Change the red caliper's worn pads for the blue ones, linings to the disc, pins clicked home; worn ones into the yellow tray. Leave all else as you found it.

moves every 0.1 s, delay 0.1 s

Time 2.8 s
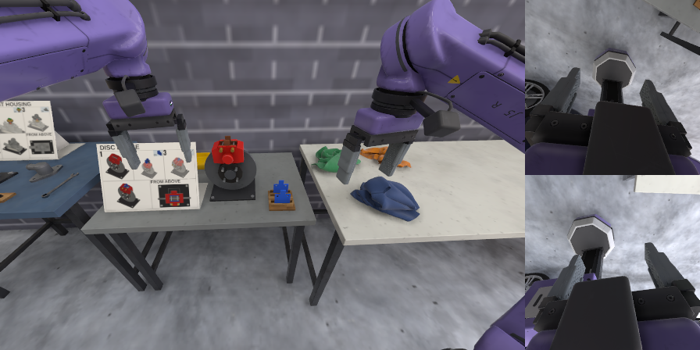C536 R553554323500600500597500526094e611538278 L447550331500600500597500526094e429515251

hold
R500497500 L500497500
R500491500e500491500 L500491500e500491500
R500481500e500482500 L500481500e500482500
R500472500e499472499 L500472500e500474500
R500466499e498468499 L500466499e501471501
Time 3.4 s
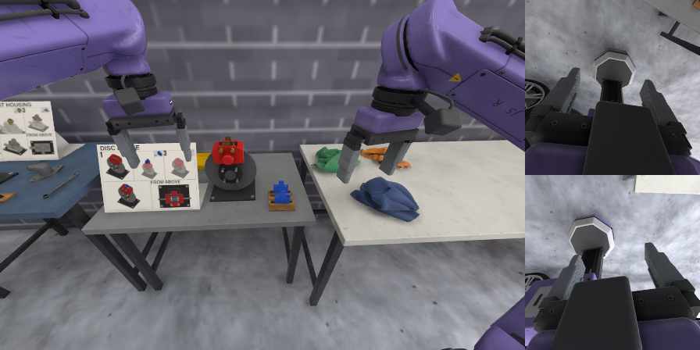C536 R553553323500600500597500526094e611538278 L447550331500600500597500526094e429515251

R500466499e498467498 L500466499e501471501
R500468500e499469499 L500468500e501471500
R500470500e500470500 L500470500e501471500
R500473500e501472501 L500473500e500471500
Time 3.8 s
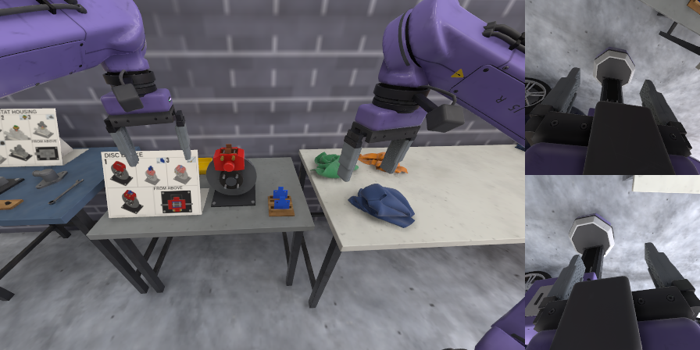C536 R553552323500600500597500526094e611537278 L447548331500600500597500526094e429515252

R500479500e503478502 L500479500e498472499
hold
hold
hold
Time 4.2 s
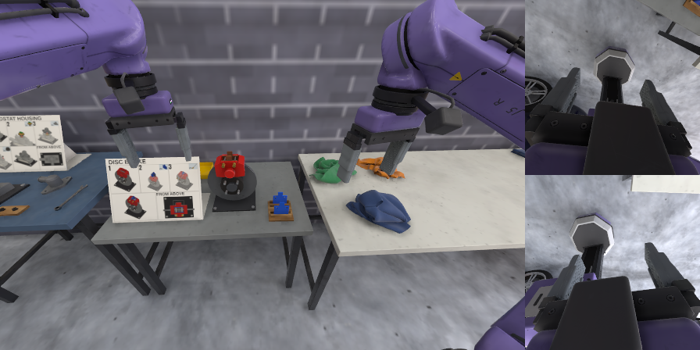C536 R553554324500600501597500526094e611538278 L447550331500600500597500526094e429515252

hold
hold
hold
hold
B504500503
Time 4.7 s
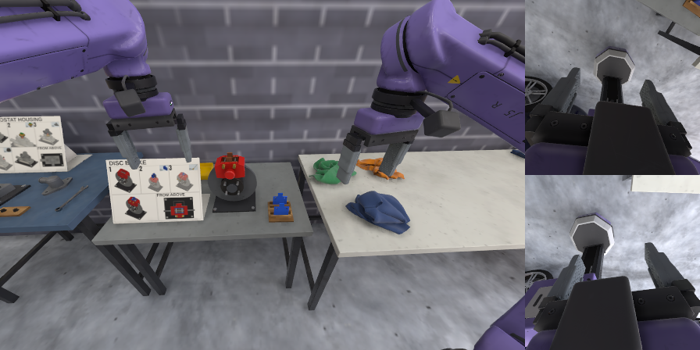C536 R553554324500600500597500526094e611538278 L447550331500600500597500526094e429515252

B511500511
R499500501 B522500521
L497502503 B532501530
B542501539
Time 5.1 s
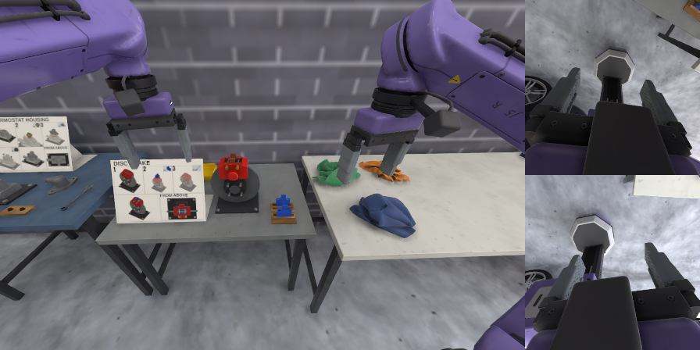C536 R553554324500600501597500526094e611539279 L447550331500600501597500526094e428515253

R497501504 B550502547
B557503554
R498500501 B563504560
B569504563
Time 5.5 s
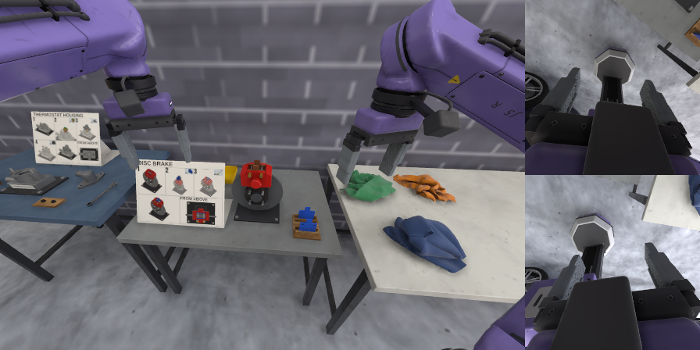C536 R553554324500600501597500526094e611538278 L447550331500600500597500526094e428515252

B573504566
L498501501 B575505569
R498500501 B575505571
B574505569
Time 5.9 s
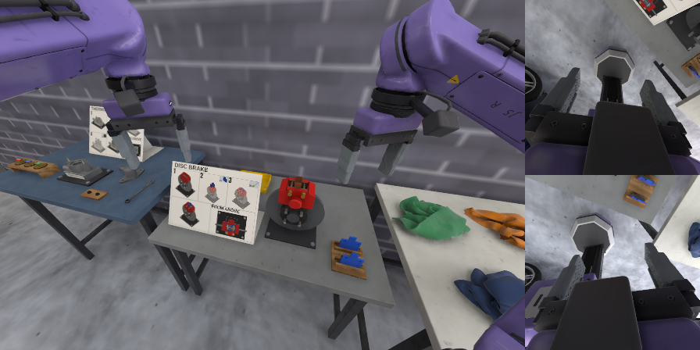C536 R552554324500600500597500526094e608538284 L447550331500600500597500526094e426515253

L498499498 B572505566
B569504563
B564504557
B557503552
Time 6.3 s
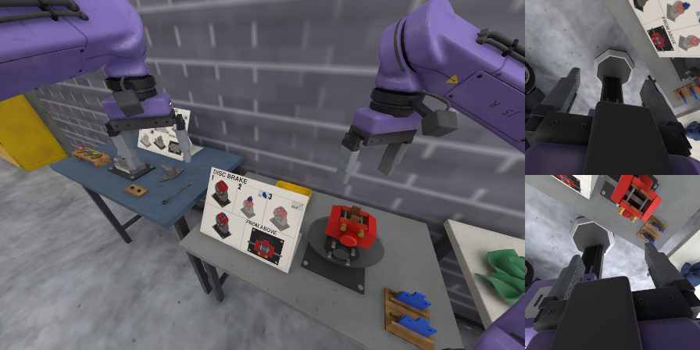C536 R552554324500600500597500526094e611538278 L447550331500600500597500526094e429515251

R501499498 B549503546
B540502536
L501498497 B531501528
R502499496 B521501518
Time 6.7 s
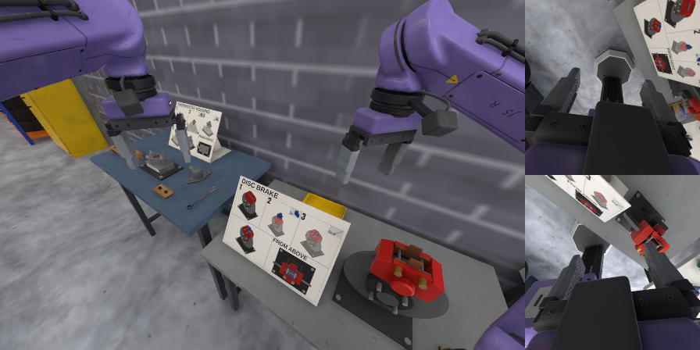C536 R552554324500600500597500526094e611538277 L447550331500600500597500526094e429515250

B511501510
L503499498 B503501501
B500501492
B499501483
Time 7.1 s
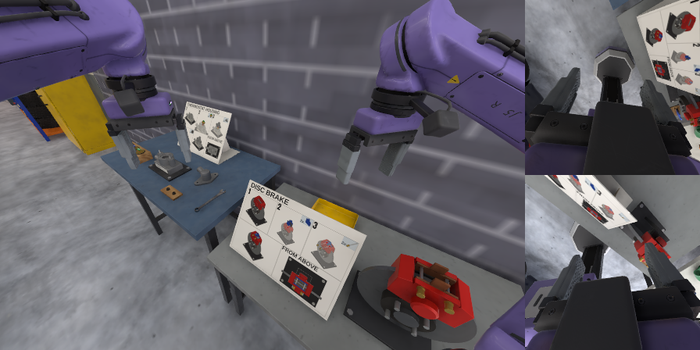C536 R553554323500600500597500526094e612538277 L447550331500600500597500526094e429515251

B500501474
R501500501 B500501464
L501500501 B500501455
R502500499 B500501447
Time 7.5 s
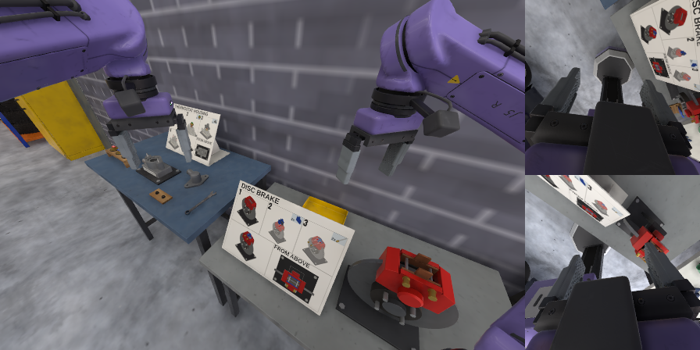C536 R553554323500600500597500526094e613538276 L447550331500600500597500526094e430515253

L502499499 B500501440
B500501433
R501500500 B500501426
L501500500 B500501422
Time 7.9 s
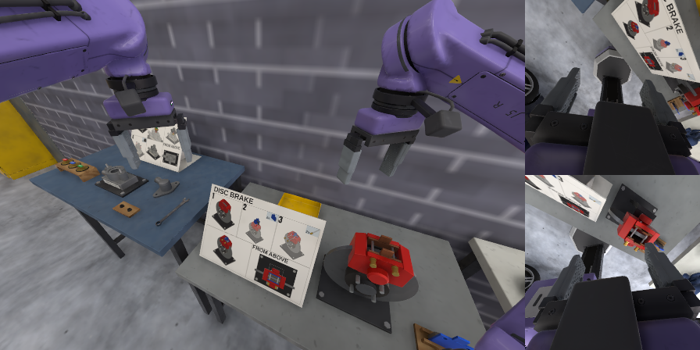C536 R553554323500600501597500526094e613538275 L447550331500600500597500526094e430515254

B501501418
B501501414
B501501411
L500500500 B500501409
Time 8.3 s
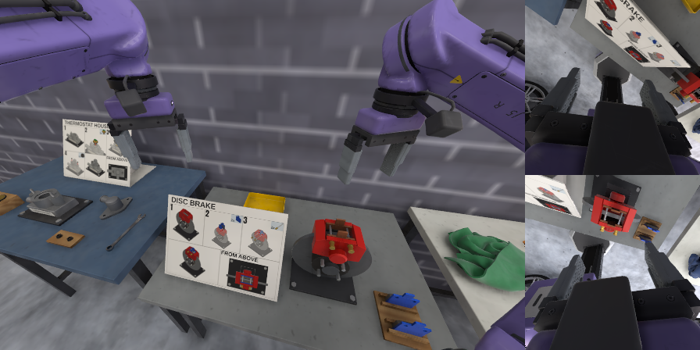C536 R553554323500600500597500526094e612539278 L447550331500600500597500526094e429515252

B500501410
B501501411
B501501412
B501501414
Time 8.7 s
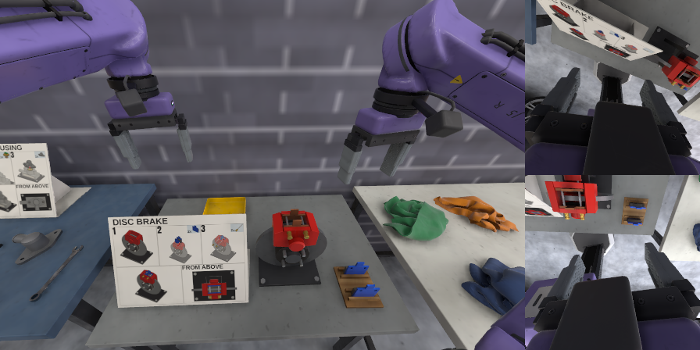C536 R553554323500600500597500526094e611539278 L447550331500600500597500526094e429515252

B501501417
B501501423
B501501427
B501501433
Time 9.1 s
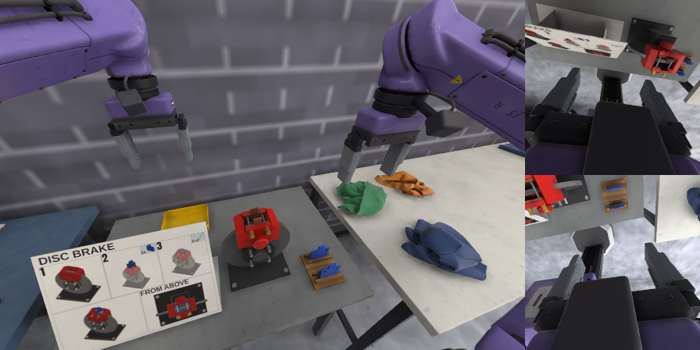C536 R553554323500600500597500526094e613539275 L447550331500600500597500526094e430515253

B501501440
B501501448
R499500500 B501501456
L498500499 B501501464
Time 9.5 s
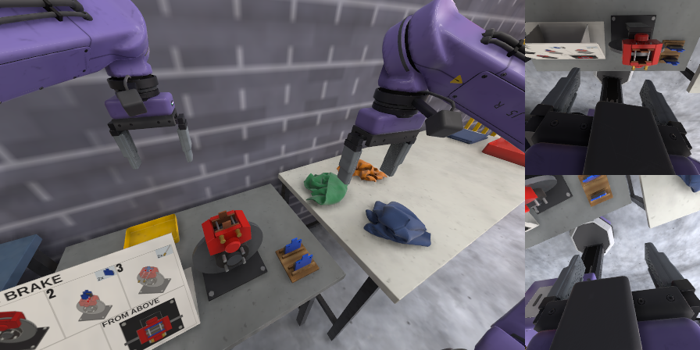C536 R553554323500600500597500526094e611539278 L447550331500600500597500526094e429515252

R498500500 B501501472
B501502482
B500502491
R498500501 L498500500
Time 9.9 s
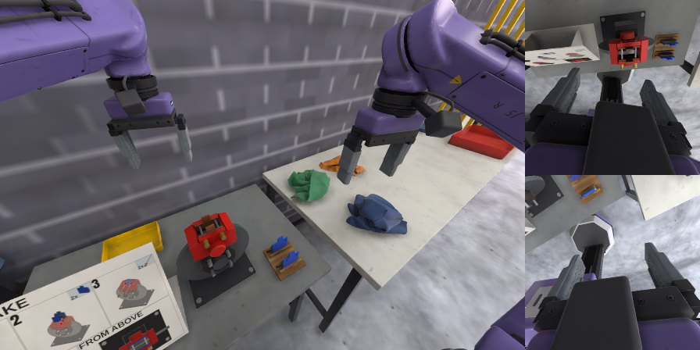C536 R553554323500600501597500526094e611538278 L447550331500600500597500526094e429515252

hold
R499499500
hold
hold
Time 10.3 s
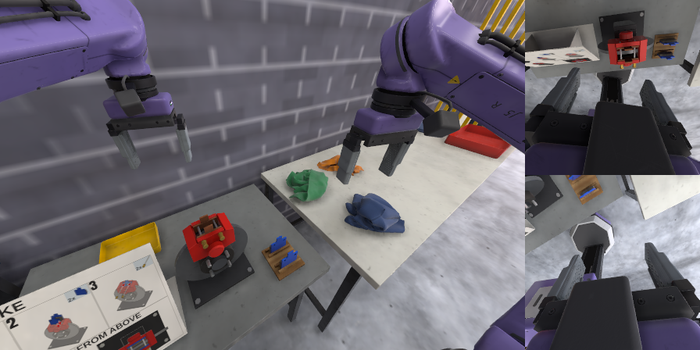C536 R553554324500600500597500526094e611538278 L447550331500600500597500526094e429515252

hold
R489504498500499500460 L492504495500507500460 B500500500
R477509497500498500460 L482510489500514500460
R459516495500496500460 L468517482500524500460
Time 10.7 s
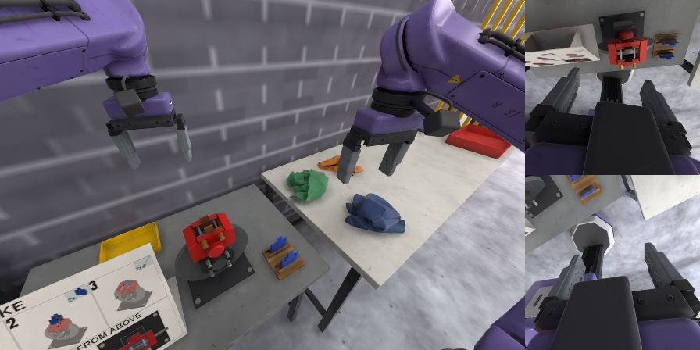C536 R551554323500600501597500526064e610538279 L446551331500600500597500523071e427515250

R444521493500495500500e480495524 L457522476500531500472
R433525491500494500500e473494529 L451525472500537500500
R428528490500493500500e466492531 L449527470500539500500
R425530489500493501500e461491531 L449528470500540500500
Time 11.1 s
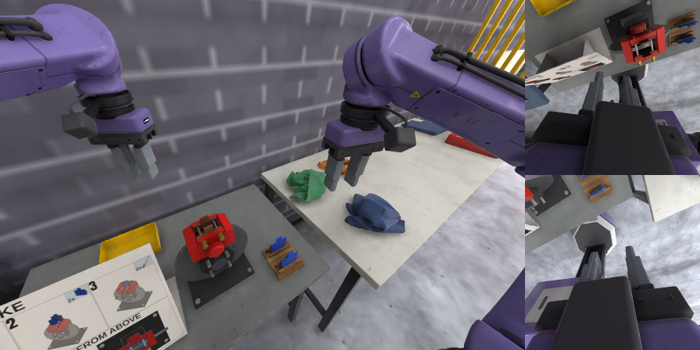C536 R535561321501600500595499531039e603536287 L434557324500600501600500491028e412516242

R425530490500493501500e456491531 L449528470500540500500
R424530489500493501500e451492531 L449528470499540500500
R424530489500493501500e447494530 L449528470499540500500
R423530489500492501500e443496527 L450528470499540500500
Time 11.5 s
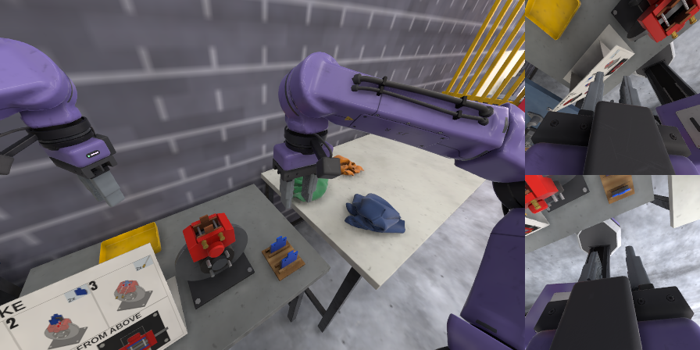C536 R516569319501600500593499537039e592533294 L420565316500600501589500455028e398521235

R424530489500492502500e439499525 L451527472500538501500
R424530490500492502500e436502522 L458523476500533501500
R425530490500493502500e434505519 L467517481500526501500
R427529490500493501500e434508515 L480511488
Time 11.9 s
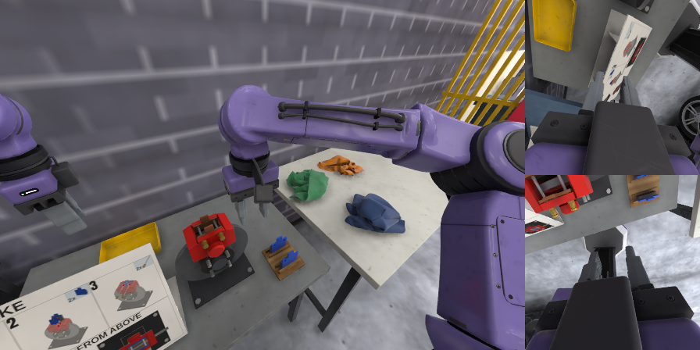C536 R490579315501600500589499545039e569532303 L404574306500600501561500421028e382535225

R433527491500494501500e437510510 L490505494499508500500
R444523492500495501500e447510506
R457518494e460509503 L500500499
R473511496501498501500
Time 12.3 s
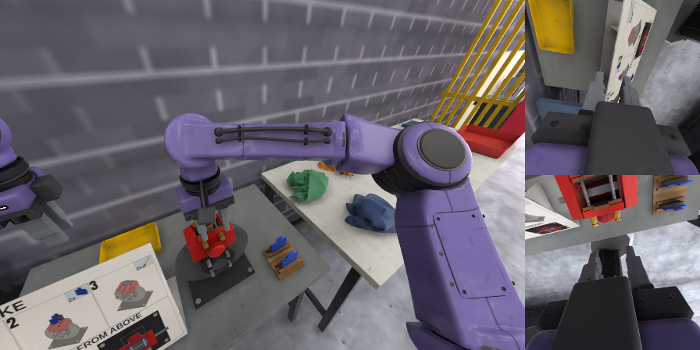C536 R471586313501600499586499550039e554534306 L400576304500600500552500415028e380537224

hold
R495501499501499501500
hold
hold
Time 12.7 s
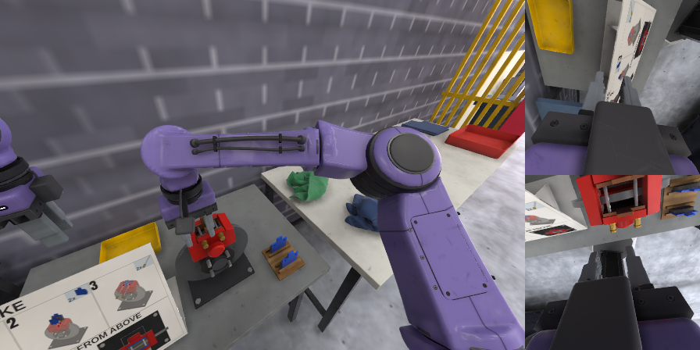C536 R464589312501600500585499552039e548536306 L400576304500600500552500415028e380537224

hold
R500510503500500500490
R500520506
R499531509500499500500e500517511 L500500500
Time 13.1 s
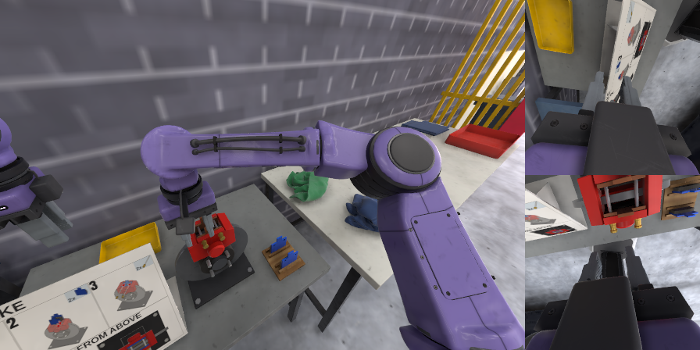C536 R464589312500600500585500552029e548536306 L400576304500600500552500415028e380537224

R499536511
R499534509
R499529507
R499524504
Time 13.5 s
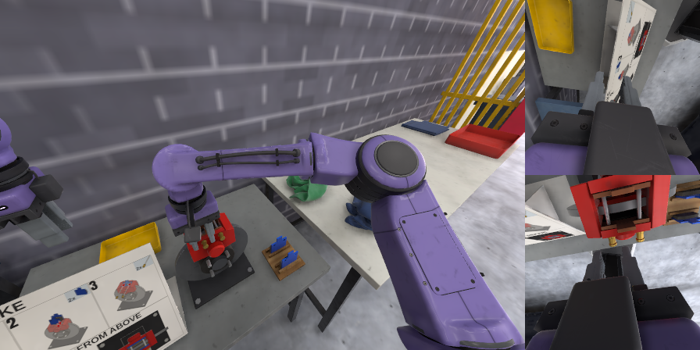C536 R464600315500600500585500553029e547542310 L400576304500600500552500415028e380537224

R499520503
R499515502
hold
hold
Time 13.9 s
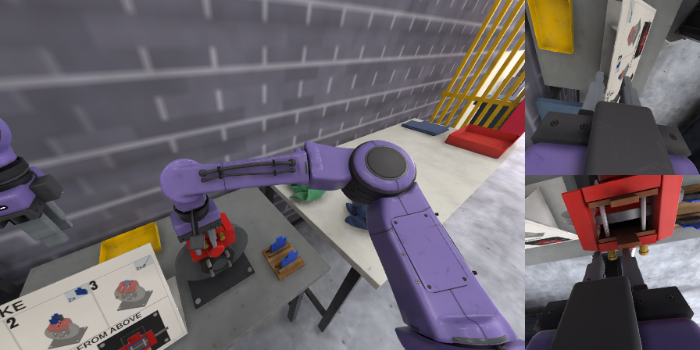C536 R463606316500600500585500553029e547544311 L400576304500600500552500415028e380537224

hold
hold
R500499500500500500470
hold
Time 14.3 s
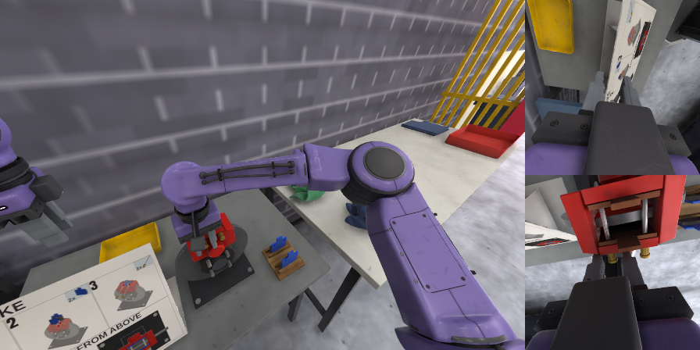C536 R463607316500600500585500553028e547544311 L400576304500600500552500415028e380537224

R500500500
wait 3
R506500491e507501502
R511500483
R517500473
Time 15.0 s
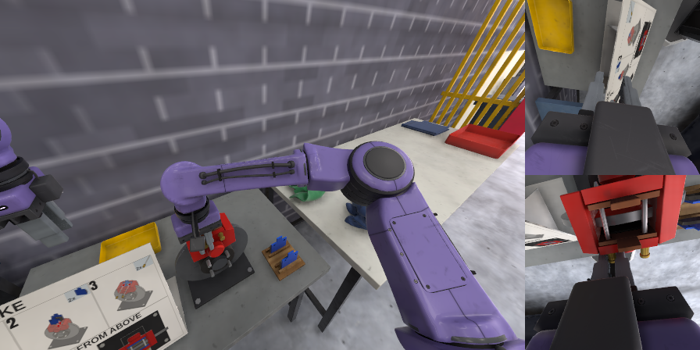C536 R463607316500600501585500553013e547544311 L400576304500600500552500415028e380537224

R521499467499499500500
R523499463
R523499463e518492497
R522499464e516493497
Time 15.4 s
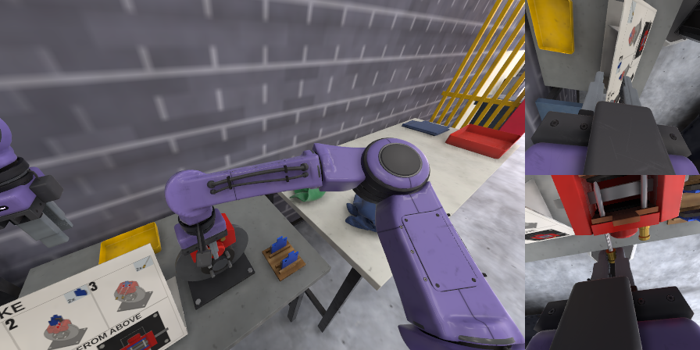C536 R468607308499600501584500553013e552542310 L400576304501600500552499415028e380537223

R519499470e514495497
R512500481
hold
hold
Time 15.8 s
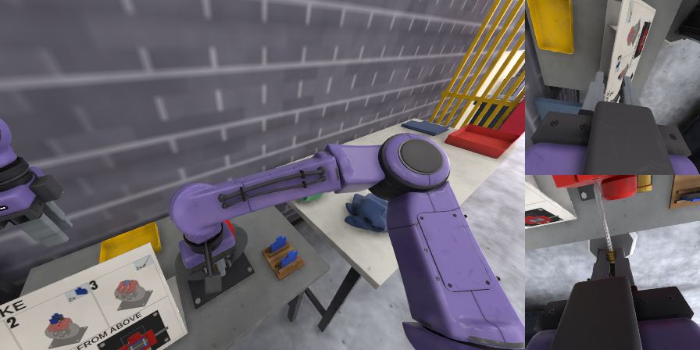C536 R474607299500600500584500554013e557539309 L400576304500600500552500415028e380537224

hold
hold
hold
R513500499
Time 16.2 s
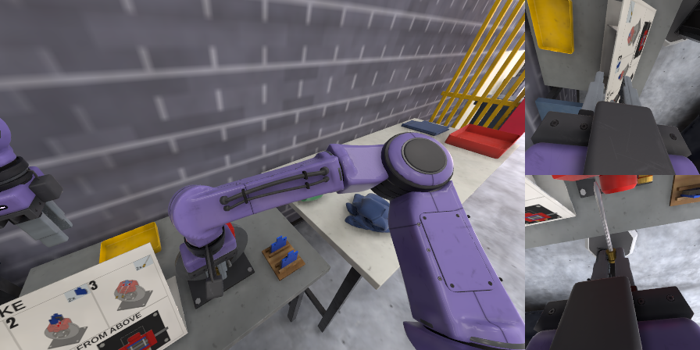C536 R475607298500600500584500554013e557539309 L400576304500600500552500415028e380537224

R526501498
R543512501e542507502
R552527504e548517505
R546548505498500499500e538528510
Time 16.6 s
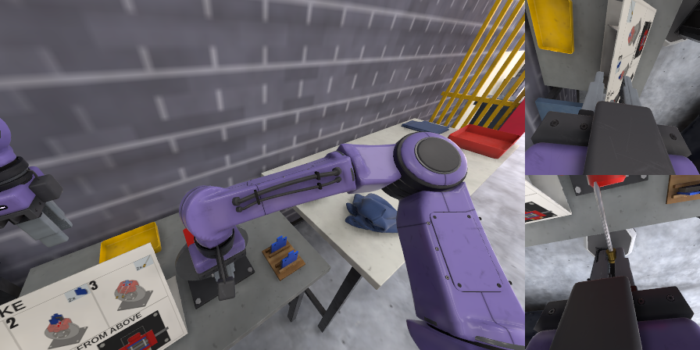C536 R481607298499600500584500554013e563539309 L400576304501600500552500415028e380537224

R532566504498500498500e520534514
R516578501497500498500e500538517
R506583499498500498500e490542519
R503584497498500498500e484544518
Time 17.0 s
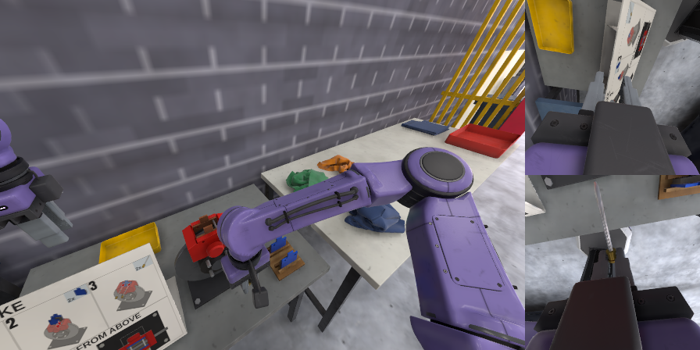C536 R492628299501600498584500554013e571552314 L400576304500600500552500415028e380537224

R502584497498500499500e482548516
R502581498e483548513
R501576499499500500500e484546510
R500563499e488539507
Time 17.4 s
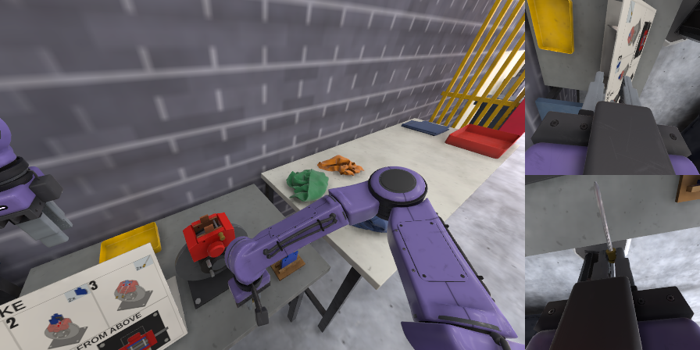C536 R493653299503600495584500554013e565566319 L400576304500600500552500415028e380537224

R500549499
R500535499
R500524500
R500515500
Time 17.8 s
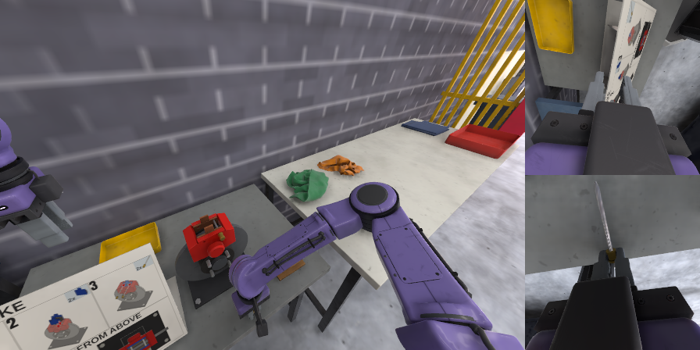C536 R493668299503600495585500553013e563574320 L400576304500600500552500415028e380537224

hold
hold
R500502500500500500517
hold
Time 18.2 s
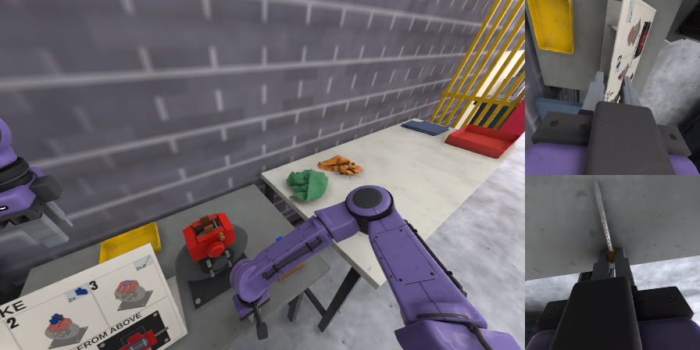C536 R493671299503600496585500553013e562575320 L400576304500600500552500415028e380537224

hold
hold
hold
hold
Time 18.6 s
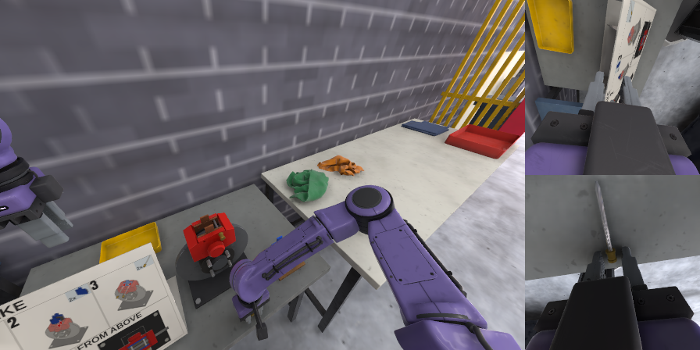C536 R493671299503600496585500553029e562575320 L400576304500600500552500415028e380537224

hold
R501490501
R501477502e507486499
R498457503e508475497
R496442504e512467496
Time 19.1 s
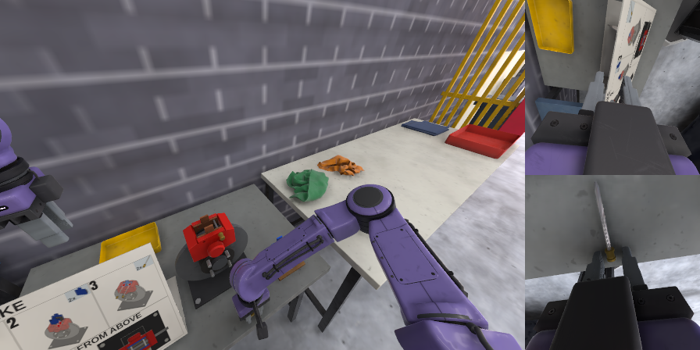C536 R493669299503600496585500553030e563574320 L400576304500600500552500415028e380537224

R492431506500500500500e509460493
R490424510501500501500e510457491
R488421512e508457489
R487420513502500501500e505458487
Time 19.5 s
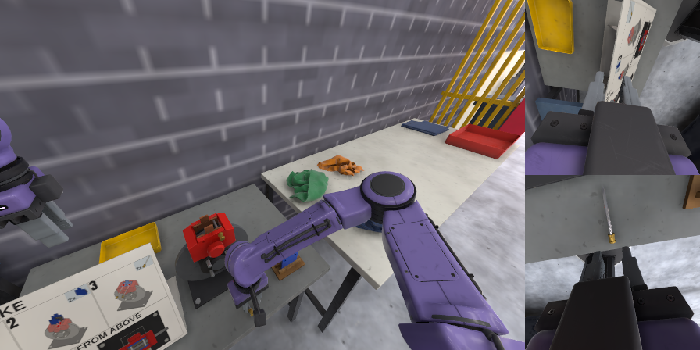C536 R491650301502600496585500553030e566563319 L400576304500600500552500415028e380537224

R486420514e503461486
R484420514502500501500e500462485
R481421517e495466486
R478426521501500501500e489469487
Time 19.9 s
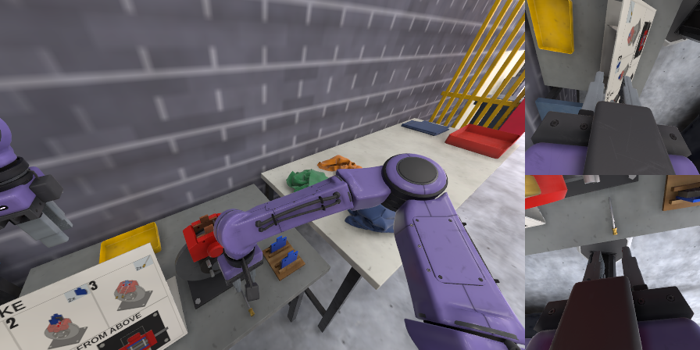C536 R487623305501600499585500553030e567548313 L400576304500600500552500415028e380537224

R475441528e482479491
R473459533501500500500e477489496
R475480533
R479496530
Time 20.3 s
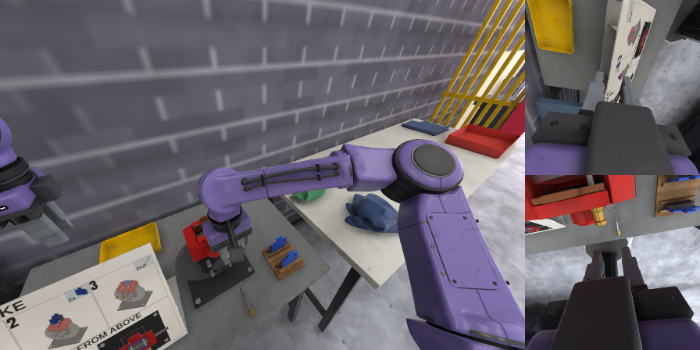C536 R480606312500600499585500553030e564543311 L400576304500600500552500415028e380537224

R484506524
R488510519
R492507512
hold
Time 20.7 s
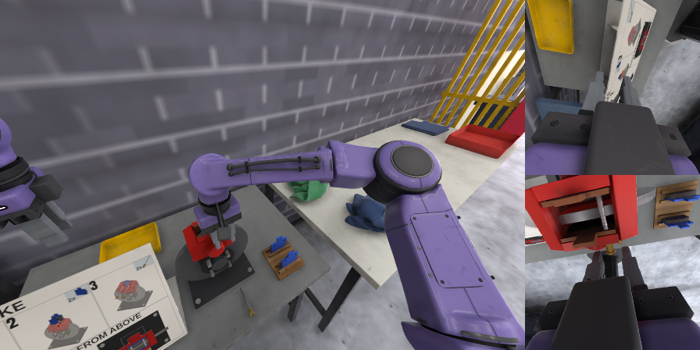C536 R474606321501600499585500553030e557544312 L400576304500600500552500415028e380537224

R498502503
R500501501500500501470
hold
hold
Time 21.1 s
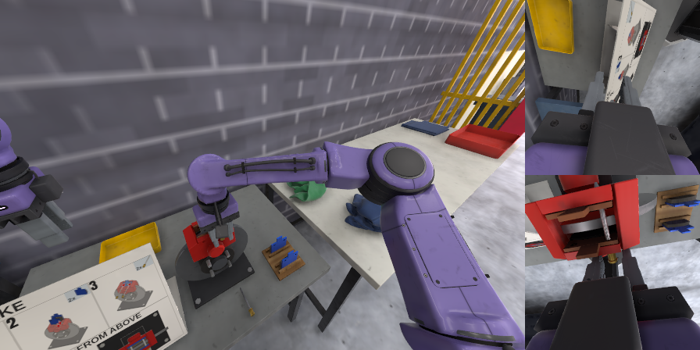C536 R473607322500600500585500553018e556545313 L400576304500600500552500415028e380537224

hold
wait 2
R506500492
R511500483e511497499
R517500474e517495497
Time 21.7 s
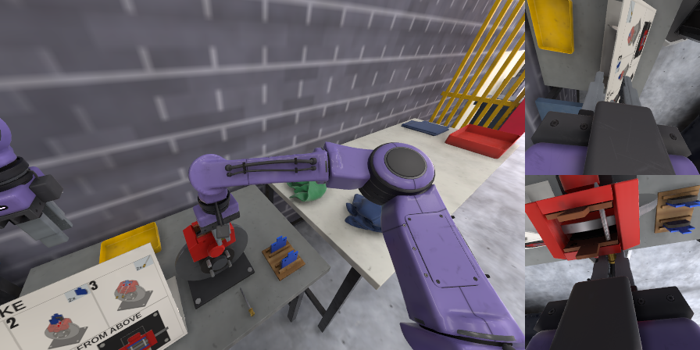C536 R473607322499600500585501553013e557545313 L400576304500600500552500415028e380537224

R521499467e519494496
R523499464e519493495
R523499463e519492495
R522499464e517493495
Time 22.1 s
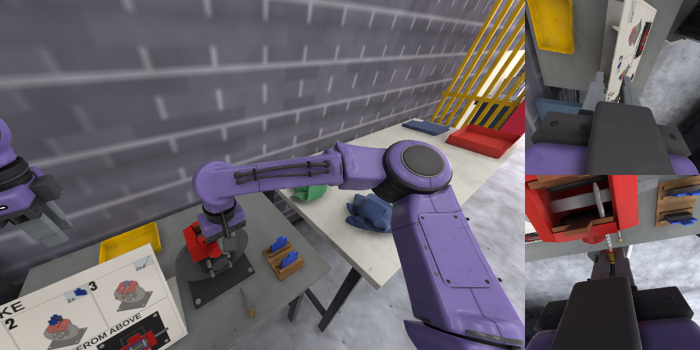C536 R479607313499600500585501553013e564543311 L400576304501600500552500415028e380537223

R519499470
R512500481
R507500490
hold
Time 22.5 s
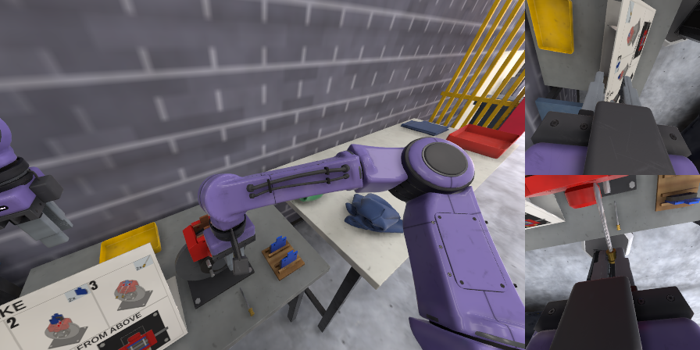C536 R484607306499600500585501553013e567542310 L400576304500600500552500415028e380537224

hold
hold
R500500500
R502500500
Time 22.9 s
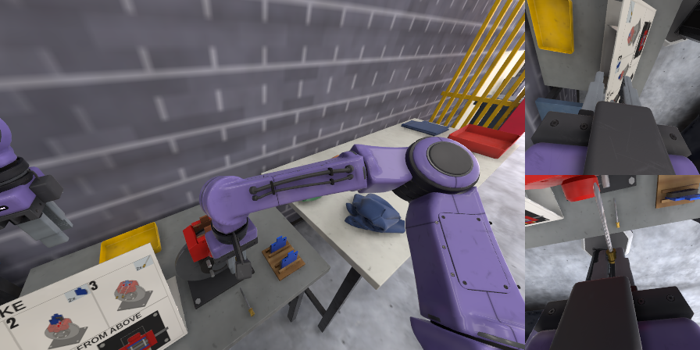C536 R485607304500600500585501553013e568541310 L400576304500600500552500415028e380537224

R512500499
R526501499
R544510503e543511495
R555523508e553521495
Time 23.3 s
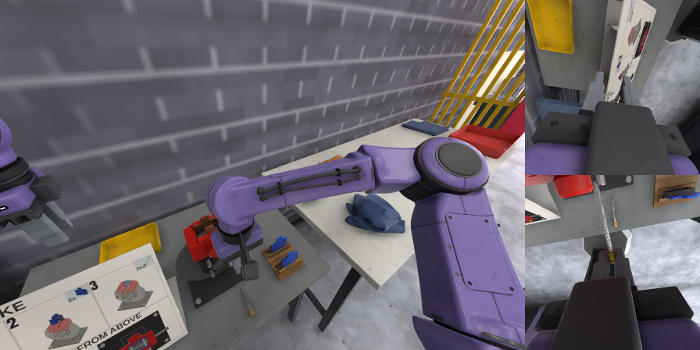C536 R491607304499600500585501553013e574542309 L400576304501600500552500415028e380537224

R552544510499500499500e547532500
R541563509499500498500e532537505
R524577505498499497500e512542513
R512584501498499497500e498543517
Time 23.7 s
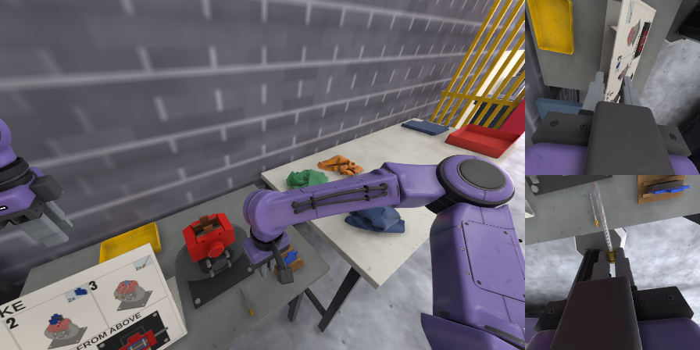C536 R503620307500600499585501553013e585549309 L400576304500600500552500415028e379537224

R504586499498499498500e490543518
R502586498498500499500e486544516
R502583498e485544513
R501578498499500500500e487544511
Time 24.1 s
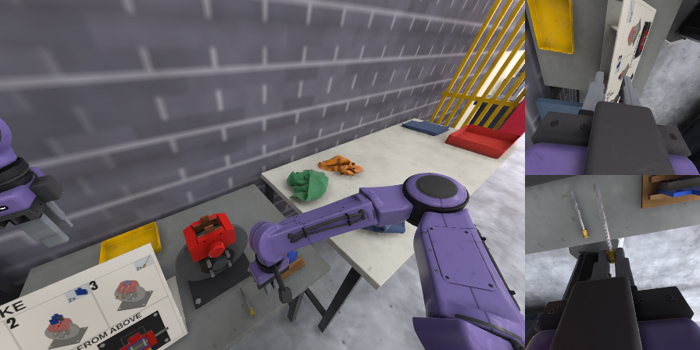C536 R506647307503600496584500554013e584562314 L400576304500600500552500415028e380537224

R501565499
R500551499
R500537500
R500525500
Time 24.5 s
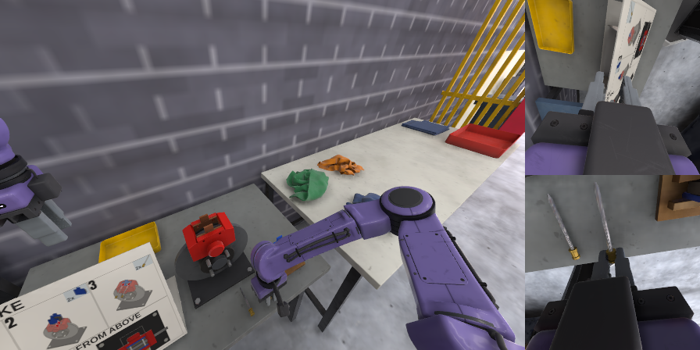C536 R506666307503600495584500554013e580574317 L400575304500600500552500415028e380536224

R500515500
hold
hold
R499502500500500500517
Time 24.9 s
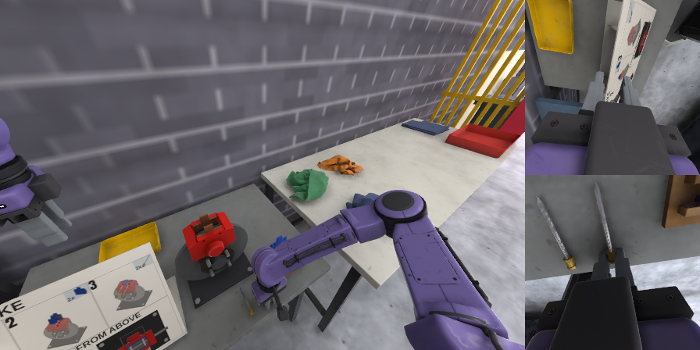C536 R506671307503600496584500554013e578577318 L400575304500600500552500415028e380537224

hold
hold
hold
hold
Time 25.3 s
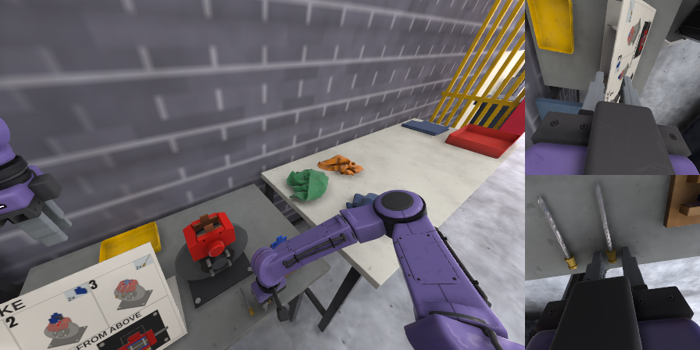C536 R506671307503600496584500554030e578577318 L400575304500600500552500415028e380537224

hold
R501490501e503495499 L510502504500500500496
R501477502500499500500e506488498 L522505508
R501460505500494500500e511480496 L540508514e510488519
R502450508500486500500e514476494 L554511518e516486527
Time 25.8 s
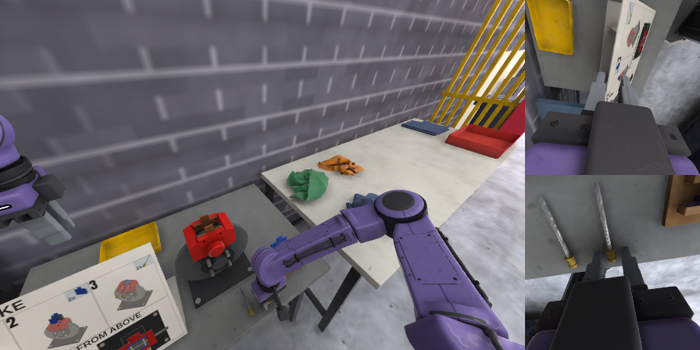C536 R506668307503600496584500554030e580575317 L403577305500600500552500415024e381535226

R503448513500476501500 L565514521e523485533
R505450519500468501500 L571515524e528483538
R506456526500462501500 L574516525500499500500e532482541
R508463531500459501500 L575516526e536484543
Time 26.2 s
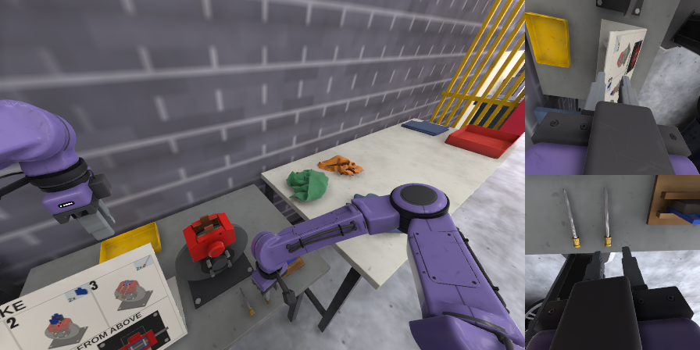C536 R507652311503600497569500573030e585568315 L422581312500600500552500415024e389530237

R509471538500459501500 L575516525e539487544
R510478543500459502500 L575516525e542490543
R511484547500459502500 L572515524e544494541
R512488550500459502500 L568514523e543497538
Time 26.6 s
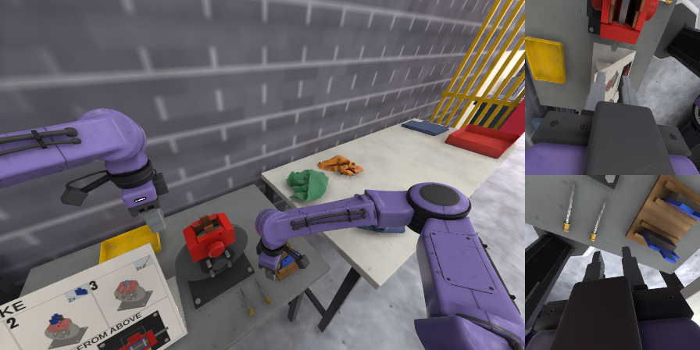C536 R509644321503600498536501593030e588568313 L442585318499600499553500415024e398527248

R513490551501458501500 L557512519
R513491552501459501500 L543509514
R512491551501459502500 L527506508
R511491549501461502500
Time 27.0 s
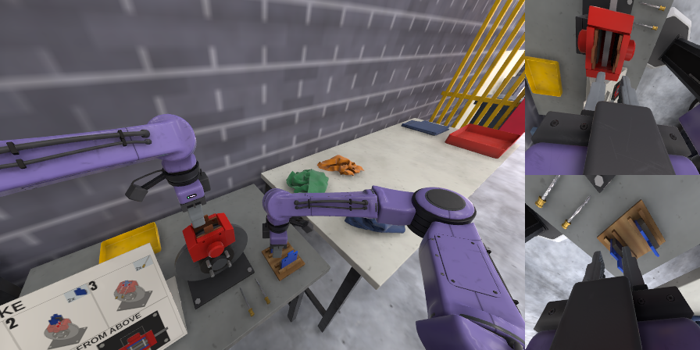C536 R512640336502600499493501600030e590571312 L460589325499600499553500415024e410526258

R510492542501466502500e500510501
R508494533501474501500
R505496520501483500500
hold
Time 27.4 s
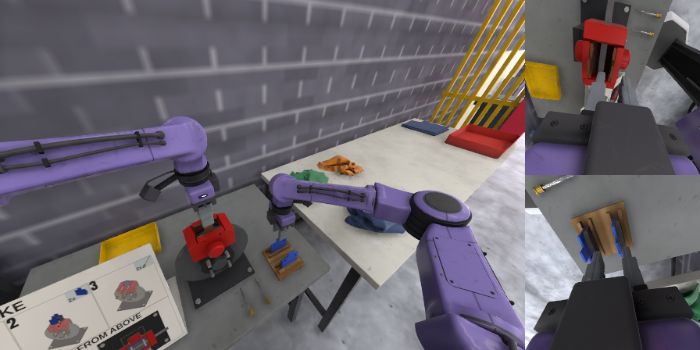C536 R516638351500600499454501589030e590574313 L464590326500600500553500415024e413526260

hold
R500500501
hold
hold
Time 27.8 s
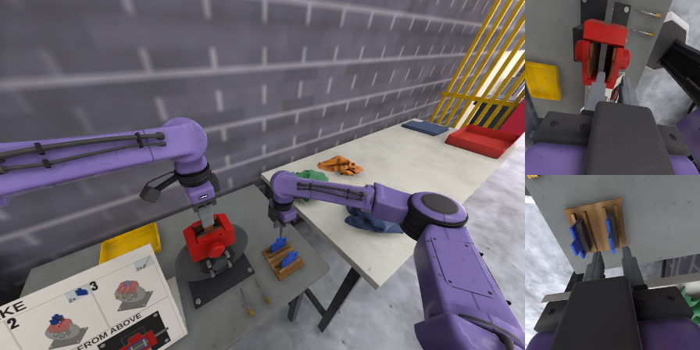C536 R517638353500600500449500586030e590574313 L464590326500600500553500415024e413526260

L500508501
L500517501
L500524501
L500527501
L500526500e496510506
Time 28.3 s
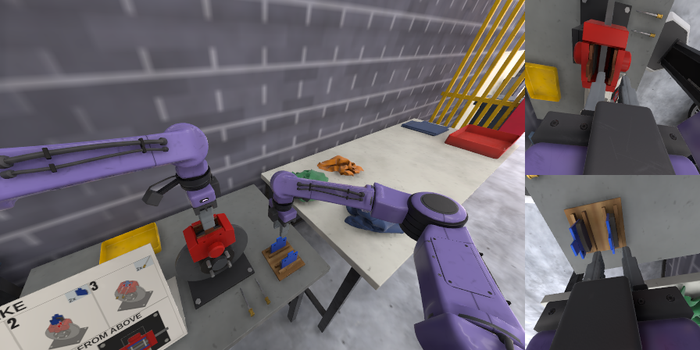C536 R517638353500600500449500586030e590574313 L464594326500600500553500415024e413527261

L500524500
L500517499
hold
hold
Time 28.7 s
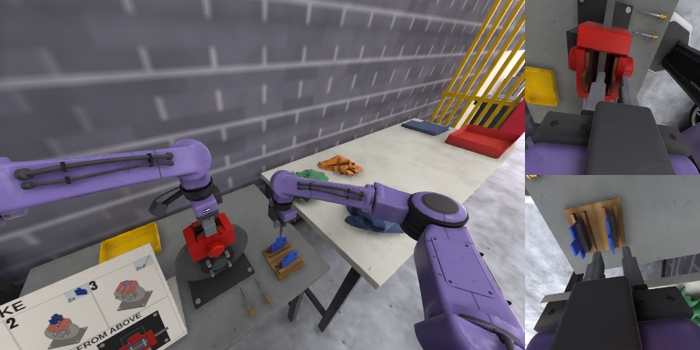C536 R517637353500600500450500586030e590574313 L464602326500600500553500415024e412529263

L500501500
hold
L500500500500499500476
hold
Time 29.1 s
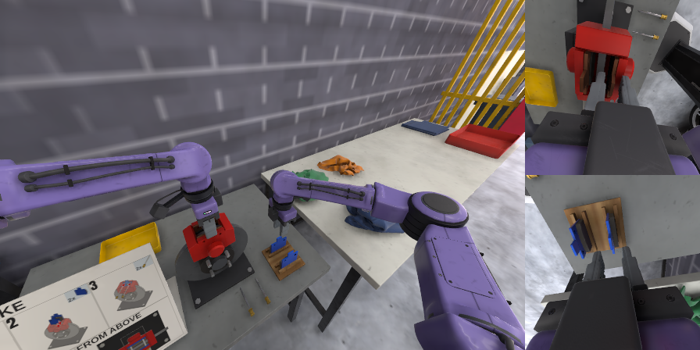C536 R517637353500600500450500586030e590574313 L464602326500600500553500415023e412529263

hold
hold
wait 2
L499487501
L499473501
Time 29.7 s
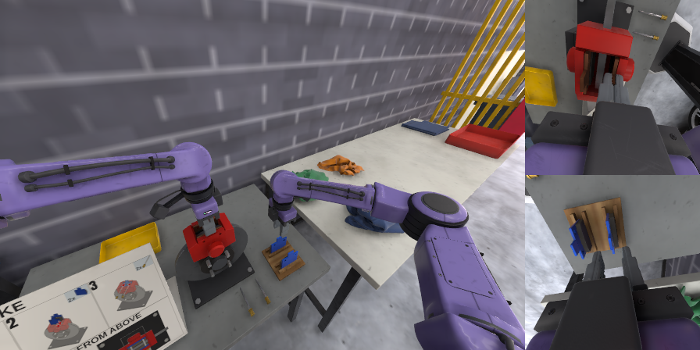C536 R517637353500600500450500586030e590574313 L464602326500600500554500416005e412529263

L499458501
L500449500
L500444500e507487489
L499442500501501500500e507488490
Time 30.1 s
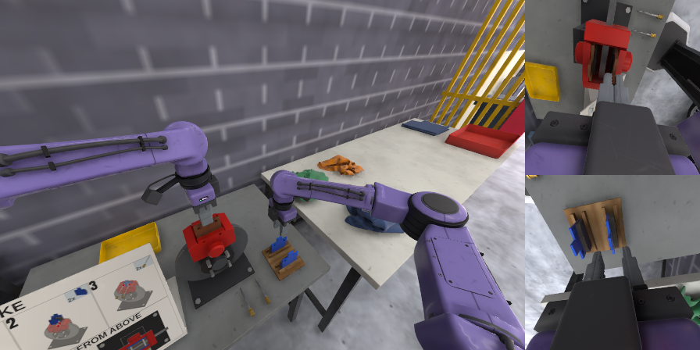C536 R517637353500600500450500586030e590574313 L464590326500600500554500416005e413526260

L491445504
L480451508502500501500
L460467516504500503500
L440485523506500504500
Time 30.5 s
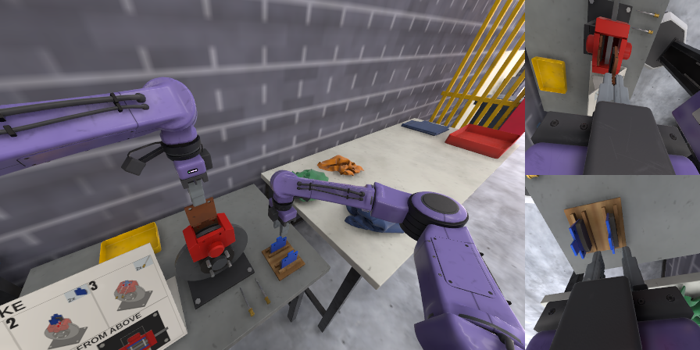C536 R516637353500600500450500586030e590574313 L459573328499600501553502415005e414523257

L426503529508500505500e470513496
L419516532509500506500e465519497
L420527532510499506500e464522498
L423537531510499507500e465525499
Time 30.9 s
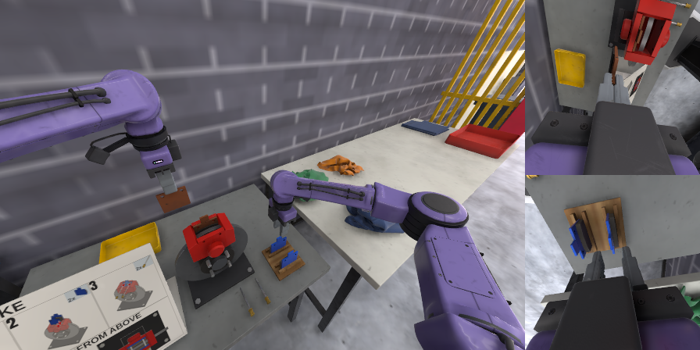C536 R517637353500600500450500586030e590574313 L439574336495599509553510416005e408525256

L429546528510500506500
L433554526509500506500
L436560525509500506500
L438563524509500506500
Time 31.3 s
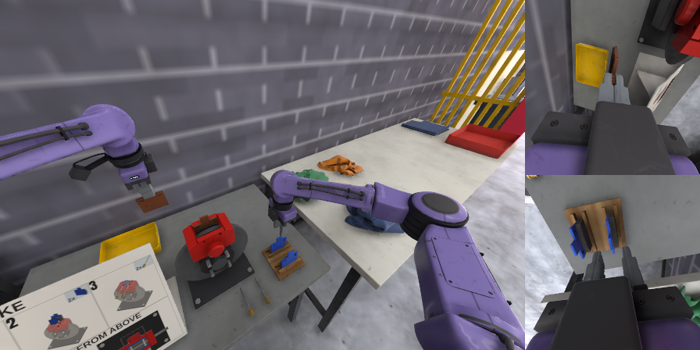C536 R517637353500600500450500586030e590574313 L414590346488597520553523418005e395536256

L440564524509500506500e475534503
L442564523509500506500
L442565523509500506500
L442565523510500506500
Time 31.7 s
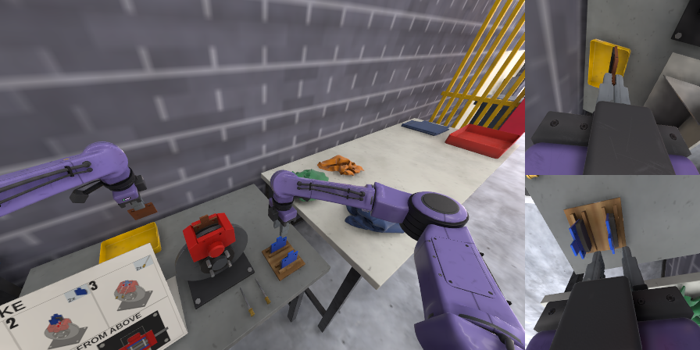C536 R517637353500600500450500586030e590574313 L396610354482594528551533421005e388546257

L442565523510500506500
L444566522510500506500e490539510
L453568519508500505500
L465570514506500504500
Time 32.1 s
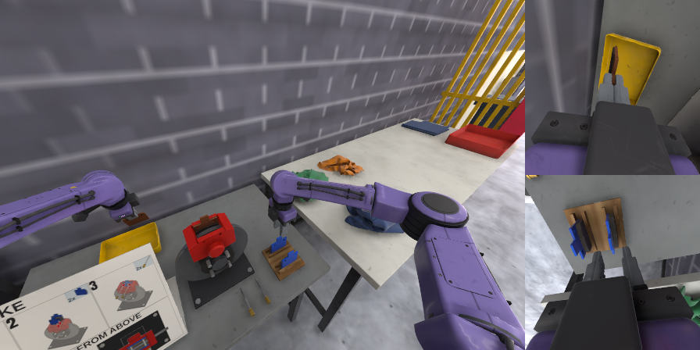C536 R517637353500600500450500586030e590574313 L379630361476590537549544425005e385557260

L479565508
L490556504
L498543502
L501531500
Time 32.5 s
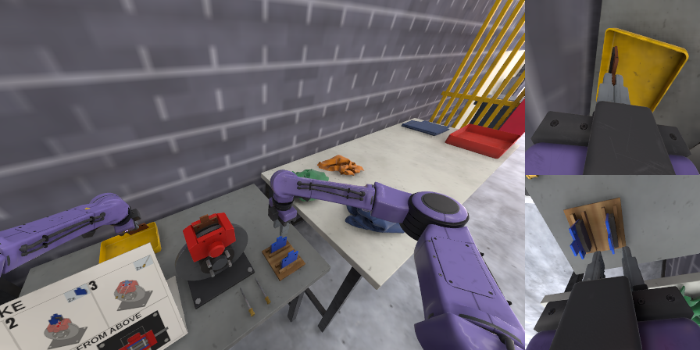C536 R517637353500600500450500586030e590574313 L373647363474589539548547426005e386564264

L502519500
L501509500
hold
L501501500500501500540
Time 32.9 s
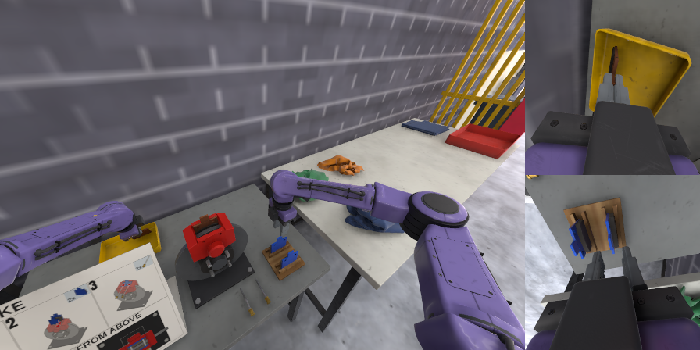C536 R517637353500600500450500586030e590574313 L373654363474588539548547426005e387568266

L501500500500500500540e498503498
L501500500500500500540
L500500500500500500536
hold
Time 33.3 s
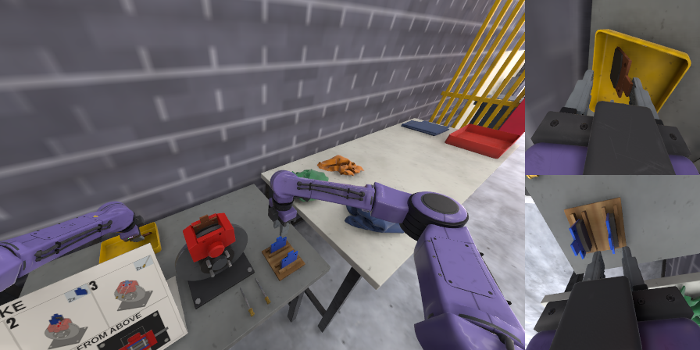C536 R517638353500600500450500586030e590574313 L373654363475588539548547426081e387569266

hold
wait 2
R500511498
R499522497500499500500
R499531497
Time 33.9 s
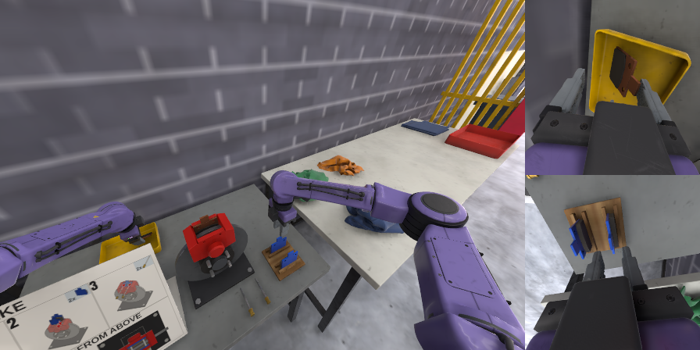C536 R516638353500600500450500586030e590574313 L373654363475588539548547426081e387569266

R499531498
R500529499
R500526499
R500519499
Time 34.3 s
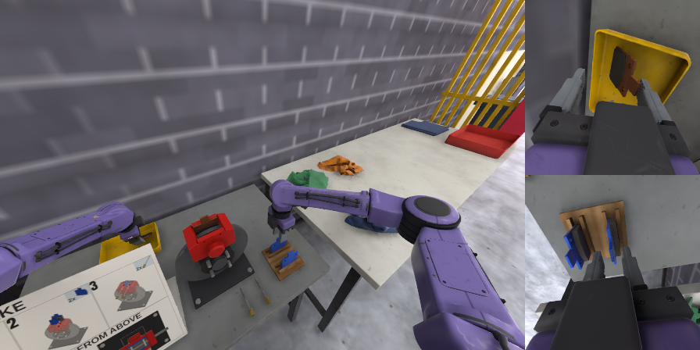C536 R516648352501600500449500586030e589578314 L373654363475588539548547426081e387569266

hold
hold
hold
hold
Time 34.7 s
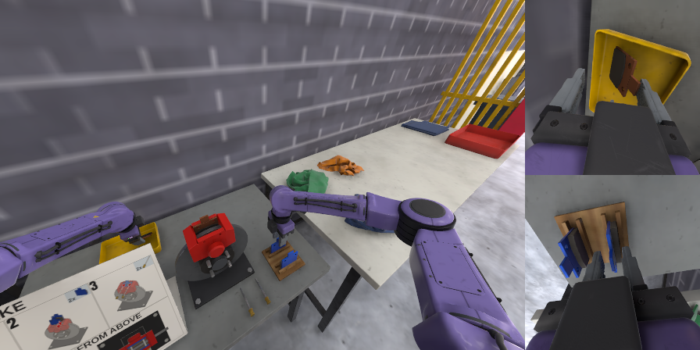C536 R516652352500600500449500586030e589579314 L373654363475588539548547426081e387569266

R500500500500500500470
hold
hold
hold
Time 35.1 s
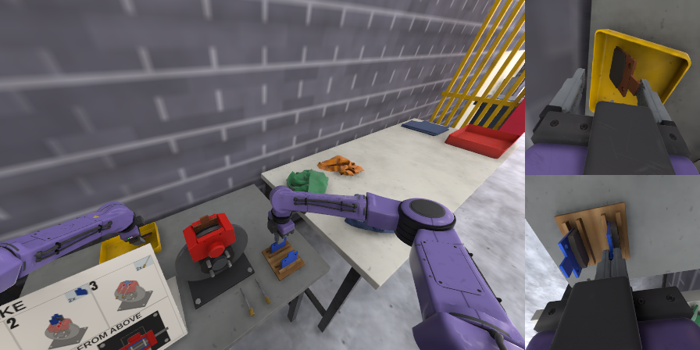C536 R516652352500600500449500586005e589579314 L373654363475588539548547426081e387569266

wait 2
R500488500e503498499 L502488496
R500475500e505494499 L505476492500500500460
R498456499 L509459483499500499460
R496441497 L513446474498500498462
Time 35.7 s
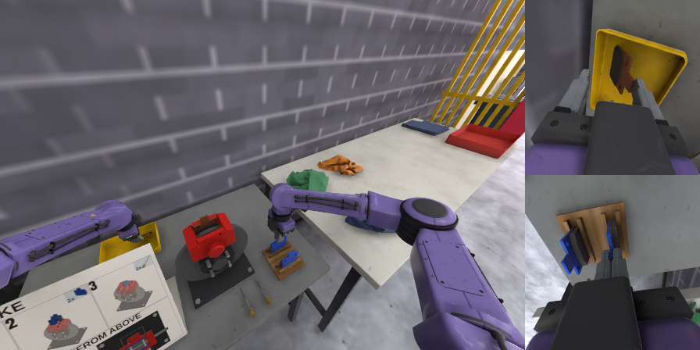C536 R516648352500600500449500586006e589579313 L374650362475588539548547426051e386568264

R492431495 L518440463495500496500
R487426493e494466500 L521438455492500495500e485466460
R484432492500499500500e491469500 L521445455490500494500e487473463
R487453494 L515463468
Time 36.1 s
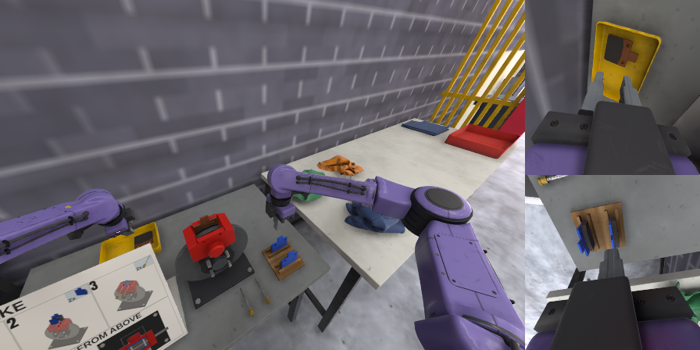C536 R514628351500600500449500586000e589570313 L379632351478591536549542424028e381557255

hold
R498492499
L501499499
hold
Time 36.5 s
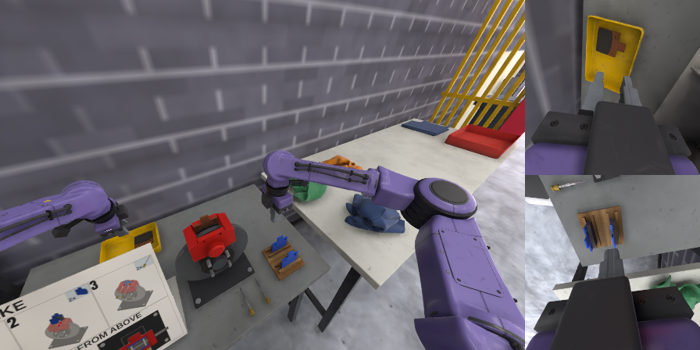C536 R511619350500600500448500585000e587565313 L382626345481593531550536422028e379553248

hold
R503511501500500500528
R507524503 L500500500
R512541506500501500500
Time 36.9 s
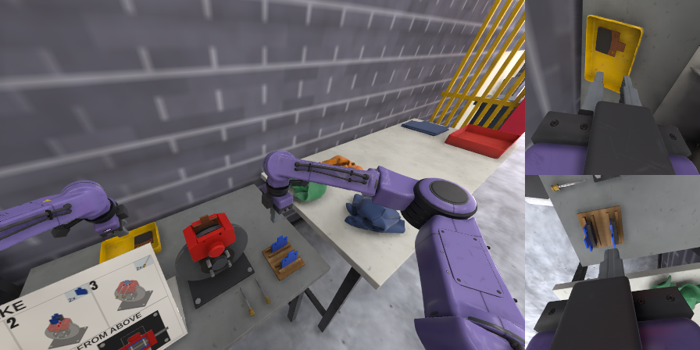C536 R512621350500600500448500586027e587566313 L382625345481593530550536421028e379553249

R516550508e510526499
R516550507
R513542505
R508527503
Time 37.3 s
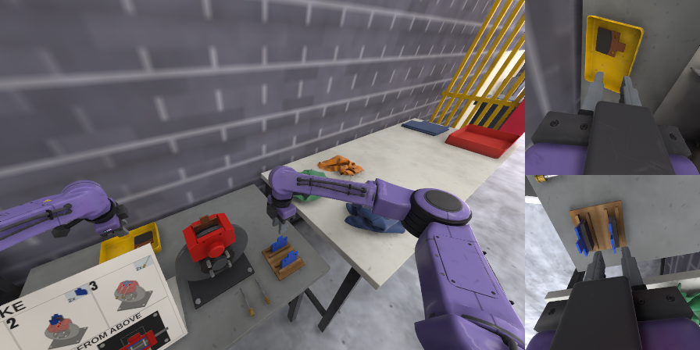C536 R516634352500600500449500586028e589572313 L382626345481593530550536421028e379553248

hold
hold
hold
hold
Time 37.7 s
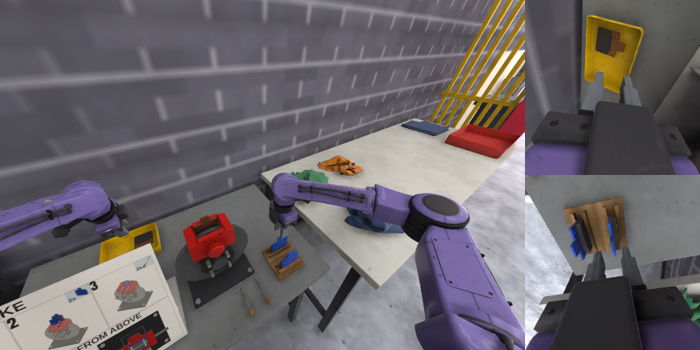C536 R517640352500600500449500586028e591575313 L382626345481593530550536421028e379553249

R500509500
R500518500500501500500
R500526499
R500527499
R500526500
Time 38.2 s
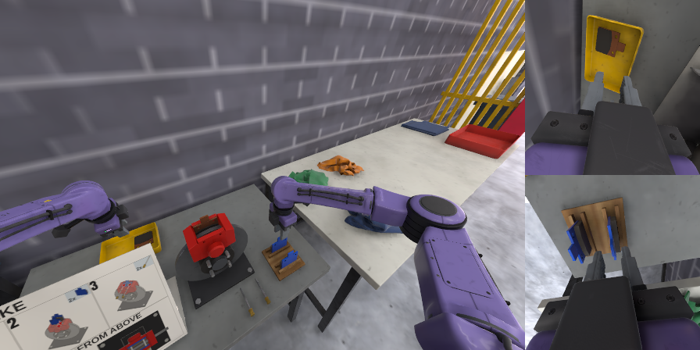C536 R517644352500600500449500586028e590576313 L382626345481593530550536421028e379553249

R500523500e499513500
R500517500
hold
hold
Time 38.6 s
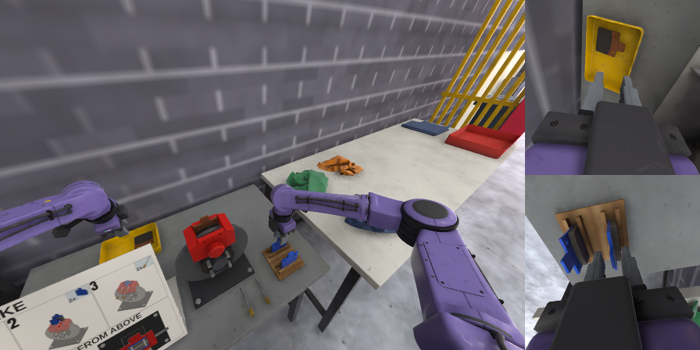C536 R517652352500600500450500586028e590581313 L382626345481593530550536421028e379553249

hold
hold
R500500500500500500472
hold
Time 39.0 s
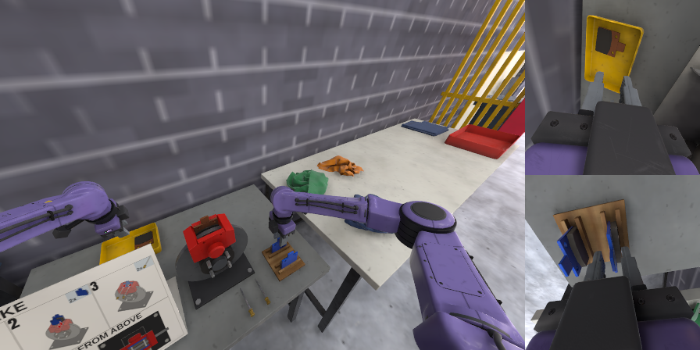C536 R517653352500600500450500586028e590581313 L382626345481593530550536421028e379553249

hold
hold
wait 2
R500488500 L504490492498500499500
R500475500 L508479482496500498500
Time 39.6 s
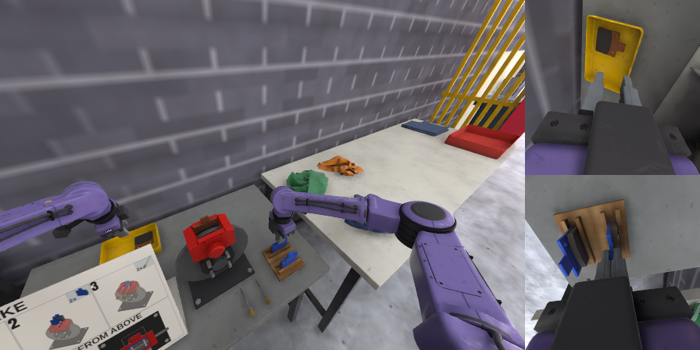C536 R517653352500600500450500586004e590581313 L382626345481593530550536421028e379553249

R498455499 L515463468494500496500e495488476
R496440497 L520451456491500494500e495485469
R491429495500499500500 L523442449489500493500e496483465
R485423492 L525437445488501492500e498481466
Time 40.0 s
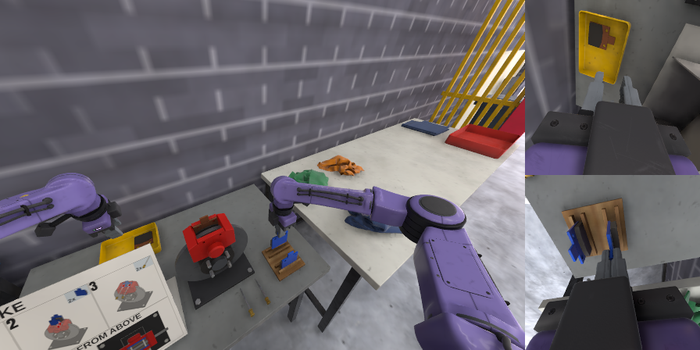C536 R517639352500600500450500586005e590576313 L386615336485596524552529420028e378549243

R480421491 L526436443487501492500e501479467
R478420489 L527435443487501492500e503478469
R476419488 L526437443486500492500e506478472
R476419488500499500500 L524440446487500493500
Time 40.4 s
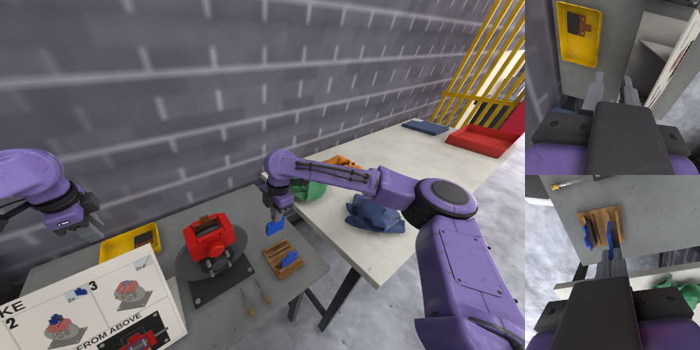C536 R510613349500600500449500586005e586562313 L395593317494599511553513416028e378541229

R474420487 L520449455489500494500
R472422487 L516460465491501495500e506487486
R465427483 L510475478e504493493
R456434479
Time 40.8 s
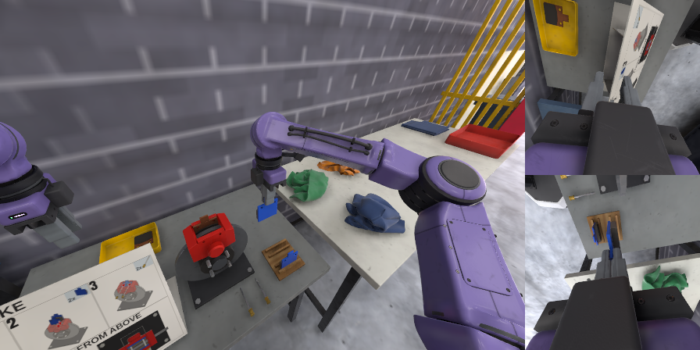C536 R503592346500600500448500585005e580551312 L400580306499600502554503416028e379537224

R445449473500499500500e451468492
R436463469e445476493
R431479466
R430490465501499501500
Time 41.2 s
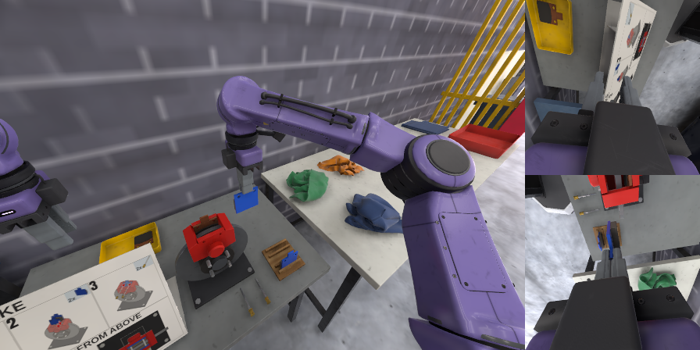C536 R487576338501600499447501585005e565540309 L401578304500600500553500415028e380537223

R436500468
R447508473
R464515482e471506499
R479521490
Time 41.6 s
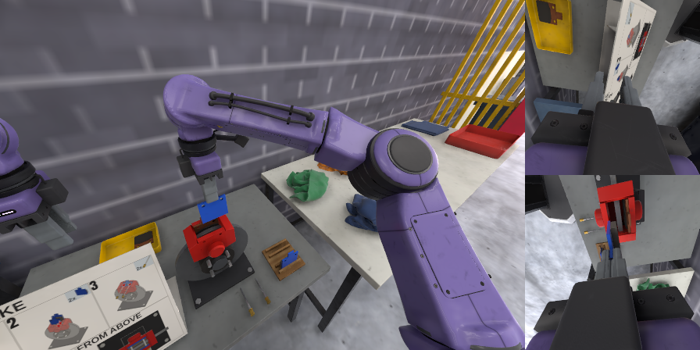C536 R468575328500600500447500585005e548537307 L401578304500600500553500415028e380537224

R491518496
hold
hold
hold
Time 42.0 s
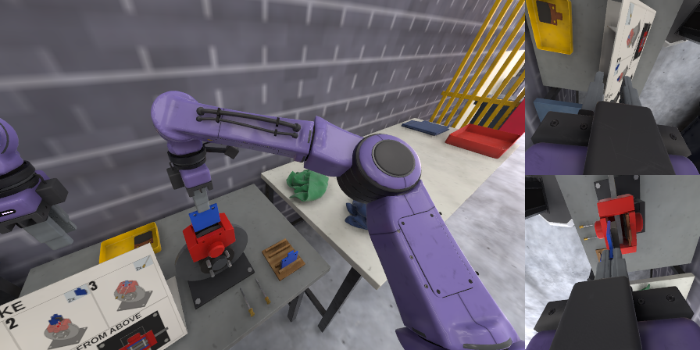C536 R464581326500600500447500585005e544539307 L401578304500600500553500415028e380537223

hold
hold
R501506500
R501512500
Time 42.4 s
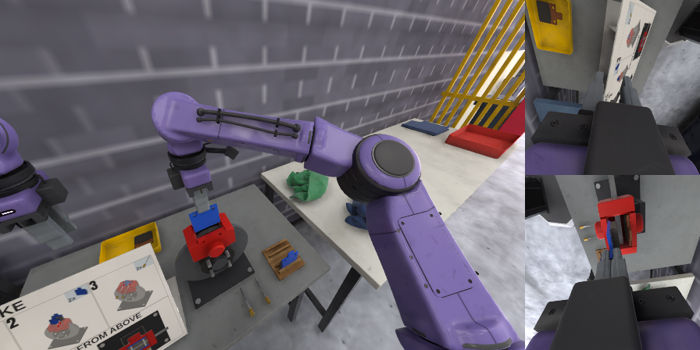C536 R464581326500600500447500585005e545539308 L401578304500600500553500415028e380537224

R501517500
R501517500
R501514498
R503511497
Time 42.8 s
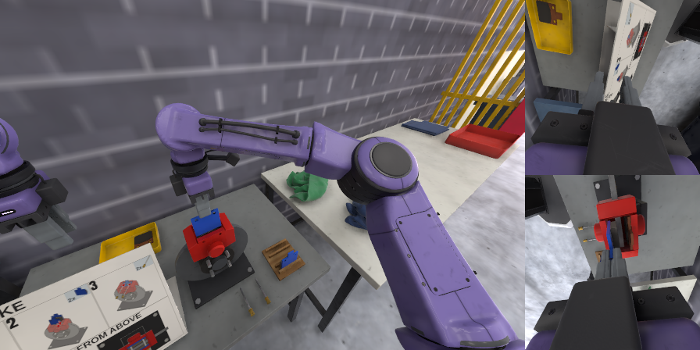C536 R464586326500600500447500585005e545541309 L401578304500600500553500415028e380537223

R502510496
R502511497
R501514499e502508505
R500517500e501511506
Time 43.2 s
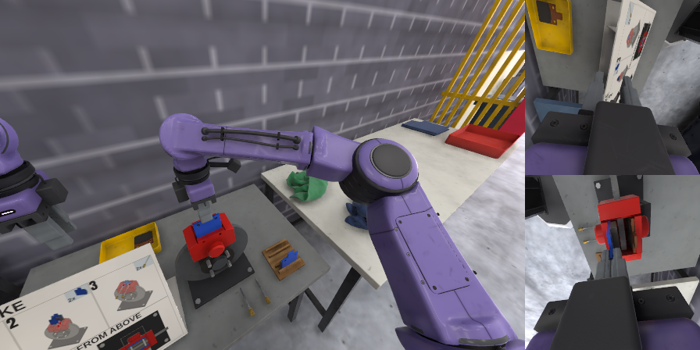C536 R464590325500600500447499585005e547543310 L401578304500600500553500415028e380537224

R500521500499499499500
R500524500
R500523500
R500521500500500500500
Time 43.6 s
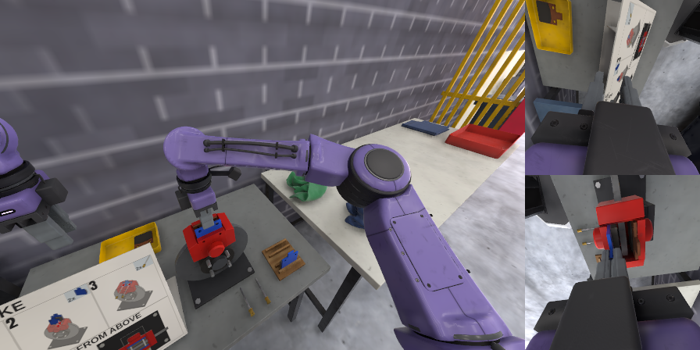C536 R464596326500600500446500584005e547545312 L401578304500600500553500415028e380537223

R500517500
R500514500
R501509500
hold
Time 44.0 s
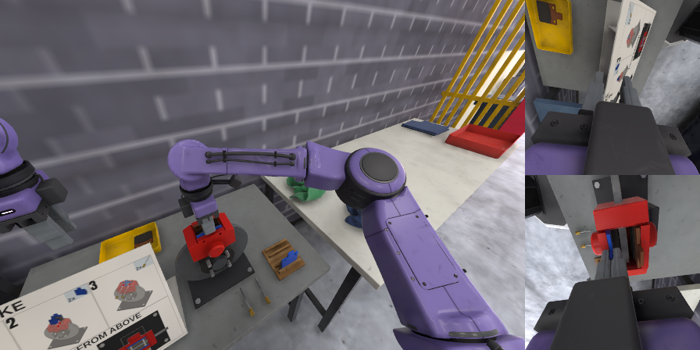C536 R464602326500600500446500584005e547548313 L401578304500600500553500415028e380537223

hold
hold
R500501500500500500519
hold
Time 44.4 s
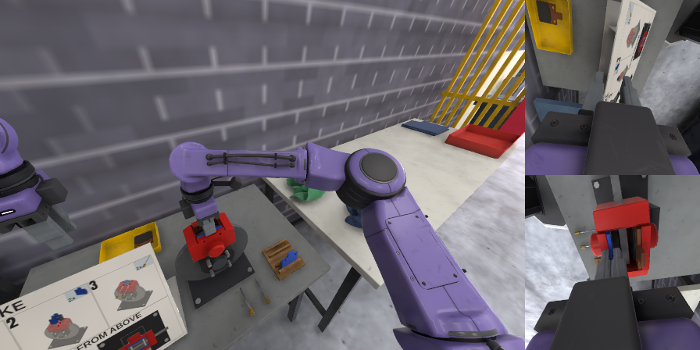C536 R464602326500600500446500584006e547548313 L401578304500600500553500415028e380537224

hold
hold
R500493500 L506501503500500500496
R500481500e500494497 L516504508
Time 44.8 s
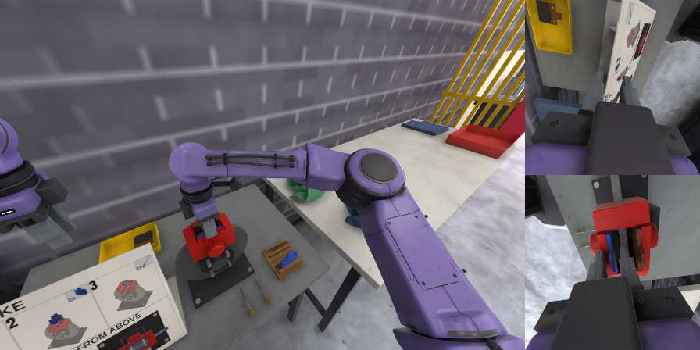C536 R464602326500600500446500584024e547549313 L401578304500600500553500415027e380537224

R511473502 L532508516
R530472505 L547512525
R552482509500501500500e549493501 L560516532e524483541
R569497512e566501502 L569517537e530484548
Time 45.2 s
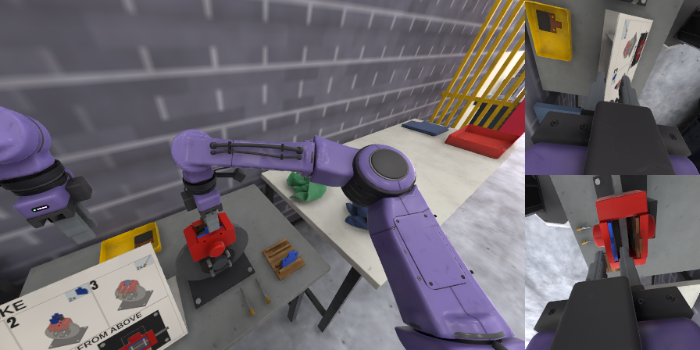C536 R468595327500600500446500584024e550546313 L411580309500600500553500415024e383534228

R578513514499501500504e573512502 L574519539e535486552
R579527514499501500500e575521499 L575520539e540489553
R575539513e571528496 L574520539e544493553
R569549511500501499500e565533494 L574520539e547497552
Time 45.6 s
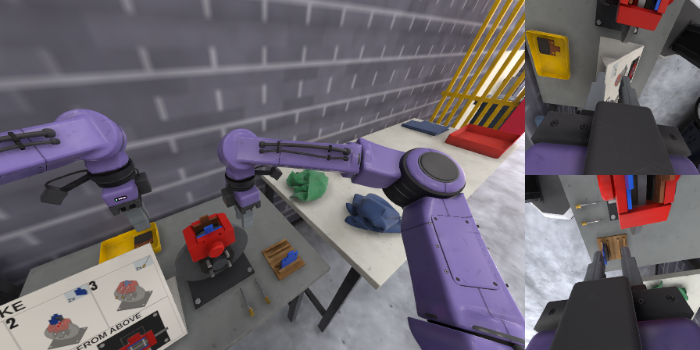C536 R494600331499600500448499585028e576550313 L435587322499600499553500415024e396528248

R563558510500501499500e557537491 L569519536e547502549
R558565509e551539490 L562518532e544505542
R553567508e545539488 L548519525e534508533
R549567507500501499500e540539486 L531523516
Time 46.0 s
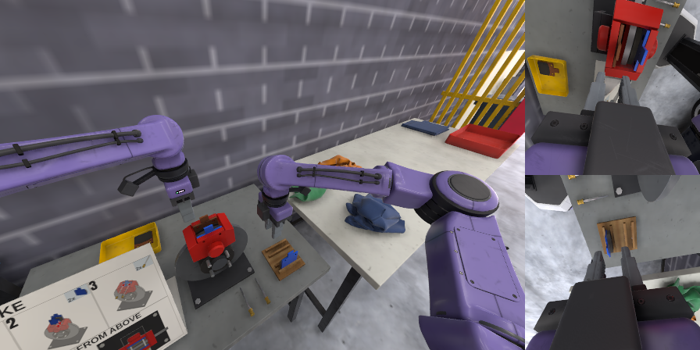C536 R512619335500600500448500586028e592562310 L454592332499600499553500415024e410529262

R542559506e532531486 L516526508
R533548504e526525487 L506527503
R523533503 L501523501
hold
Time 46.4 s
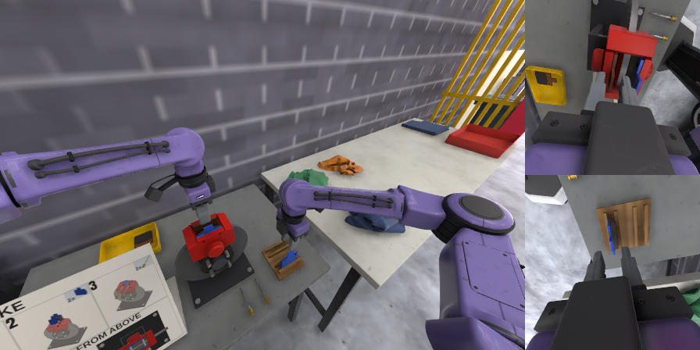C536 R524635336500600500449500586028e601571306 L459600334500600500553500415024e413532266

R506508501 L500507500
hold
L500500499500500500476
hold
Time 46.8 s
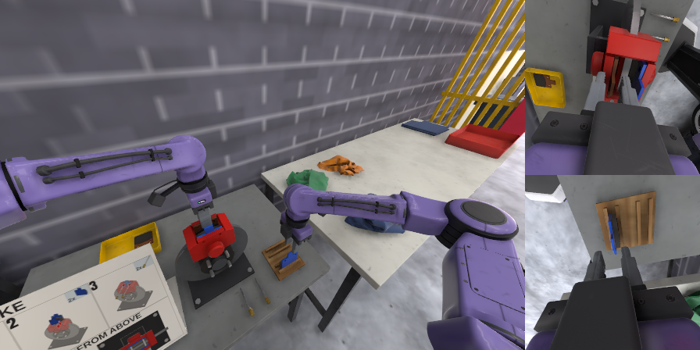C536 R525638337500600500449500586028e602572305 L459602334500600500553500415023e412532266

hold
hold
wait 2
L500487500
L500474499
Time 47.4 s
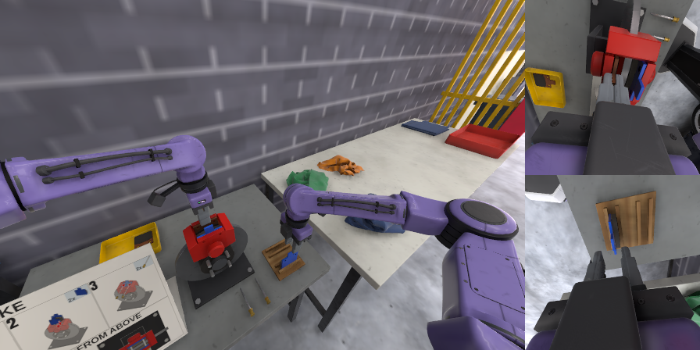C536 R525638337500600500449500586028e602572305 L459602334500600500553500415005e412532266

L501458499
L501449499
L501443499
L499444500e509488491
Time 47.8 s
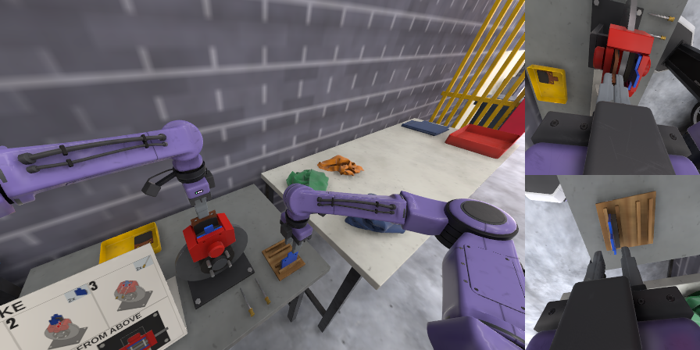C536 R525638337500600500449500586028e602572305 L459593334500600500553500415005e414529264

L490452501501500501500
L477465504503499502500
L458491507505499503500
L442516509507499504500
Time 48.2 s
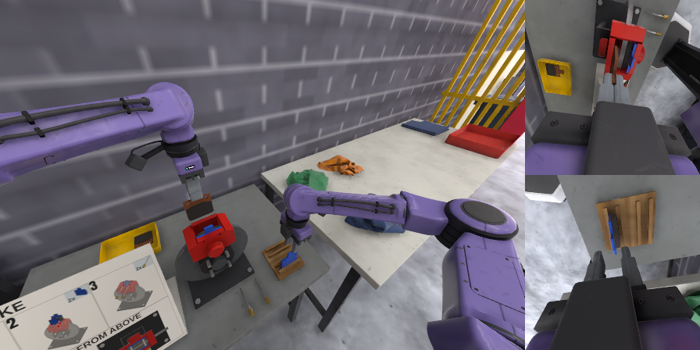C536 R525638337500600500449500586028e602572305 L457577334499600501553501415005e415525261

L430535510507500505500e457516488
L425544511508500505500
L424546512508500505500
L424547511509500506500
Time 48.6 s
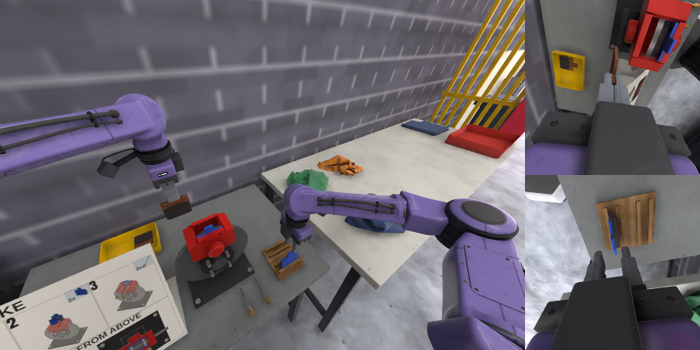C536 R525637337500600500449500586028e603572305 L435586338494599509554511416005e401530256

L425547511509500506500e461527487
L424547511509500506500e463529487
L424547511509500506500e465531488
L423547512509500506500e469531488
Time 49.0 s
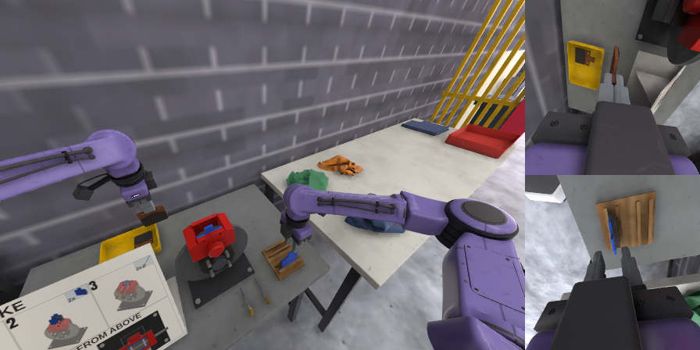C536 R525637337500600500449500586028e602572305 L414598341489598517553521418005e392536253

L424547511509500506500e472531489
L424547511509500506500e475532490
L424547511509500506500
L423547511509500506500
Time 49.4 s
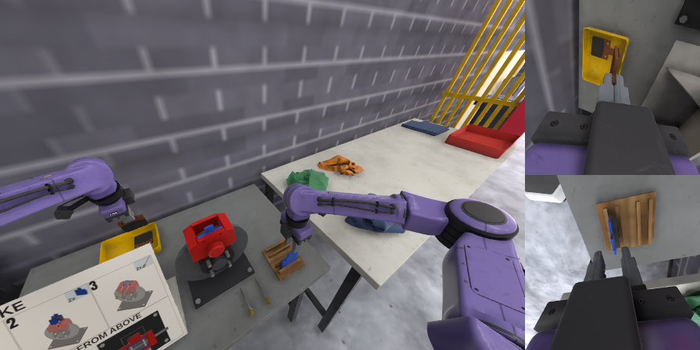C536 R525637337500600500449500586028e602572305 L388615346483595527551532420005e381549249

L423547512509500506500
L426548511509500506500
L437554510508500505500e492533506
L451559507506500504500e495534509
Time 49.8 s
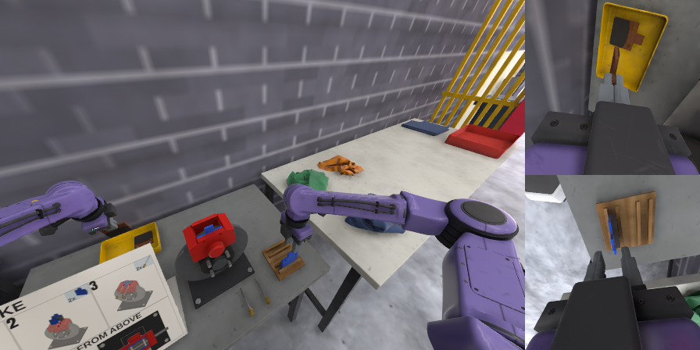C536 R525637337500600500449500586028e603572305 L368628349478591534549541423005e378556249

L470559504504500503500e498531511
L485553502
L496541501
L500530500
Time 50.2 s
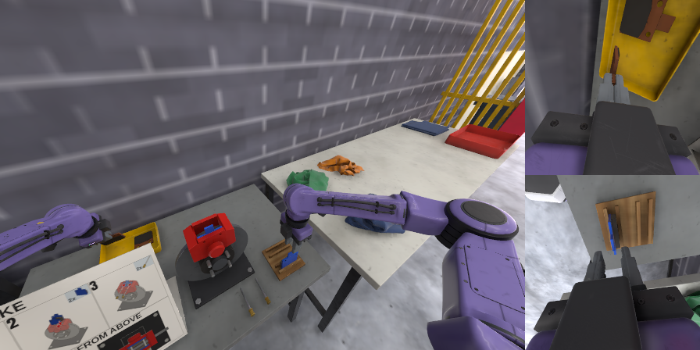C536 R526638337500600500449500586028e603572305 L355646351475589539548546425005e377566252

L501518500
hold
hold
L501500500500500500540
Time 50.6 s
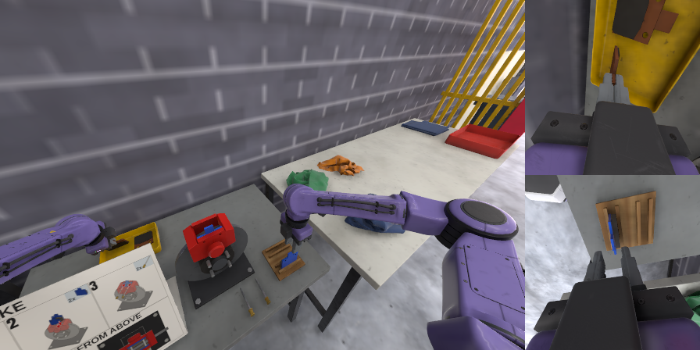C536 R525638337500600500449500586028e602572305 L355654351475588539548547426005e378569254

L501499500500500500540
L501499500500500500540
L500500500500500500536
hold
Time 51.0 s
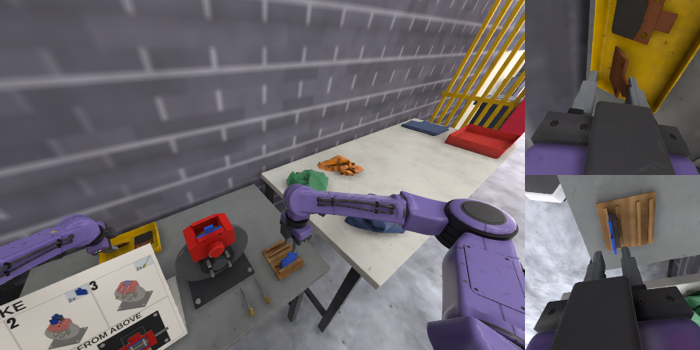C536 R525638337500600500449500586028e602572305 L355654351475588539548547426068e378569254

hold
R500500500
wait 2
R500512500
R500523500
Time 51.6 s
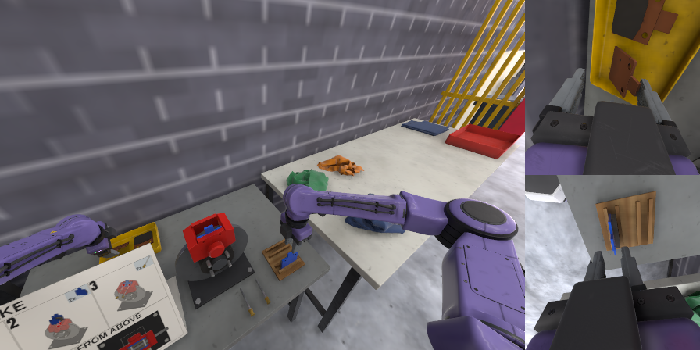C536 R525638337500600500449500586028e602572305 L355654351475588539548547426081e378569254

R500531500
R500531500
R500529501
R500526500
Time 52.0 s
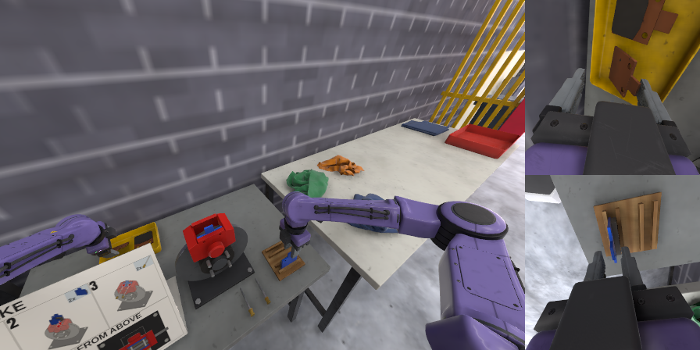C536 R525647337500600500449500586028e601575306 L355654351475588539548547425081e378569254

R500519500
hold
hold
hold
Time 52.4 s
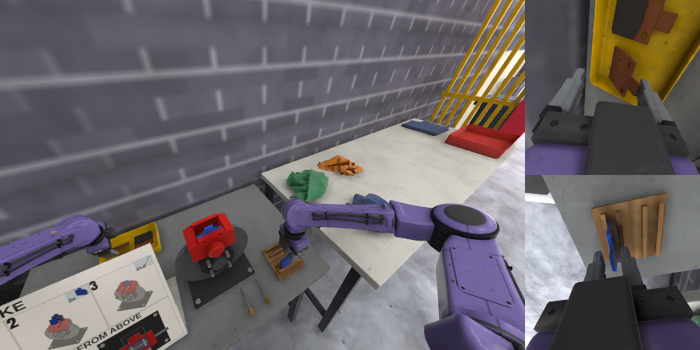C536 R525652337500600500449500586028e601577307 L355654351475588539548547426081e378569254

hold
R500500500500500500472
hold
hold
hold
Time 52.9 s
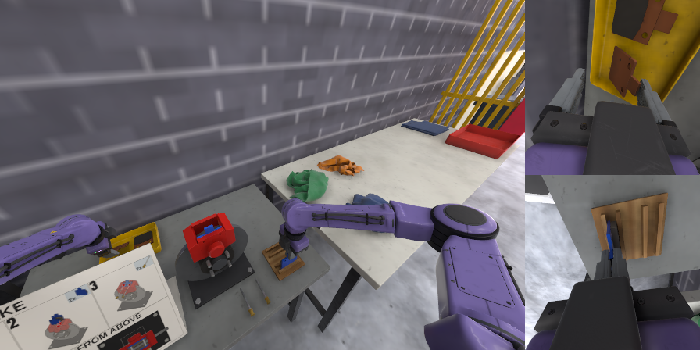C536 R525652337500600500449500586004e601577307 L355654351475588539548547426081e378569254

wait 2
R500487500e503500498 L502488496
R499474500 L506475492
R497455500500502501500 L513457484499500499500
R494443499500505501500 L522446475497500498500e489474467
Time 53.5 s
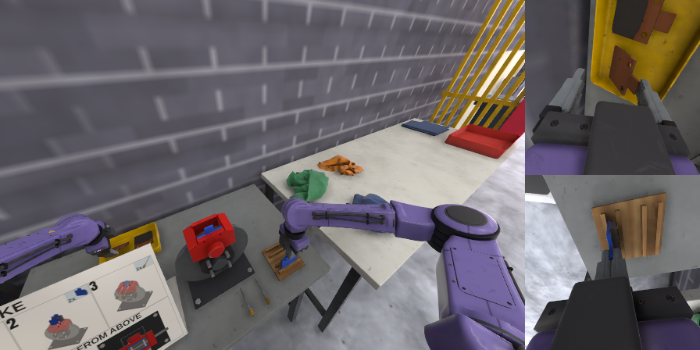C536 R525649337500600500449500586005e602576306 L356651349475588539548547426081e377565251

R489439499500516500500 L533441467494500496500
R484443498500527500500 L542441461491500495500
R479448499500536499500 L549443457489500493500
R476452499500540500500 L552444456488500493500
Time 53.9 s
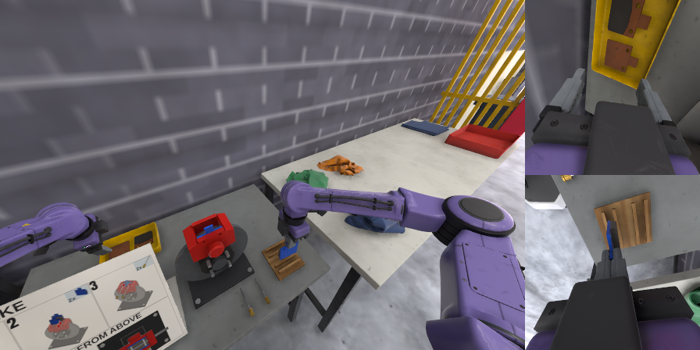C536 R523633337500600500460500592005e600569306 L363635342477591536549542424081e374559242

R474453499500542500500e478468506 L553444454488500492500e499480471
R474453499500542500500 L553444454487500492500
R473454498500542500500 L553445453487500492500
R473454498500542500500 L554445453487501492509
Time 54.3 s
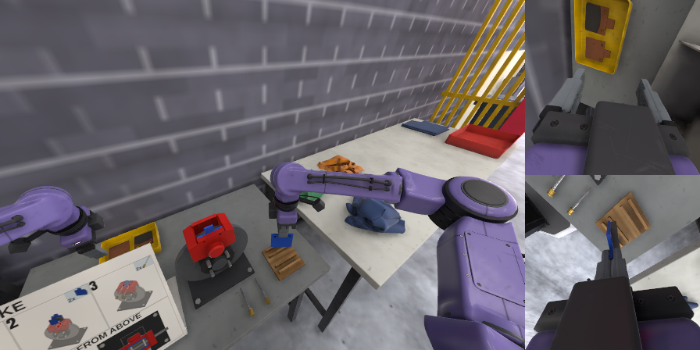C536 R514617336500600500508500600005e592556308 L381616326485596524552528419081e374550231

R473454499500542500500e473463497 L555446452487501492500
R474453499500542500500e473464495 L555446452487501492500
R474453499500542500500e472464493 L554449452487500493500e511475486
R474453498500543500500e471463490 L551452455488500493500e509482490
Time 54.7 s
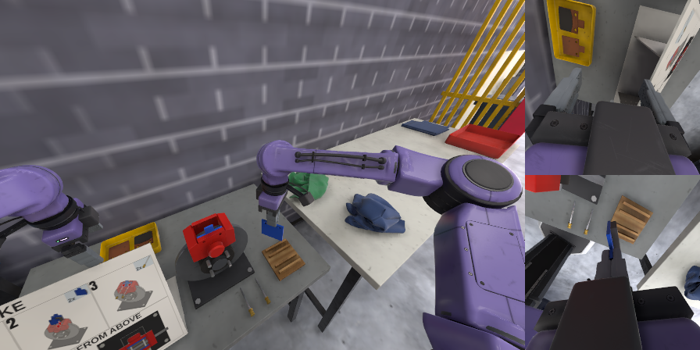C536 R507604336500600500546500589005e586547308 L396601314492599513553515417090e376544226

R473454499500543500500e470463487 L544461462490500494500e505490494
R473454499501542500500e468464485 L534470471492500495500e502496498
R473454499501542500500e467466483 L521481481e501499500
R473454499501542500500e466468481
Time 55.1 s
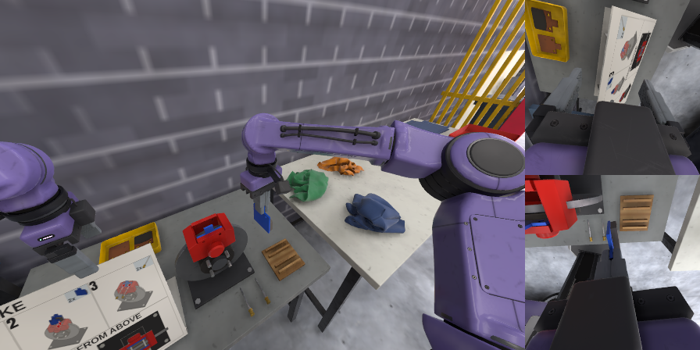C536 R499590336500600499580500559005e576536304 L410588302498600503554504416090e377540223

R473454499500542500500e465470479
R473455499500542500500e463472478
R472458498500542500500e461475479
R470464498501542500500e460480480
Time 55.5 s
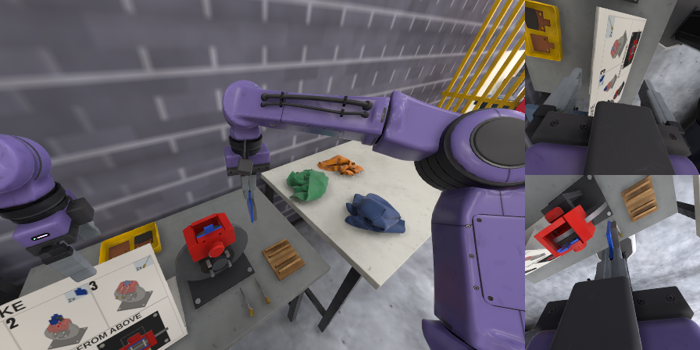C536 R489575335500600499599500513005e562524297 L413585299500600500554501416090e378540223

R468474498501542500500
R465484498501542500500
R462495498500542500500
R459504498500542500500
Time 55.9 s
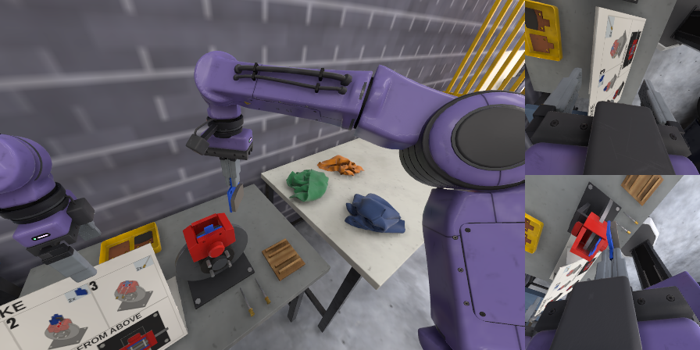C536 R481567335500600500596500473005e553521293 L413585299500600500554500416090e378540223

R457512498500542500500e455506492
R456519498501541500500
R461523498501537500500
R468526498501531500500
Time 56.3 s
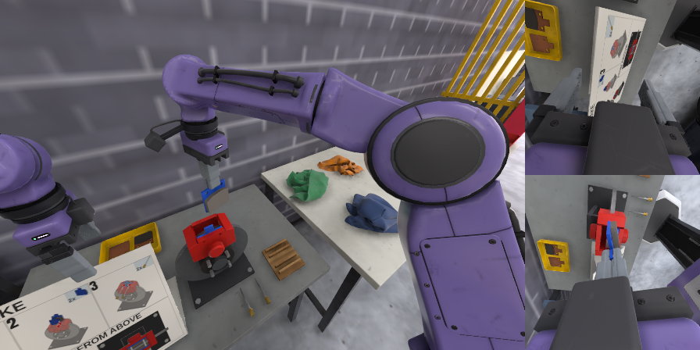C536 R466571334500600499571499430005e535523289 L413585299500600500554500416090e378540223

R479527499500521500500
R488527499
R496520500
R499512500
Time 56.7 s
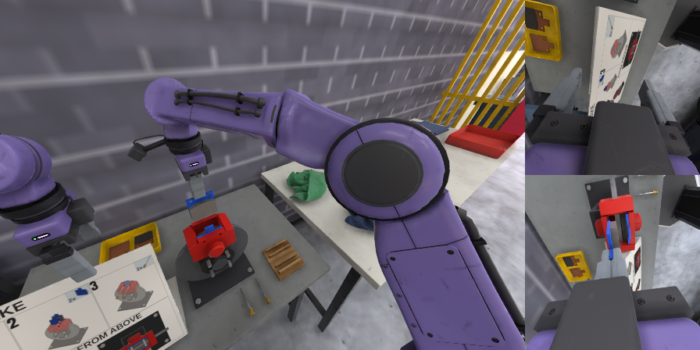C536 R460578334500600500554500416005e530525288 L413585299500600500554500416090e378540223

hold
hold
hold
hold
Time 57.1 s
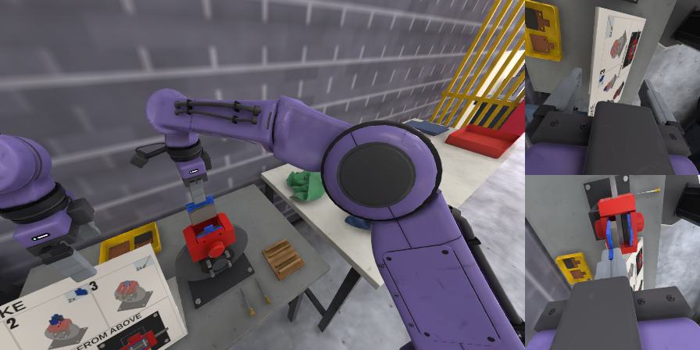C536 R459581334500600500553500415005e530525289 L413585299500600500554500416090e378540223

R501505499
R501511499
R500516499
R500517500
R499515502
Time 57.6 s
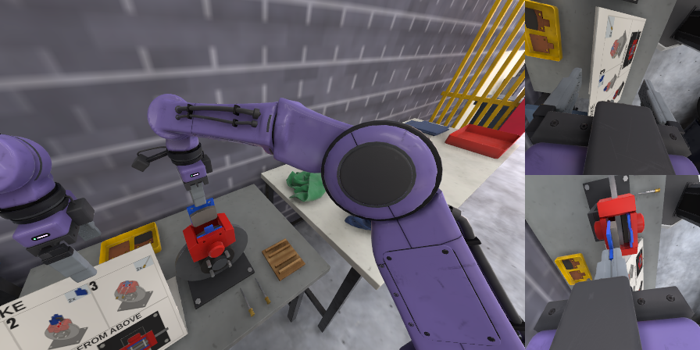C536 R459584334500600500553499415005e530525289 L413585299500600500554500416090e378540223

R498512503e500505505
R498510503501500501500e500504505
R499511502
R500514501
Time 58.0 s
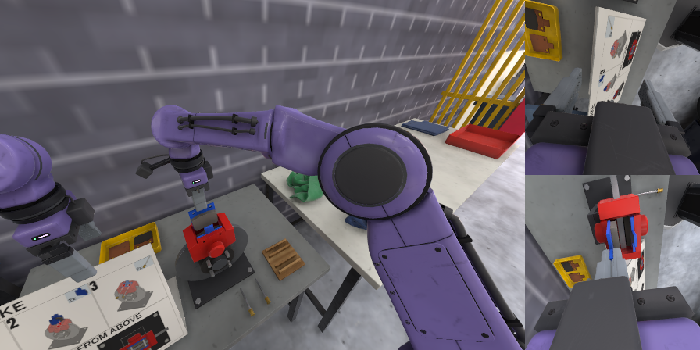C536 R459588334500600500553499415005e529527290 L413585299500600500554500416090e378540223

R500517501
R500521500
R500523500
R500524500
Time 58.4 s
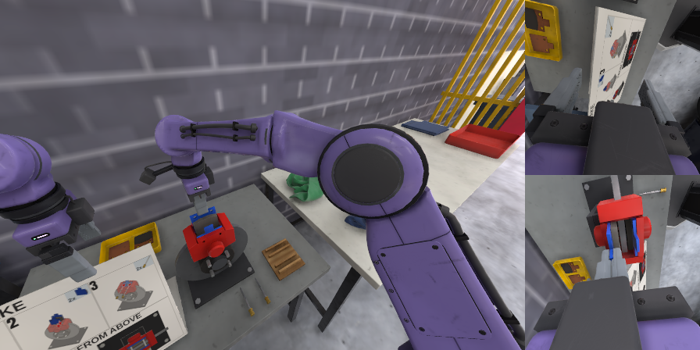C536 R459593335500600500553500415005e529527291 L413585299500600500554500416090e377540224

R500521500
R500518500
R500514500
R500510500
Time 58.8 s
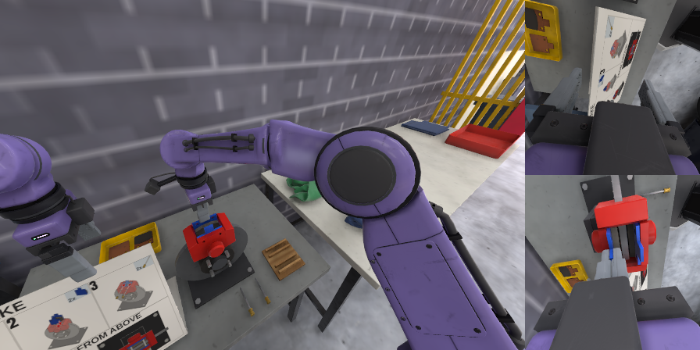C536 R459601334500600500553500415005e529528292 L413585299500600500554500416090e378540223

hold
hold
hold
R500501500500500500519
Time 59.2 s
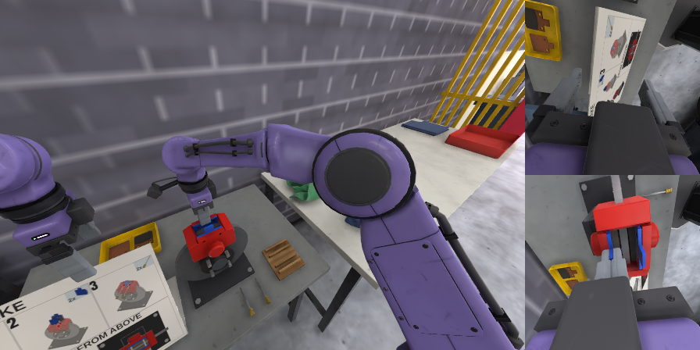C536 R459603334500600500553500415005e529529292 L413585299500600500554500416090e378540223

hold
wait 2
R500498500
R500487500
R503475498500499500500e507494498
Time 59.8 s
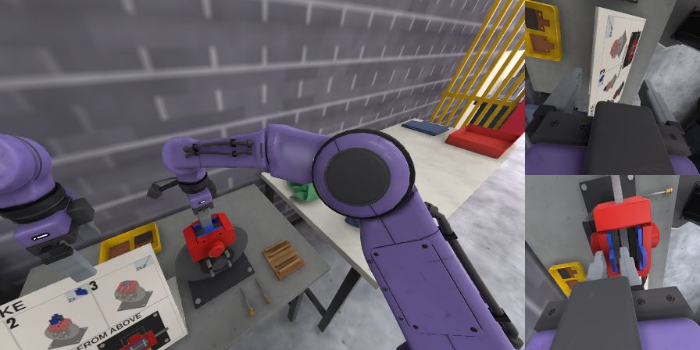C536 R459603334500600500553500415024e529528292 L413585299500600500554500416090e378540223

R516464491499493500500
R532461481499485500500
R550468471499474500500
R563480463499467500512e571472489
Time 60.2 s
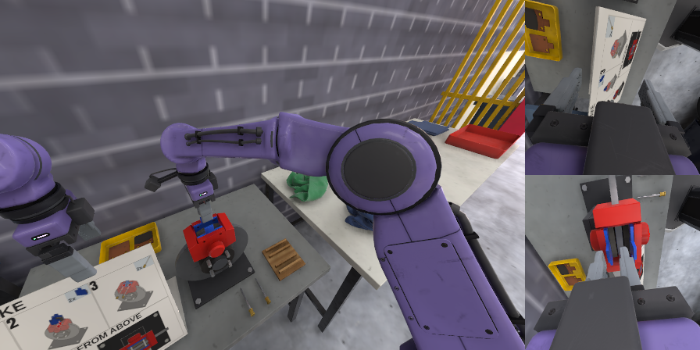C536 R462594332500600500558500418024e534525291 L413585299500600500554500416090e378540223

R566498460498461500500e576481495
R564516461498459500500e573493501
R557535466498457499500e562505509
R548552470498458499500e551515516
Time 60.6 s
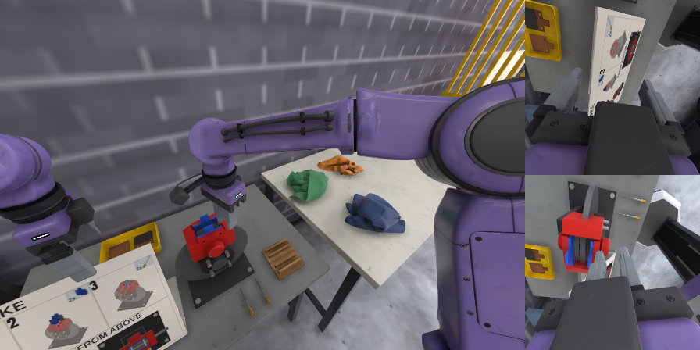C536 R483592320499600499586500449024e560518289 L413585299500600500554500416090e377540224

R539566476498459499500e536523524
R530575481498462500500e523528530
R524580485498464500500e511531533
R520583487498466500500e503534534
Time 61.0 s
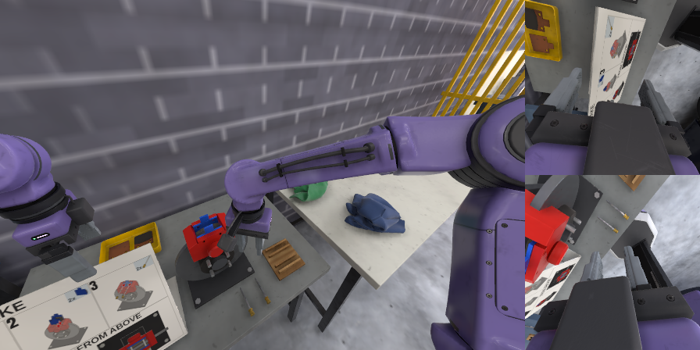C536 R494609314501600497599499485036e569523294 L413585299500600500554500416090e377540223

R519584488498467500500e498537534
R518583488499467500500e494539532
R518580488499468501500e493541530
R517575489499470501500e491541527
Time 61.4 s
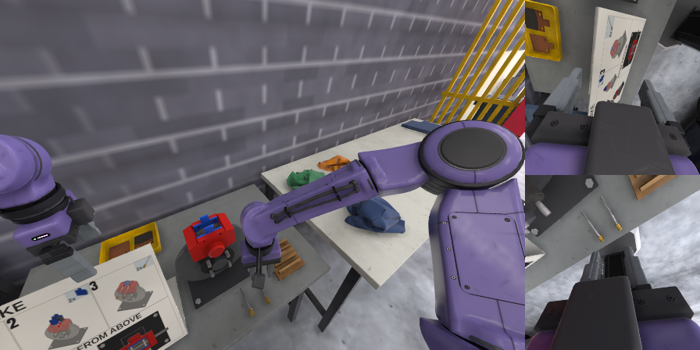C536 R500634310502600496598499521036e569534305 L413585299500600500554500416090e378540223

R514563491499475501500e492536522
R511549493499481501500e492529516
R506530496500488500500e495518510
Re497509505
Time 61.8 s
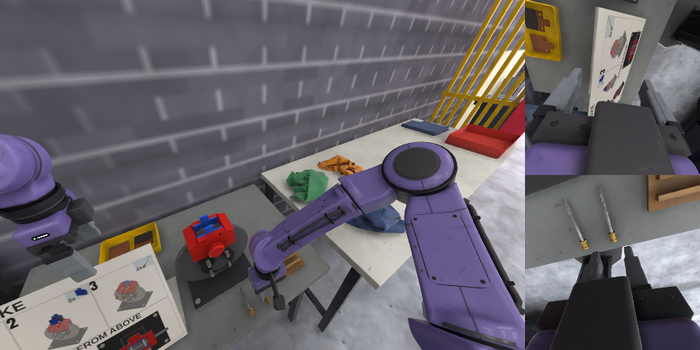C536 R505657307503600495586500550036e566547313 L413585299500600500554500416090e378540223

R501505499
hold
hold
hold
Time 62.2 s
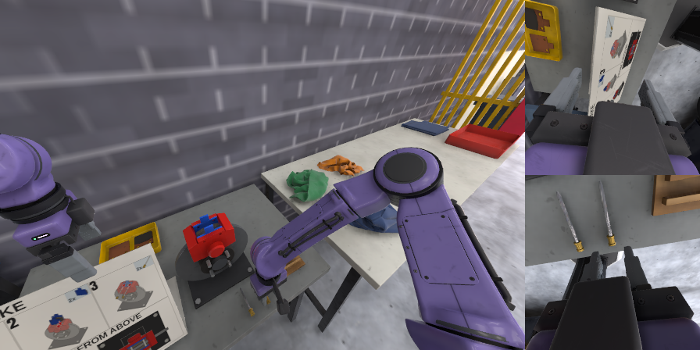C536 R505659307503600495585500553036e566548314 L413585299500600500554500416090e378540223

R500510500500502500494
R499520500500503500500
R499527500
R500526500500502500500
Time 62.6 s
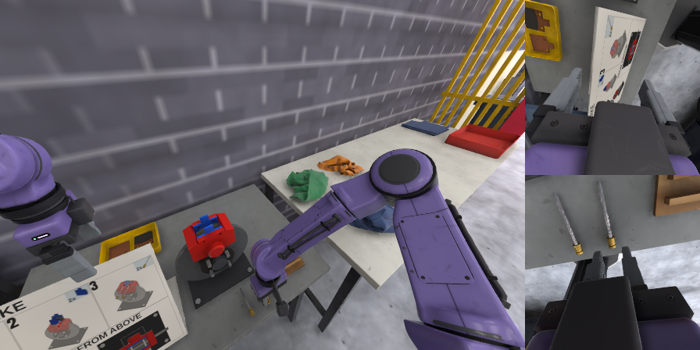C536 R505664307503600495586500551030e563550315 L413585299500600500554500416090e378540223

R500523500
R500520499e496514506
R500514500e497511504
R500508499
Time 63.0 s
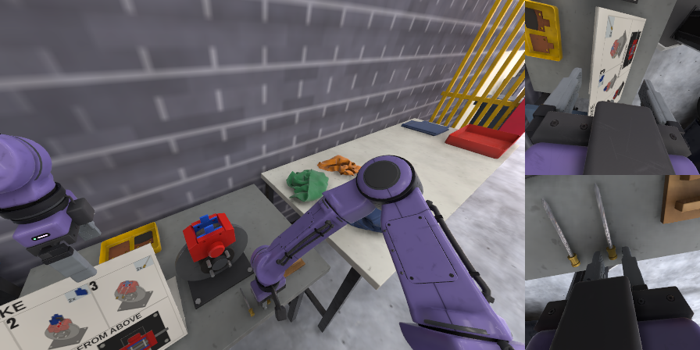C536 R505670306503600495586500551030e561553316 L413585299500600500554500416090e378540223

R500503500
hold
hold
R500500500500500501470
hold
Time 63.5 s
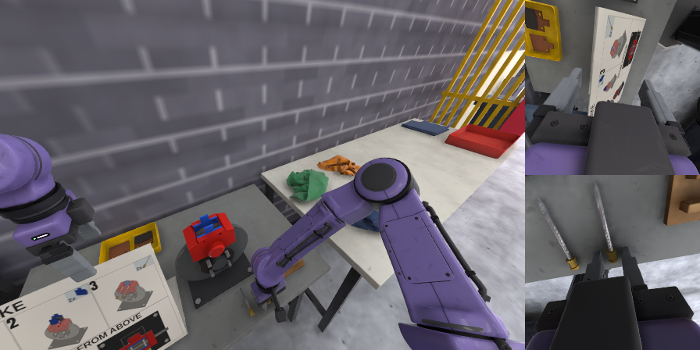C536 R505671306503600495586500551030e560555317 L413585299500600500554500416090e378540223

hold
hold
hold
hold
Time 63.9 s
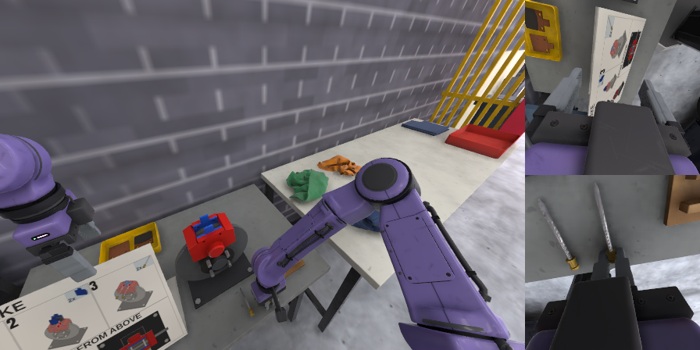C536 R505671306502600495586501551013e561555317 L413585299500600500554500416090e378540223

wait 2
R500487500
R500472500
R500451500e517469486
R500436500501500500500e525463481
R500424501e531460476
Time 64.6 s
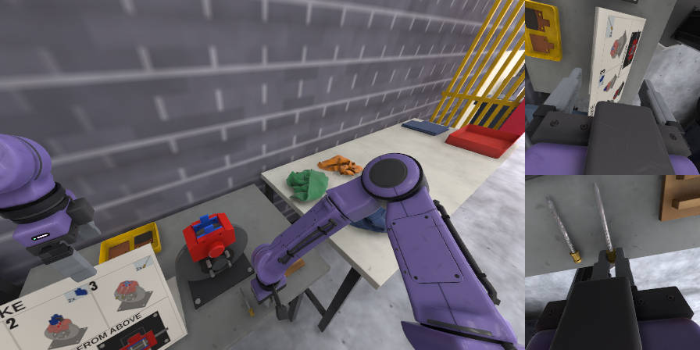C536 R505663306502600495586501551013e565547313 L413585299500600500554500416090e378540223

R499417501502500500500e534460471
R499414501502500501500e534462468
R498413500502500501500e532465466
R493413498502499501500e524468467
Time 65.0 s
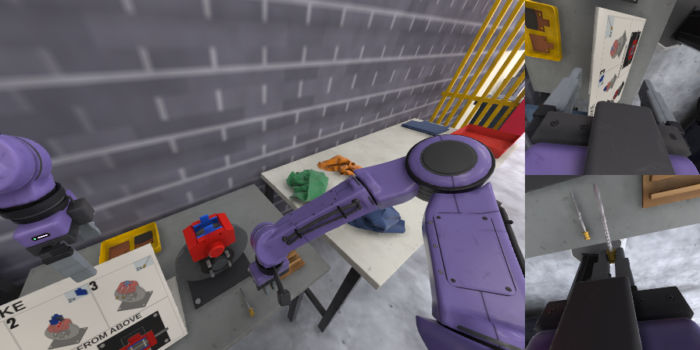C536 R505641307501600498586500551013e573538307 L413585299500600500554500416090e378540223

R485417496502499501500e511471470
R469431489501498500500e488474479
R454448484500498500500e467477488
R450467485500497500500e457484496
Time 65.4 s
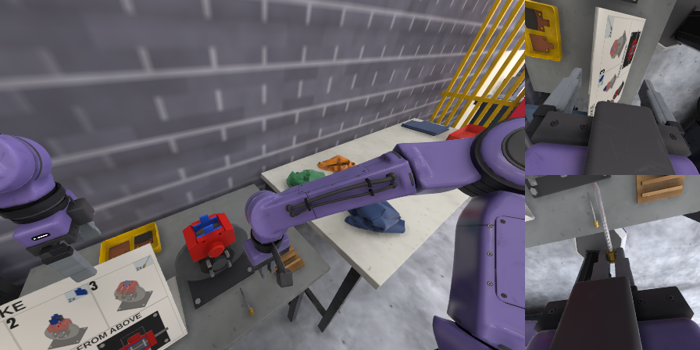C536 R501615306500600500586500551013e578529297 L413585299500600500554500416090e377540223

R453481492e459490501
R465491502e469498504
R476497509
R487499510
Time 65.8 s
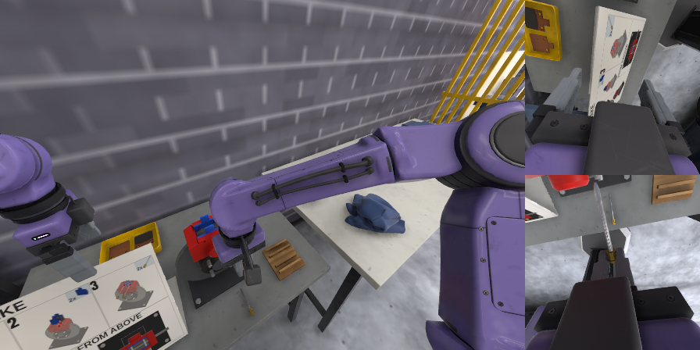C536 R487607303501600500585499553013e565525297 L413585299500600500554500416090e378540224

hold
R497500503
hold
hold
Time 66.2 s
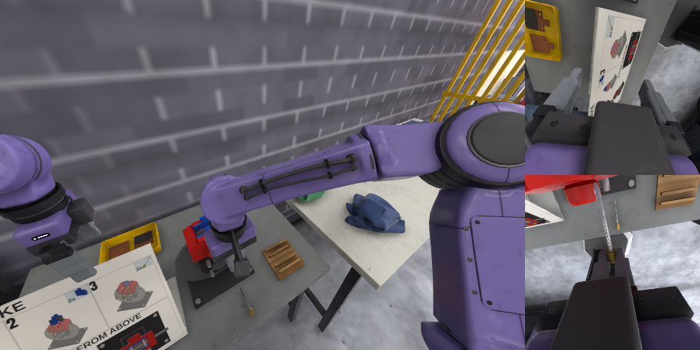C536 R484607305500600500585500553013e563525297 L413585299500600500554500416090e378540223

hold
hold
R499500501
R498500503
R497500505
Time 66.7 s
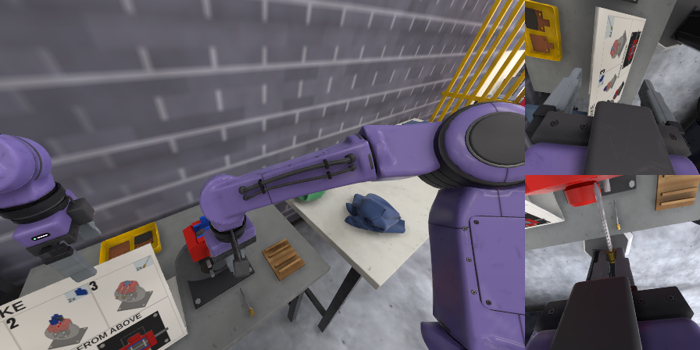C536 R484607305500600500585500553013e563525298 L413585299500600500554500416090e378540223

R497500506
R496500506
R496499506
R496499506
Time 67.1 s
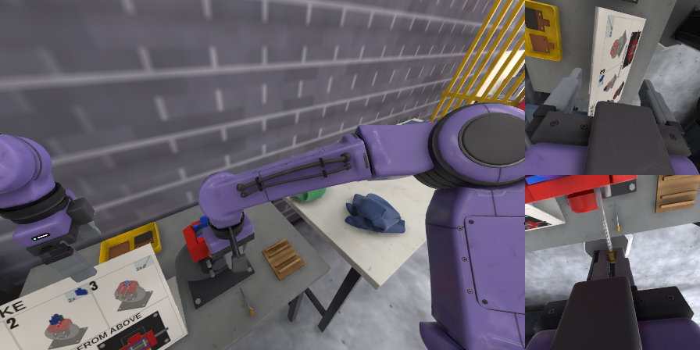C536 R482607307500600500585500553013e562526298 L413585299500600500554500416090e378540223

R497500506
R498500505
hold
hold
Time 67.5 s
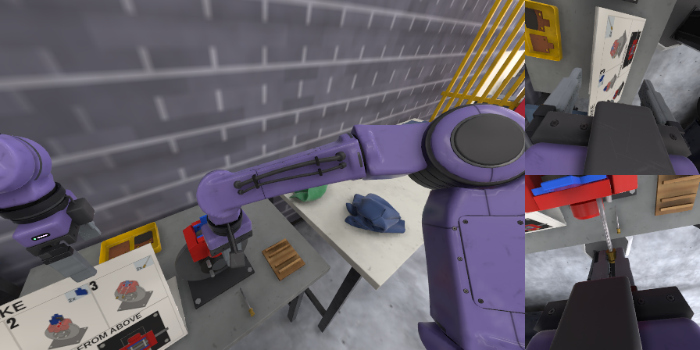C536 R482607309500600500585500553013e561526299 L413585299500600500554500416090e378540223

hold
hold
R496499506
R491500513
R487500519
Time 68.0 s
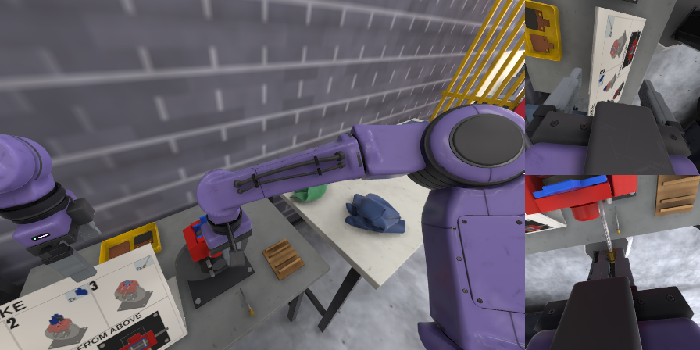C536 R481607310500600500585500553013e561526299 L413585299500600500554500416090e378540223

R486500522e486509509
R486500522
R485499523
R485500523
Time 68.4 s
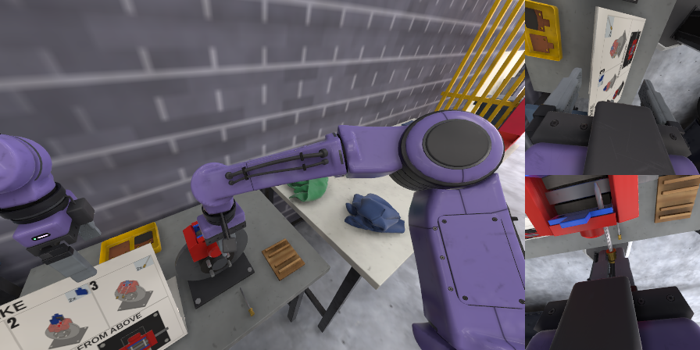C536 R477607316501600499585500553013e556528301 L413585299500600501554501416090e377540224

R485500524
R487500521
R489500518
hold
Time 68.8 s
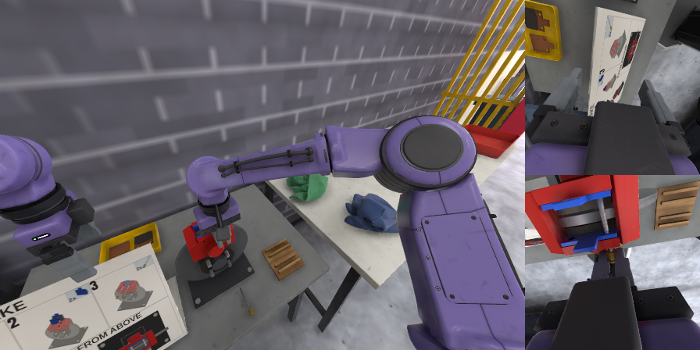C536 R473607321501600499585500553013e552531303 L413585299500600500554501416090e377540224

hold
hold
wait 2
R499500502
R500500499
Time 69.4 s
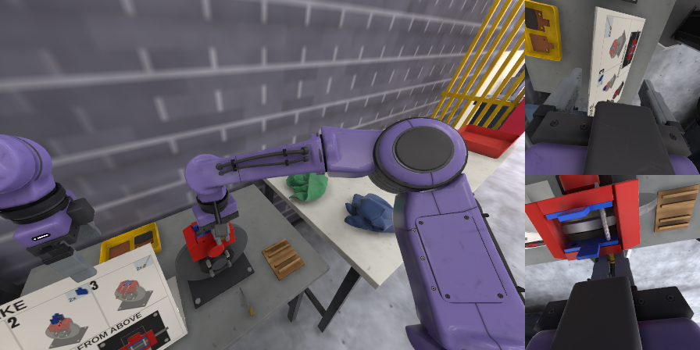C536 R472607323501600499585500553013e550531304 L412585299500600501554501416090e377540224

R501500498
hold
hold
hold
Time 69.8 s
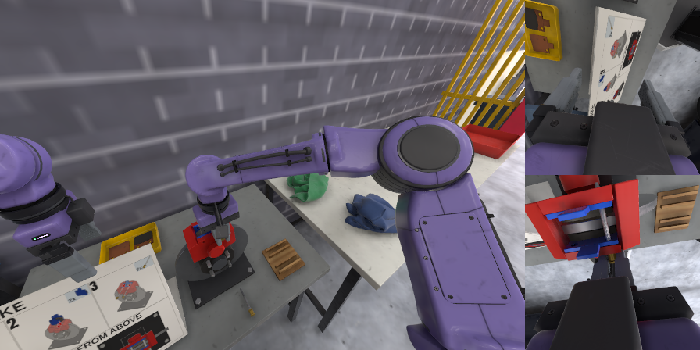C536 R473607322500600500585500553013e552531302 L413586299500600500554500416090e378540223

R501500498500500500517
hold
hold
hold
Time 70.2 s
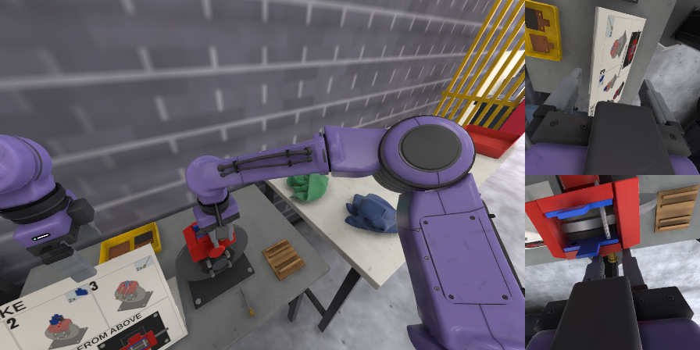C536 R473607322500600500585500553030e552530302 L413585299500600500554500416090e378540223

R501499499
R505494492
R511491483e514493495
R520500472e521492494
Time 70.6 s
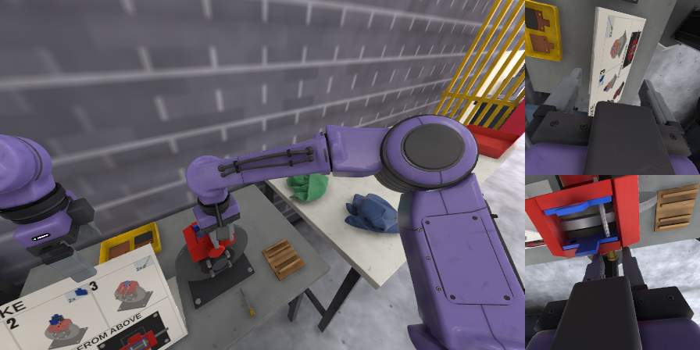C536 R474606320500600500585500553030e554529301 L413586299500600500554500416090e378540223

R527516465499500499500e524495496
R531537463e521501500
R530554466498500499506e514506505
R527565470498500499500e505512510
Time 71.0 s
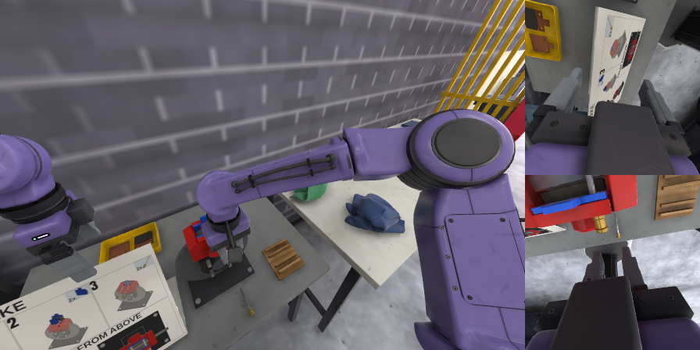C536 R481611311500600500585500553030e559528301 L413585299500600500554500416090e377540224

R524571474497500499500e496516514
R519574478e487521517
R516576481498500499500e480525519
R513574485498500499500e475528519
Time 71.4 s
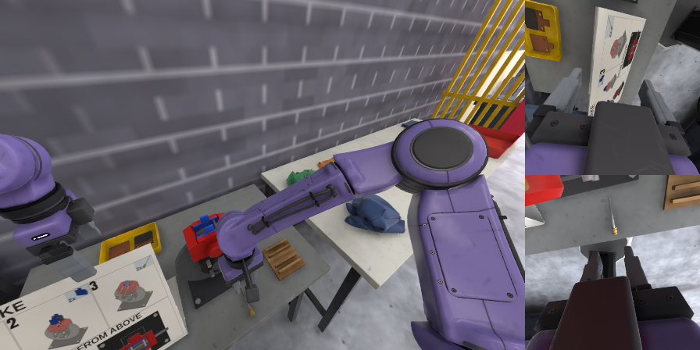C536 R489633303502600497585500553036e559532304 L413585299500600500554500416090e378540223

R511569487e474529517
R509557490e477525513
R507544492499500500500e482521510
R504527495
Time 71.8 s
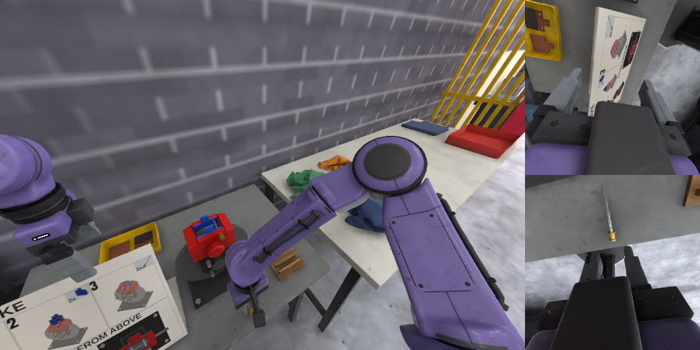C536 R492654299503600496585500553036e552541310 L413585299500600500554500416090e378540223

hold
hold
hold
hold
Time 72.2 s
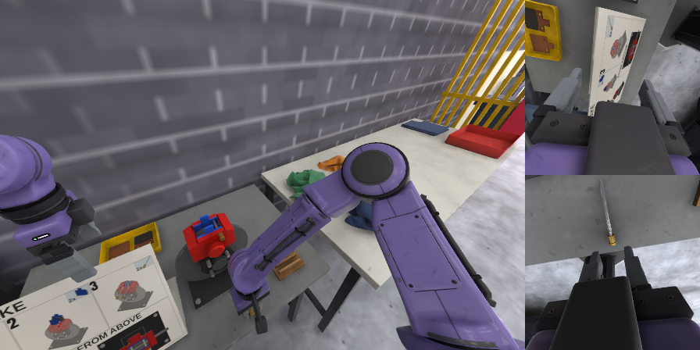C536 R493659298503600495585500553036e549544311 L413586299500600500554500416090e378540223

R500510500500500500494
R500520500
R500527500
R499526500501501500500e486515504
R500523501501501500500
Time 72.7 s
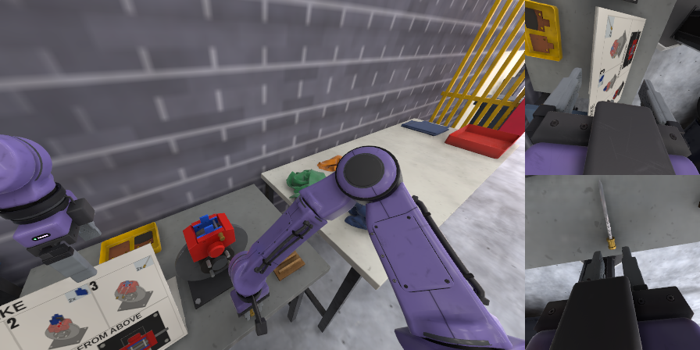C536 R493665298503600495585500553030e545548312 L413586299500600500554500416090e378540223

R500520499
R500514500500500500500
hold
R500503500
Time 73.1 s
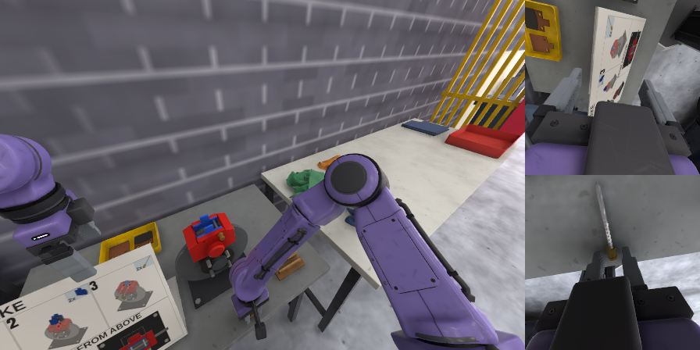C536 R492670298503600495585500552030e543551313 L413585299500600500554500416090e378540223

hold
hold
R500500500500500500470
R500500500
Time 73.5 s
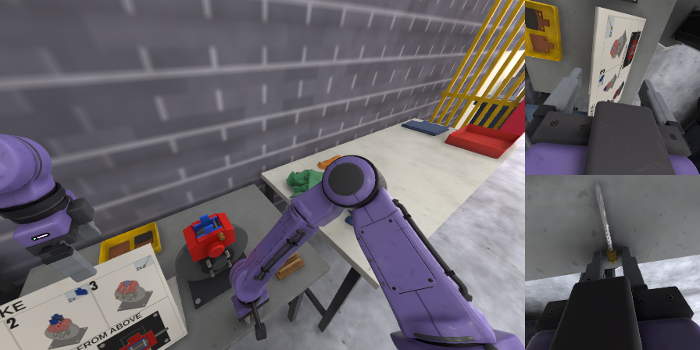C536 R492671298503600495585500553028e542551313 L413585299500600500554500416090e378540223

hold
hold
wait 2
R500488500
R500474500
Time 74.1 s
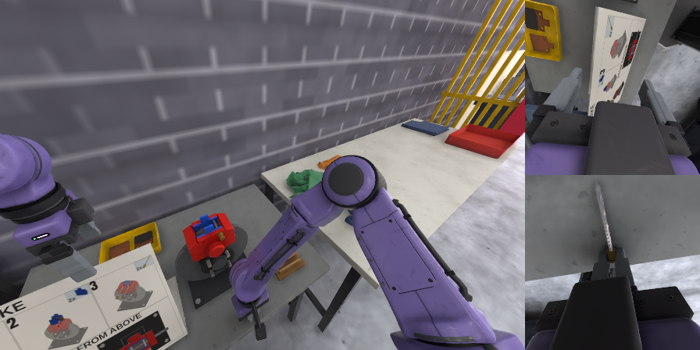C536 R492671298503600495585500553013e542551313 L413585299500600500554500416090e378540223

R499455499e521472491
R498440498501500500500e527466487
R496429496501500501500e531462483
R494422494502500501500e532460479
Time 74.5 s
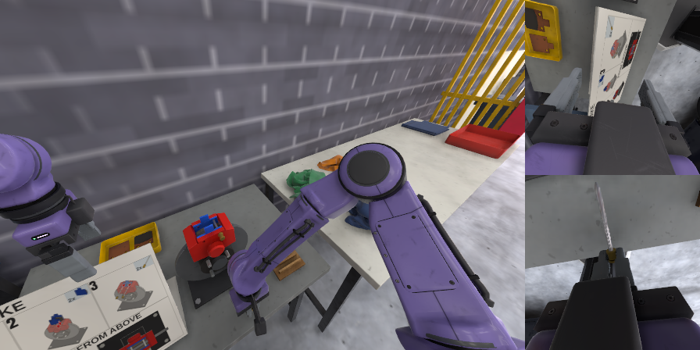C536 R492658298503600496585500552013e547544311 L413585299500600500554500416090e378540223

R492418493e532461476
R491417492502500501500e530464473
R491417492502500501500e528468472
R489419492e523471473
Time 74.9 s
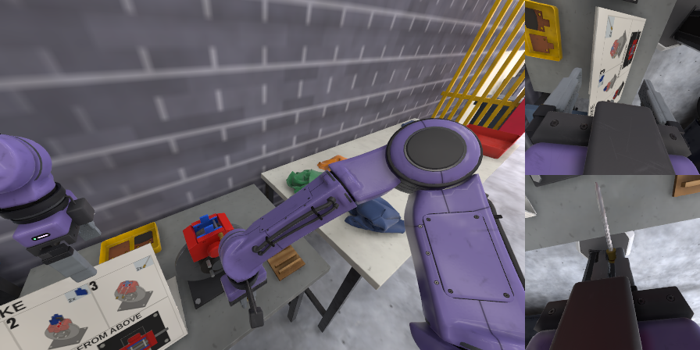C536 R489630296501600499585500552013e559529302 L413585299500600500554500416090e378540223

R479428494501499501500e507478478
R468440497e490484484
R464458502e479492491
R466474507500499500500e476498497
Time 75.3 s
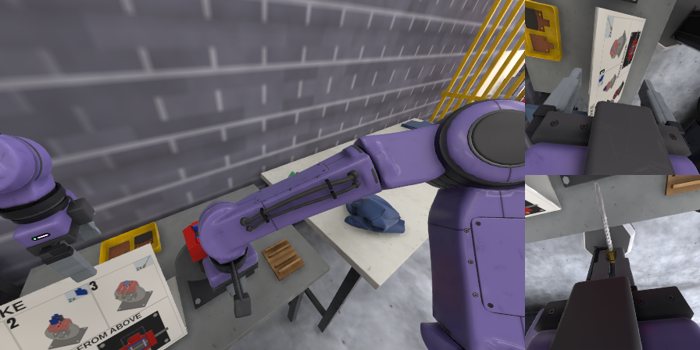C536 R482610295500600500585500553013e559523296 L413585299500600500554500416090e377540224

R473488512
R481495514
R489499512
hold
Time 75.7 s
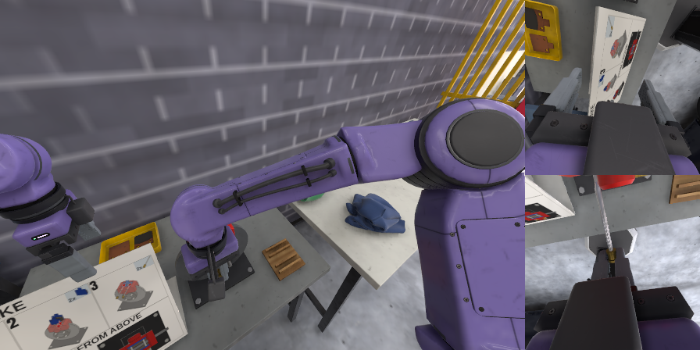C536 R475607298500600500585500553013e554524296 L413585299500600500554500416090e378540223

hold
hold
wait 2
R499499501
R498499503
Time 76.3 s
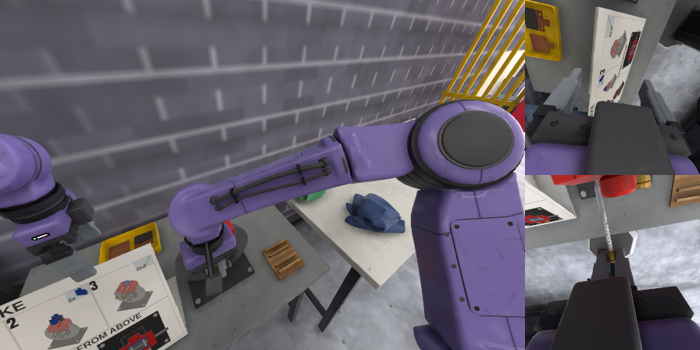C536 R474607299500600500585500553013e554524297 L413585299500600500554500416090e378540223

R497499504
R497500505
R496500506
R496500506
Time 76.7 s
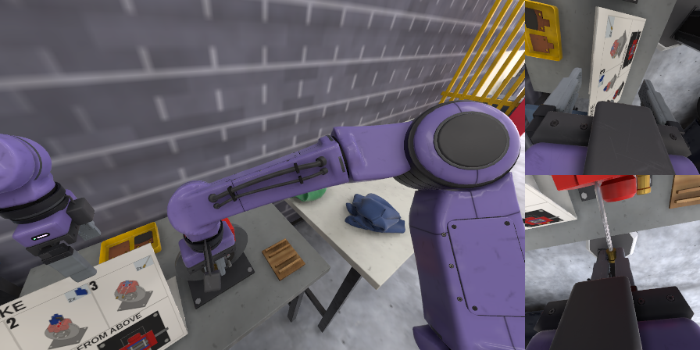C536 R473607301500600500585500553013e553525297 L413585299500600500554500416090e378540223

R496500506
R496500506
R497500505
hold
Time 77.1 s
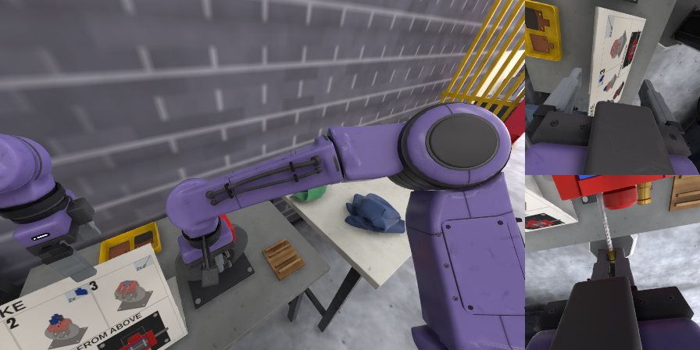C536 R472607302500600500585500553013e552525297 L413585299500600500554500416090e378540223

hold
R500499501
hold
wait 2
R496500507
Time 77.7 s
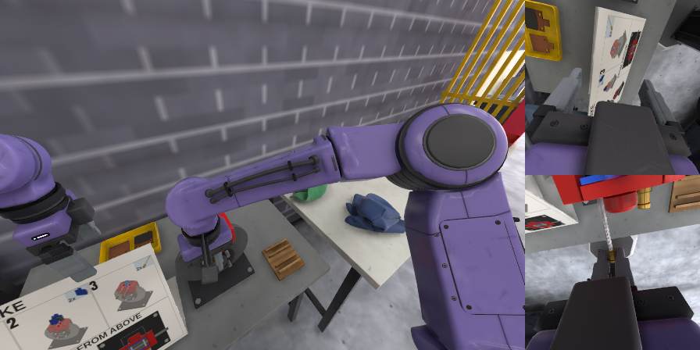C536 R472607303500600500585500553013e551525297 L413585299500600500554500416090e378540223

R492500513
R488500519e489509507
R486500522e487510508
R486500523501500500500e487510507
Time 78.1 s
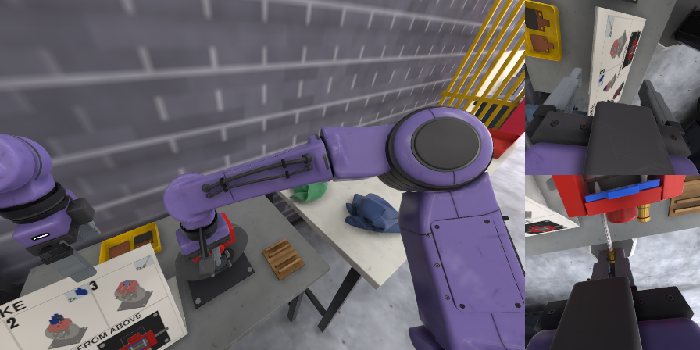C536 R469607307500600500585500553013e550526298 L413585299500600500554500416090e378540223

R486500524
R486500523
R486501523
R487500521
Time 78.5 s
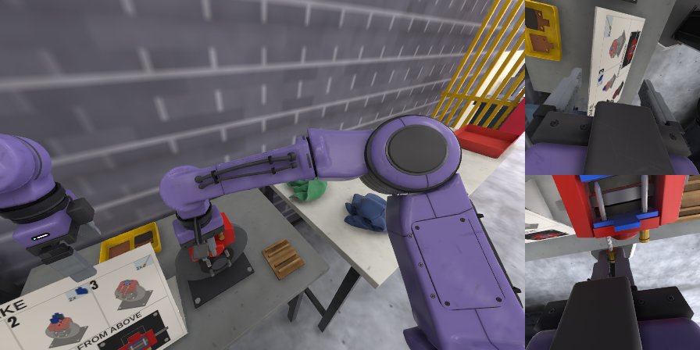C536 R465607313501600499584500554013e545530301 L412585299500600501554501416090e377540224

R489500518
hold
hold
hold
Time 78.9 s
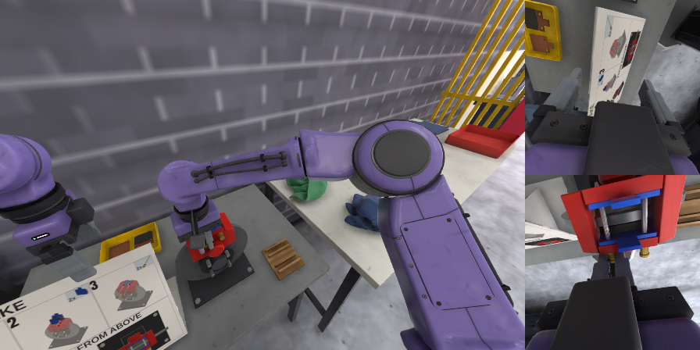C536 R463607317501600499585500553013e542531302 L413585299500600500554501416090e377540224

R497500505
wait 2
R499500502
R501500499
R501500498
hold
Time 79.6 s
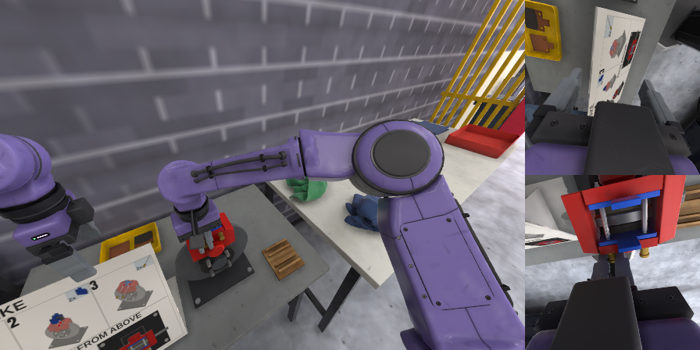C536 R463607316500600500585500553013e543531301 L413585299500600500554500416090e377540224

hold
hold
R501499498500500500517
hold
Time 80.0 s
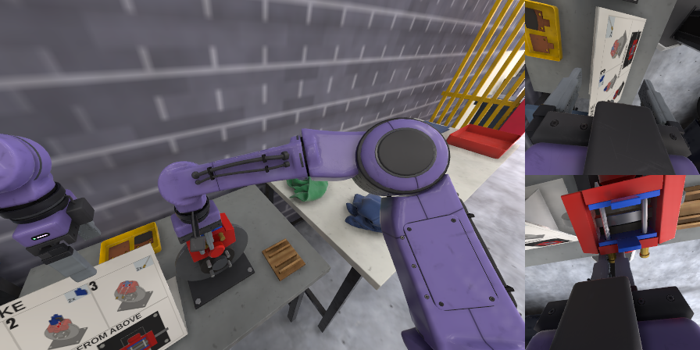C536 R463607316500600500585500553013e543531301 L413585299500600500554500416090e378540223

hold
hold
R500499500
R501490498
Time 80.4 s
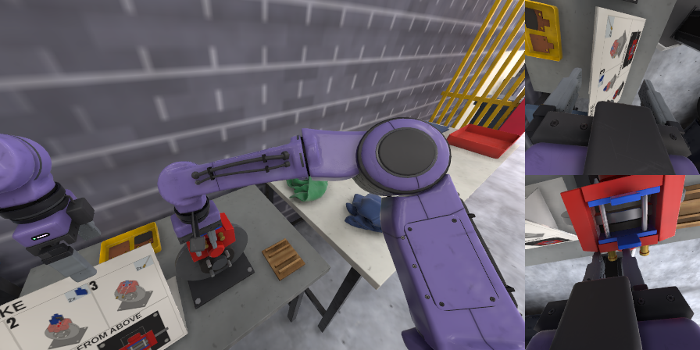C536 R464606316500600500585500553030e543530301 L413585299500600500554500416090e378540223

R504479495500500500540e507493496
R509463493500500500540e514487492
R515452492500500500540e520484489
R519445493500500500514
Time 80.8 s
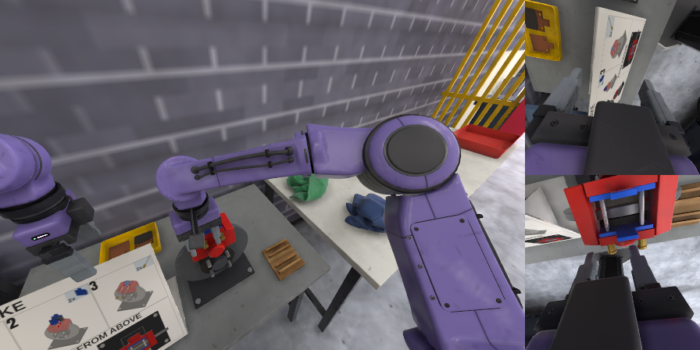C536 R464602315500600500585500553065e545529299 L413585299500600500554500416090e378540223

R521444494
R519451495
R515461496
R510476497
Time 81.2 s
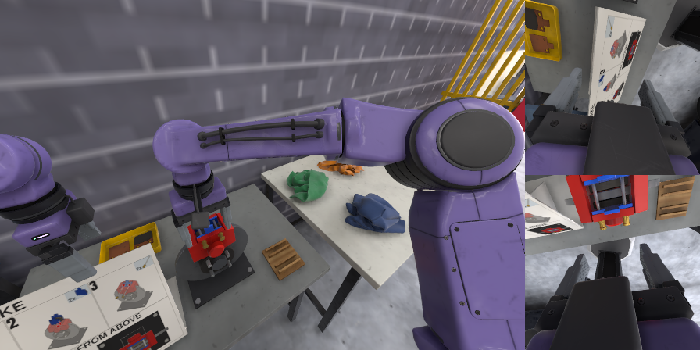C536 R471583313500600501585500553079e553522294 L413585299500600500554500416090e377540223

R505488499
hold
hold
hold
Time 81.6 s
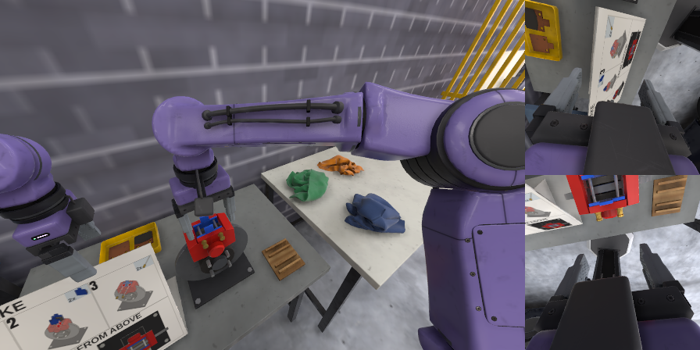C536 R473579312500600501585500553079e554521292 L413585299500600500554500416090e378540223

hold
hold
hold
hold
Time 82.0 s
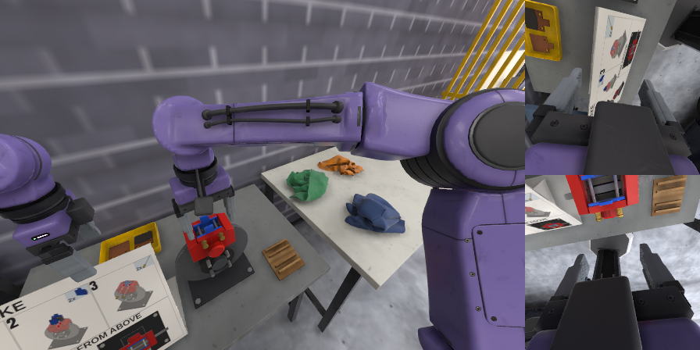C536 R473579312500600501585500553079e554521292 L413585299500600500554500416090e378540223

hold
hold
hold
hold
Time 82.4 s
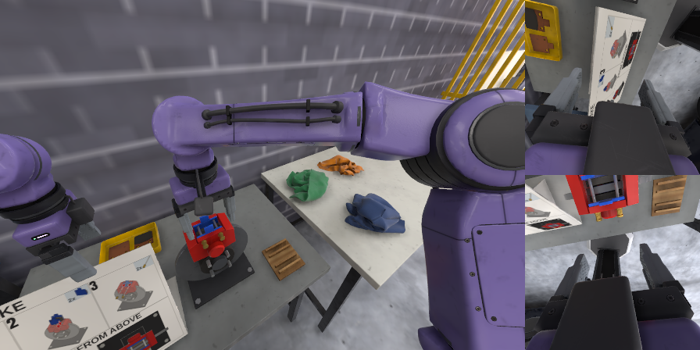C536 R473579312500600500585500553079e554521292 L413585299500600500554500416090e378540223

done
